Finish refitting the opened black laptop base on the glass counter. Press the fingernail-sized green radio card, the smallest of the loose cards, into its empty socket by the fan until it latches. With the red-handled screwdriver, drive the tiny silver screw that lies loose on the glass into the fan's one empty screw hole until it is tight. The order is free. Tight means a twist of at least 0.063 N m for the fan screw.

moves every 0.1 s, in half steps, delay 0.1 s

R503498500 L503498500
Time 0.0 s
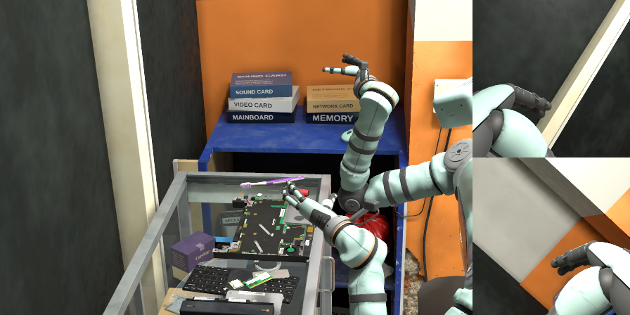C525 R556657725421487560561498579080t513490603i518589604m503590605e565736691 L529689612503499600596529497081t513510603i518411604m503411605e558754522

L502494483
L497492458
L493490430
L488488407
L486488397
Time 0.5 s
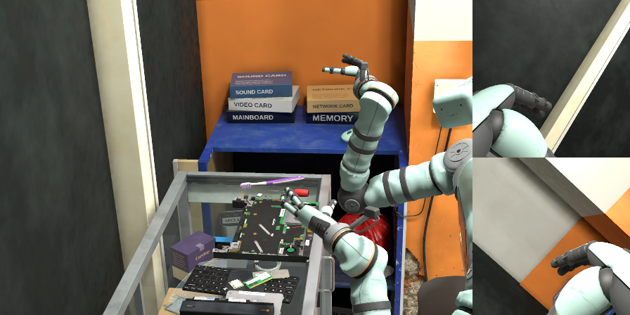C525 R556657725421487560561498579080t513490603i518589604m503590605e565736691 L527687597503499600596529497081t513510603i518411604m503411605e565749505

L488486396
L488486396e579448410
L486486397e575460433
L484484398e560486462
L485486396e540516490
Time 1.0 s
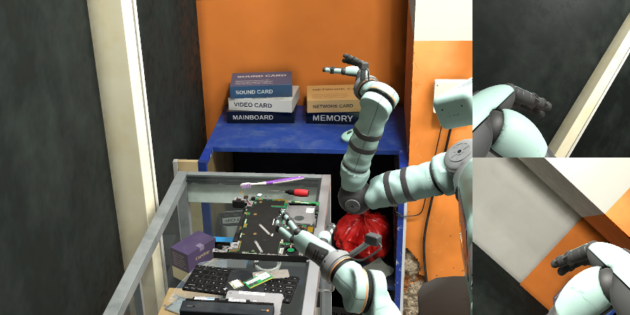C525 R556657724421487560561498579080t513490603i518589604m503590605e565736691 L523684568503500600596529497081t513510603i518411604m503411605e585738484

L485486396e524530506
L486488397
L490488409
L493490427
L496494454
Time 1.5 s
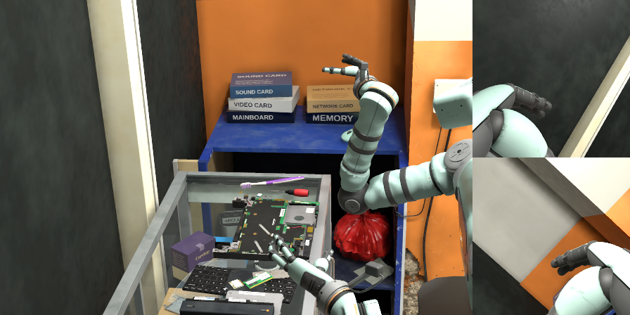C525 R556657724421487560561498579080t513490603i518589604m503590605e565736691 L519681542503499600596529497081t513510603i518411604m503411605e589742484

hold
R503498503
L503496503
hold
R498494499501498498500
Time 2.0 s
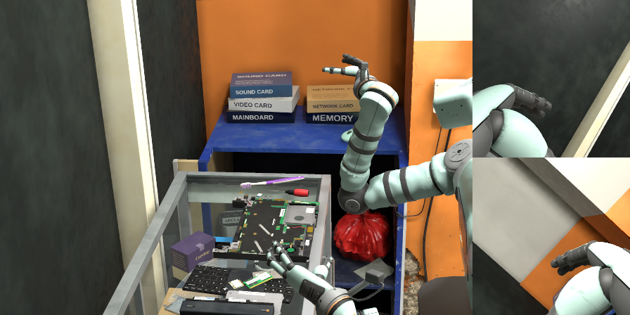C525 R556657724421487560561498579080t513490603i518589604m503590605e565736691 L519681539503499600596529497081t513510603i518411604m503411605e589742484

R478486491509492489500
R443476480524484476500e510496528
R407470463539474459500e517490547
R375480448549464442500e524484558
R349508436555456426500e531478567
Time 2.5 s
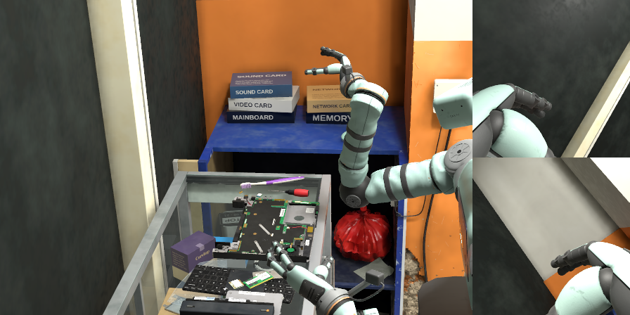C525 R535652715409501542538459583080t513490603i518589604m503590605e568733700 L519681539503499600596529497081t513510603i518411604m503411605e589742484

R336552435558452413500e539472577
R339604449556452400500e548468582
R363652478547452392500e553460582
R402684512534456392500e563454580
R448698547519462394500e567452572
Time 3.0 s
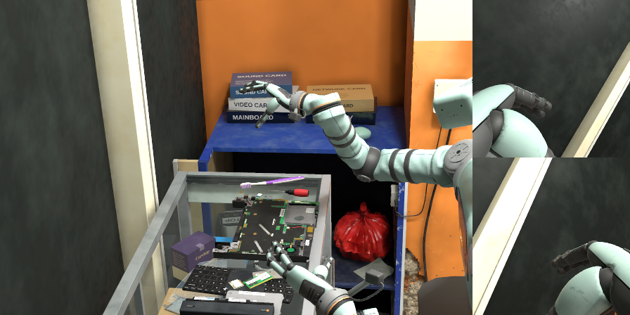C525 R495687705430569520448432552080t513490603i518589604m503590605e581723720 L519681539503499600596529497081t513510603i518411604m503411605e590742484

R493688574502470403500e568450562
R528664586490480417500e566452553
R549628586484488433500e559456542
R555592577481494452500e550464531
R548560561484500467500e534472519
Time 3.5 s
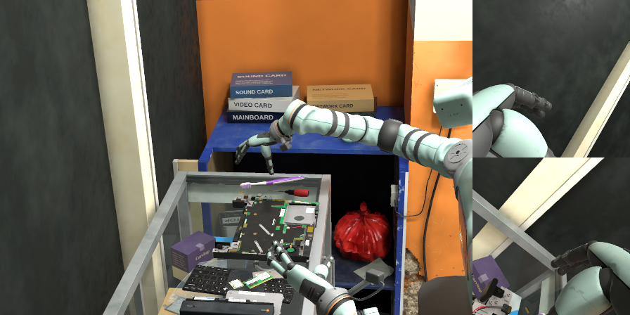C525 R504730726490599506410489541080t513490603i518589604m503590605e598711734 L519681540503499600596529497081t513510603i518411604m503411605e590742484

R534534540489502479500e520482510
R518512519494500489500e507492504
Re500498500
hold
hold
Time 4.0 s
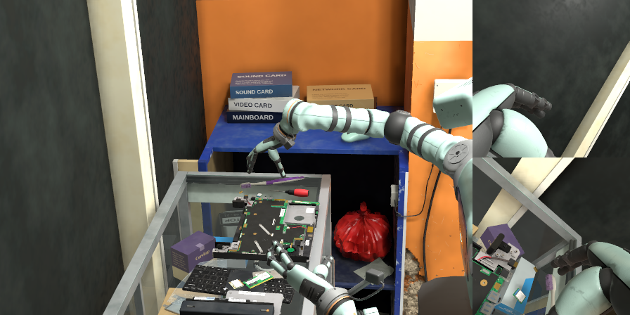C525 R508735731500600500409500542080t513490603i518589604m503590605e601708735 L519681540503499600596529497081t513510603i518411604m503411605e589742484

hold
hold
hold
R503496500
R503494500
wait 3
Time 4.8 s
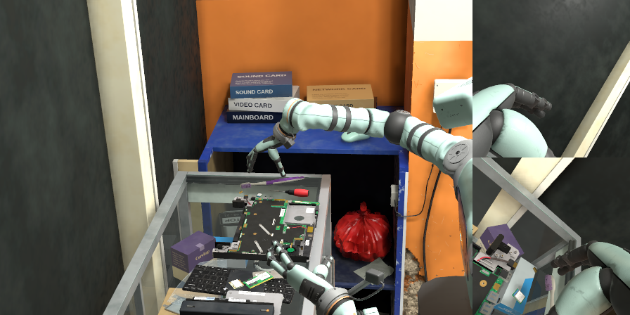C525 R508734731500600500409500542080t513490603i518589604m503590605e601708735 L519681540503499600596529497081t513510603i518411604m503411605e590742484

R503498500m500499500
Ri498500500m500487500
Ri497500500m500460488
Ri496500500m501454471
Ri497500500m502465461
Rm502485470
hold
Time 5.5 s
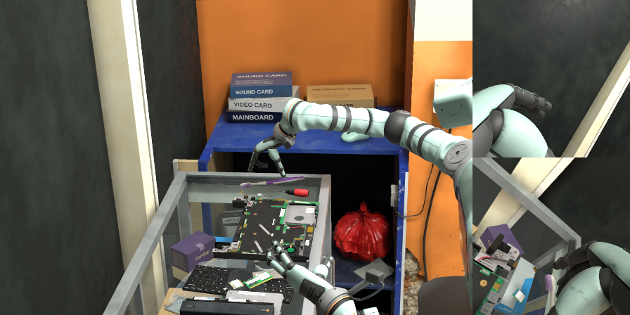C525 R508734731500600500409500542062t513490603i514589604m505539572e601708735 L519681540503499600596529497081t513510603i518411604m503411605e589742484

hold
Rm500500498
R502498501t500505501i500495501
R499504502t500509500i499490497
R495510503t500511495i500488492
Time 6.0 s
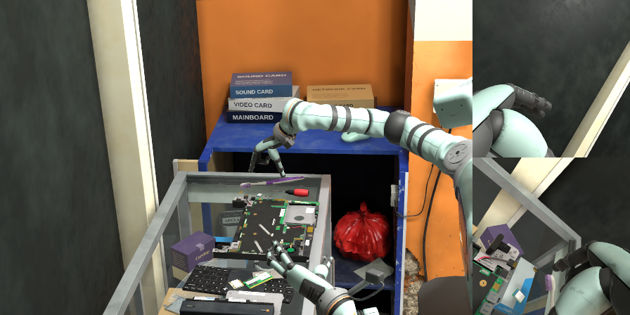C525 R508735731500600500409500542052t513494604i513582606m505537563e600709735 L519681540503499600596529497081t513510603i518411604m503411605e589742484

R492514506t500513488i500490488
R491518508t500511488i500491489
R489522506t500511491i500490494
R489520506t501511496i501489497
R489520506t500506499i500499499
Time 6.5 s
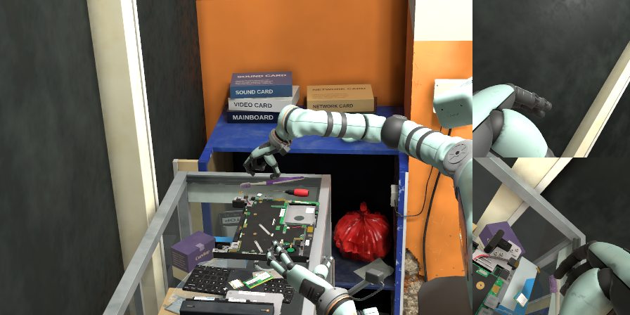C525 R505741733501600500409501542024t513513591i513564592m505537563e598712734 L519681540503499600596529497081t513510603i518411604m503411605e589742484

R492518506t500504499i500497499m500500499
R492514506t500499500i500497500m500499500
R493510505t500501500
R497506503t500502500
R499502502t500500499i500498499
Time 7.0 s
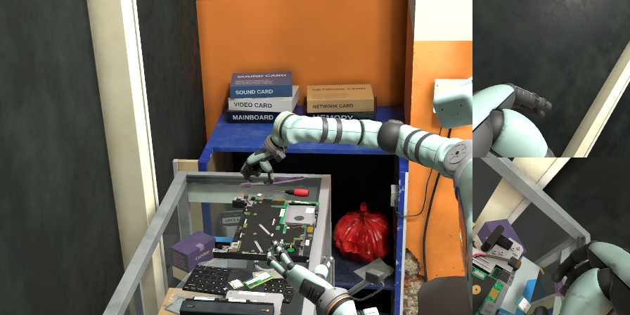C525 R502745735501600500409500542018t513517591i514560592m505536563e596714733 L519681540503499600596529497081t513510603i518411604m503411605e590742484

Rt501503499i501496499m500500498
Rt501500500i500499500m500501500
Rt500502500i500498500m500501499
Ri500502501m500500501
R506510500500502500500
R507532501
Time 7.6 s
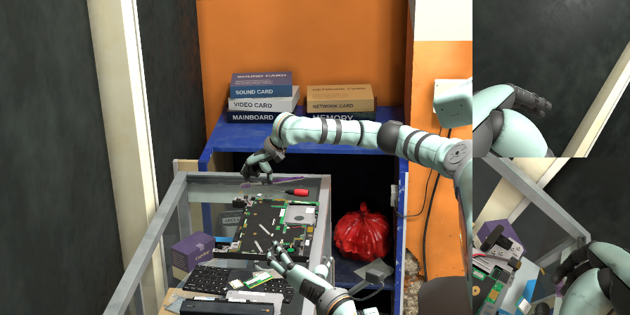C525 R502747735500600500409500542015t514519590i514559592m505536562e596715733 L519681540503499600596529497081t513510603i518411604m503411605e590742484

R506542502500502500500
R506538502
R505530504500502500500
R502520501
R502516501t500499500
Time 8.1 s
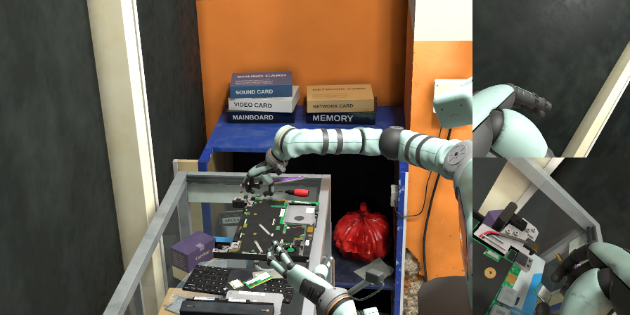C525 R503755735500600500410500544015t514520590i515559590m505536562e597719733 L519681540503499600596529497081t513510603i518411604m503411605e590742484

R502514501500500500500i499502502
Rt500499501
hold
R503514503t501499502
R504510501
R507504495i499503503
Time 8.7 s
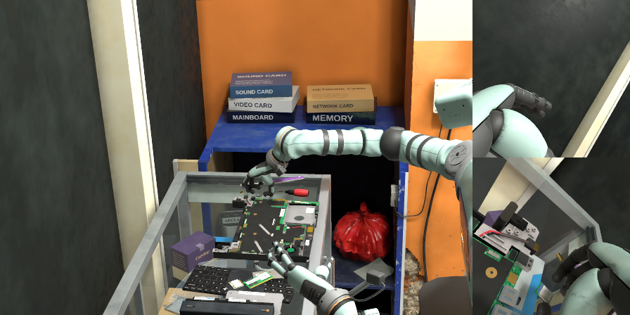C525 R503756735499600500410499544015t513520590i514559590m505536562e597719733 L519681539503499600596529497081t513510603i518411604m503411605e589742484

R508500494t501504501i500497502
hold
hold
Rt500503500i500495500
Ri500495500
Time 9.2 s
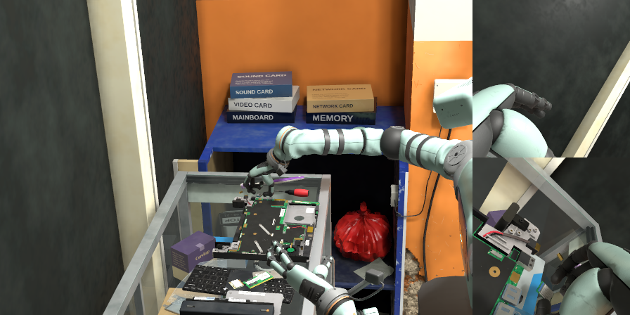C525 R503755735500600500410499544010t514524591i514557591m505536562e598719733 L519681540503499600596529497081t513510603i518411604m503411605e589742484

hold
Rt500502500i500496501
Ri500496501
Rt500502500i500496501
Rt500502500i500495500
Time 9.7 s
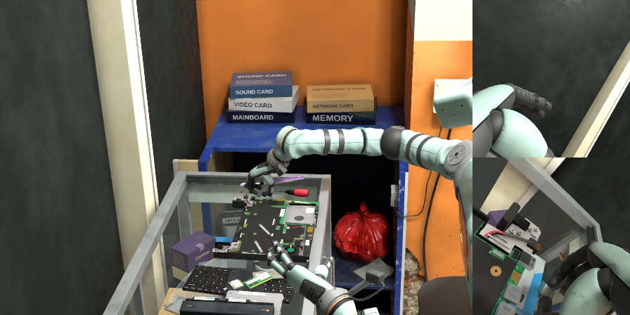C525 R503755735500600500410500544004t514526590i515551591m505536562e598719733 L519681540503499600596529497081t513510603i518411604m503411605e589742484

Rt500503500
Rt500501500
Ri500498499m500500499
Rt501502498i501497498m500500497
R503500500
R503494500t501503499i501496499m500500497
R503486500m500500497
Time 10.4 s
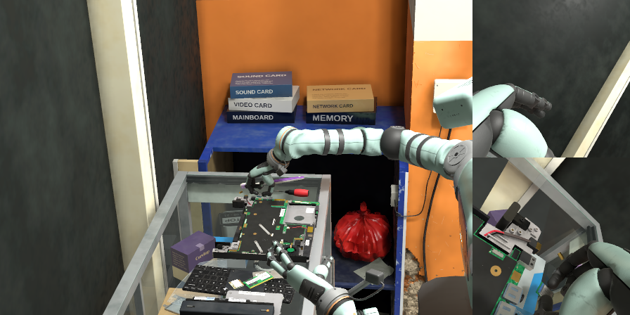C525 R503755735500600500410500544003t515527590i516549591m505536559e598718733 L519681540503499600596529497081t513510603i518411604m503411605e589742484

R503480500
R501470498i500496499m500500497
R501456498
R503460500
R503480500t500505498i501496498m500501498
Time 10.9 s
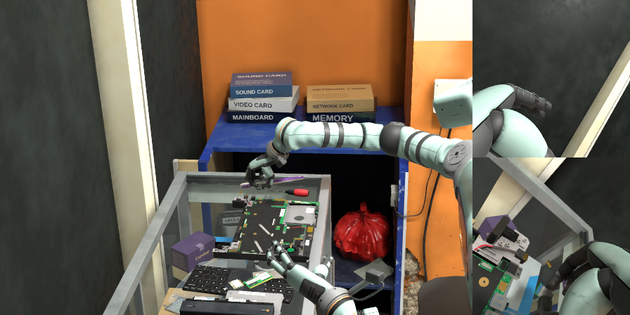C525 R503747734500600500410500544003t515527591i515548592m505536556e598715733 L519681540503499600596529497081t513510603i518411604m503411605e590742484

hold
hold
R512476462500496500500
R525456423500492500500
R529462406500488500500
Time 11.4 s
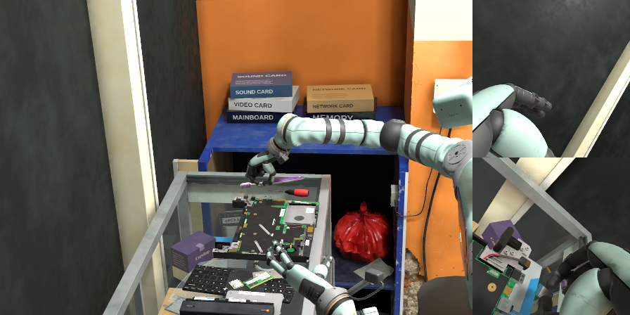C525 R506742726500600500409500541003t514527591i516549592m505537554e598713734 L519681540503499600596529497081t513510603i518411604m503411605e589742484

R529476400500488500500
R530488399498488499500
R529492400498486499500
R529494400498486499500
R530494399498488499500
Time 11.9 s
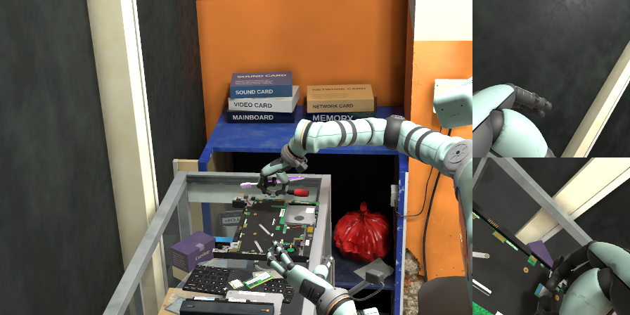C525 R513739699500600501405500530003t514527591i516549592m505537554e596711733 L519681540503499600596529497081t513510603i518411604m503411605e589742484

R530494399498488499500
R530494399498488499500
R527502409498488499500
R523512419498490499500
R521522431499494502500
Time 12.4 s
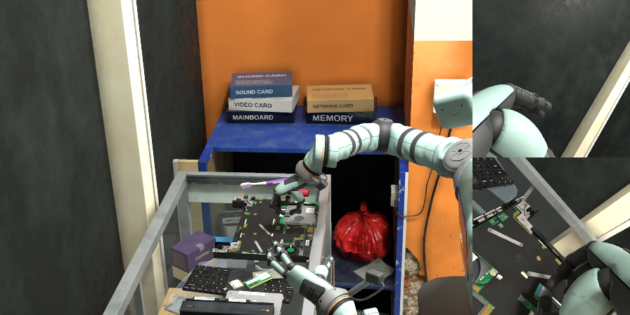C525 R520740673500600501402500520003t514527591i516549592m505537554e586711728 L519681539503499600596529497081t513510603i518411604m503411605e589742484

R519526442499494502500
R512516468
hold
hold
hold
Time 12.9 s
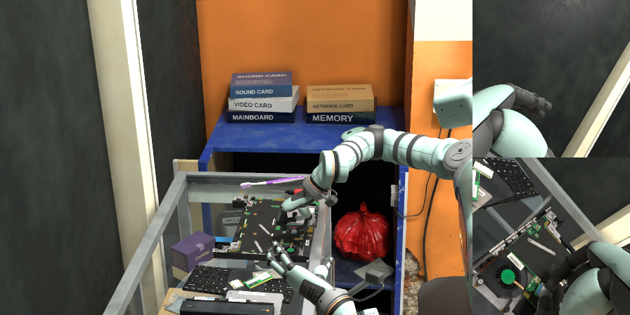C525 R522744665500600500401500517003t514527591i516549592m505537554e583713725 L519681539503499600596529497081t513510603i518411604m503411605e590742484

hold
hold
hold
R503498503
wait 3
R509516502500502500500
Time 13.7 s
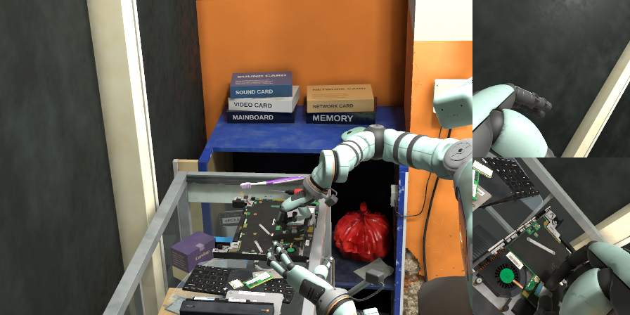C525 R522744665500600500401500517003t514527591i516549592m505537554e583713725 L519681540503499600596529497081t513510603i518411604m503411605e589742484

R513534503500504500500
R510532504500504500500
R507522504
R506516502
R503512500
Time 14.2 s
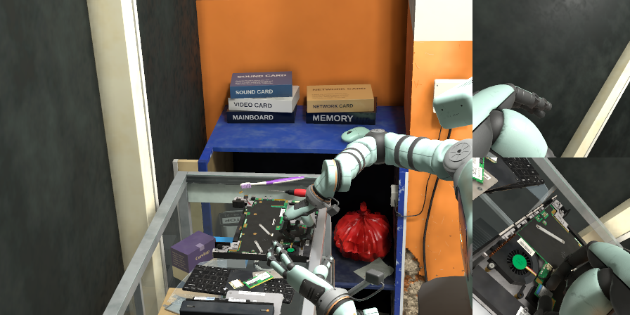C525 R524752666500600500402500519003t514527591i516549592m505537554e585718726 L519681540503499600596529497081t513510603i518411604m503411605e589742484

hold
Rt501504499
R502500501
hold
Rt501503499i500497499
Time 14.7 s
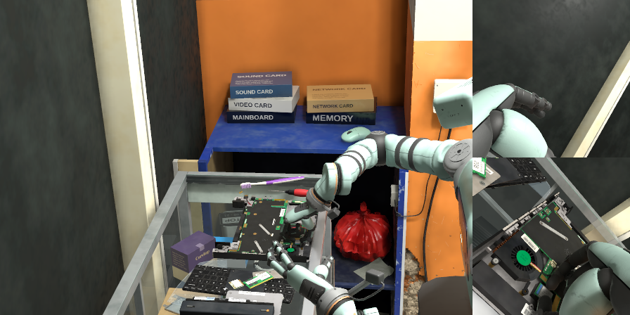C525 R524753666500600500402500519004t515526591i516548591m505537554e585718725 L519681540503499600596529497081t513510603i518411604m503411605e589742484

Rt500501500i500499500
R503498500t500499500i500501500
R503494500i500502500
R502490501t500498500i500503500
R502486501t499496499i499506500m500500502
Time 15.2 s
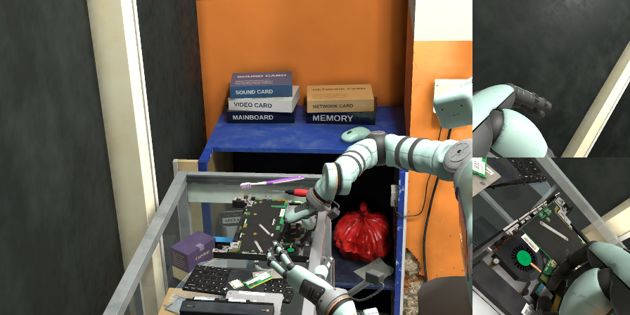C525 R524752665500600500402500519005t515526591i516549591m505537554e585718725 L519681540503499600596529497081t513510603i518411604m503411605e589742484

R504484501t500497499m500499505e498500499
Ri499504500m500499506
Rt500501500m500500505
Rt500501500m500500503
Rm500500502
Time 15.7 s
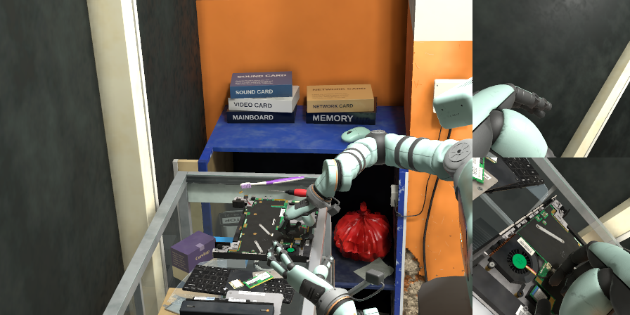C525 R524750665500600500402500519010t514523590i514555591m505537560e585718725 L519681539503499600596529497081t513510603i518411604m503411605e589742484

Rt500502500i500498500m500500502
Rt500505500i500495500
R502496501
Ri500495500
Ri500495500
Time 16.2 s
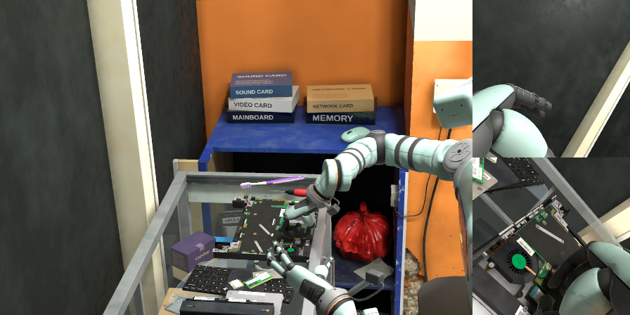C525 R524750665500600500402500519003t514528590i515551592m505536562e585718725 L519681539503499600596529497081t513510603i518411604m503411605e589742484

Rt500501500i500495500
Rt500501500i501495500
Rt500503500i501495500
Rt500504500
Rt500504500
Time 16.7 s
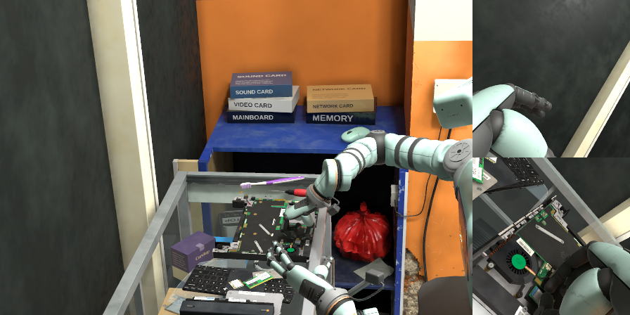C525 R524750666500600500402500519000t515531590i516543592m506536563e585718725 L519681540503499600596529497081t513510603i518411604m503411605e589742484

Rt500504500
R504502501t500504500
R506508502t500500499i500499499
R506508502t500502498i500496498m500500498
R503504503m500500497
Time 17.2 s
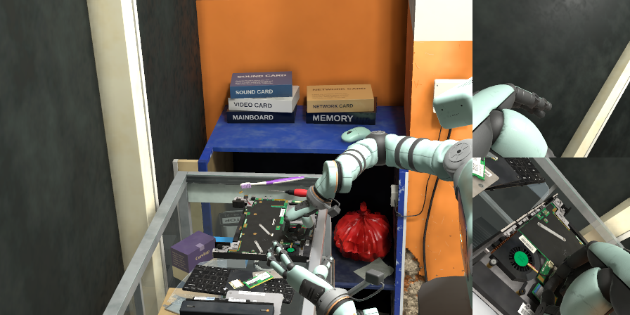C525 R525752666500600500402500519000t514533590i516543592m506537562e585719726 L519681539503499600596529497081t513510603i518411604m503411605e589742484

R502502501t501502499
Rm500500497
R503500500500494500500
R503500500500488500500
R502498501500486500500t501505498i501495497
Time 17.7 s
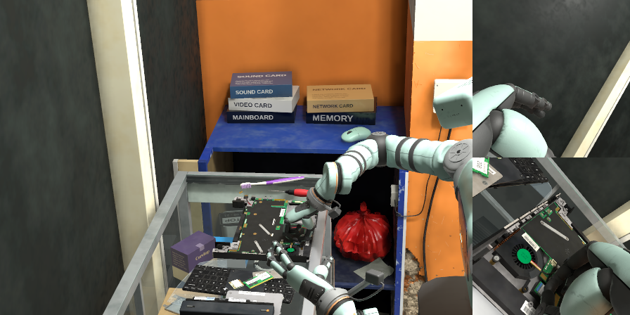C525 R525753666500600500401500515000t515533590i516542591m506537558e586719726 L519681539503499600596529497081t513510603i518411604m503411605e589742484

R502498501500488500500t502512493i503489492m500500499
R503502500500492500500t503518488i504484487m500500498
R503504500t503518488m500500497
R503508500
R503510500m500500498
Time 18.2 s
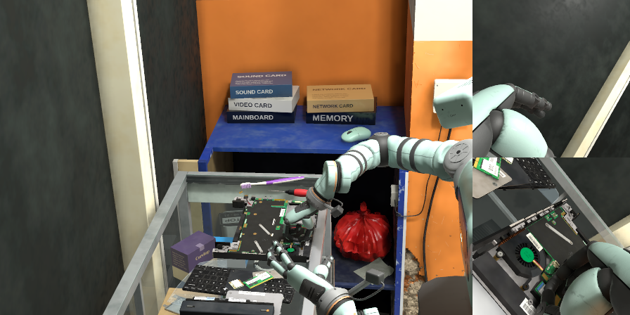C525 R525753666500600500400500509000t515534590i516541591m506537555e587720727 L519681539503499600596529497081t513510603i518411604m503411605e590742484

Rm500501498
hold
hold
R503504500m500500499
R503492500
R503472500
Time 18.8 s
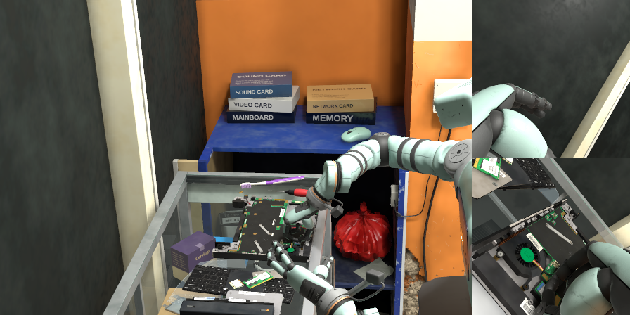C525 R525752666500600500400500509000t515534590i516541591m506538553e587720727 L519681540503499600596529497081t513510603i518411604m503411605e589742484

R504448501
R504426501
R503420500
R503448500
hold
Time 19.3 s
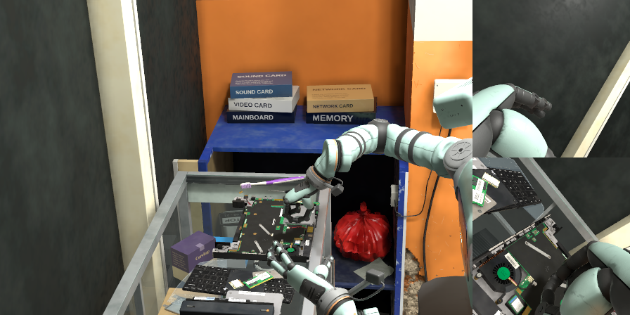C525 R525737665500600500400500509000t515534590i516541591m506537553e585709727 L519681539503499600596529497081t513510603i518411604m503411605e590742484

hold
Rt502515491i503487491m500501498
R502496501t501510494i502492494
R504484501t501505497i501496497m500501498e504478501 L504486501e501488498
R504468501t500501499i500500499e510446501 L506468500e505468497
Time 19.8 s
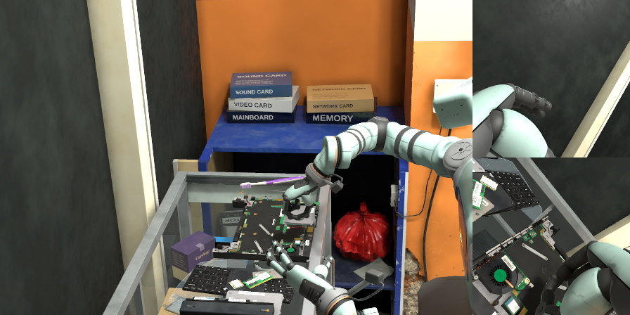C525 R525735666500600500400500509000t515534590i516542591m506539551e585707727 L519680540503499600596529497081t513510603i518411604m503411605e590741484

R506454500500500503500t500500499m500499502e513428501 L507454501e508450497
R506446500m500499504e513426498 L507448501e507444495
R503446503i501499499m500499505e508432497 L504446501e504444495
R500452503e507440495 L499450502e503448497
R499458502498500499500m500499503e507444495 L497456503e503452500
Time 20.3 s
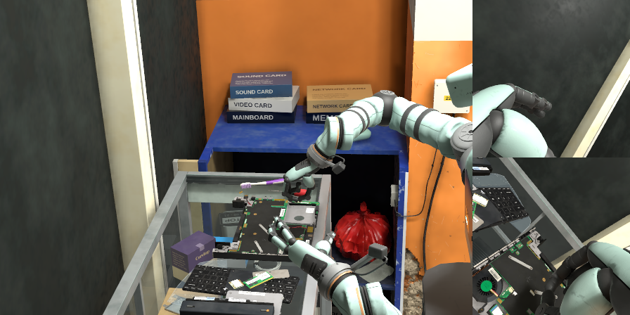C525 R525721666499600500400499509000t514533590i517543591m506537555e589687727 L519666539504499600596529497081t513510603i518411604m503411605e591726483

R500462500e507448495 L499460502e504456501
R502472501e505456497 L502470501e507464504
Re503472497 L502486501e506482502
R502496501500500500500 Le502496501
R502498501t501502499
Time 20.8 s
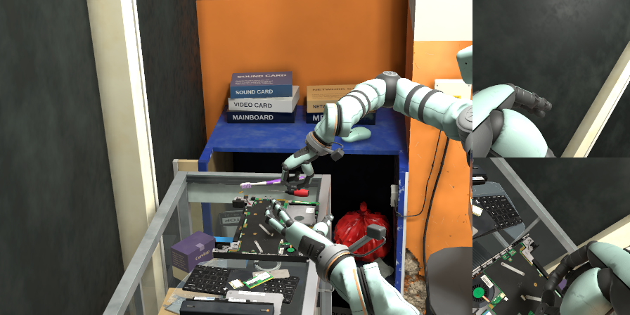C525 R525716666500600500400500509000t514533590i517543591m506536557e590677726 L519661539503499600596529497081t513510603i518411604m503411605e592719483

hold
Ri500498499
hold
R503498503
R502504507498496499500
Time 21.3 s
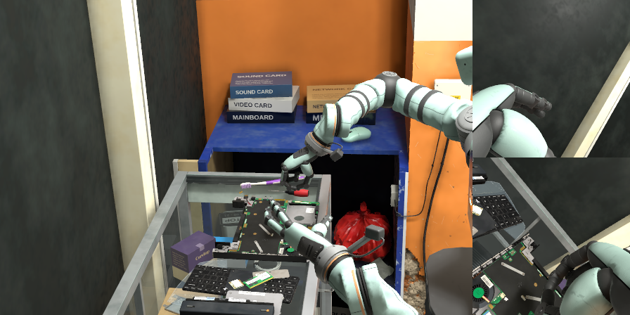C525 R525716666500600500400500509000t515533590i517543591m506536557e590677726 L519661539503499600596529497081t513510603i518411604m503411605e592718483

R498514514497490500500
R495526524495486503500e527514518
R491534537495480506500e537514522
R490538547496474510500e546518527
R492542557500470516500e554518529
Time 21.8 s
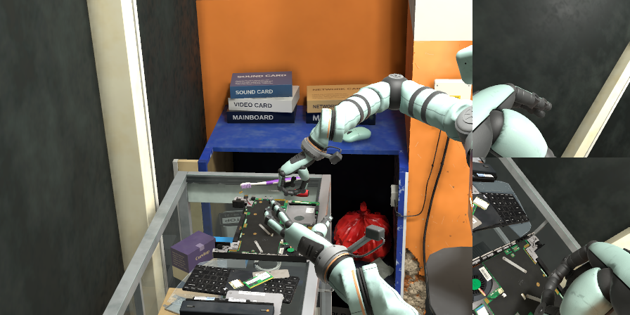C525 R522724673497600496400496492000t515533590i517543591m506536557e599681731 L519660539503499600596529497081t513510603i518411604m503411605e592718483

R495546570504468522500e566522531
R497540582511464530500e571510528
R506540590520460538500
R513534597528458543500
R523528598536458544500
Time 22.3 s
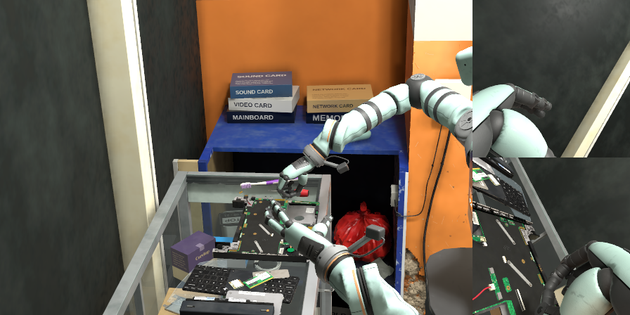C525 R521737697467594505415472456000t515533590i517543591m506536557e618683739 L519661540503499600596529497081t513510603i518411604m503411605e592719483

R533520596541460547500
R544510589545460545500
R552502577547462544500e561478503
R554494566545464542500e548476500
R555490553542468537500
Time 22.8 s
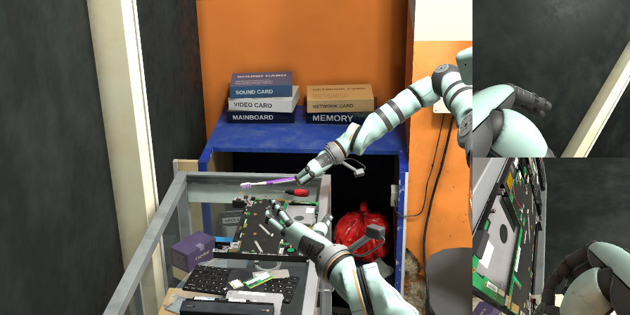C525 R532739721427566520452472417000t515533590i517543591m506536557e635677740 L519660540503499600596529497081t513510603i518411604m503411605e592718483

R552488540537472530500
R544488528529478525500
R535488520523482520500
R524490513515488513500
R512492505508494507500i500499500
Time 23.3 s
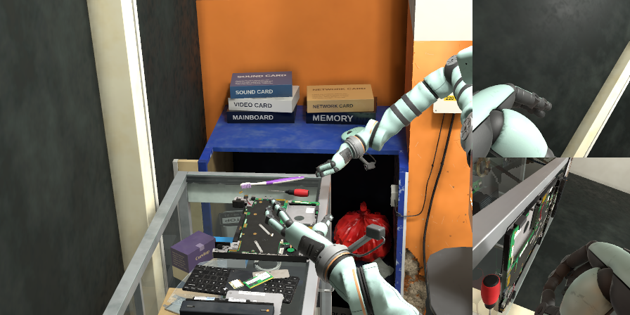C525 R542736729411543518475487404000t515533590i517543591m506536557e641671739 L519661540503499600596529497081t513510603i518411604m503411605e592718483

R504494501
Ri500499499
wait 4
R503496497
hold
hold
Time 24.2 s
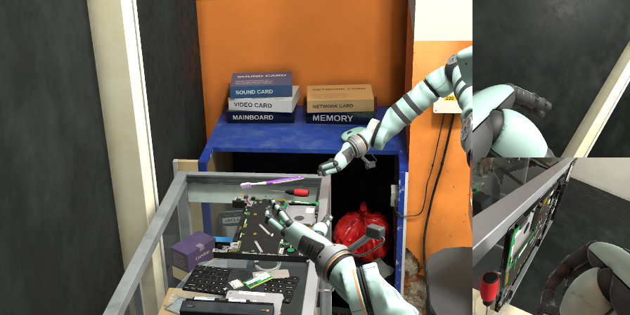C525 R543735729411542517476488404000t515533590i517543591m506536557e642671739 L519661540503499600596529497081t513510603i518411604m503411605e592718483

R501496498
Rt500500501i500501503m499500502
Rt500490510i498515513m499499514
Rt499473515i499532515m498516538
Rt497464512i503540508m500543544
Rt499467504i504528501m501552531
Ri504513499
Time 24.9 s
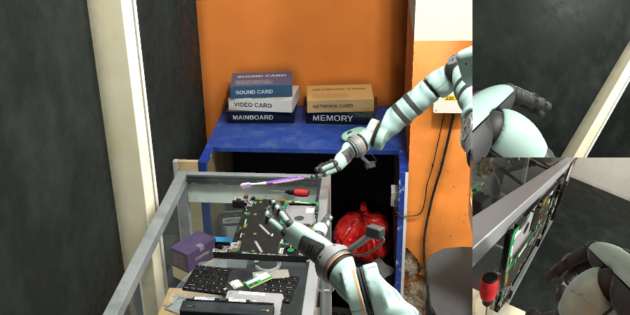C525 R543735729411542517476488404054t513504605i517579606m504561602e642671739 L519661540503499600596529497081t513510603i518411604m503411605e592718483

Rt500491498i502504499m501518500
Ri501503499
Rt499504501i500499500m500500499
R501500498500502500500t500510501i500495500m500493500
R501502498t500515501i500490500m500488500
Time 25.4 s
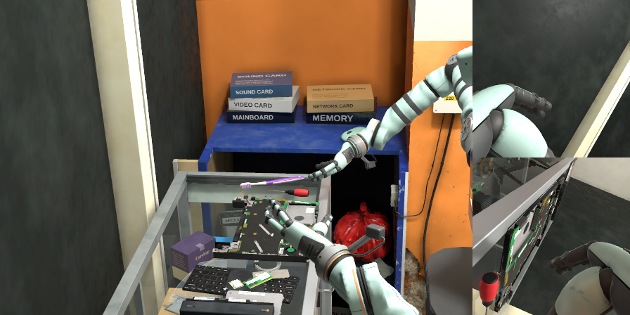C525 R543736729411542518475488404080t513492604i519584606m505588605e642671739 L519661540503499600596529497081t513510603i518411604m503411605e592718483

R500506500m500488500
R497512500t500509499m500488500
R497514500t500510500i501494499m500488500 L503498500
R497514500t500505500i501490500m500490500
R498514499t500505500i500490500m500495500
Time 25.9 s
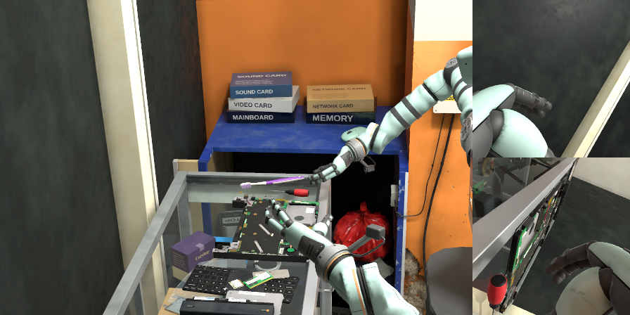C525 R542739729411542518475488404047t513510605i520572606m505569605e640675740 L519661540503499600596529497081t513510603i518411604m503411605e592718483

R498512499t500503500i500496500m500497500
R497512500t500502500
R497512500t500506499i500498499m500496499
R498510499t500499500i500499500m500499500
R500508500t499500500i500499500m500501500
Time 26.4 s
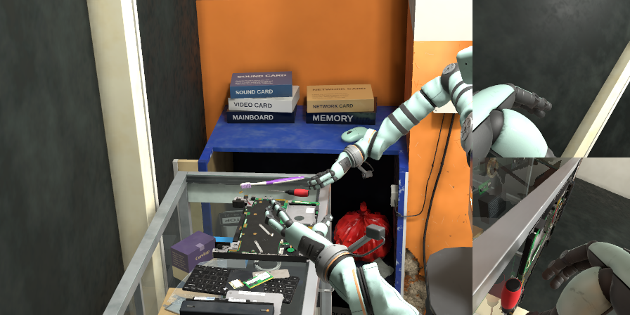C525 R540744729411542518475488404035t513516604i520564605m505563605e639679740 L519661540503499600596529497081t513510603i518411604m503411605e592718483

Rt500499500
Rm500501500
hold
hold
R490508502
R478520504
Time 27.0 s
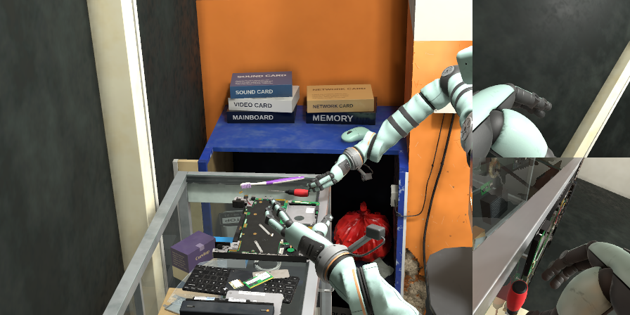C525 R540745729411542518475488404037t513515604i520564605m505564605e638681740 L519661540503499600596529497081t513510603i518411604m503411605e592718483

R478520504
R483514504
R487510502
R492508501
R496502502
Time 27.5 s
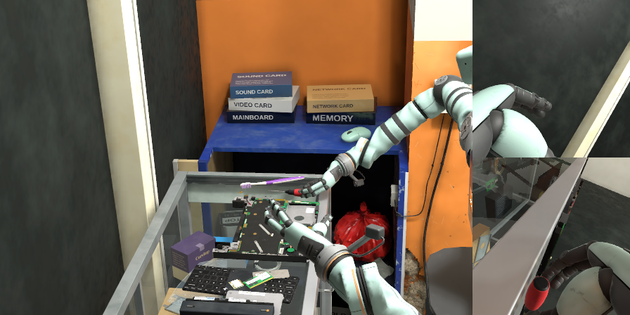C525 R534750730411542518475488404037t513515604i520564605m505564605e634687740 L519661540503499600596529497081t513510603i518411604m503411605e592718483

hold
hold
Rt500502500i500497500m500498500
Rt500505500i500495500m500495500
Ri500495500
Rt500504500i500494500m500495500
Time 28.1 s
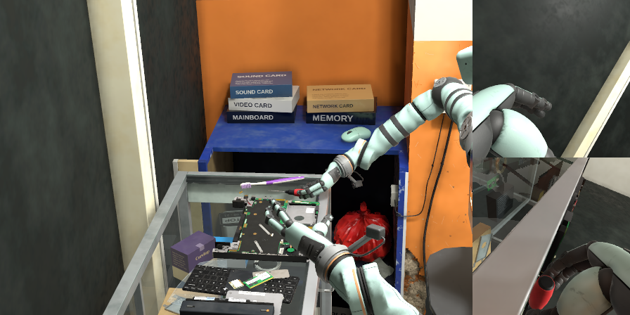C525 R534751730411542518475488404029t513518604i520560605m505560605e634688740 L519661540503499600596529497081t513510603i518411604m503411605e592718483

Rt500504500i500494500m500495500
Ri500494500m500495500
Rt500504500i500494500m500495500
Rt500504500i500494500m500495500
Rt500499500i500499500m500495500
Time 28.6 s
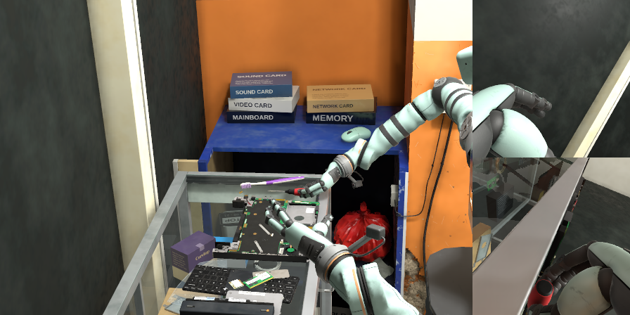C525 R534751730411542518475488404018t513522605i520553606m505553605e634688740 L519661540503499600596529497081t513510603i518411604m503411605e592718483

Rm500495500
Rm500497500
Rt500507499i499495499m500500499
Rt501511498i499493499m500499499
Rt500509498i499495499m500499499
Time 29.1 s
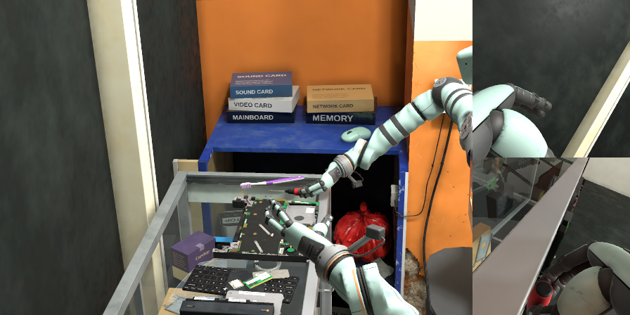C525 R534751730411542518475488404016t512522605i520551606m505551605e634688740 L519661540503499600596529497081t513510603i518411604m503411605e592719483

Rt501508498i499495498m500498499
hold
hold
hold
R501492498i499494498
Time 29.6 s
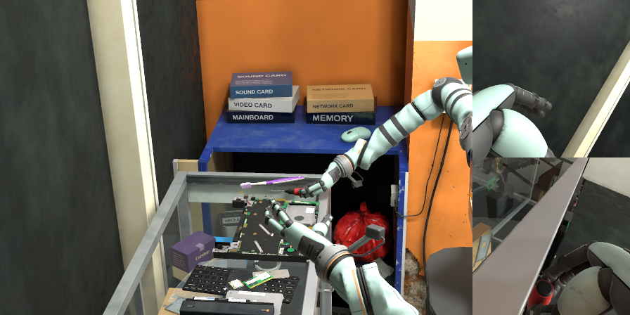C525 R534751730411542518475488404016t512523604i520551606m505551605e634688740 L519661540503499600596529497081t513510603i518411604m503411605e592718483

R501488498t502508498m500497499
R503482500
R503474500
R503468500t501509498
R503466497498500499500
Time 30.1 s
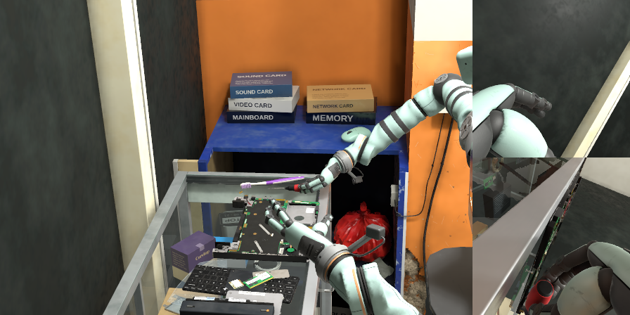C525 R534746730411542518475488404015t513523604i520551606m505550605e635684740 L519661540503499600596529497081t513510603i518411604m503411605e592718483

R502466491491506489500
R503466484484510478500t501509498i499493498
R503468481481512473500
R503470481481512473500t501510498
R500470484480512474500
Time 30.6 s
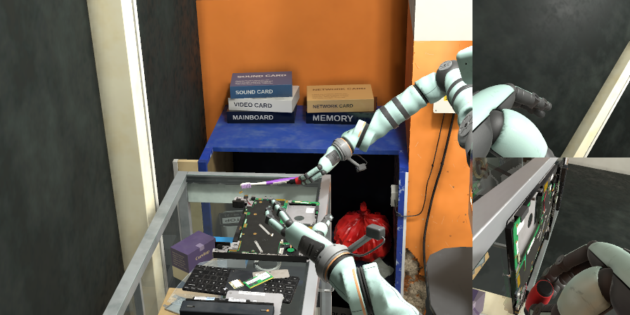C525 R534738727423561519463481409015t513523604i521551606m505550605e636674740 L519661540503499600596529497081t513510603i518411604m503411605e592718483

R499468486480512474500
R499470486480512472500
R496470489480512472500
R495472490480514474500
R494474492480514474500
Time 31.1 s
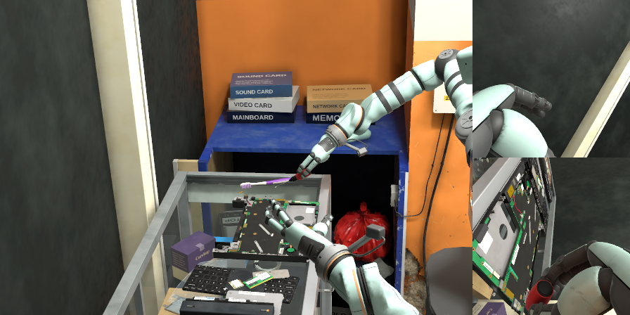C525 R534731723443581513447476419015t513523604i521551606m505550605e634667738 L519661540503499600596529497081t513510603i518411604m503411605e592718483

R492474493480512472500
R491476495480514472500
R490478496481514473500
R490478496481514473500
R489480498481514473500
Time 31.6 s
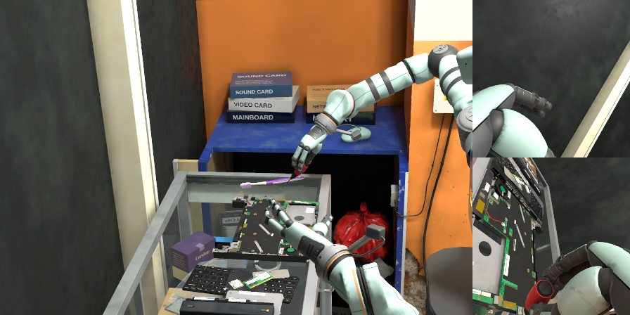C525 R531726722468595503431478431015t512523604i521551606m505550605e628664737 L519661540503499600596529497081t513510603i518411604m503411605e592718483

R489482498481514473500
R489484501480514474500
R487486502480512474500
R486488504481512473500
R486490504481514473500
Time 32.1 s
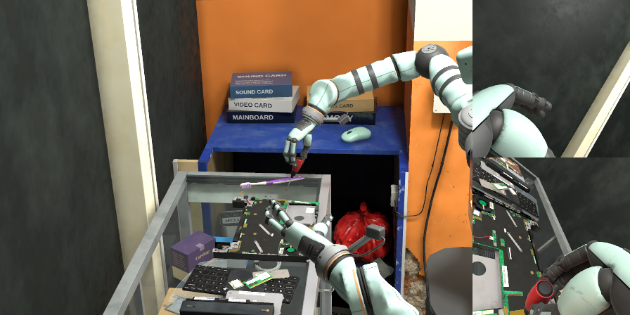C525 R528723722493599487419486444015t512523604i521551606m505550605e618663736 L519661540503499600596529497081t513510603i518411604m503411605e592718483

R488490505480514474500
R486494507480512474500
R486496507483512474500t503510498
R489498506484512476500
R495498503489508485500
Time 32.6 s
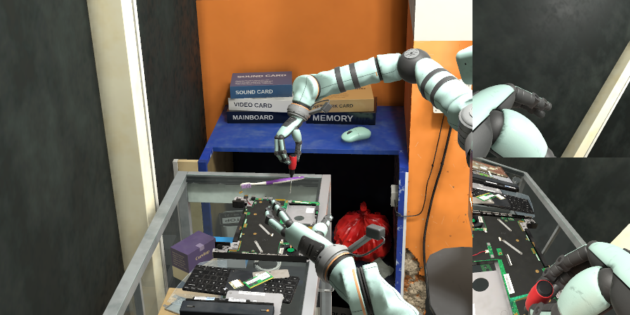C525 R525722723515594468410499456015t513523605i521551606m505550605e607665733 L519661540503499600596529497081t513510603i518411604m503411605e592718483

hold
hold
R504496501
hold
R500504500501500498500
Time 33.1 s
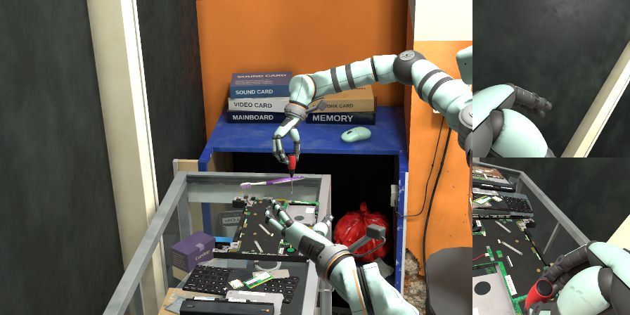C525 R525722723516593467410500457015t514523605i521551606m505550605e606665733 L519661540503499600596529497081t513510603i518411604m503411605e592718483

R496512499503500497500
R496514499504498498500
R497512500504498498500e485498492
R500506500
hold
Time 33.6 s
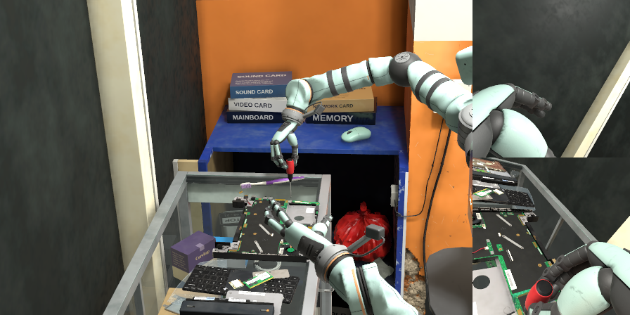C525 R523726723519593469410503456015t514523605i521551606m505550605e603666732 L519661540503499600596529497081t513510603i518411604m503411605e592719483

hold
Rt501510497i498492497
hold
R501502498
R501504498
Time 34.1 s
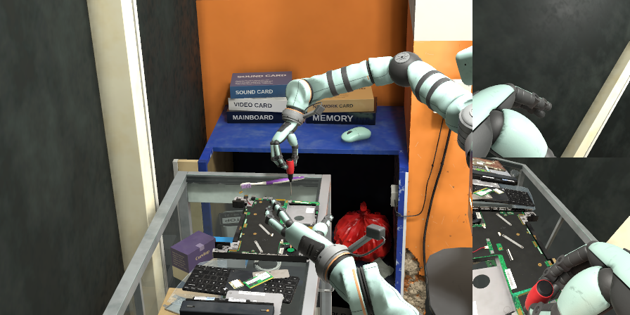C525 R523726723518593469410503456015t513523604i520551606m505550605e603666732 L519661540503499600596529497081t513510603i518411604m503411605e592719483

R503504500
hold
hold
hold
hold
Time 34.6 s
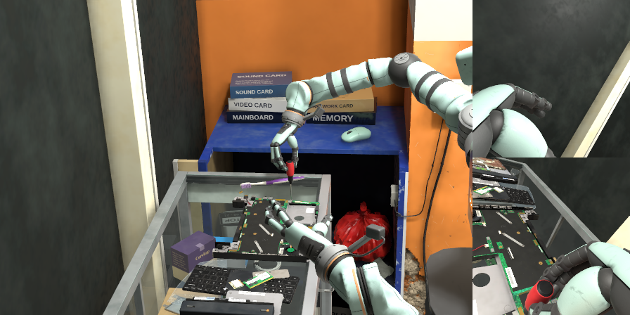C525 R523727723518593469410503456015t513523604i520551605m505550605e603666732 L519661540503499600596529497081t513510603i518411604m503411605e592719483

hold
R501500498
R501502498
R503500500
R503500500
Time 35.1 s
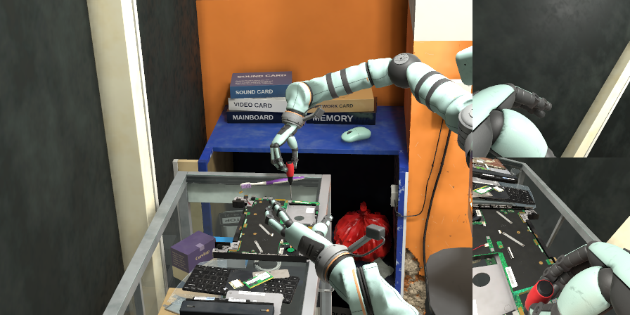C525 R523728723518593469410503456015t513523604i520551605m505550605e603666732 L519661540503499600596529497081t513510603i518411604m503411605e592719483

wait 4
R503498500
R503500500
hold
hold
hold
R503502500
hold
hold
R502496501t500510498
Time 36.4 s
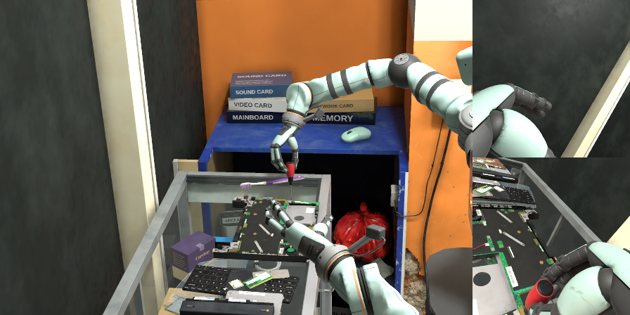C525 R523728723518593469410503456014t513523604i520551605m505550605e603667732 L519661540503499600596529497081t513510603i518411604m503411605e592719483

R502490501
R503482500
R503474500
R503468500
R504468498
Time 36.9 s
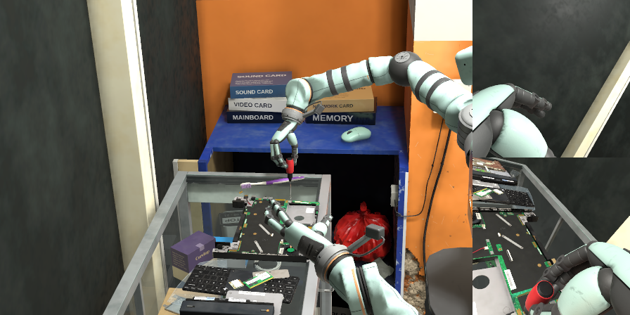C525 R523723723518593469410503456015t512523605i520551605m505550605e603665732 L519661540503499600596529497081t513510603i518411604m503411605e592719483

R504478498
hold
hold
R500498500
Rt503510497
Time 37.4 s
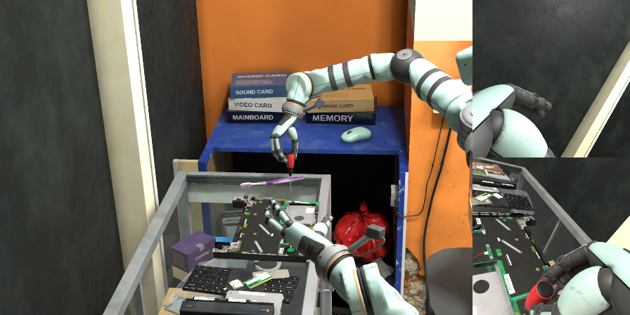C525 R523721723518593469410503456015t512523605i520551605m505550605e604664731 L519661540503499600596529497081t513510603i518411604m503411605e592719483

hold
hold
hold
hold
R503488476500494500500
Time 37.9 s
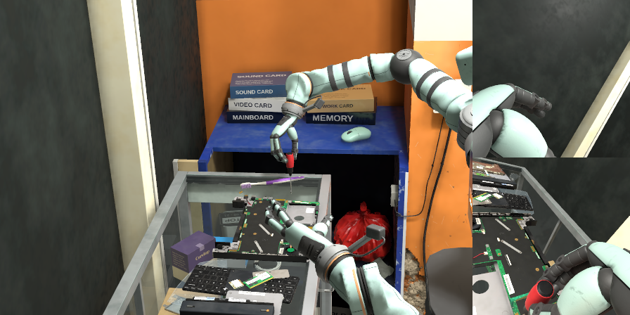C525 R523721723518593469410503456015t513523604i520551605m505550605e604664731 L519661540503499600596529497081t513510603i518411604m503411605e592719483

R504482450500488500500
R504482435502482501500
R505488425502478501500
R504492416500478500500
R504496416500478500500
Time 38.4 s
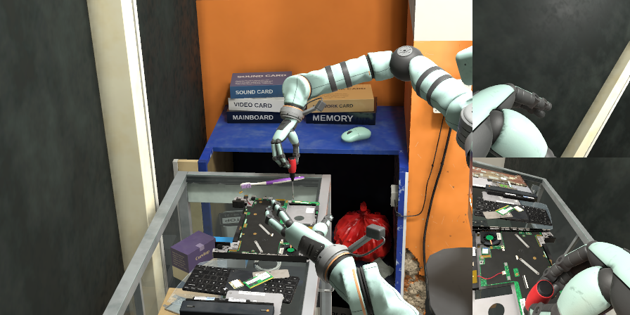C525 R524718705523594474419503441015t513523604i520551605m505550605e602661730 L519661540503499600596529497081t513510603i518411604m503411605e592719483

R504498416502476501500
R504498413500476500500
R506496415500476500500
R506496415500476503500
R506496415500476503500
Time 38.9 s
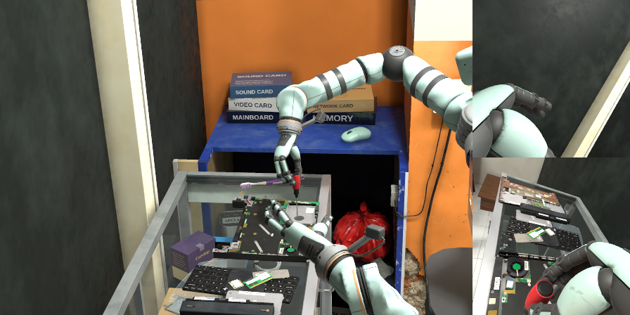C525 R525718681527594481435504424015t513523604i520551605m505550605e595659726 L519661540503499600596529497081t513510603i518411604m503411605e592719483

R507498416500476500500
R506502426500480500500e466494473
R505506440500486500500
R504510450500488500500
R506512460499490502500
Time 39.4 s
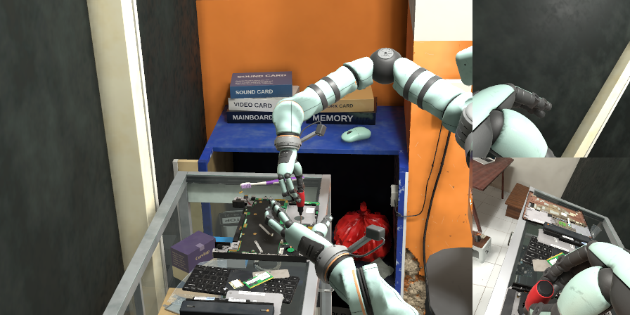C525 R526720662530594487449504414015t513523604i520551605m505550605e586659719 L519661539503499600596529497081t513510603i518411604m503411605e592719483

R506506478
R504500495
R502498501500500500500
hold
R502496501500498500500
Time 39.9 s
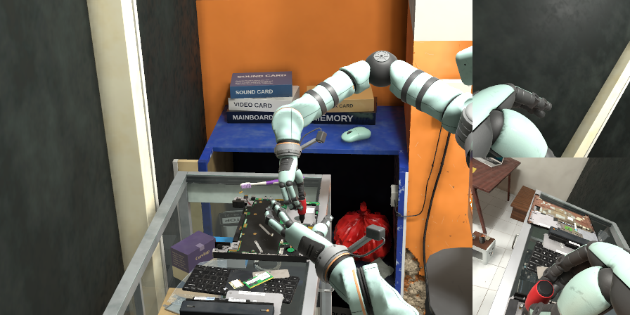C525 R526721659530594487451504413015t513523604i520551605m505550605e584659718 L519661540503499600596529497081t513510603i518411604m503411605e592719483

R502496501498484499500
R502498501498468499500
R501500498500448500500
R504500495500430500500
R505498494500422500500
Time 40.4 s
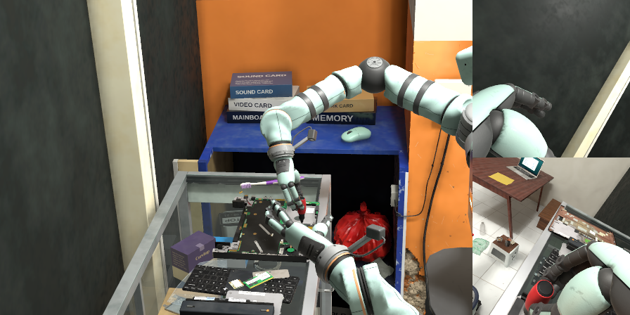C525 R526722659534594499488503401015t513523604i520551605m505550605e576663710 L519661540503499600596529497081t513510603i518411604m503411605e592719483

R507498495500420500500t501510498
R508498497500420500500
R508498497502420501500
R507496498502420501500
R508498499500420500500
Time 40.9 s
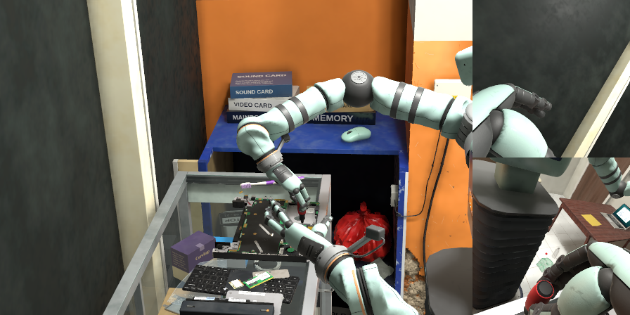C525 R527722658525594522560503420015t513523605i520551605m505550605e565663691 L519661539503499600596529497081t513510603i518411604m503411605e592719483

R510498501502420501500
R509498502502422501500
R510498504503420500500
R510498504502420501500
R509498505500420500500
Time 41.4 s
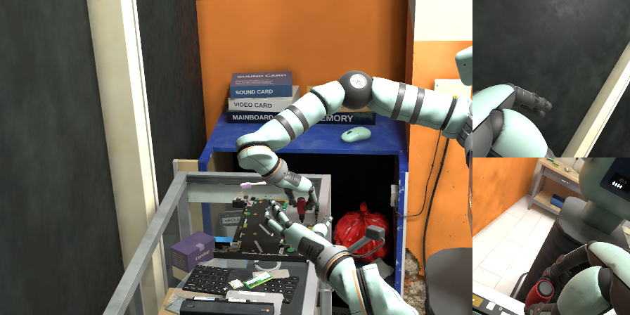C525 R528722659502594533599504484015t513523605i520551605m505550605e563656678 L519661539503499600596529497081t513510603i518411604m503411605e592719483

R508498507500420500500
R508498507500422500500
R508498507500422500500
R506498505500422500500
R505498507500422500500
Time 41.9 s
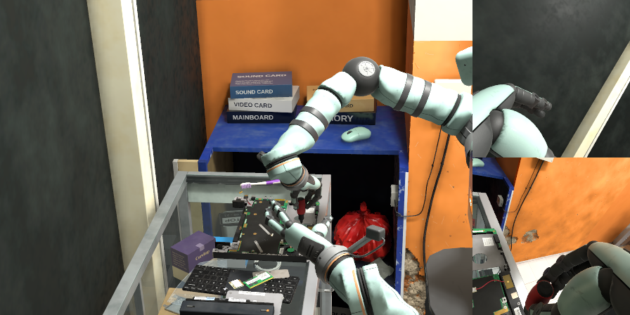C525 R528722660479594525582503557015t513523605i520551605m505550605e566647676 L519661539503499600596529497081t513510603i518411604m503411605e592719483

R505498507500422500500
R503498508500422500500
R503498508499422502500
R502498507499422502500
R501498508500424500500
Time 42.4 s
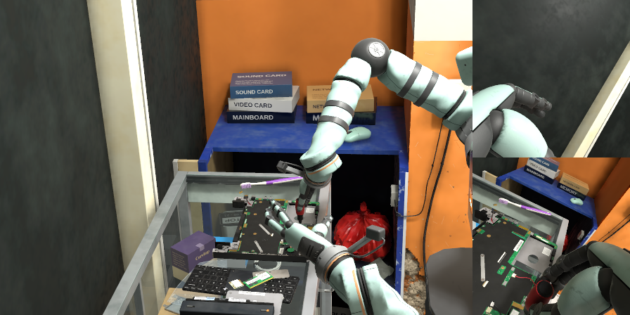C525 R528723661467594503519504598015t513523605i520551605m505550605e573638683 L519661539503499600596529497081t513510603i518411604m503411605e592719483

R499498507500424500500
R499498507500422500500
R499498507500422500500
R498498506499422502500
R498498506499422502500
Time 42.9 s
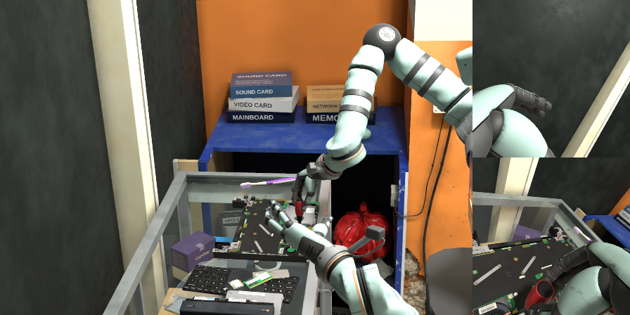C525 R527723661474594480446503584015t513523605i520551605m505550605e583636699 L519661539503499600596529497081t513510603i518411604m503411605e592719483

R496498505500422500500
R496498505500422500500
R497498503498422499500
R496498502497426500500e532530549
R496498502497442500500e521528537
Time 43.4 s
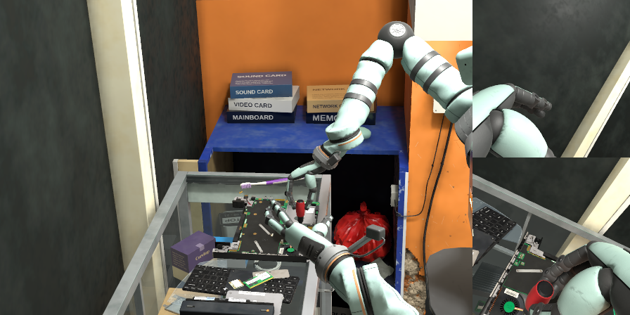C525 R526723660495594467403504524015t513523605i520551605m505550605e594641715 L519661540503499600596529497081t513510603i518411604m503411605e592719483

R496498505499460502500
R497496503499480502500
hold
hold
R503498500500500500500
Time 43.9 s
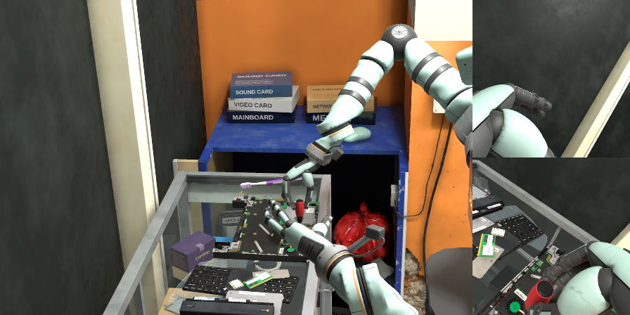C525 R526723661501594466400503506015t513523605i520551605m505550605e595643717 L519661540503499600596529497081t513510603i518411604m503411605e592719483

hold
hold
R505502504500500497500
R507504504
R506504502
R504502501
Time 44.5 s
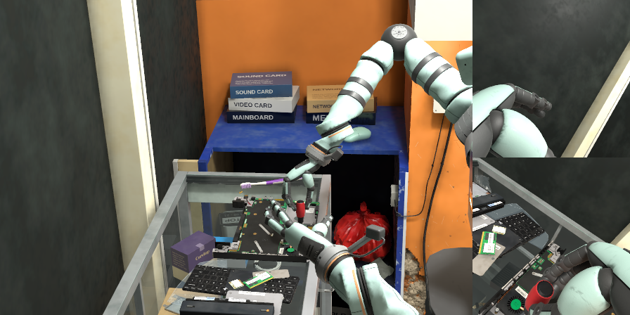C525 R526724661502594467400504505015t513523605i520551605m505550605e595643717 L519661540503499600596529497081t513510603i518411604m503411605e592719483

hold
R502498501
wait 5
R503496503
hold
hold
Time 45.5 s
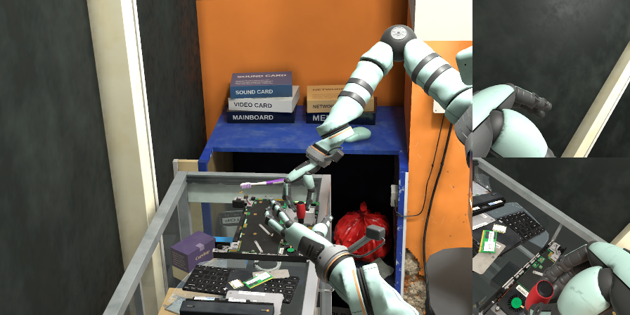C525 R526725661502594467400504506015t513523605i520551605m505550605e595643717 L519661540503499600596529497081t513510603i518411604m503411605e592719483

hold
R503498500
R504500498
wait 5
R502498501
R502500501
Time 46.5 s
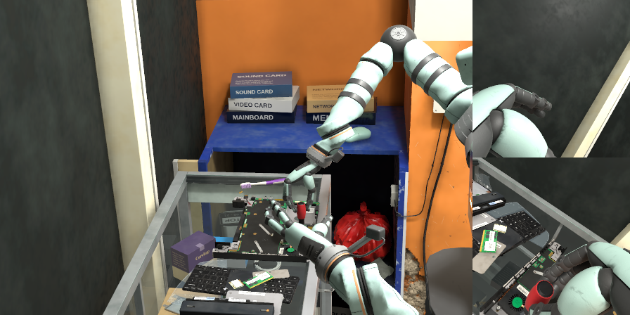C525 R526725661502594467400504506015t513523605i520551605m505550605e595643717 L519661540503499600596529497081t513510603i518411604m503411605e592719483

hold
R504500501
Ri499493498m500499500
hold
hold
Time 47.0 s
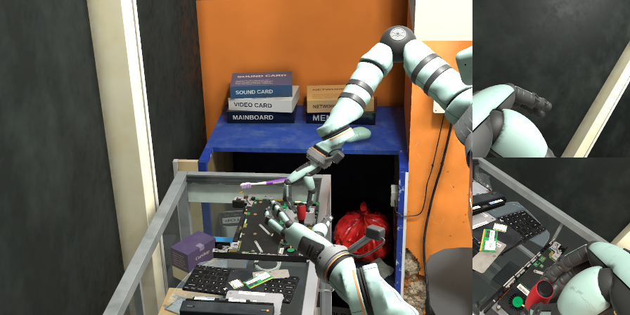C525 R527726661502594467400504506015t513523604i521551606m506550605e594644718 L519661540503499600596529497081t513510603i518411604m503411605e592719483

R503500503501514498500
R503502503501532498500
R506500500500552500500
R508500499500568500500
R508500499500574500500
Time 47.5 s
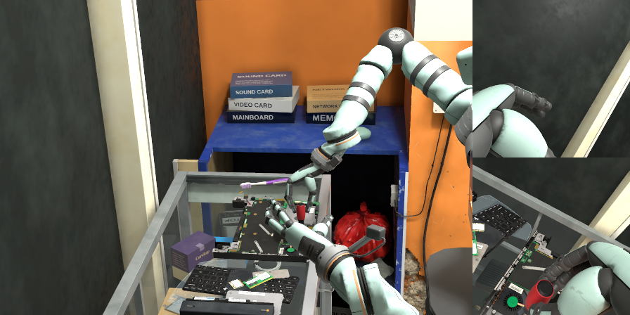C525 R527726661491594468409505542015t513524604i521551606m506550605e591645716 L519661540503499600596529497081t513510603i518411604m503411605e592719483

R508500499500576500500
R508500497500576500500
R508500497502576501500e449486428
R507500495502576501500
R507500495500576500500
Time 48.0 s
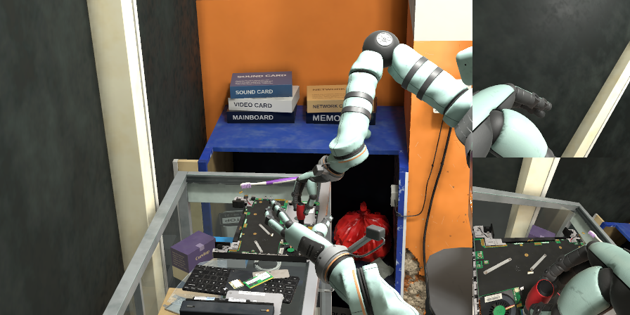C525 R528726661471594482459505591015t513524604i521551606m506550605e579642700 L519661539503499600596529497081t513510603i518411604m503411605e592719483

R507500495501576498500
R507500495501576498500
R505500494500576500500t503510498i498492498
R504500493500576500500
R502500494500576500500
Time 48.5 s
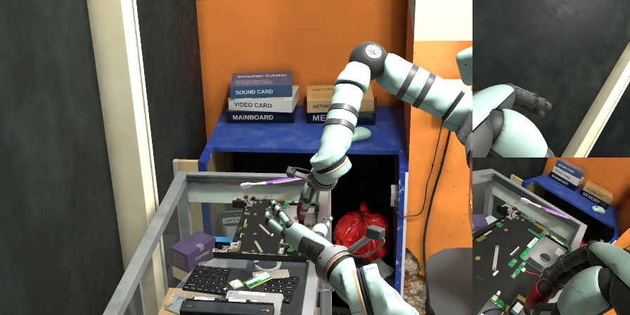C525 R528726660467594505530505595015t514524605i521552606m506550605e570645686 L519661539503499600596529497081t513510603i518411604m503411605e592718483

R501500496500576500500
R500500494500576500500
R500500494500576500500
R498500496500576500500
R498500496500572500500
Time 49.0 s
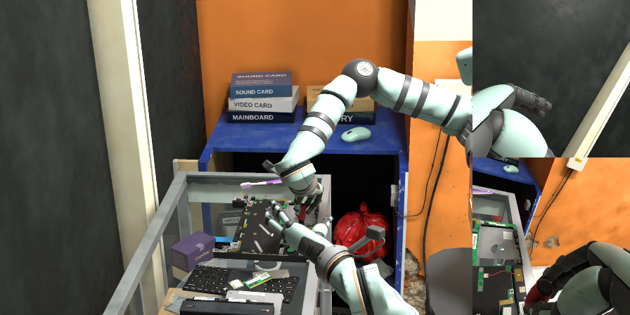C525 R528726658479594527586505551015t514524605i521552606m506550605e564653679 L519661539503499600596529497081t513510603i518411604m503411605e592718483

R498500499500558500500
R500500500499540502500t501509497i498491497
R502500501499522502500
hold
R502500501
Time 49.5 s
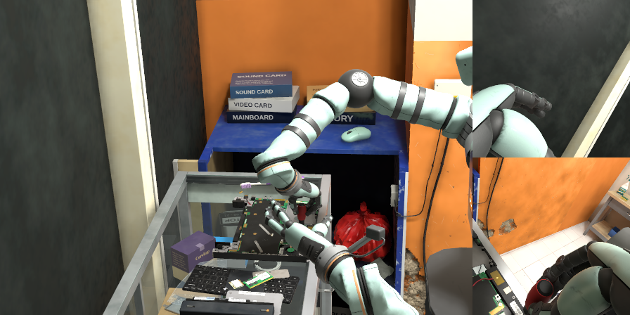C525 R528726658489594532598505520015t514523604i520551606m505550605e563657678 L519661540503499600596529497081t513510603i518411604m503411605e592718483

hold
R502500501498500499500
R500500503500504497500
R499500504500508497500
R499500504498508499500
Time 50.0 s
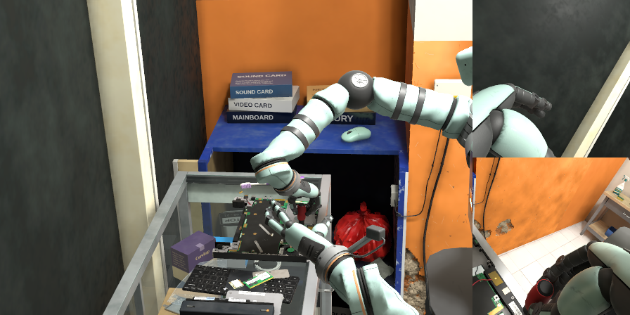C525 R528726658491594532599503517015t513523604i520551606m505550605e562658677 L519661539503499600596529497081t513510603i518411604m503411605e592719483

R500500503498508499500
R502500501
hold
hold
R502500501500514500500
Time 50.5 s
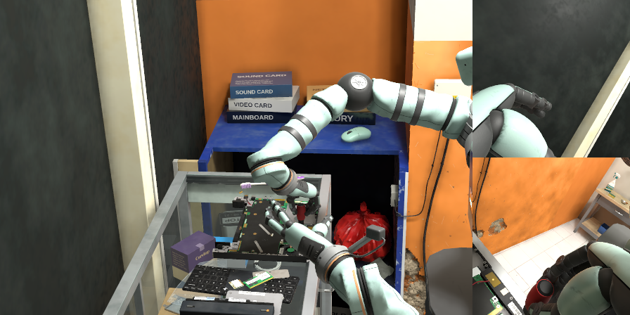C525 R527726658493594532599503513015t513523604i520551606m505550605e562658677 L519661539503499600596529497081t513510603i518411604m503411605e592719483

R499502502500532500500
R497502503498552499500t500510498
R497500503498568499500
R497502503500574500500
R496502505499574502500
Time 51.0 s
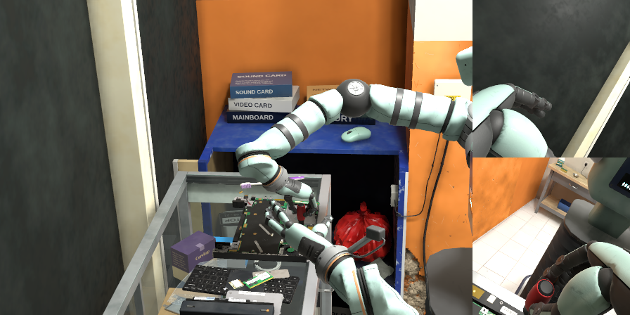C525 R527726658511594532593502462014t513523604i520551606m505550605e561665682 L519661539503499600596529497081t513510603i518411604m503411605e592718483

R498500506499576502500
R498502506500576500500
R498502506500576500500e521534564
R498502509499576502500
R499502510497576500500
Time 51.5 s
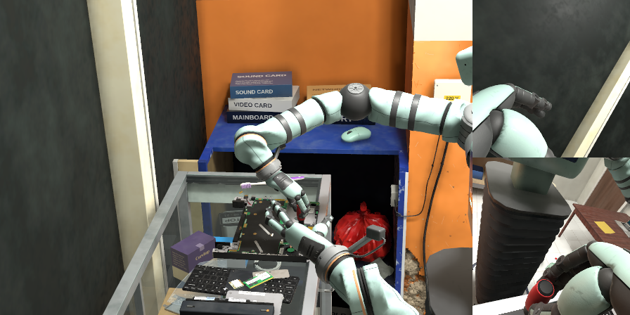C525 R526726658528594517545503411014t513523604i520551606m505550605e566673698 L519661539503499600596529497081t513510603i518411604m503411605e592719483

R501502508497576500500
R501502508499576502500
R501502508499578502500
R502502507499578502500
R503502508497576500500
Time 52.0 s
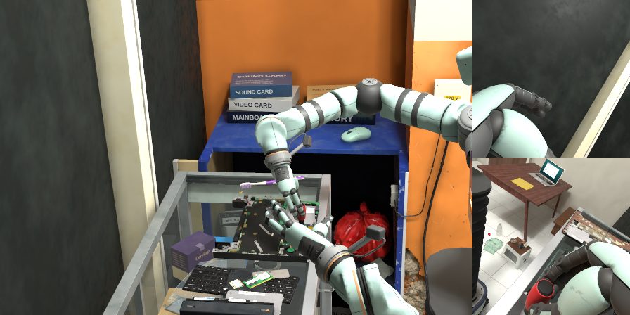C525 R526726659532595495474503403014t513523604i520551606m505550605e580677717 L519661539503499600596529497081t513510603i518411604m503411605e592719483

R503502508497576500500
R505502507499574502500
R505500504499558502500
R505500504497540500500
R502500501497522500500
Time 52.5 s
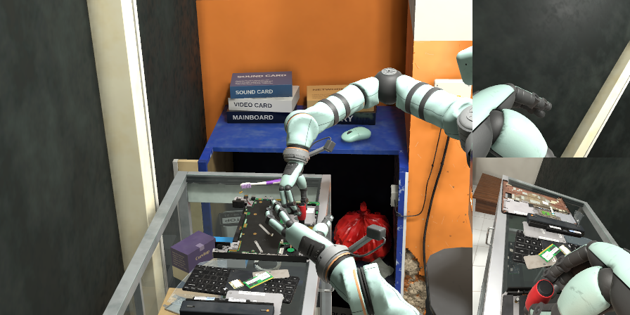C525 R526726660523594477425502434014t512523604i520551606m505550605e592674727 L519661540503499600596529497081t513510603i518411604m503411605e592719483

R502500501500508500500
hold
hold
hold
R503496500
R503492500500496500500
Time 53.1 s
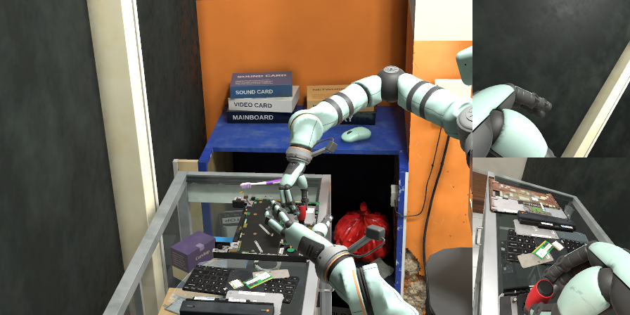C525 R526726660523594476423502437014t512523604i520551606m505550605e593674727 L519661540503499600596529497081t513510603i518411604m503411605e592719483

R500490500500478500500
R496492499500456497500t503509497
R495496496500428497500
R498496493500404500500
R501496490499394502500
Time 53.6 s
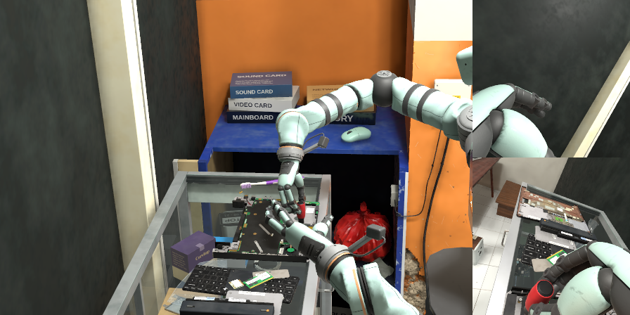C525 R525725660532594488457504410015t513523604i520551606m505550605e581676719 L519661540503499600596529497081t513510603i518411604m503411605e592719483

R502496489500392500500
R505496488502392501500
R509496489502390501500
R511496494502390501500
R510496495502392501500
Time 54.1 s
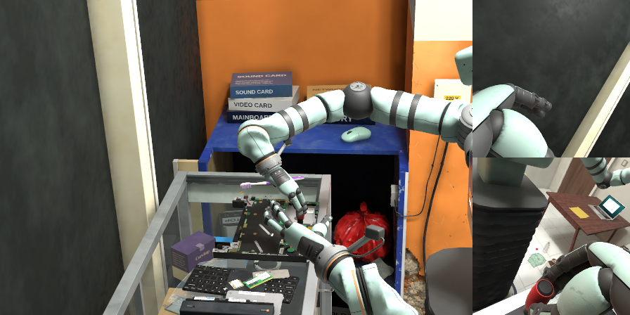C525 R526725658526594520556502417015t513523604i520551606m505550605e564671692 L518661539503499600596529497081t513510603i518411604m503411605e592719483

R511496496502392501500
R513498501503392500500
R514498505504390501500
R513496506503390503500
R513496506502390501500
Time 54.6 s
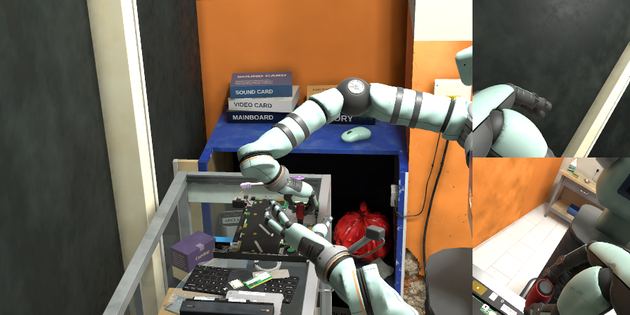C525 R527725658495594533600503506015t513523604i520551606m505550605e562658677 L519661539503499600596529497081t513510603i518411604m503411605e592719483

R512498508500392500500
R509498511500392500500
R508496512500392500500
R506496511500394500500
R505496510500394500500
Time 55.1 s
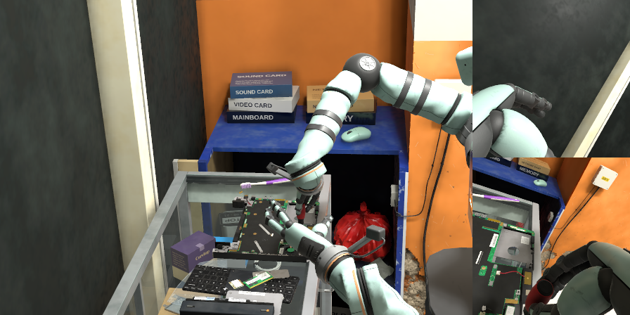C525 R528725659468594512544503590015t513523604i520551606m505550605e569645683 L519661539503499600596529497081t513510603i518411604m503411605e592718483

R504496511500394500500e540478567
R501498511500398500500t501509498
R502500510500420500500
R502500507500446500500
R500500503500472500500
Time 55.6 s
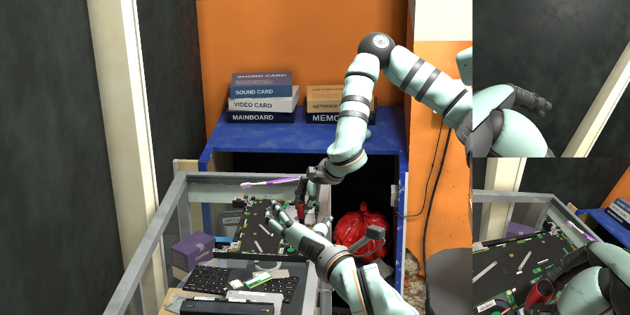C525 R528725660471594484457503590015t513523604i520551606m505550605e580641700 L519661540503499600596529497081t513510603i518411604m503411605e592719483

hold
hold
hold
R502498504500502503500
R500498506502502504500
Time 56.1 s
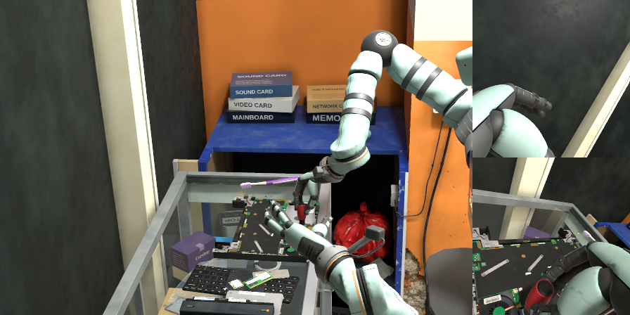C525 R528725660472594482451502587015t513523604i520551606m505550605e580641701 L519661539503499600596529497081t513510603i518411604m503411605e592719483

R502500504
R503502503
R502502501
R502500501
R503500503
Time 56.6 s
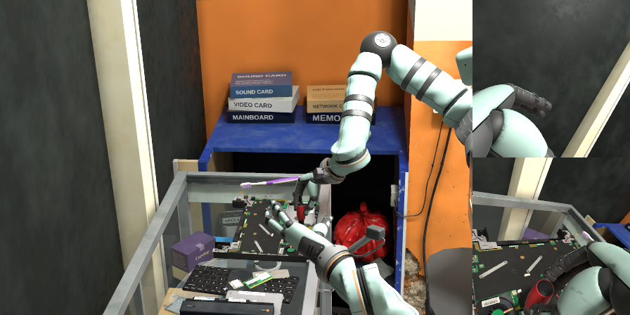C525 R528726661471594483451501587015t513523604i520551606m505550605e579642701 L519661539503499600596529497081t513510603i518411604m503411605e592719483

hold
hold
R504500501500514500500
R504500498500532500500
R504500495500550500500
R504500495500566500500
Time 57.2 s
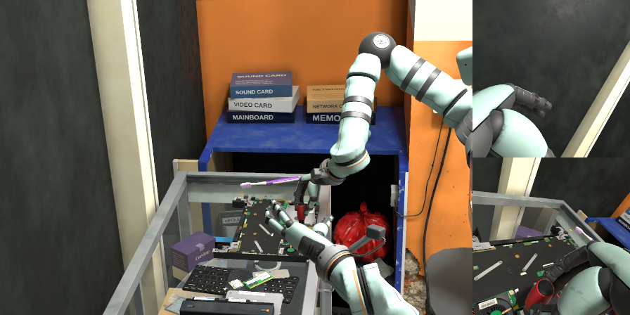C525 R528726661468594487466501594015t513523604i520551606m505550605e576642695 L519661540503499600596529497081t513510603i518411604m503411605e592719483

R504500495500574500500
R504500495500574500500
R504500495500574500500
R504500495500576500500
R501500496500574500500
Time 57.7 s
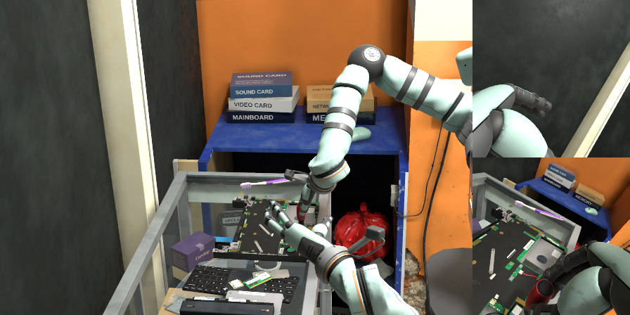C525 R528726659467594511534501594015t513523604i520551606m505550605e568647682 L519661539503499600596529497081t513510603i518411604m503411605e592719483

R501502496500574500500
R500500494500574500500
R498500496500574500500
R498500499500576500500
R497500500500576500500m500498499
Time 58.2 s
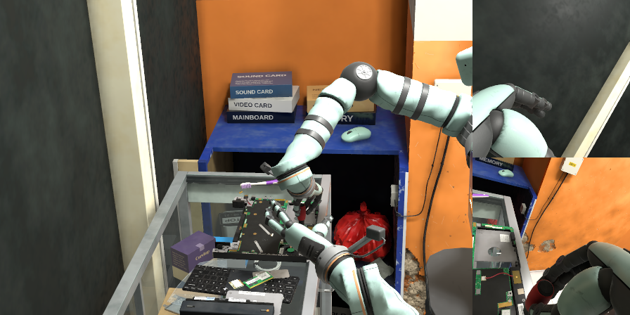C525 R528726658482594530587501549015t513523604i520551606m505550605e563655676 L519661539503499600596529497081t513510603i518411604m503411605e592719483

R496502499500574500500
R497500500500574500500
R497500500500574500500
R496502502499574502500
R496500505499574502500
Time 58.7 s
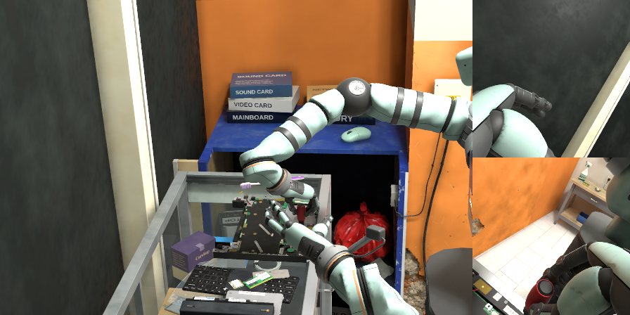C525 R527726658506594534598501480014t513523604i520551606m506549605e561664679 L519661539503499600596529497081t513510603i518411604m503411605e592719483

R498500506500576500500e504542546
R498500506500576500500
R496500507500574500500
R499502507498574499500
R499500507497576500500
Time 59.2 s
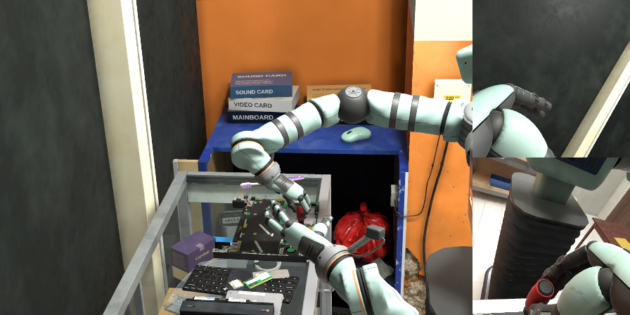C525 R526726658527594522561501421014t513523604i520551606m506549605e564673694 L519661540503499600596529497081t513510603i518411604m503411605e593718483

R498500509499576502500
R499500510500574500500
R502500510500574500500
R502500510499576502500
R502500510499576502500
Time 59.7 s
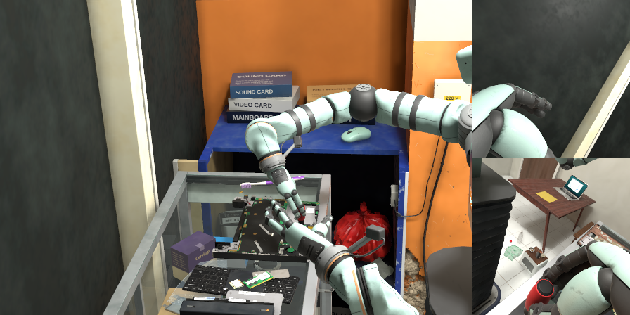C525 R525726659535594500494502400014t513523604i520551606m506549605e577679714 L519661539503499600596529497081t513510603i518411604m503411605e593718483

R503500508499574502500
R503502508499574502500
R505502507497572500500
R506500505497558500500
R505500504499540502500
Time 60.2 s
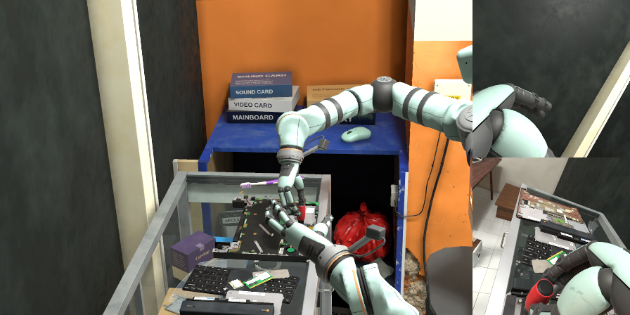C525 R526726660526594477432501427014t513523604i520551606m506549605e591679727 L519661540503499600596529497081t513510603i518411604m503411605e592718483

R503500503500520500500
R503500500500506500500
hold
hold
R503494503
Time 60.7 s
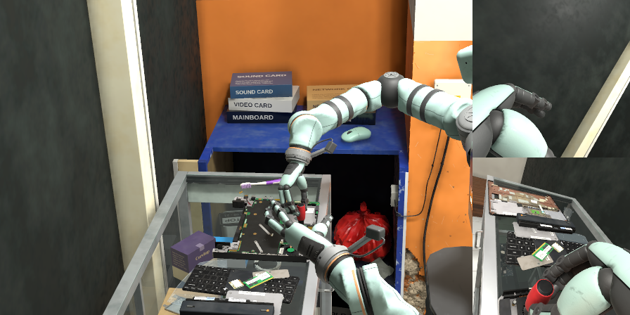C525 R525726660523594474423501437014t513523604i520551606m506549605e593678728 L519661540503499600596529497081t513510603i518411604m503411605e592718483

R503490503500496500500
R502490501500478500500
R498494499498454499500
R497498495498424499500
R498498490500398500500
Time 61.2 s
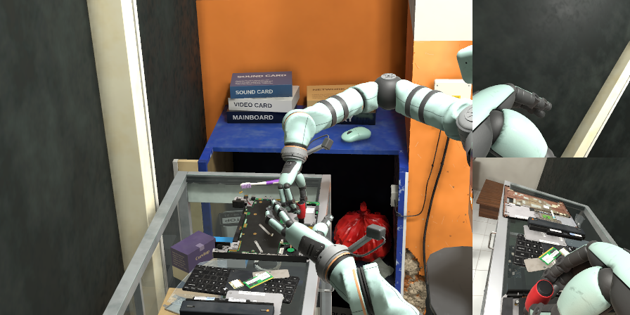C525 R525725660530593480441501419015t513523604i520551606m506549605e586680723 L519661540503499600596529497081t513510603i518411604m503411605e592718483

R501496490500388500500
R505496488500386500500
R508496488500386500500
R509494489503384500500
R511494491503384500500
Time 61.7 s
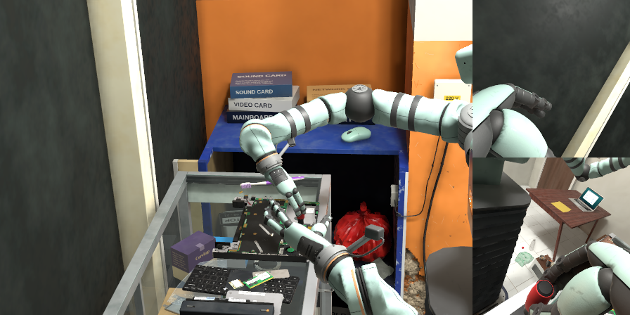C525 R526725659532594515543500410015t513523604i520551606m506549605e564674694 L518661540503499600596529497081t513510603i518411604m503411605e593718483

R512496495502386501500
R514496499503386503500
R514496502503386503500
R514496505503386500500
R515496508503384500500
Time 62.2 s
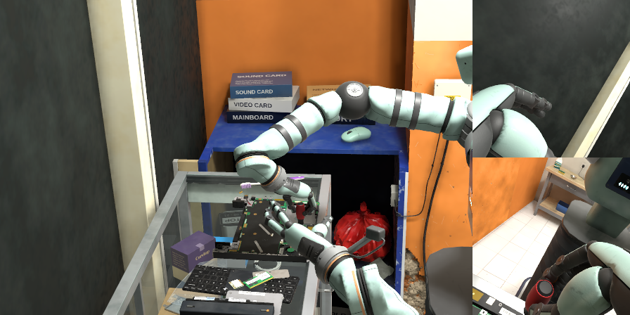C525 R527725657500594535600501496015t513523604i520551606m506549605e561660676 L519661539503499600596529497081t513510603i518411604m503411605e593718483

R512498511502384501500
R511498512500386500500
R509496511500388500500
R506496511500388500500
R505498512500388500500e536466556
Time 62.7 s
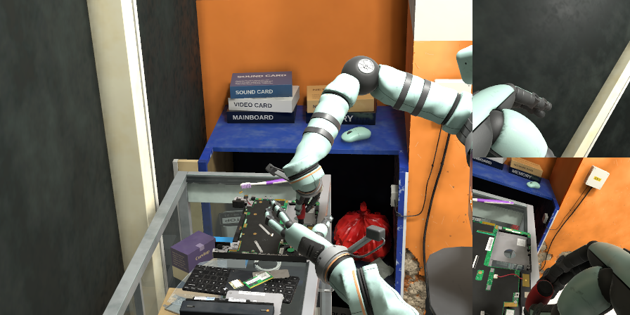C525 R528725659468593516547501588015t513523604i520551606m506549605e568645682 L519661539503499600596529497081t513510603i518411604m503411605e592718483

R504498514500388500500e543476572
R501496511500388500500e551482585
R499496510500388500500
R496498510500388500500
R496498510498388499500
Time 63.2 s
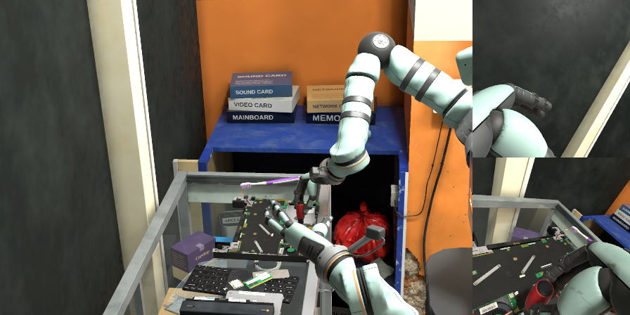C525 R528725660471594480443500582015t513523604i520551606m506549605e584642706 L519661539503499600596529497081t513510603i518411604m503411605e592719483

R495498509498388499500
R492498506497392500500
R492500506497416500500
R492500503497442500500e507498504
R494498500499470502500
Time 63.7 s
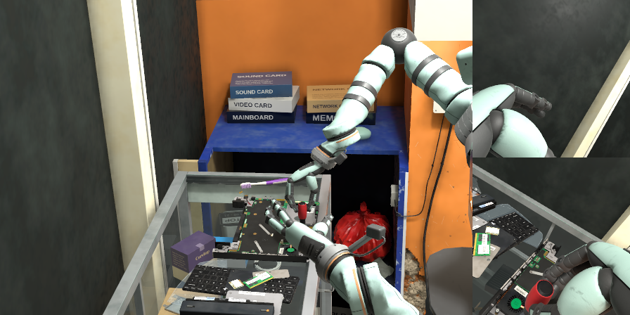C525 R527725661500594465400501502015t513523604i520551606m506549605e596645719 L519661540503499600596529497081t513510603i518411604m503411605e592719483

hold
hold
hold
R503498503
R502500501501500498500e496504499
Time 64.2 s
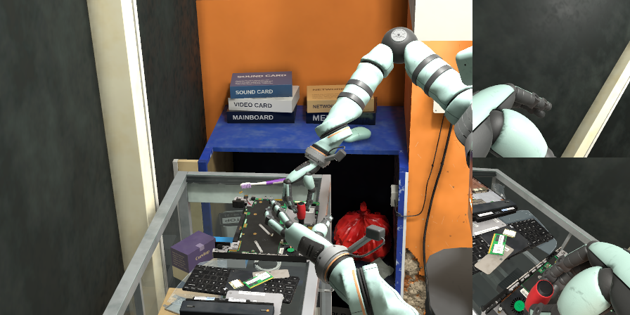C525 R526725661503593464400501494015t513523604i520551606m506549605e596645719 L519661540503499600596529497081t513510603i518411604m503411605e592719483

R502502501e496508502
R502502501501500498500e498510506
hold
R503502503
hold
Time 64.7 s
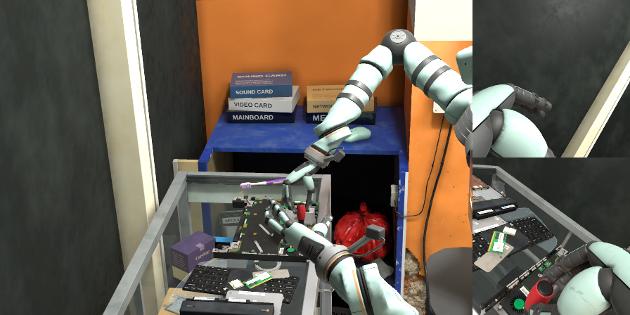C525 R526726661504594466400502494015t513523604i520551606m506549605e595647720 L519661540503499600596529497081t513510603i518411604m503411605e592718483

hold
hold
R504502501501514498500
R507502501503532500500
R507502501503552500500
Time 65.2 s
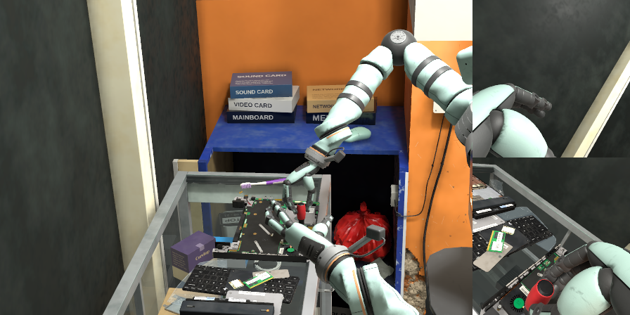C525 R526726661502594466400502502014t513523604i520551606m506549605e595648721 L519661540503499600596529497081t513510603i518411604m503411605e592718483

R507502501500570500500
R508502499499576502500
R508502497500578500500e450488454
R508502497500578500500e442482436
R508502497502578501500
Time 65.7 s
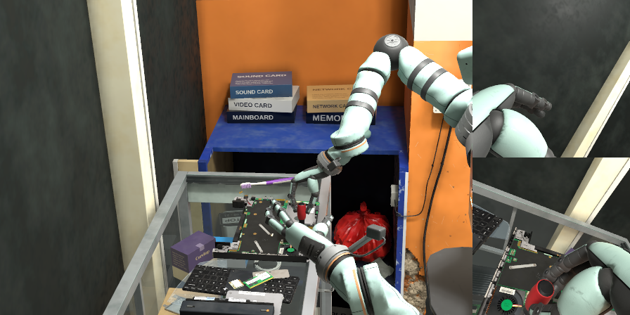C525 R528726661481594472422503563014t513523604i520551606m506549605e586647713 L519661540503499600596529497081t513510603i518411604m503411605e592719483

R507502495503578500500
R507502495501576498500
R507502495500578500500
R505502494500578500500
R505502494501576498500
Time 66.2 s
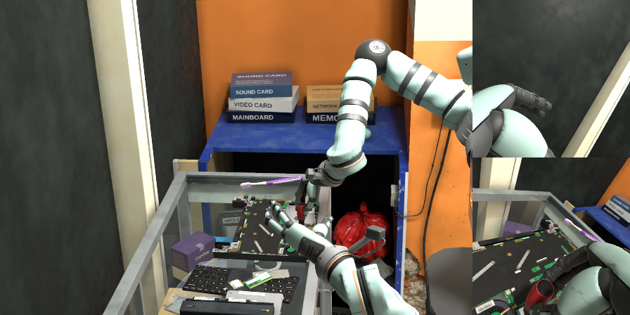C525 R528726660467594493485503599014t513523604i520551606m506549605e573647695 L519661539503499600596529497081t513510603i518411604m503411605e592718483

R504502493501578498500
R502502494500578500500
R501502496500576500500
R500502494500576500500
R498502496500578500500
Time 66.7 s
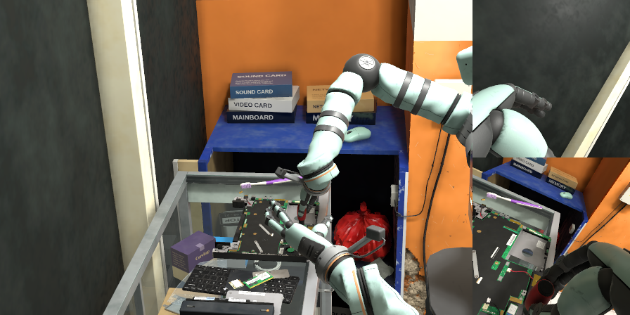C525 R529726659471594517555502584014t513523604i520551606m506549605e565652683 L519661539503499600596529497081t513510603i518411604m503411605e592718483

R497502497500578500500
R497502497500578500500
R497502497500578500500
R496502499500574500500
R497502500500558500500e490538502
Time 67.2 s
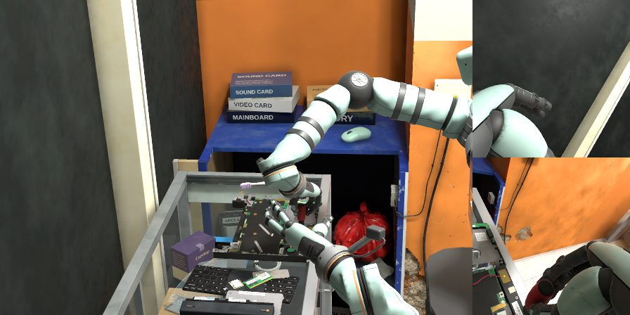C525 R528726658490594532597502524014t513523604i520551606m506549605e562661679 L519661539503499600596529497081t513510603i518411604m503411605e592718483

R499502502500540500500
R502502504502522501500
hold
hold
hold
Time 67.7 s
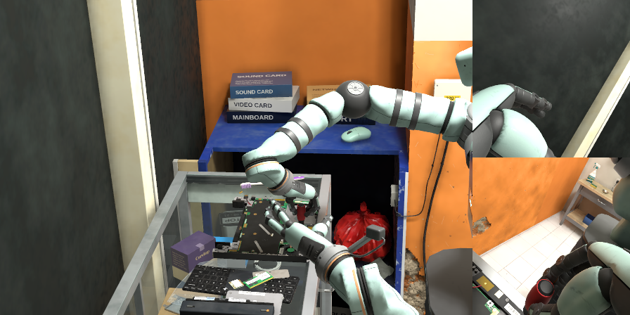C525 R528726658498594534600502499014t513523604i520551606m506549605e561664680 L519661539503499600596529497081t513510603i518411604m503411605e592719483

R499502504498514499500
R498502506497530497500
R498502506497548497500
R498502506498564499500t500509499m499499500
R498502506500570500500
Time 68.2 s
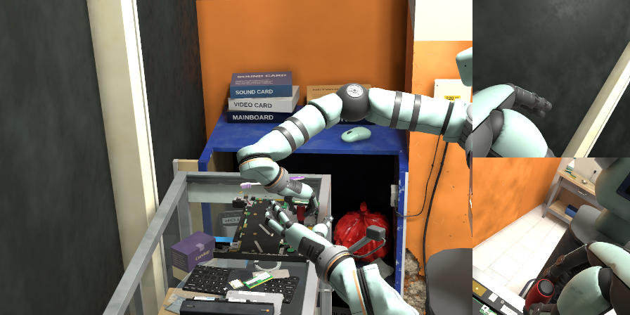C525 R527726658509595531596500471014t513523604i520551606m505549605e561669683 L519661539503499600596529497081t513510603i518411604m503411605e592719483

R498502506500572500500
R498502506500574500500
R499504507500572500500
R499504507500572500500
R499502507500572500500
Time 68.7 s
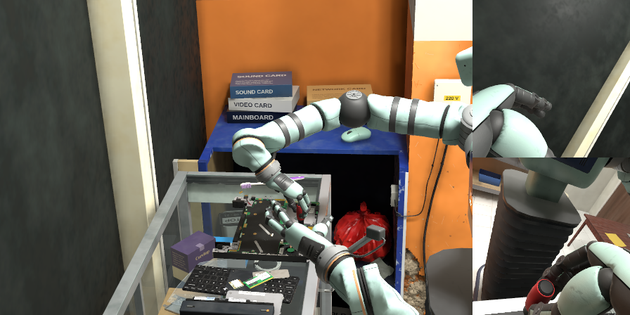C525 R526726658527594519556501417014t512523605i520551606m505549605e566679698 L519661539503499600596529497081t513510603i518411604m503411605e592719483

R501502508498572499500
R501502508497574500500e545546566
R501502508499574502500
R501502508500572500500
R503502508498572499500
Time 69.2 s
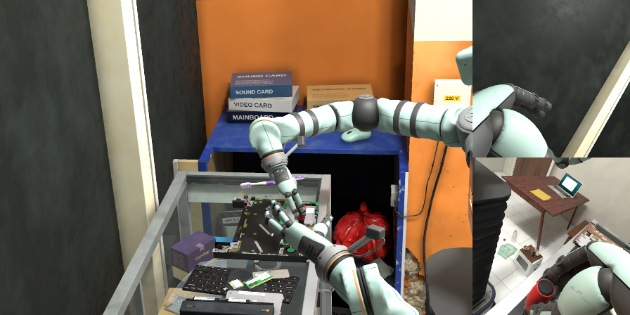C525 R526726659533595498491501400014t512523605i520551606m505549605e578688715 L519661540503499600596529497081t513510603i518411604m503411605e592719483

R505502507499574502500
R503502505499574502500
R503502505497570500500
R503502505497554500500
R505502504499538502500
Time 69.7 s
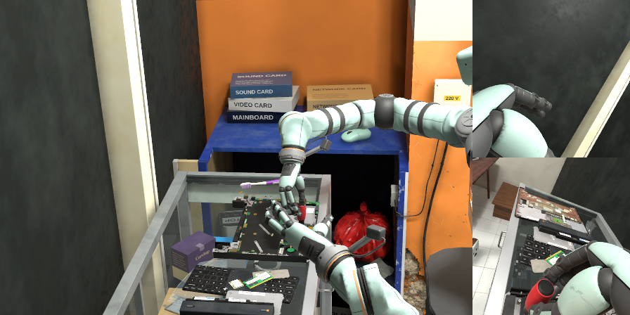C525 R526726660524594478432500427014t512523605i520551606m505549605e592692727 L519661540503499600596529497081t513510603i518411604m503411605e592719483

R503502503500520500500
R503502500
R501502498500502500500
hold
Rt501509497m501500500
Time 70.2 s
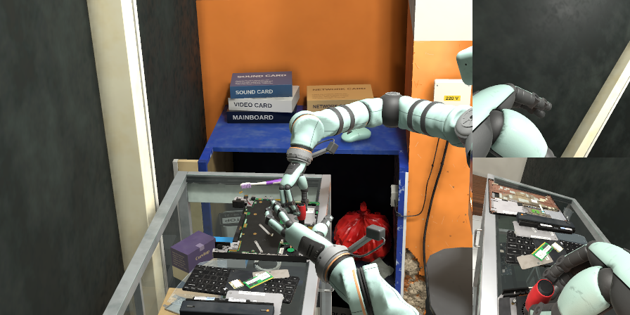C525 R526726660521594475423500437014t512523605i520551606m505549605e594692728 L519661540503499600596529497081t513510603i518411604m503411605e592719483

R503502503
R503500503
R502494501
R500492500500492500500
R500492500497474500500
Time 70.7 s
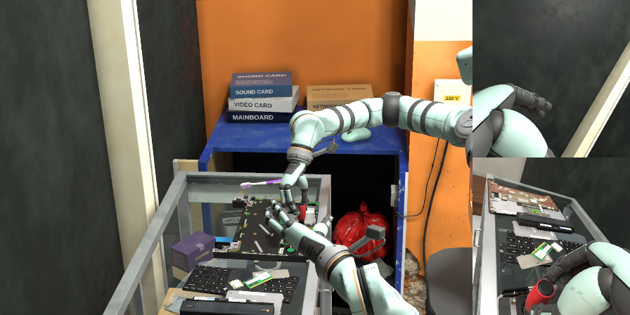C525 R526726660521594475423500436014t512523604i520551606m505549605e593692728 L519661540503499600596529497081t513510603i518411604m503411605e592719483

R498494499497448497500
R500496494498418499500
R499496492500400500500
R499496489502392501500
R502496489502390501500t503509498
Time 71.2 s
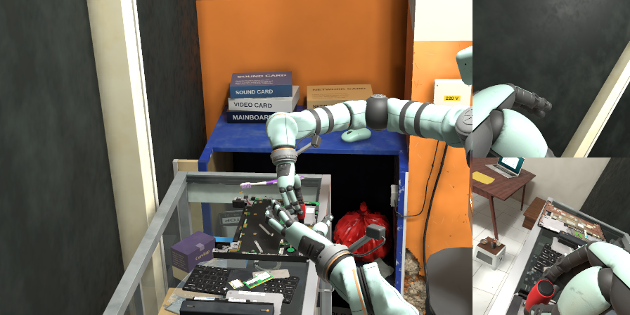C525 R525725660534594493482500402014t511523604i520551606m505550605e576687713 L519661540503499600596529497081t513510603i518411604m503411605e592718483

R506496490500392500500
R508494491500392500500
R511494494502392501500
R512496495503390503500
R513496498502390501500
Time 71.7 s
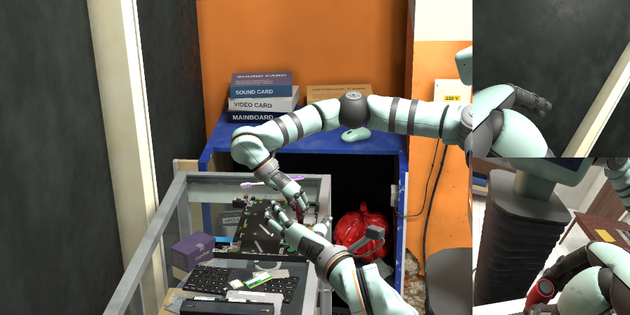C525 R526725658523594525575499434014t512523604i520551606m505550605e562672686 L519661539503499600596529497081t513510603i518411604m503411605e592719483

R513496501502392501500
R513498503502392501500
R513498506503390500500
R513498509503390500500
R512496508500392500500e517458514
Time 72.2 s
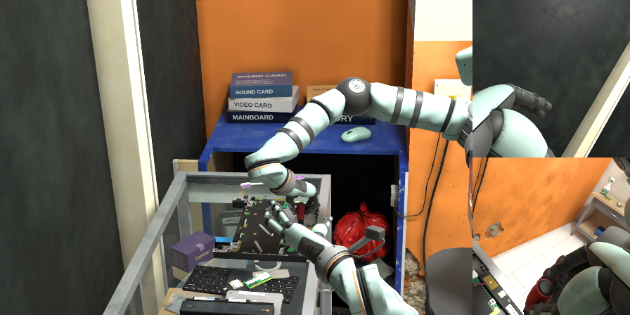C525 R528725658489594533595499533014t512523604i520551606m505550605e562657677 L519661539503499600596529497081t513510603i518411604m503411605e592718483

R509496508500392500500
R506498511500394500500
R506498511500394500500
R506496511500394500500
R504496511500394500500
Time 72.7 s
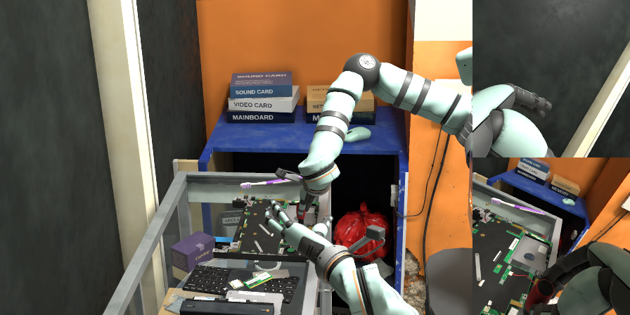C525 R528725659466594507519499598014t512523604i520551606m505550605e570646689 L519661539503499600596529497081t513510603i518411604m503411605e592719483

R501498511498394499500
R498498511498394499500
R496498510499394502500
R495498509499394502500
R495498509498394499500
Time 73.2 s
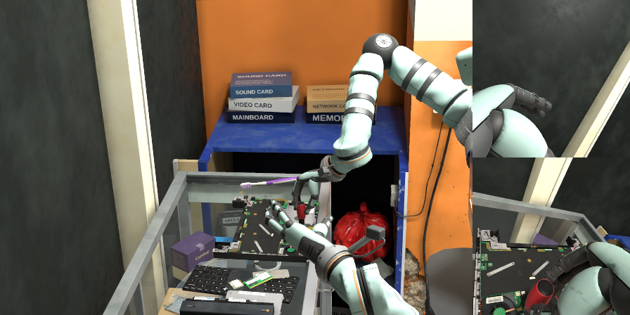C525 R528725660477594475425499566014t512523604i520551606m505549605e588646714 L519661540503499600596529497081t513510603i518411604m503411605e592719483

R493498508500392497500
R493498505498402499500
R493498502496426502500
R492498501496454502500e494488489
R493496502499480502500
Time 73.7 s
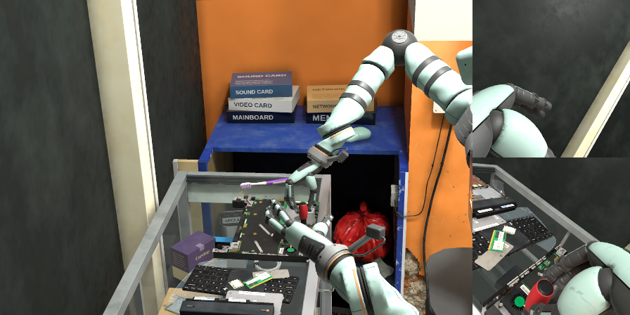C525 R527726661505594467401500486014t512523604i520551606m505549605e596646720 L519661540503499600596529497081t513510603i518411604m503411605e592719483

hold
R503498503
hold
hold
R501498498
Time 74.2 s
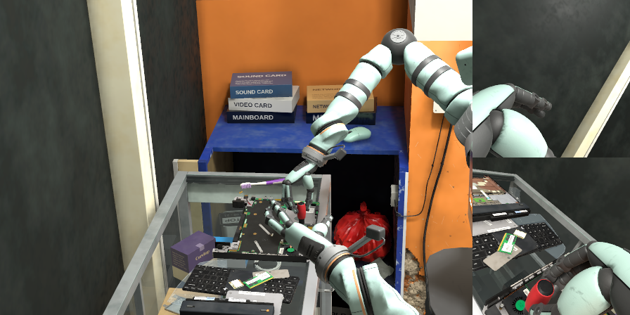C525 R526726661506594467402500481014t512523604i520551606m505549605e595646720 L519661540503499600596529497081t513510603i518411604m503411605e592719483

R501500498497500500500
Re501514508
R502500501
R503502503
R503502500
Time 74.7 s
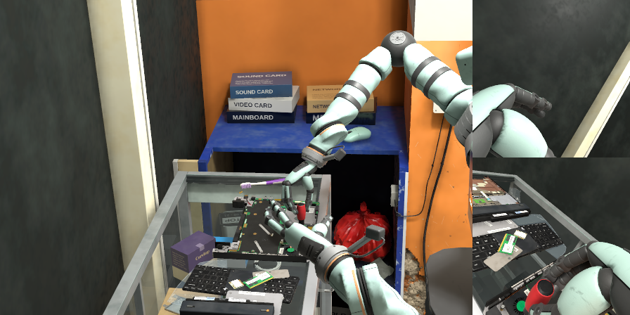C525 R526726661506594466402499481014t512523604i520551606m505549605e595648721 L519661540503499600596529497081t513510603i518411604m503411605e592719483

hold
hold
hold
hold
R505502504500514500500e503506505
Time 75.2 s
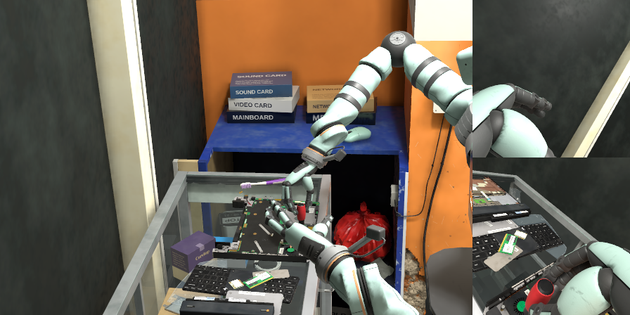C525 R526726660506594466402499481014t513523604i520551606m505549605e595648721 L519661539503499600596529497081t513510603i518411604m503411605e592719483

R507504504500532500500
R509504502500552500500
R509502502500568500500
R507500501500576503500
R507500498500578503500
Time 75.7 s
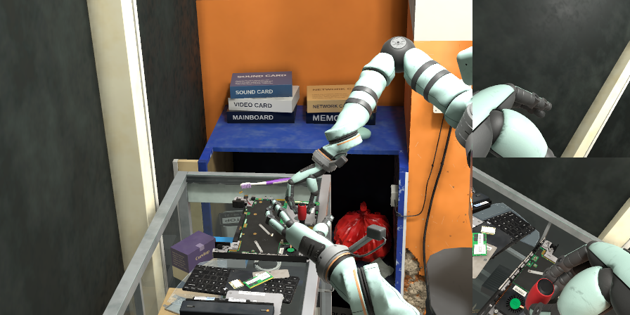C525 R527726661488594467405499531014t513523604i520551606m505549605e594653722 L519661540503499600596529497081t513510603i518411604m503411605e592719483

R505500497500576500500e444488451
R508500497500576500500
R510502495502576501500
R510500495502578501500
R507500495501578498500
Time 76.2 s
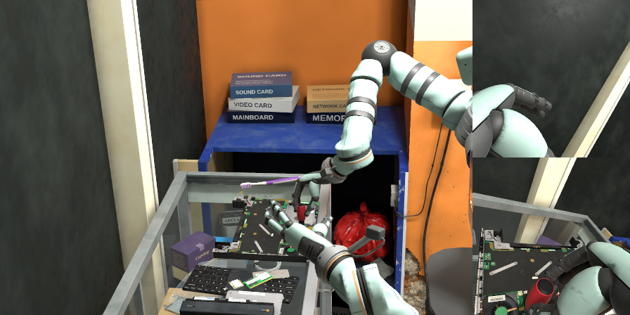C525 R528726660469593483450499587014t513523604i520551606m505549605e579650707 L519661539503499600596529497081t513510603i518411604m503411605e592719483

R505500494501576498500
R504500495500576500500
R504500495500578500500
R504500495501578498500
R502500494501576498500
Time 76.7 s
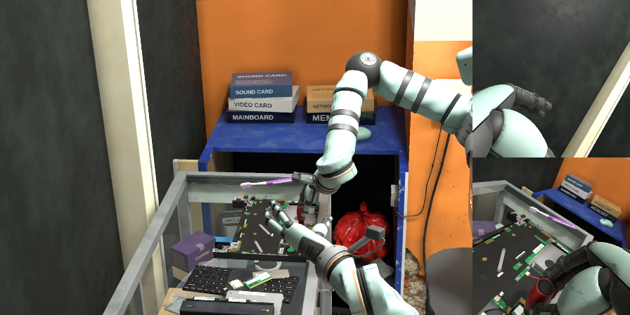C525 R528726659466594508521499598014t513523604i520551606m505549605e568652689 L519661539503499600596529497081t513510603i518411604m503411605e592718483

R502500494500576500500
R501500496502576501500
R498502496502576501500
R498502496500576500500
R498500496500576500500
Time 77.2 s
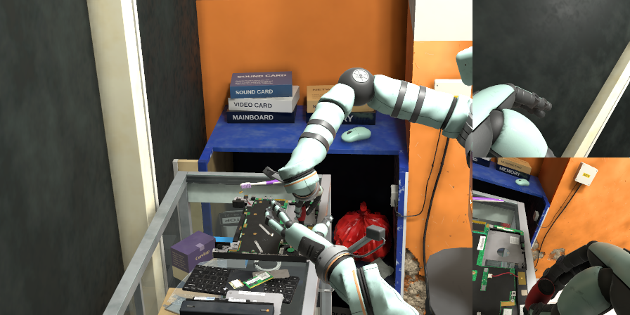C525 R528726658480593529580499559014t513523604i520551606m505549605e563658680 L519661539503499600596529497081t513510603i518411604m503411605e592718483

R497500497500576500500
R496500499500576500500e490540494
R494502500500576500500
R496502502500576500500
R497500503499576502500e495534514
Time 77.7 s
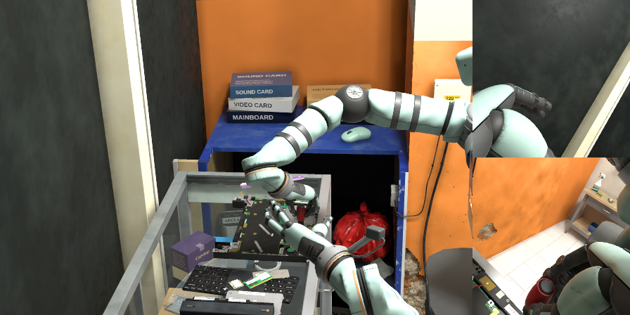C525 R527727657505593535600499491014t513523604i520551606m505549605e560668679 L519661539503499600596529497081t513510603i518411604m503411605e592718483

R496500505499576502500
R495500506500576500500
R498500506498576499500
R498500506500576500500
R498500509500576500500
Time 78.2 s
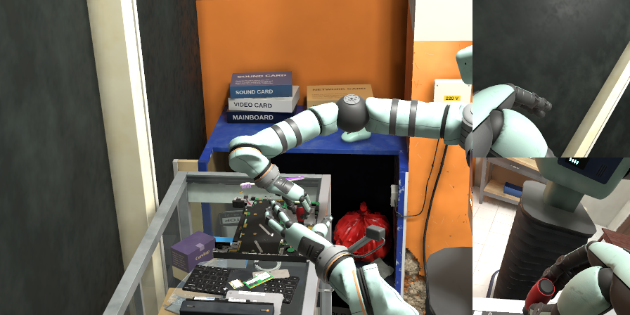C525 R526727657527593524568499427014t513523604i520551606m505549605e562678690 L519661539503499600596529497081t513510603i518411604m503411605e593718483

R499500510499576502500
R499500510499576502500
R501500508498576499500
R501500508498578499500
R502500510499578502500
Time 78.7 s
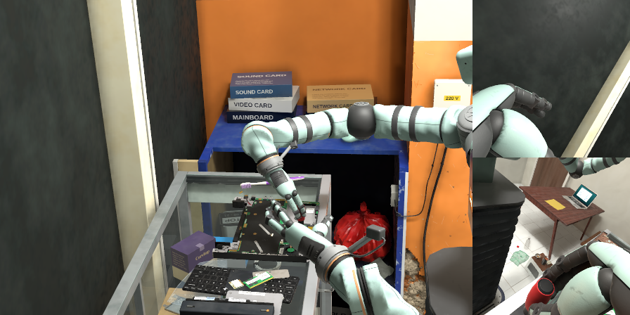C525 R525727659536593500502499400014t513523604i520551606m505549605e573691709 L519661540503499600596529497081t513510603i518411604m503411605e592718483

R502500510499576502500
R503500508499576502500
R506500508500576500500e561544546
R506500508499572502500e556542536
R506500505497558500500e544530525
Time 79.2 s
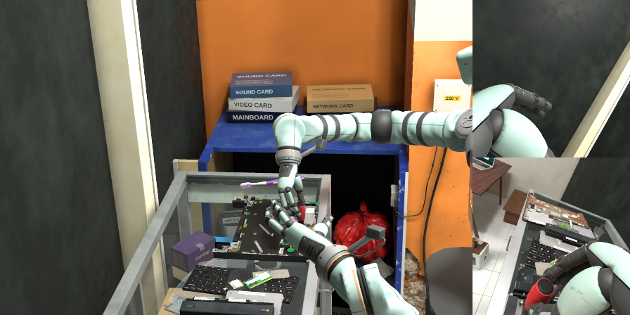C525 R525727660526594477436499423014t513523604i520551606m505549605e590703723 L519661540503499600596529497081t513510603i518411604m503411605e592719483

R505500504497540500500
R502500501499520502500
R503500500500506500500
hold
hold
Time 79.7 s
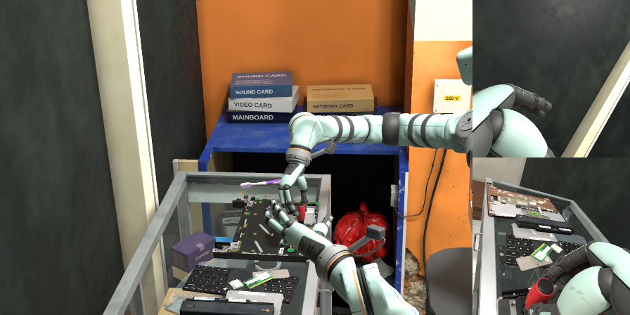C525 R525727660522593471422499437014t513523604i520551606m505549605e594705725 L519661540503499600596529497081t513510603i518411604m503411605e592719483

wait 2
R503498500
R503494500
R503490500502496501500
R501490498502480501500t501509498m499499499
R500494497500456500500
R500496494500426500500
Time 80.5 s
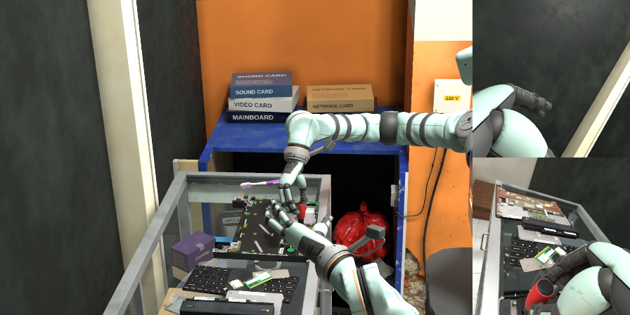C525 R525726660526594476434499425014t513523604i520551606m505549605e590702723 L519661540503499600596529497081t513510603i518411604m503411605e592719483

R498498490500404500500
R499498489500394500500
R502496489500392500500
R505494488502392501500
R508494491500390503500
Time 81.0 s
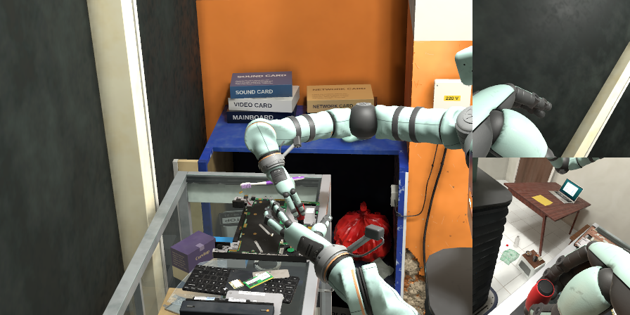C525 R525726658535593508527498404014t512523604i520551606m504549604e569686703 L518661540503499600596529497081t513510603i518411604m503411605e592719483

R511494494500390503500
R511496494502392501500
R512498495502392501500
R514498499502390501500
R516498503503388500500
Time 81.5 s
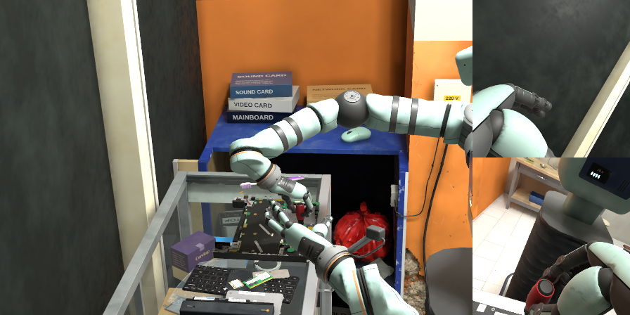C525 R527725657510594533597499474014t512523604i520551606m504549604e560668680 L519661539503499600596529497081t513510603i518411604m503411605e592719483

R516498506503390500500
R515498508502390501500e510456498
R513498509500392500500
R511498509500392500500
R509498511500392500500
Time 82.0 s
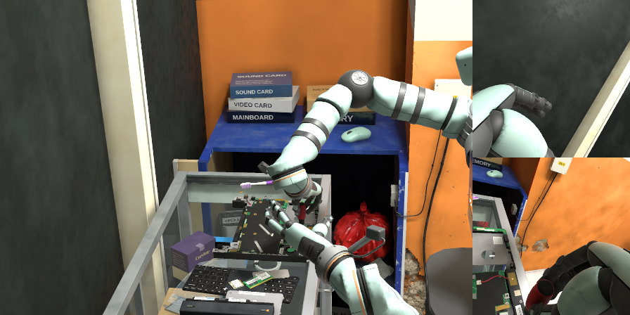C525 R528725658475593526570499571014t512523604i520551606m504549604e564655680 L519661539503499600596529497081t513510603i518411604m503411605e592718483

R506498511500394500500
R504498511500394500500e532472557
R502496513500394500500e540478572
R502498513498394499500e549486583
R501498511498394499500
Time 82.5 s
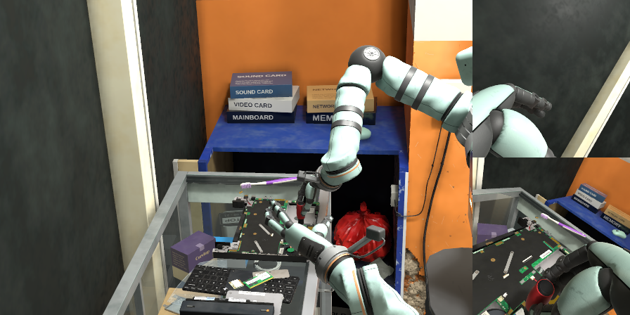C525 R528725660466594492473499596014t512523604i520551606m504549604e575647698 L519661539503499600596529497081t513510603i518411604m503411605e592718483

R498498511500394500500
R495498509500394500500
R493498508498394499500
R492498506498392499500
R492498506497396500500e543496527
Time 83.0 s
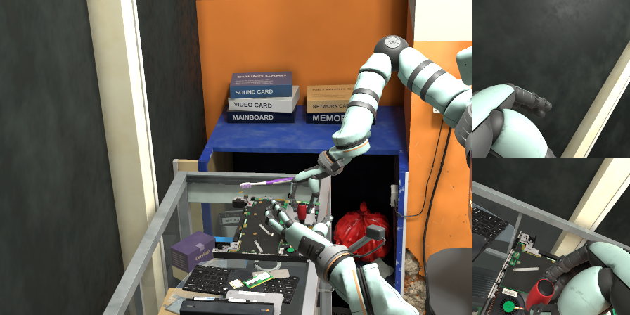C525 R527726660491594468403500526014t512523604i520551606m504549604e594651722 L519661540503499600596529497081t513510603i518411604m503411605e592719483

R492494503497418500500e516480500
R490490502496446502500e499484492
R494492500496474502500m501500500
R499494502499492502500
R502496501
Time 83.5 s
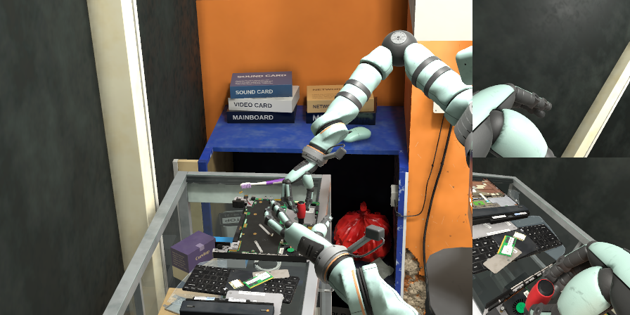C525 R526725661506593465402499481014t512523604i520551606m505550605e596648721 L518661539503499600596529497081t513510603i518411604m503411605e592719483

hold
hold
R502502501503500497500
R502506501504498495500
R503506500
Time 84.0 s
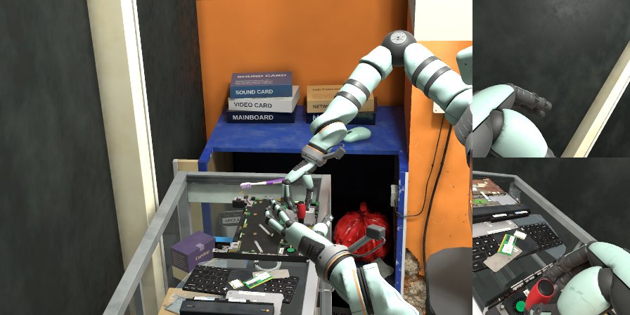C525 R526726661508594466402501480014t512523604i520551606m505550605e595648721 L519661540503499600596529497081t513510603i518411604m503411605e592719483

R503504500503500500500
hold
R503500503
hold
R502500501
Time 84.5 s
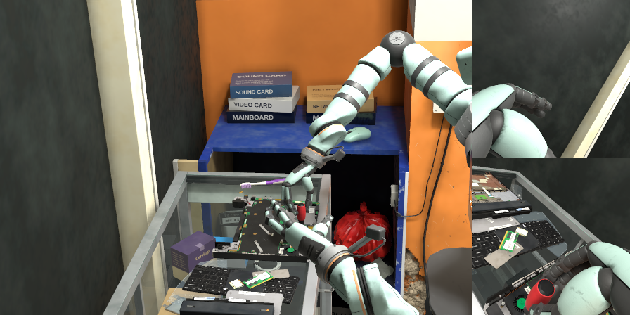C525 R526727661508594468402501480014t512523604i520551606m505550605e595648720 L519661540503499600596529497081t513510603i518411604m503411605e592719483

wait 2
R504502501501514498500e500504503
R507502501501532498500
R509502502501552498500
R509500502500568500500
R509500502500576503500
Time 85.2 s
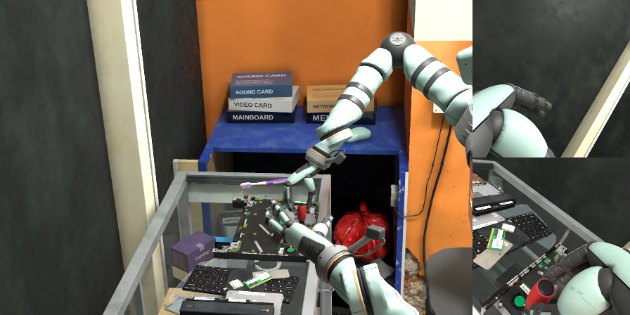C525 R527727661500595467400503509014t512523604i520551606m505550605e594650721 L519661539503499600596529497081t513510603i518411604m503411605e592719483

R508500499500578503500
R508500497500576500500e450484451
R507500495500576500500e443478437
R507500495502578501500e442484430
R508500497503576500500e444490427
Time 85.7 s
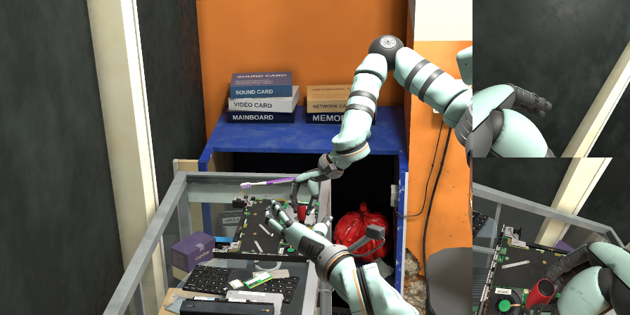C525 R528727661477594476432502573014t512523604i520551606m505550605e582647709 L519661540503499600596529497081t513510603i518411604m503411605e592719483

R508500497501576498500
R507500495500576500500
R507500495500576500500
R505500494500576500500
R502500494501578498500
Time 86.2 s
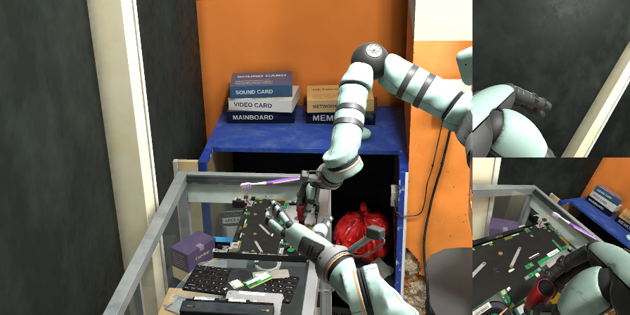C525 R529727660467594497498502600014t512523604i520551606m505550605e571648692 L519661539503499600596529497081t513510603i518411604m503411605e592718483

R502500494501578498500
R502500494500576500500
R501500496500576500500
R501500496500576500500
R498500496500576500500
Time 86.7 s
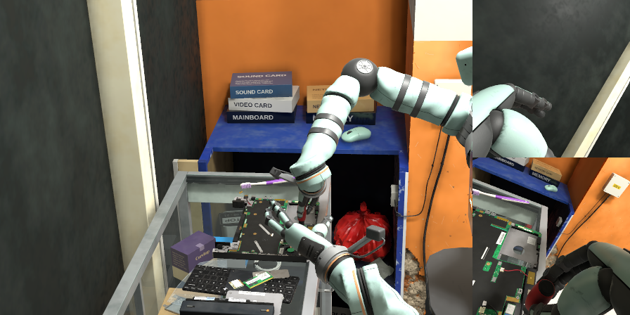C525 R528727659474595520566502576014t512523604i520551606m505550605e564654681 L519661539503499600596529497081t513510603i518411604m503411605e592718483

R498500496500576500500t503509498
R497500497500576500500
R496500499500576500500e489542498
R496500499500576500500
R497500500500576500500
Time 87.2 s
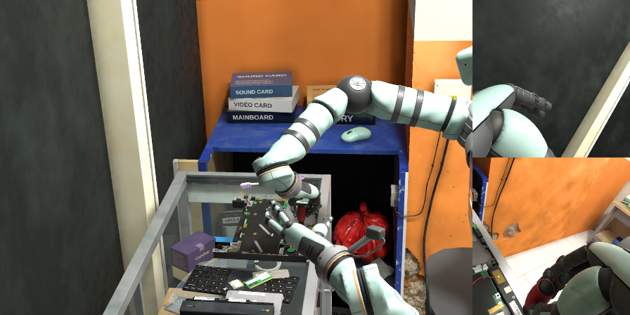C525 R528727658495594532599501513015t513523604i520551606m505550605e561664679 L519661539503499600596529497081t513510603i518411604m503411605e592718483

R497500503500576500500
R496500505499576502500
R496500505499576502500
R496500505500576500500
R498500506500576500500
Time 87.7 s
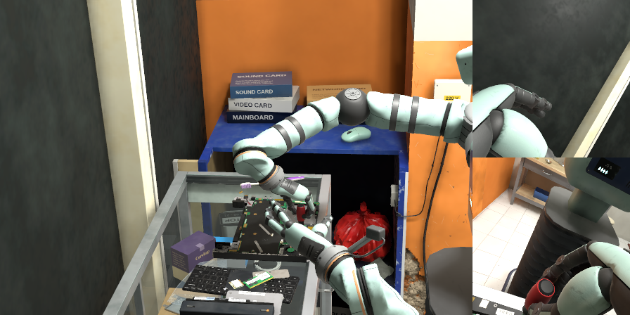C525 R526727657517594528583502444015t513523604i520551606m505550605e562674689 L519661539503499600596529497081t513510603i518411604m503411605e592718483

R499500507500576500500
R498500509500576500500
R498500509499576502500e536552569
R501500508499578502500e544554571
R501500508497578500500
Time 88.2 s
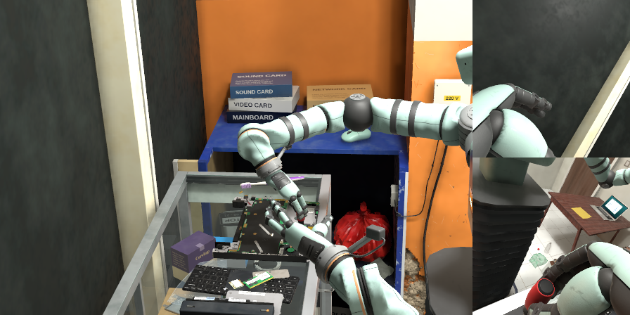C525 R526727658531594510525503403015t514523604i520551606m505550605e571686707 L519661539503499600596529497081t513510603i518411604m503411605e592719483

R501500511497576500500
R502500510500576500500
R503500508500576500500t500509498
R503500508499576502500e560534547
R506500508499574502500e558534540
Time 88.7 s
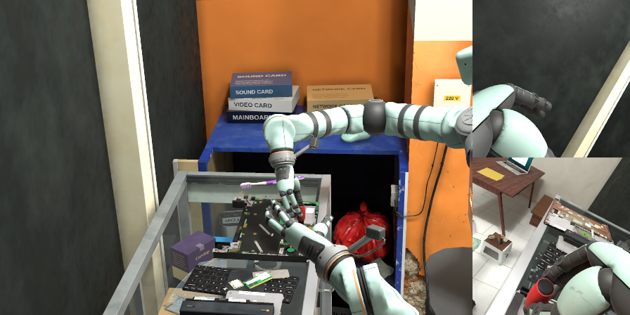C525 R525727659530594487454503411014t513523604i520551606m505550605e586695722 L519661540503499600596529497081t513510603i518411604m503411605e592719483

R505500507499560502500e542518528
R505500504499540502500
R504500501497520500500
R502500501
hold
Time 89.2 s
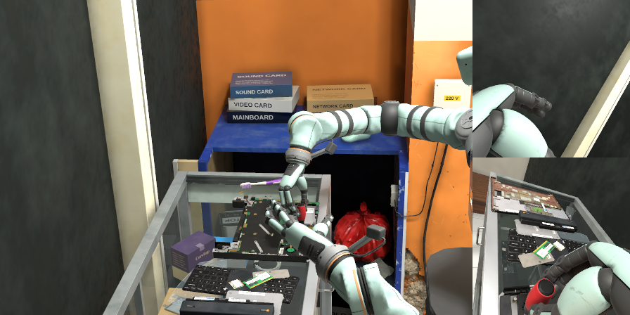C525 R526727660523594475423502436014t512523604i520551606m505550605e593697726 L519661540503499600596529497081t513510603i518411604m503411605e592719483

R503500500502500501500
hold
hold
R502494501
R502490501500496500500
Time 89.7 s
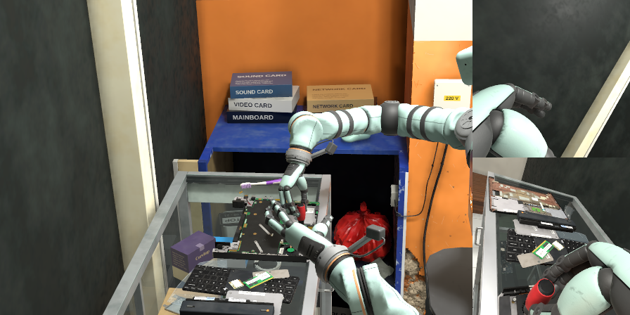C525 R526727660522594476423502436014t512523604i520551606m505550605e593697726 L519661540503499600596529497081t513510603i518411604m503411605e592719483

R501490498500480500500
R500494497499458502500
R500496494500428500500
R499498492500402500500
R501496490500392500500t503509498
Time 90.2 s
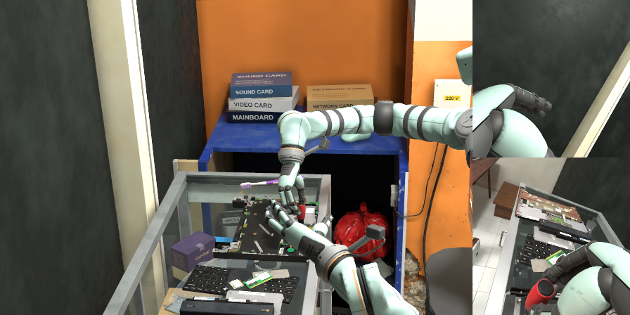C525 R525726660531594487457502410015t512523604i520551606m505550605e582693718 L519661540503499600596529497081t513510603i518411604m503411605e592719483

R504496490502392501500
R506496490502392501500
R508494491500392500500
R509494492502390501500
R511496494502390501500
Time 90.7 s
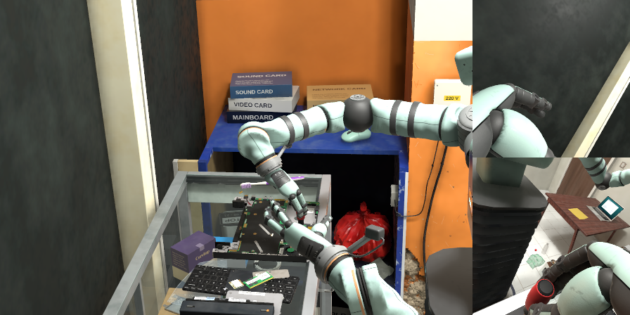C525 R526726658527594519555501417015t513523604i520551606m505550605e564677694 L518661539503499600596529497081t513510603i518411604m503411605e592719483

R513496498502392501500
R513496501502392501500
R513498503502390501500
R513498506502390501500
R515498508503392500500
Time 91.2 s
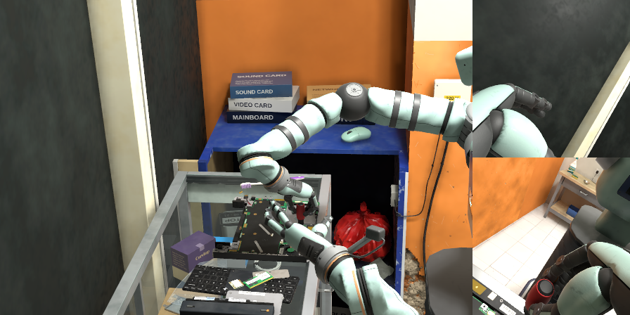C525 R527725657496595532600502506015t513523604i520551606m505550605e562662679 L519661539503499600596529497081t513510603i518411604m503411605e592719483

R513498509501392498500e515458508
R511498509500392500500
R506496511500392500500
R505496512500394500500
R505498510500394500500
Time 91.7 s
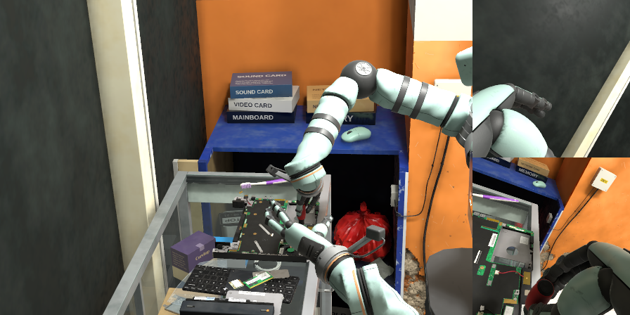C525 R528725659470594514544501590015t513523604i520551606m505550605e568650686 L519661539503499600596529497081t513510603i518411604m503411605e592719483

R504498511500394500500
R501496511500394500500e548488582
R499498510498394499500
R496498510498394499500
R495498509500394500500
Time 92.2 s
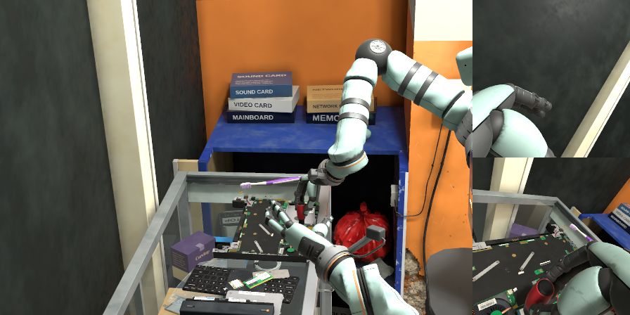C525 R528726660474595481445501583015t513523604i520551606m505550605e582647709 L519661539503499600596529497081t513510603i518411604m503411605e592719483

R493498508499394502500
R493498508498392499500
R493498505497396497500e540496527
R493494502496418499500e514480499
R492490501496446502500
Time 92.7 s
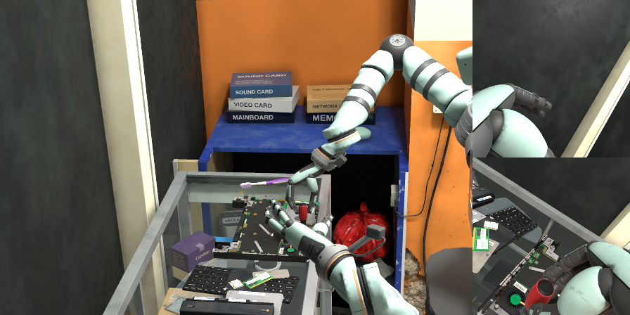C525 R527726661503595468400503498015t513523604i520551606m505550605e596648721 L519660540503499600596529497081t513510603i518411604m503411605e592719483

R493492499497474503500
hold
R503496503
R503496503500500500500
hold
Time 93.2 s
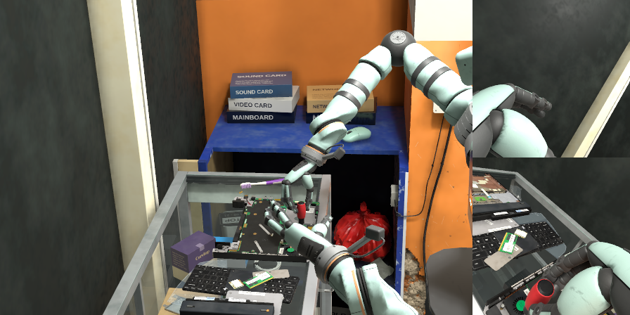C525 R526725661508594468402501480015t513523604i520551606m505550605e596647721 L519661540503499600596529497081t513510603i518411604m503411605e592719483

R502498501
hold
hold
R502502501
R502508501501500498500
R503506503
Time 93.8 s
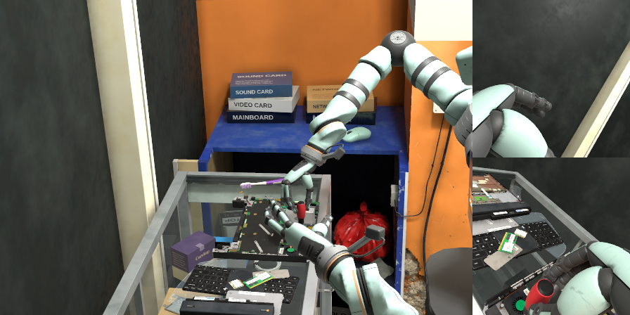C525 R526726661508594468402502480015t513523604i520551606m505550605e595648720 L519661540503499600596529497081t513510603i518411604m503411605e592719483

R503504503
hold
R502502501
hold
hold
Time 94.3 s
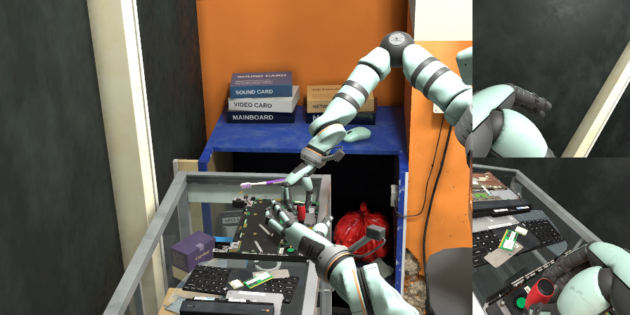C525 R526727661508595468402502480015t513523604i520551606m505550605e594648720 L519661539503499600596529497081t513510603i518411604m503411605e592719483

hold
R506502502500514500500
R509504502500532500500t500509498e503510508
R509504502500550500500e501524514
R507502504500568500500
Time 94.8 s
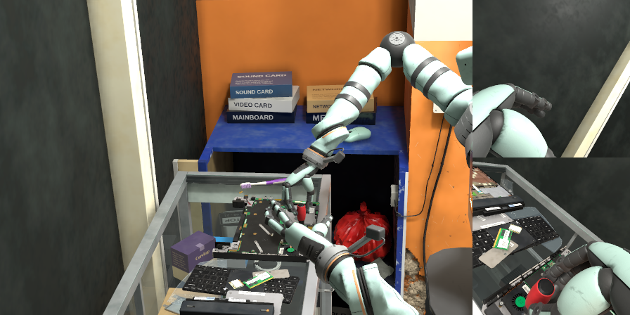C525 R527727661504595468400503497015t513523604i520551606m505550605e595650722 L519661539503499600596529497081t513510603i518411604m503411605e592719483

R509502502500576500500
R508502499500576503500e461496469
R508502497502576501500
R507502495500578500500e443480437
R508502497500578500500
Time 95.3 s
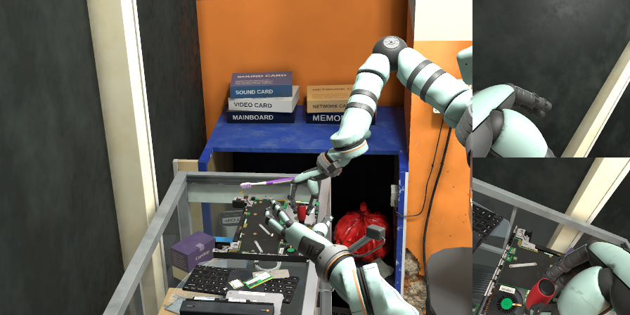C525 R528727661481594473422503563014t513523604i520551606m505550605e585648713 L519661540503499600596529497081t513510603i518411604m503411605e592719483

R508502497503576500500
R508502494503576500500
R508502494500576500500
R507502495500576500500
R504502495501578498500
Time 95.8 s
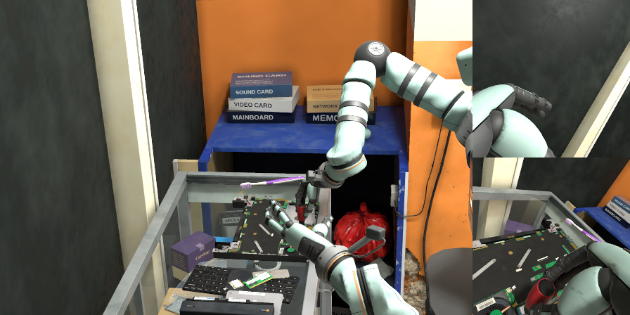C525 R528727660468594492483502599014t512523604i520551606m505550605e572648695 L519661539503499600596529497081t513510603i518411604m503411605e592719483

R502502494501578498500
R502502494500576500500
R502502494500576500500
R500502494500576500500
R498502496500576500500
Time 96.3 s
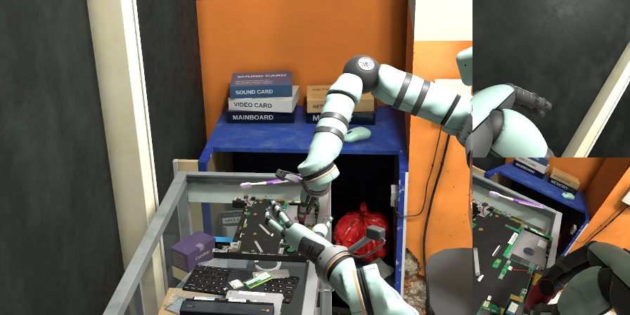C525 R529727659471594516554502584014t512523604i520551606m505550605e565653683 L519661539503499600596529497081t513510603i518411604m503411605e592719483

R498502496500576500500
R497502497500576500500
R497502497500576500500
R496502499500576500500e487544497
R497502500500576500500
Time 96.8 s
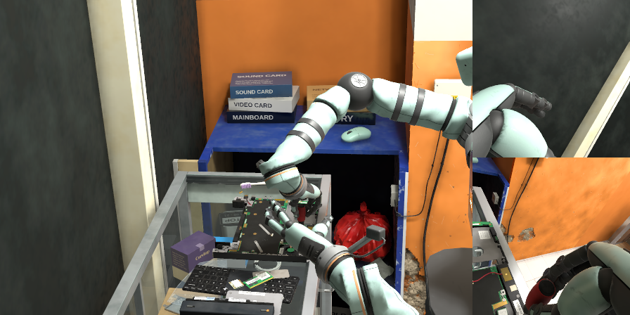C525 R528727657489594531596502527014t512523604i520551606m505550605e561662679 L519661539503499600596529497081t513510603i518411604m503411605e592718483

R496502502500576500500t503509498
R496502502499576502500
R495502503499576502500
R495502506500576500500
R496502507500576500500
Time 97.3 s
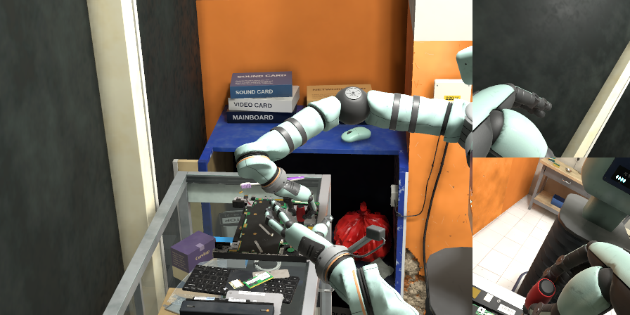C525 R526727657512594531590502457015t513523604i520551606m505550605e561672685 L519661539503499600596529497081t513510603i518411604m503411605e592718483

R496502507498576499500
R498502509497576500500
R498502509499578502500
R499502510500578500500e536552569
R499502510500576500500
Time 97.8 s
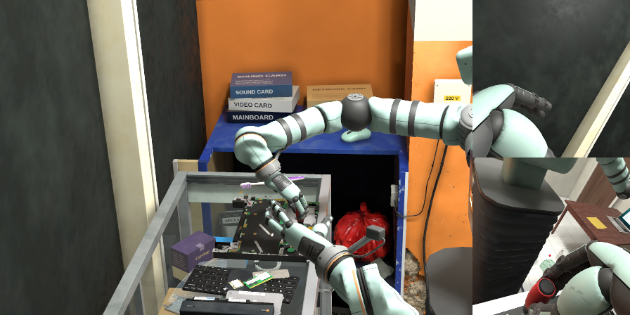C525 R525727658529594515539502408015t513523604i520551606m505550605e568684702 L519661539503499600596529497081t513510603i518411604m503411605e592718483

R501502508499576502500
R502502510497578500500
R504502511498578499500
R504502511500578500500
R505502510499578502500e560538547
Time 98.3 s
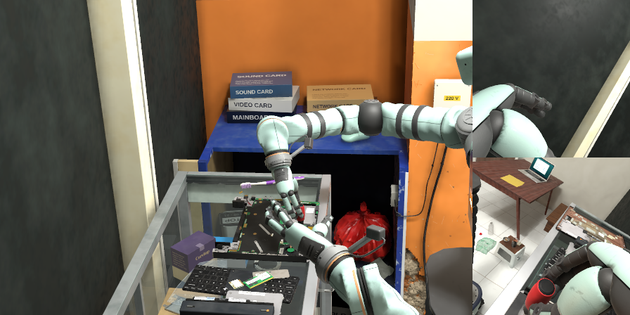C525 R525727659532594492467503405014t513523604i520551606m505550605e583693719 L519661539503499600596529497081t513510603i518411604m503411605e592719483

R506502508497574500500e556536539
R505502507497558500500
R502500504499540502500
R503500503499522502500
R503502500
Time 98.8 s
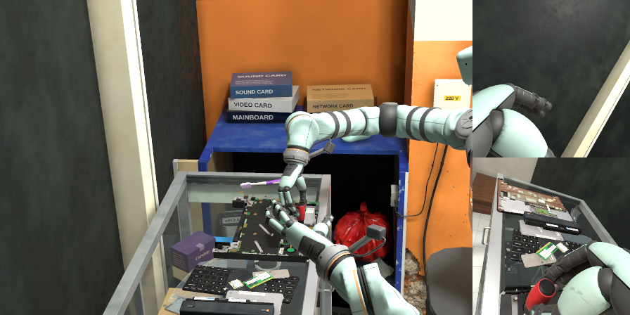C525 R525727660523594476424502435014t511523604i520551606m506550605e593698726 L519661540503499600596529497081t513510603i518411604m503411605e592719483

R503502500500502500500
hold
hold
R502496501
R502492501500498500500
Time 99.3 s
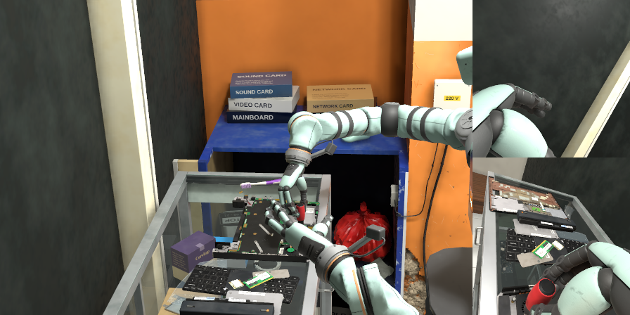C525 R525727660522594476423502436014t512523604i520551606m506550605e593698726 L519661540503499600596529497081t513510603i518411604m503411605e592719483

R503490500502480501500
R503492497500456503500
R501496493500428503500
R501496490502404501500
R501496490500394500500
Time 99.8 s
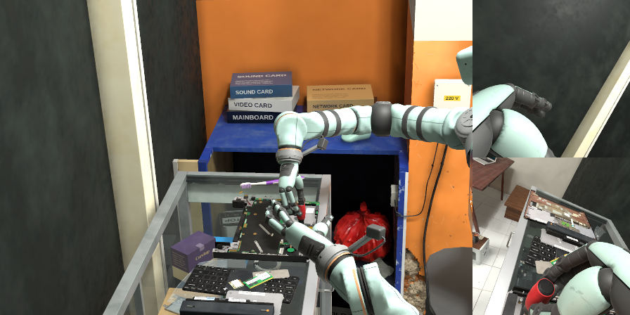C525 R526726660530595491466502406015t513523604i520551606m505550605e582694719 L519661540503499600596529497081t513510603i518411604m503411605e592718483

R502496489500392500500
R505496491500390500500
R508494491502390501500
R509494492502392501500
R512496495502392501500
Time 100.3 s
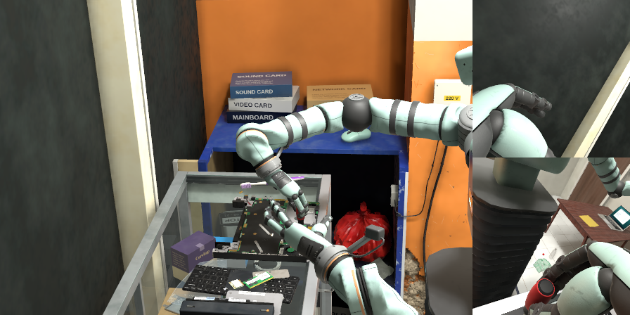C525 R526726658524595521564501423015t513523604i520551606m505550605e564678694 L519661539503499600596529497081t513510603i518411604m503411605e592719483

R513496498502392501500
R511496502502392501500
R513498503502390501500
R513498506503390500500
R512498508503392500500
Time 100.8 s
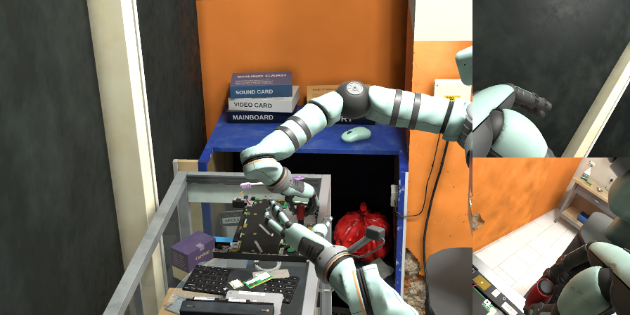C525 R527726658494595531599501516015t513523604i520551606m505550605e562662680 L519661539503499600596529497081t513510603i518411604m503411605e592718483

R512498508500392500500e513458506
R511498509500392500500e518460521
R508496512500392500500e523460531
R506496511500392500500e528464543
R504496511500394500500
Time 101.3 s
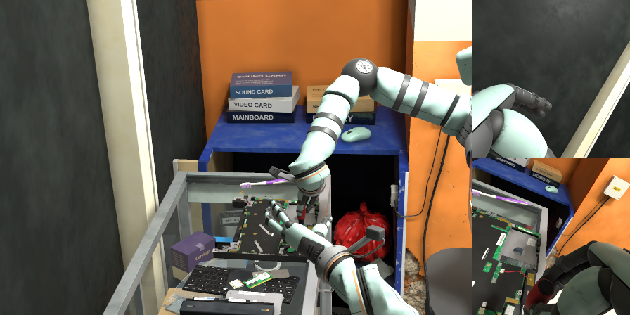C525 R528726659470595510534501594015t513523604i520551606m505550605e568650687 L519661539503499600596529497081t513510603i518411604m503411605e592719483

R502498510500394500500
R501498511500394500500
R499496510500394500500
R498498509498394499500
R495498509498394499500
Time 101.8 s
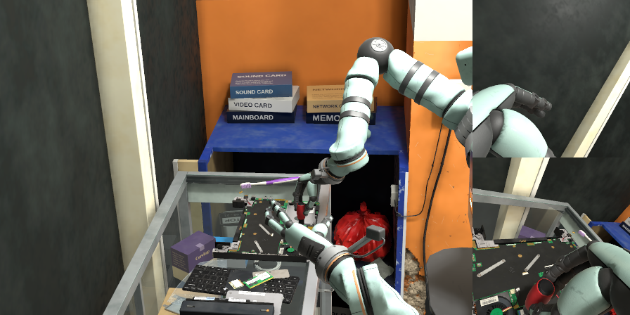C525 R528726660477595480436501577015t513523604i520551606m505550605e582647708 L519661539503499600596529497081t513510603i518411604m503411605e592719483

R493498508497394500500
R495498506497394500500
R493498505498396499500
R492494503497418500500
R492490501496446502500e501480490
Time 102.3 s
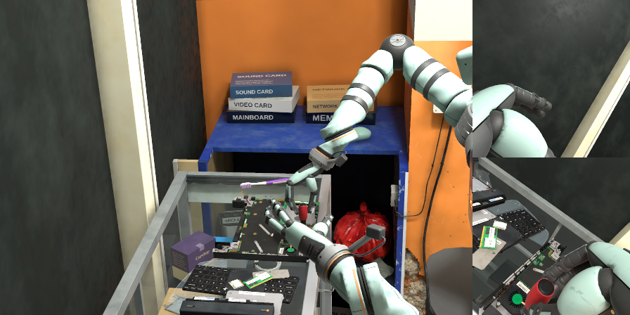C525 R527726661504595469400502492015t513523604i520551606m505550605e596650722 L519661540503499600596529497081t513510603i518411604m503411605e592719483

R494492500499472502500e496484489
hold
hold
hold
R502502504
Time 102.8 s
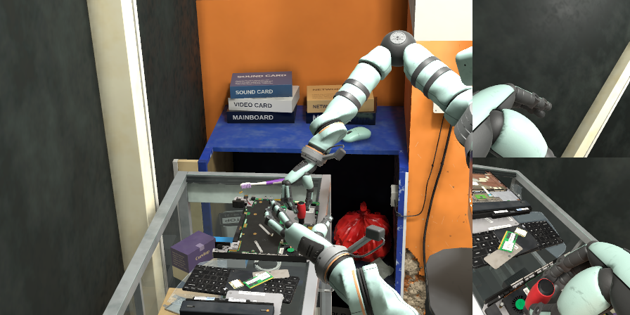C525 R526725661508595470402501480015t513523604i520551606m505550605e595648720 L519661540503499600596529497081t513510603i518411604m503411605e592719483

R500506503498500499500
R500506503
hold
R502502501
hold
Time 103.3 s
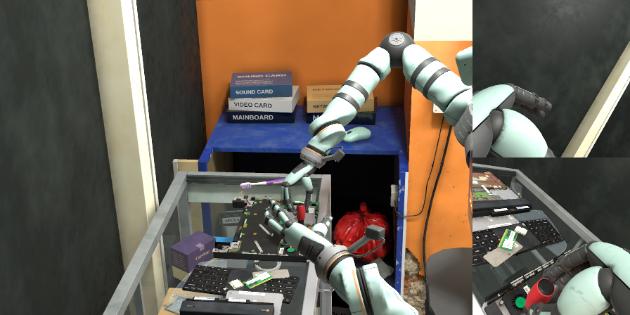C525 R526727661508595469402502480014t513523604i520551606m505549605e595649721 L519661540503499600596529497081t513510603i518411604m503411605e592719483

R504502501
hold
hold
hold
R503504503498516499500
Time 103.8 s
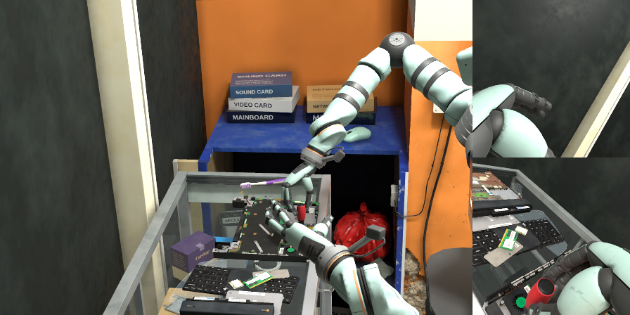C525 R526727661508595469402502480014t514523604i520551606m505549604e595649721 L519661539503499600596529497081t513510603i518411604m503411605e592719483

R506504502498532499500
R509504502498550499500
R510504504500568500500t500509498
R509502502502576501500
R507502501499578502500
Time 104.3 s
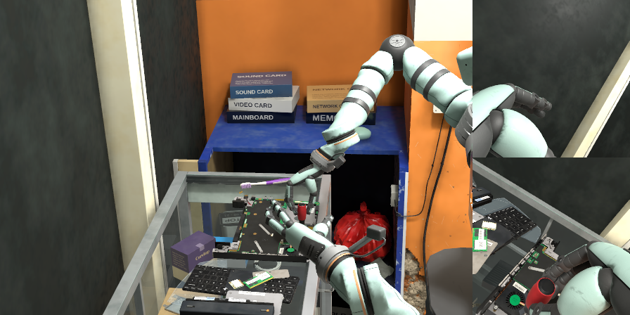C525 R527727661492595468405502530014t513523604i520551606m505550605e593651721 L519661540503499600596529497081t513510603i518411604m503411605e592719483

R507502498500578500500e449488452
R508502497502578501500
R510502495502576501500
R510502495501576498500
R507502495501578498500
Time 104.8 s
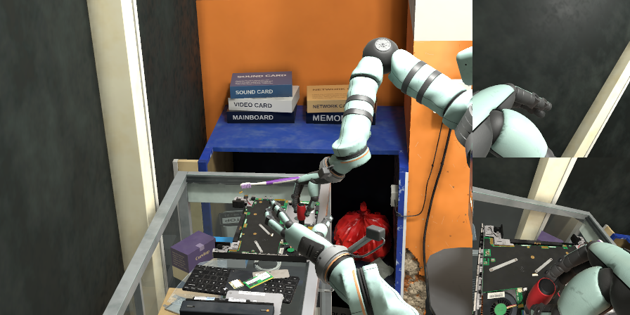C525 R528727661473594481449503586014t512523604i520551606m505550605e579648706 L519661539503499600596529497081t513510603i518411604m503411605e592719483

R507502495500578500500
R507502495500576500500t503509498
R505502494503576500500
R504502493501578498500
R502500494500578500500
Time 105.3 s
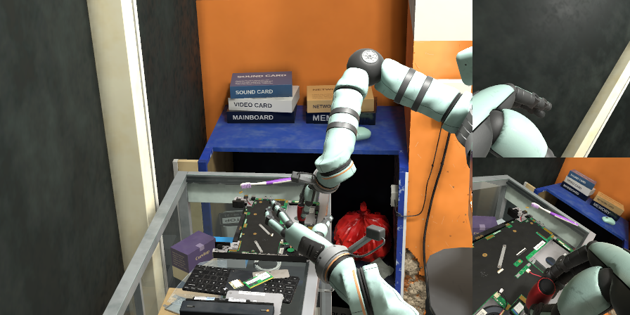C525 R529727660467594505520502598014t513523604i520551606m505550605e569650690 L519661539503499600596529497081t513510603i518411604m503411605e592718483

R501500496500576500500
R501502496500576500500
R501502496500576500500
R498500496500576500500
R498502496500576500500
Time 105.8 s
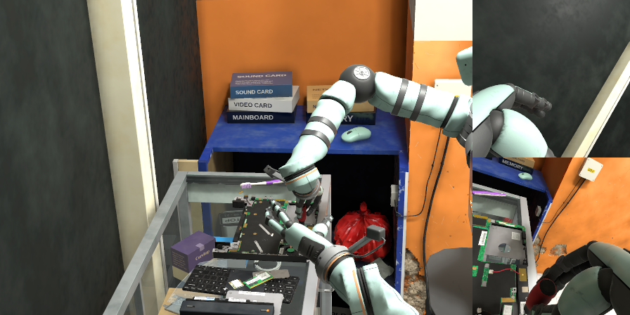C525 R528727658479594525580502560014t511523604i520551606m506550605e563657681 L519661539503499600596529497081t513510603i518411604m503411605e592718483

R497502497500576500500
R496500499500578500500
R496502499500578500500e490544505
R496502502500576500500
R496500502500576500500
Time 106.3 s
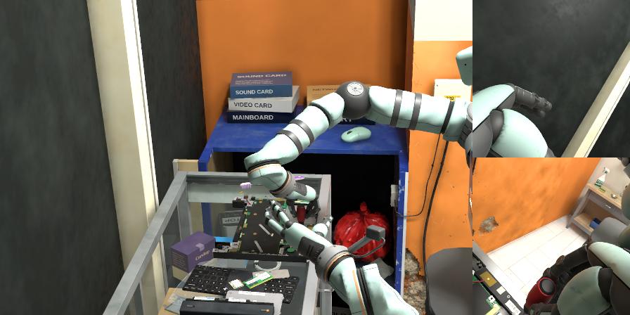C525 R527727657501594533600502492014t513523604i520551606m505550605e561667681 L519661539503499600596529497081t513510603i518411604m503411605e592718483

R496500502500576500500
R496500505500576500500
R496502507500576500500
R496502507500578500500
R498502509499578502500t504509498
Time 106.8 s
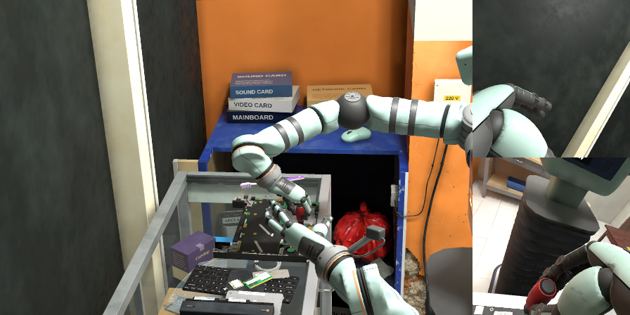C525 R526727658523594525569502427014t511523604i520551606m506550605e563677692 L519661539503499600596529497081t513510603i518411604m503411605e592718483

R498502509499576502500
R499502510498578499500e536554566
R499502510498578499500e541556565
R499502510500578500500
R502500510500578500500
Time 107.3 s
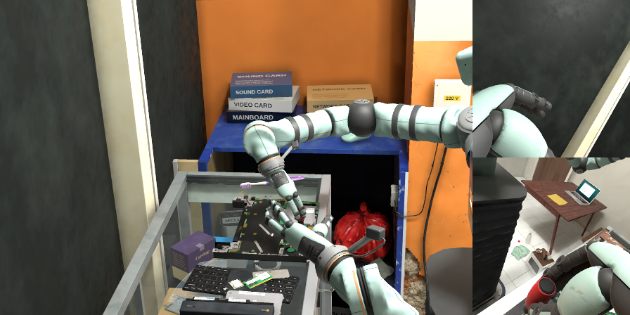C525 R525727659533594504503503400014t514523604i520551606m505549604e573690710 L519661539503499600596529497081t513510603i518411604m503411605e592719483

R502500510499576502500
R505502510497576500500
R505500510497578500500
R505500510499574502500
R505500507500558500500
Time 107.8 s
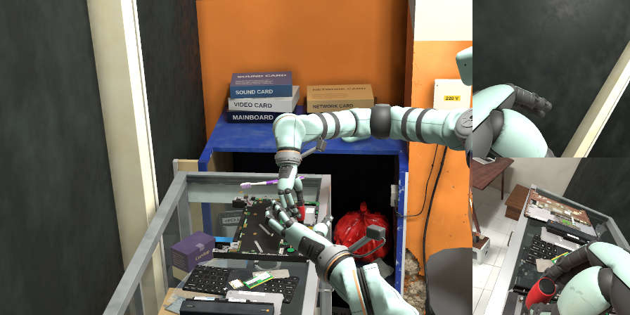C525 R525727660526595481437502423014t512523604i520551606m505550605e589698724 L519661540503499600596529497081t513510603i518411604m503411605e592719483

R505500504498542499500
R504500501497522500500
R503500500
R502500501500502500500
hold
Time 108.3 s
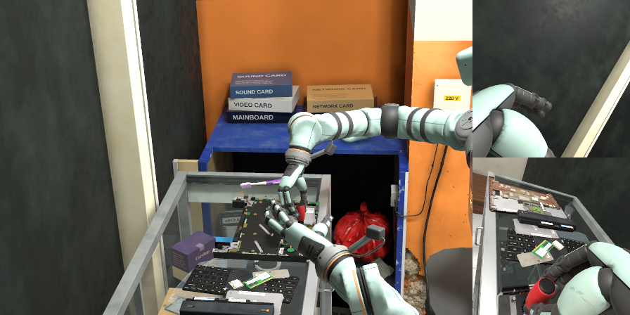C525 R525727661522594476423502436014t512523604i520551606m505550605e593699726 L519661540503499600596529497081t513510603i518411604m503411605e592719483

hold
R503494500
R503486500
R503474500
R505466504502500501500
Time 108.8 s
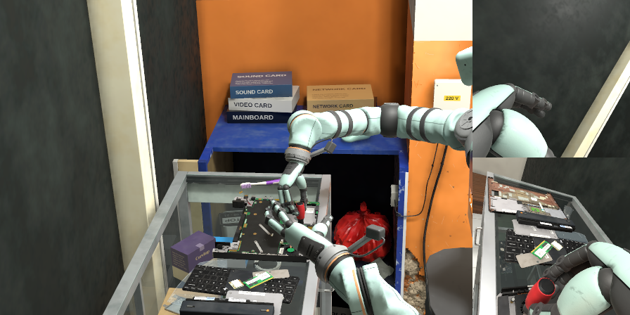C525 R525725660522594476423502436015t513523604i520551606m505550605e593698726 L519661540503499600596529497081t513510603i518411604m503411605e592719483

R510462519508496512500
R517464536513492525500
R520474541516490530500
R521486543516490530500
R520496544516492530500
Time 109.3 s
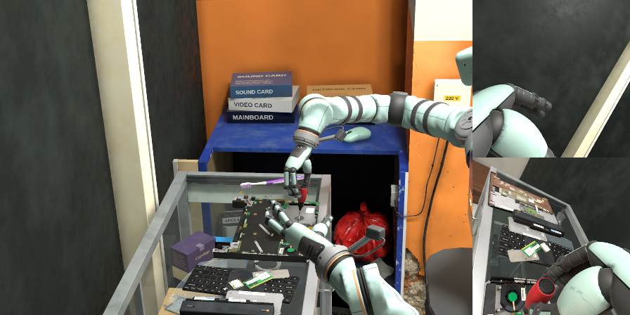C525 R528718669502599488428494431015t513523604i520551606m505550605e601692732 L519661540503499600596529497081t513510603i518411604m503411605e592719483

R517502544516492530500
R517506544516492527500
R517508544516492527500e552502516
R516510546516490530500
R517512547516490530500
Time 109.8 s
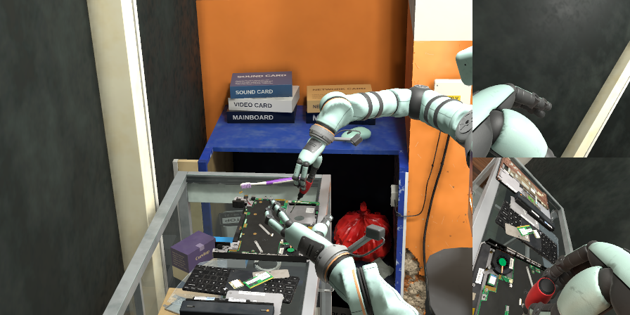C525 R531720682474597503437485424015t513523604i520551606m505550605e617691738 L519661540503499600596529497081t513510603i518411604m503411605e592719483

R517514547517492529500
R516516549517492529500
R513516549516492530500
R513518549516492530500
R512520550517492529500
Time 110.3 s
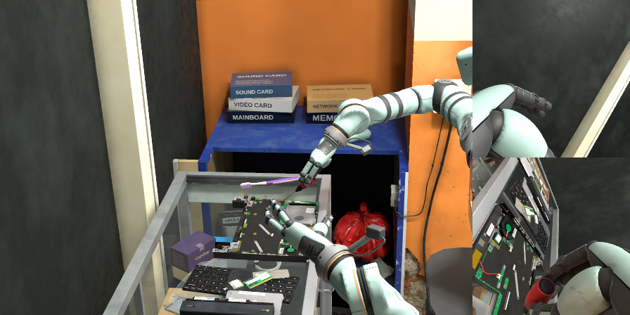C525 R534725696447584514448481416015t514523604i520551606m505550605e634689740 L519661540503499600596529497081t513510603i518411604m503411605e592719483

R510522552517492529500
R509524553516490530500
R509524553516490530500
R507524556516492530500
R504526556516492530500t501509498
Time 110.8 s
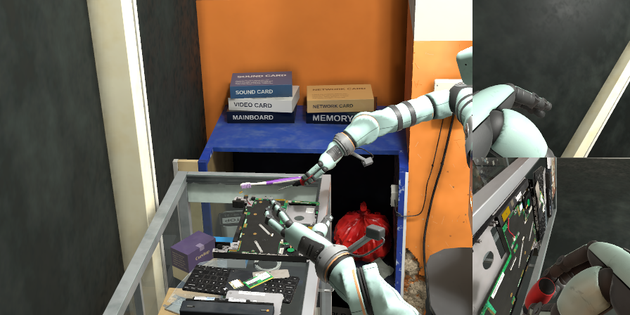C525 R535731711425563519461482410015t514523604i520551606m505550605e646697739 L519661540503499600596529497081t513510603i518411604m503411605e592719483

R504528556517492529500
R501532554517494526500
R499532547513494522500
R500532540511496518500
R498534536510496516500
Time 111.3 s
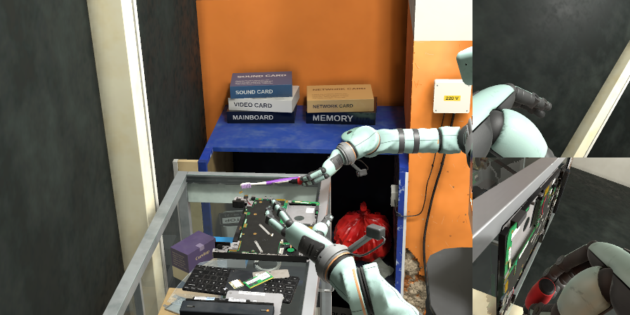C525 R535740726412542521471486405015t513523604i520551606m505550605e651722730 L519661540503499600596529497081t513510603i518411604m503411605e592719483

R497532534509496514500
R498518520506498508500
hold
hold
R503496500
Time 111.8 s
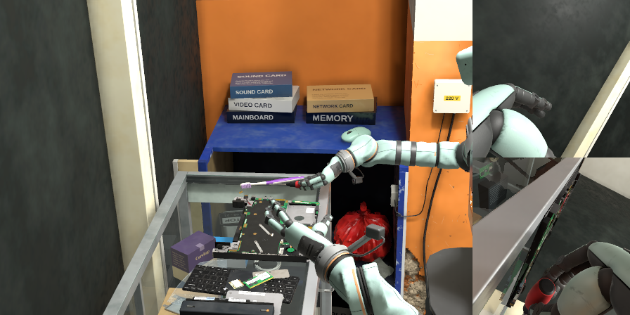C525 R534745730409535520474488404015t513523604i520551606m505550605e649728726 L519661540503499600596529497081t513510603i518411604m503411605e592719483

R503498500
R501508498502502501500
R500518497
R501518498500500503500
R501512498
R503508500
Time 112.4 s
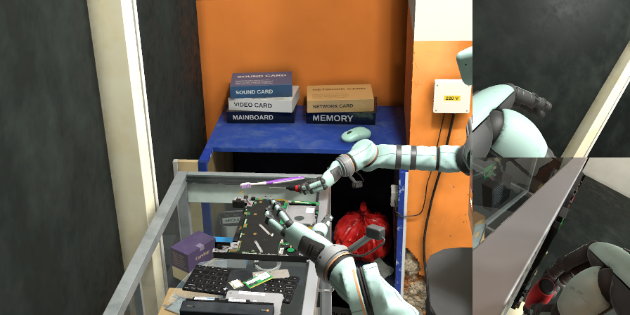C525 R534749730408533521473488404015t513523604i520551606m505550605e649731724 L519661540503499600596529497081t513510603i518411604m503411605e592719483

R503506500
R501504498
hold
hold
hold
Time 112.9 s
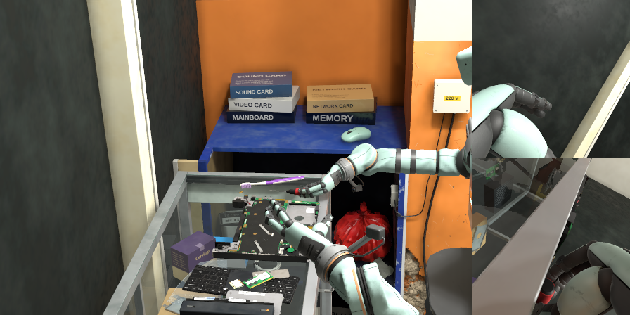C525 R534750730408533521473488404015t513523604i520551606m505550605e648732724 L519661540503499600596529497081t513510603i518411604m503411605e592719483

hold
hold
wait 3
R501498498
R501500498
hold
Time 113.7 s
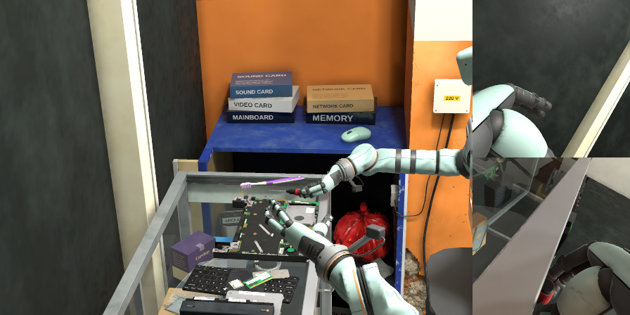C525 R533751730408533521473488404014t513523604i520551606m505550605e648732724 L519661540503499600596529497081t513510603i518411604m503411605e592719483

hold
hold
R501496498t501507499i499494498
Rt501502500i500498500
Rt500499500i500501500m500501500
Rt500499500i500501500m500502500
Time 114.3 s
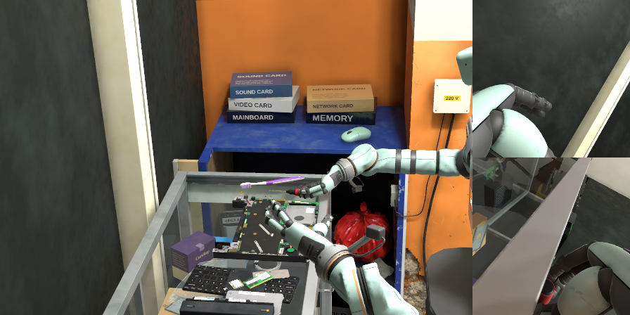C525 R533751729408534521473488404016t512522605i521552606m505550605e648732724 L519661540503499600596529497081t513510603i518411604m503411605e592719483

Rt500498500i500502500m500503500
Rt500498500i500502500m500503500
Rt500495499i499507499m500507500
Rt501493500i499510500m500510501
Rt501495500i500508500
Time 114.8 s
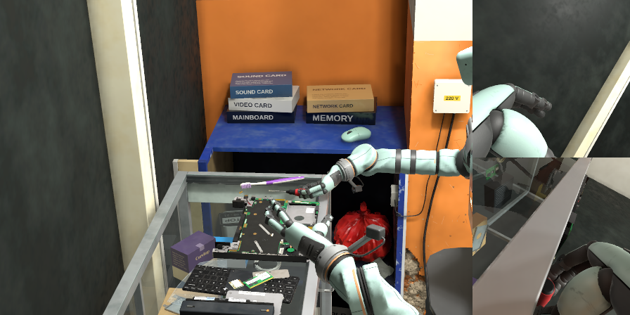C525 R533751729408533521473488404025t512518604i520557606m506556605e648732724 L519661540503499600596529497081t513510603i518411604m503411605e592719483

Rt501498500m500505500
hold
Rm500501500
R503496500
R504492498
R506484500
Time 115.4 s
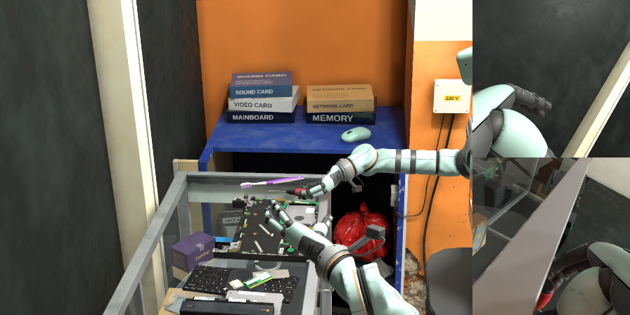C525 R534750729408533521473488404035t513515604i520563606m506563605e649731724 L519661540503499600596529497081t513510603i518411604m503411605e592719483

R510476498
R517468496t500498500i500502499m500502500
R524454494
R531442492i500502500m500502500
R536430492t500495500i500505500m500505500
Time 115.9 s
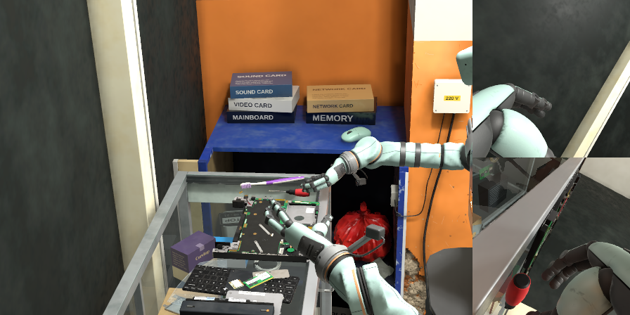C525 R538742729408534521473488404038t513514604i520565605m506565605e655725727 L519661540503499600596529497081t513510603i518411604m503411605e592719483

R540422490t500497500i500503500m500503500e540460512
R538424490t500493500i500507500m500507500e537462509
R532434494t500493500i500506500m500506500e532466506
R520462496m500505500
R507486498
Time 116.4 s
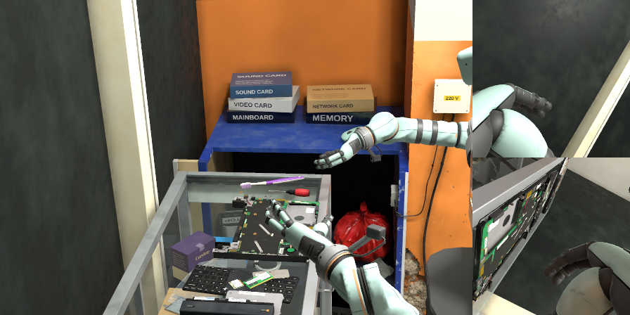C525 R547723726408534521473488404054t513506604i520573605m506573605e664715729 L519661540503499600596529497081t513510603i518411604m503411605e592719483

hold
hold
R500498500
hold
hold
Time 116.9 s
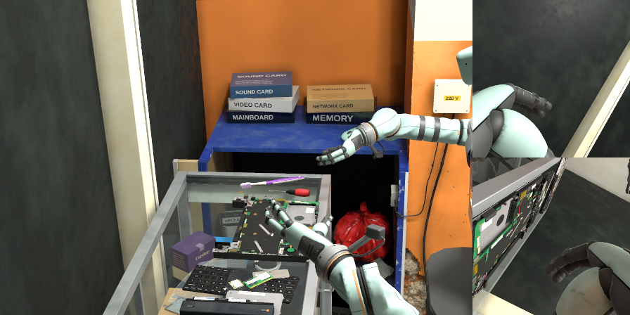C525 R547723726408534521473488404057t513504604i520574605m506574605e664716729 L519661540503499600596529497081t513510603i518411604m503411605e592719483

hold
hold
hold
hold
hold
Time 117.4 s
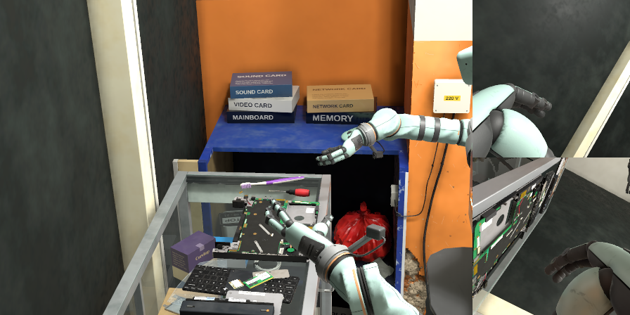C525 R547723726408533521473488404057t513504604i520574605m506574605e664716729 L519661540503499600596529497081t513510603i518411604m503411605e592719483

hold
hold
hold
hold
hold
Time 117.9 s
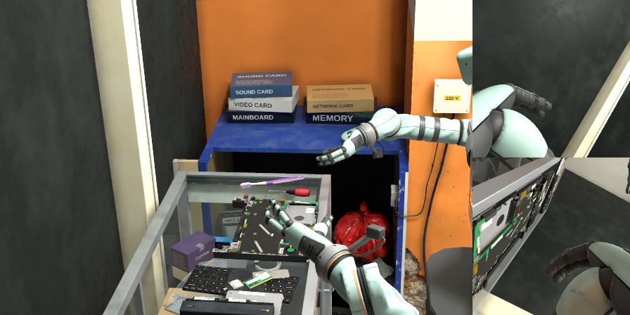C525 R547723726408533521473488404057t513504604i520574605m506574605e664716729 L519661540503499600596529497081t513510603i518411604m503411605e592719483

done
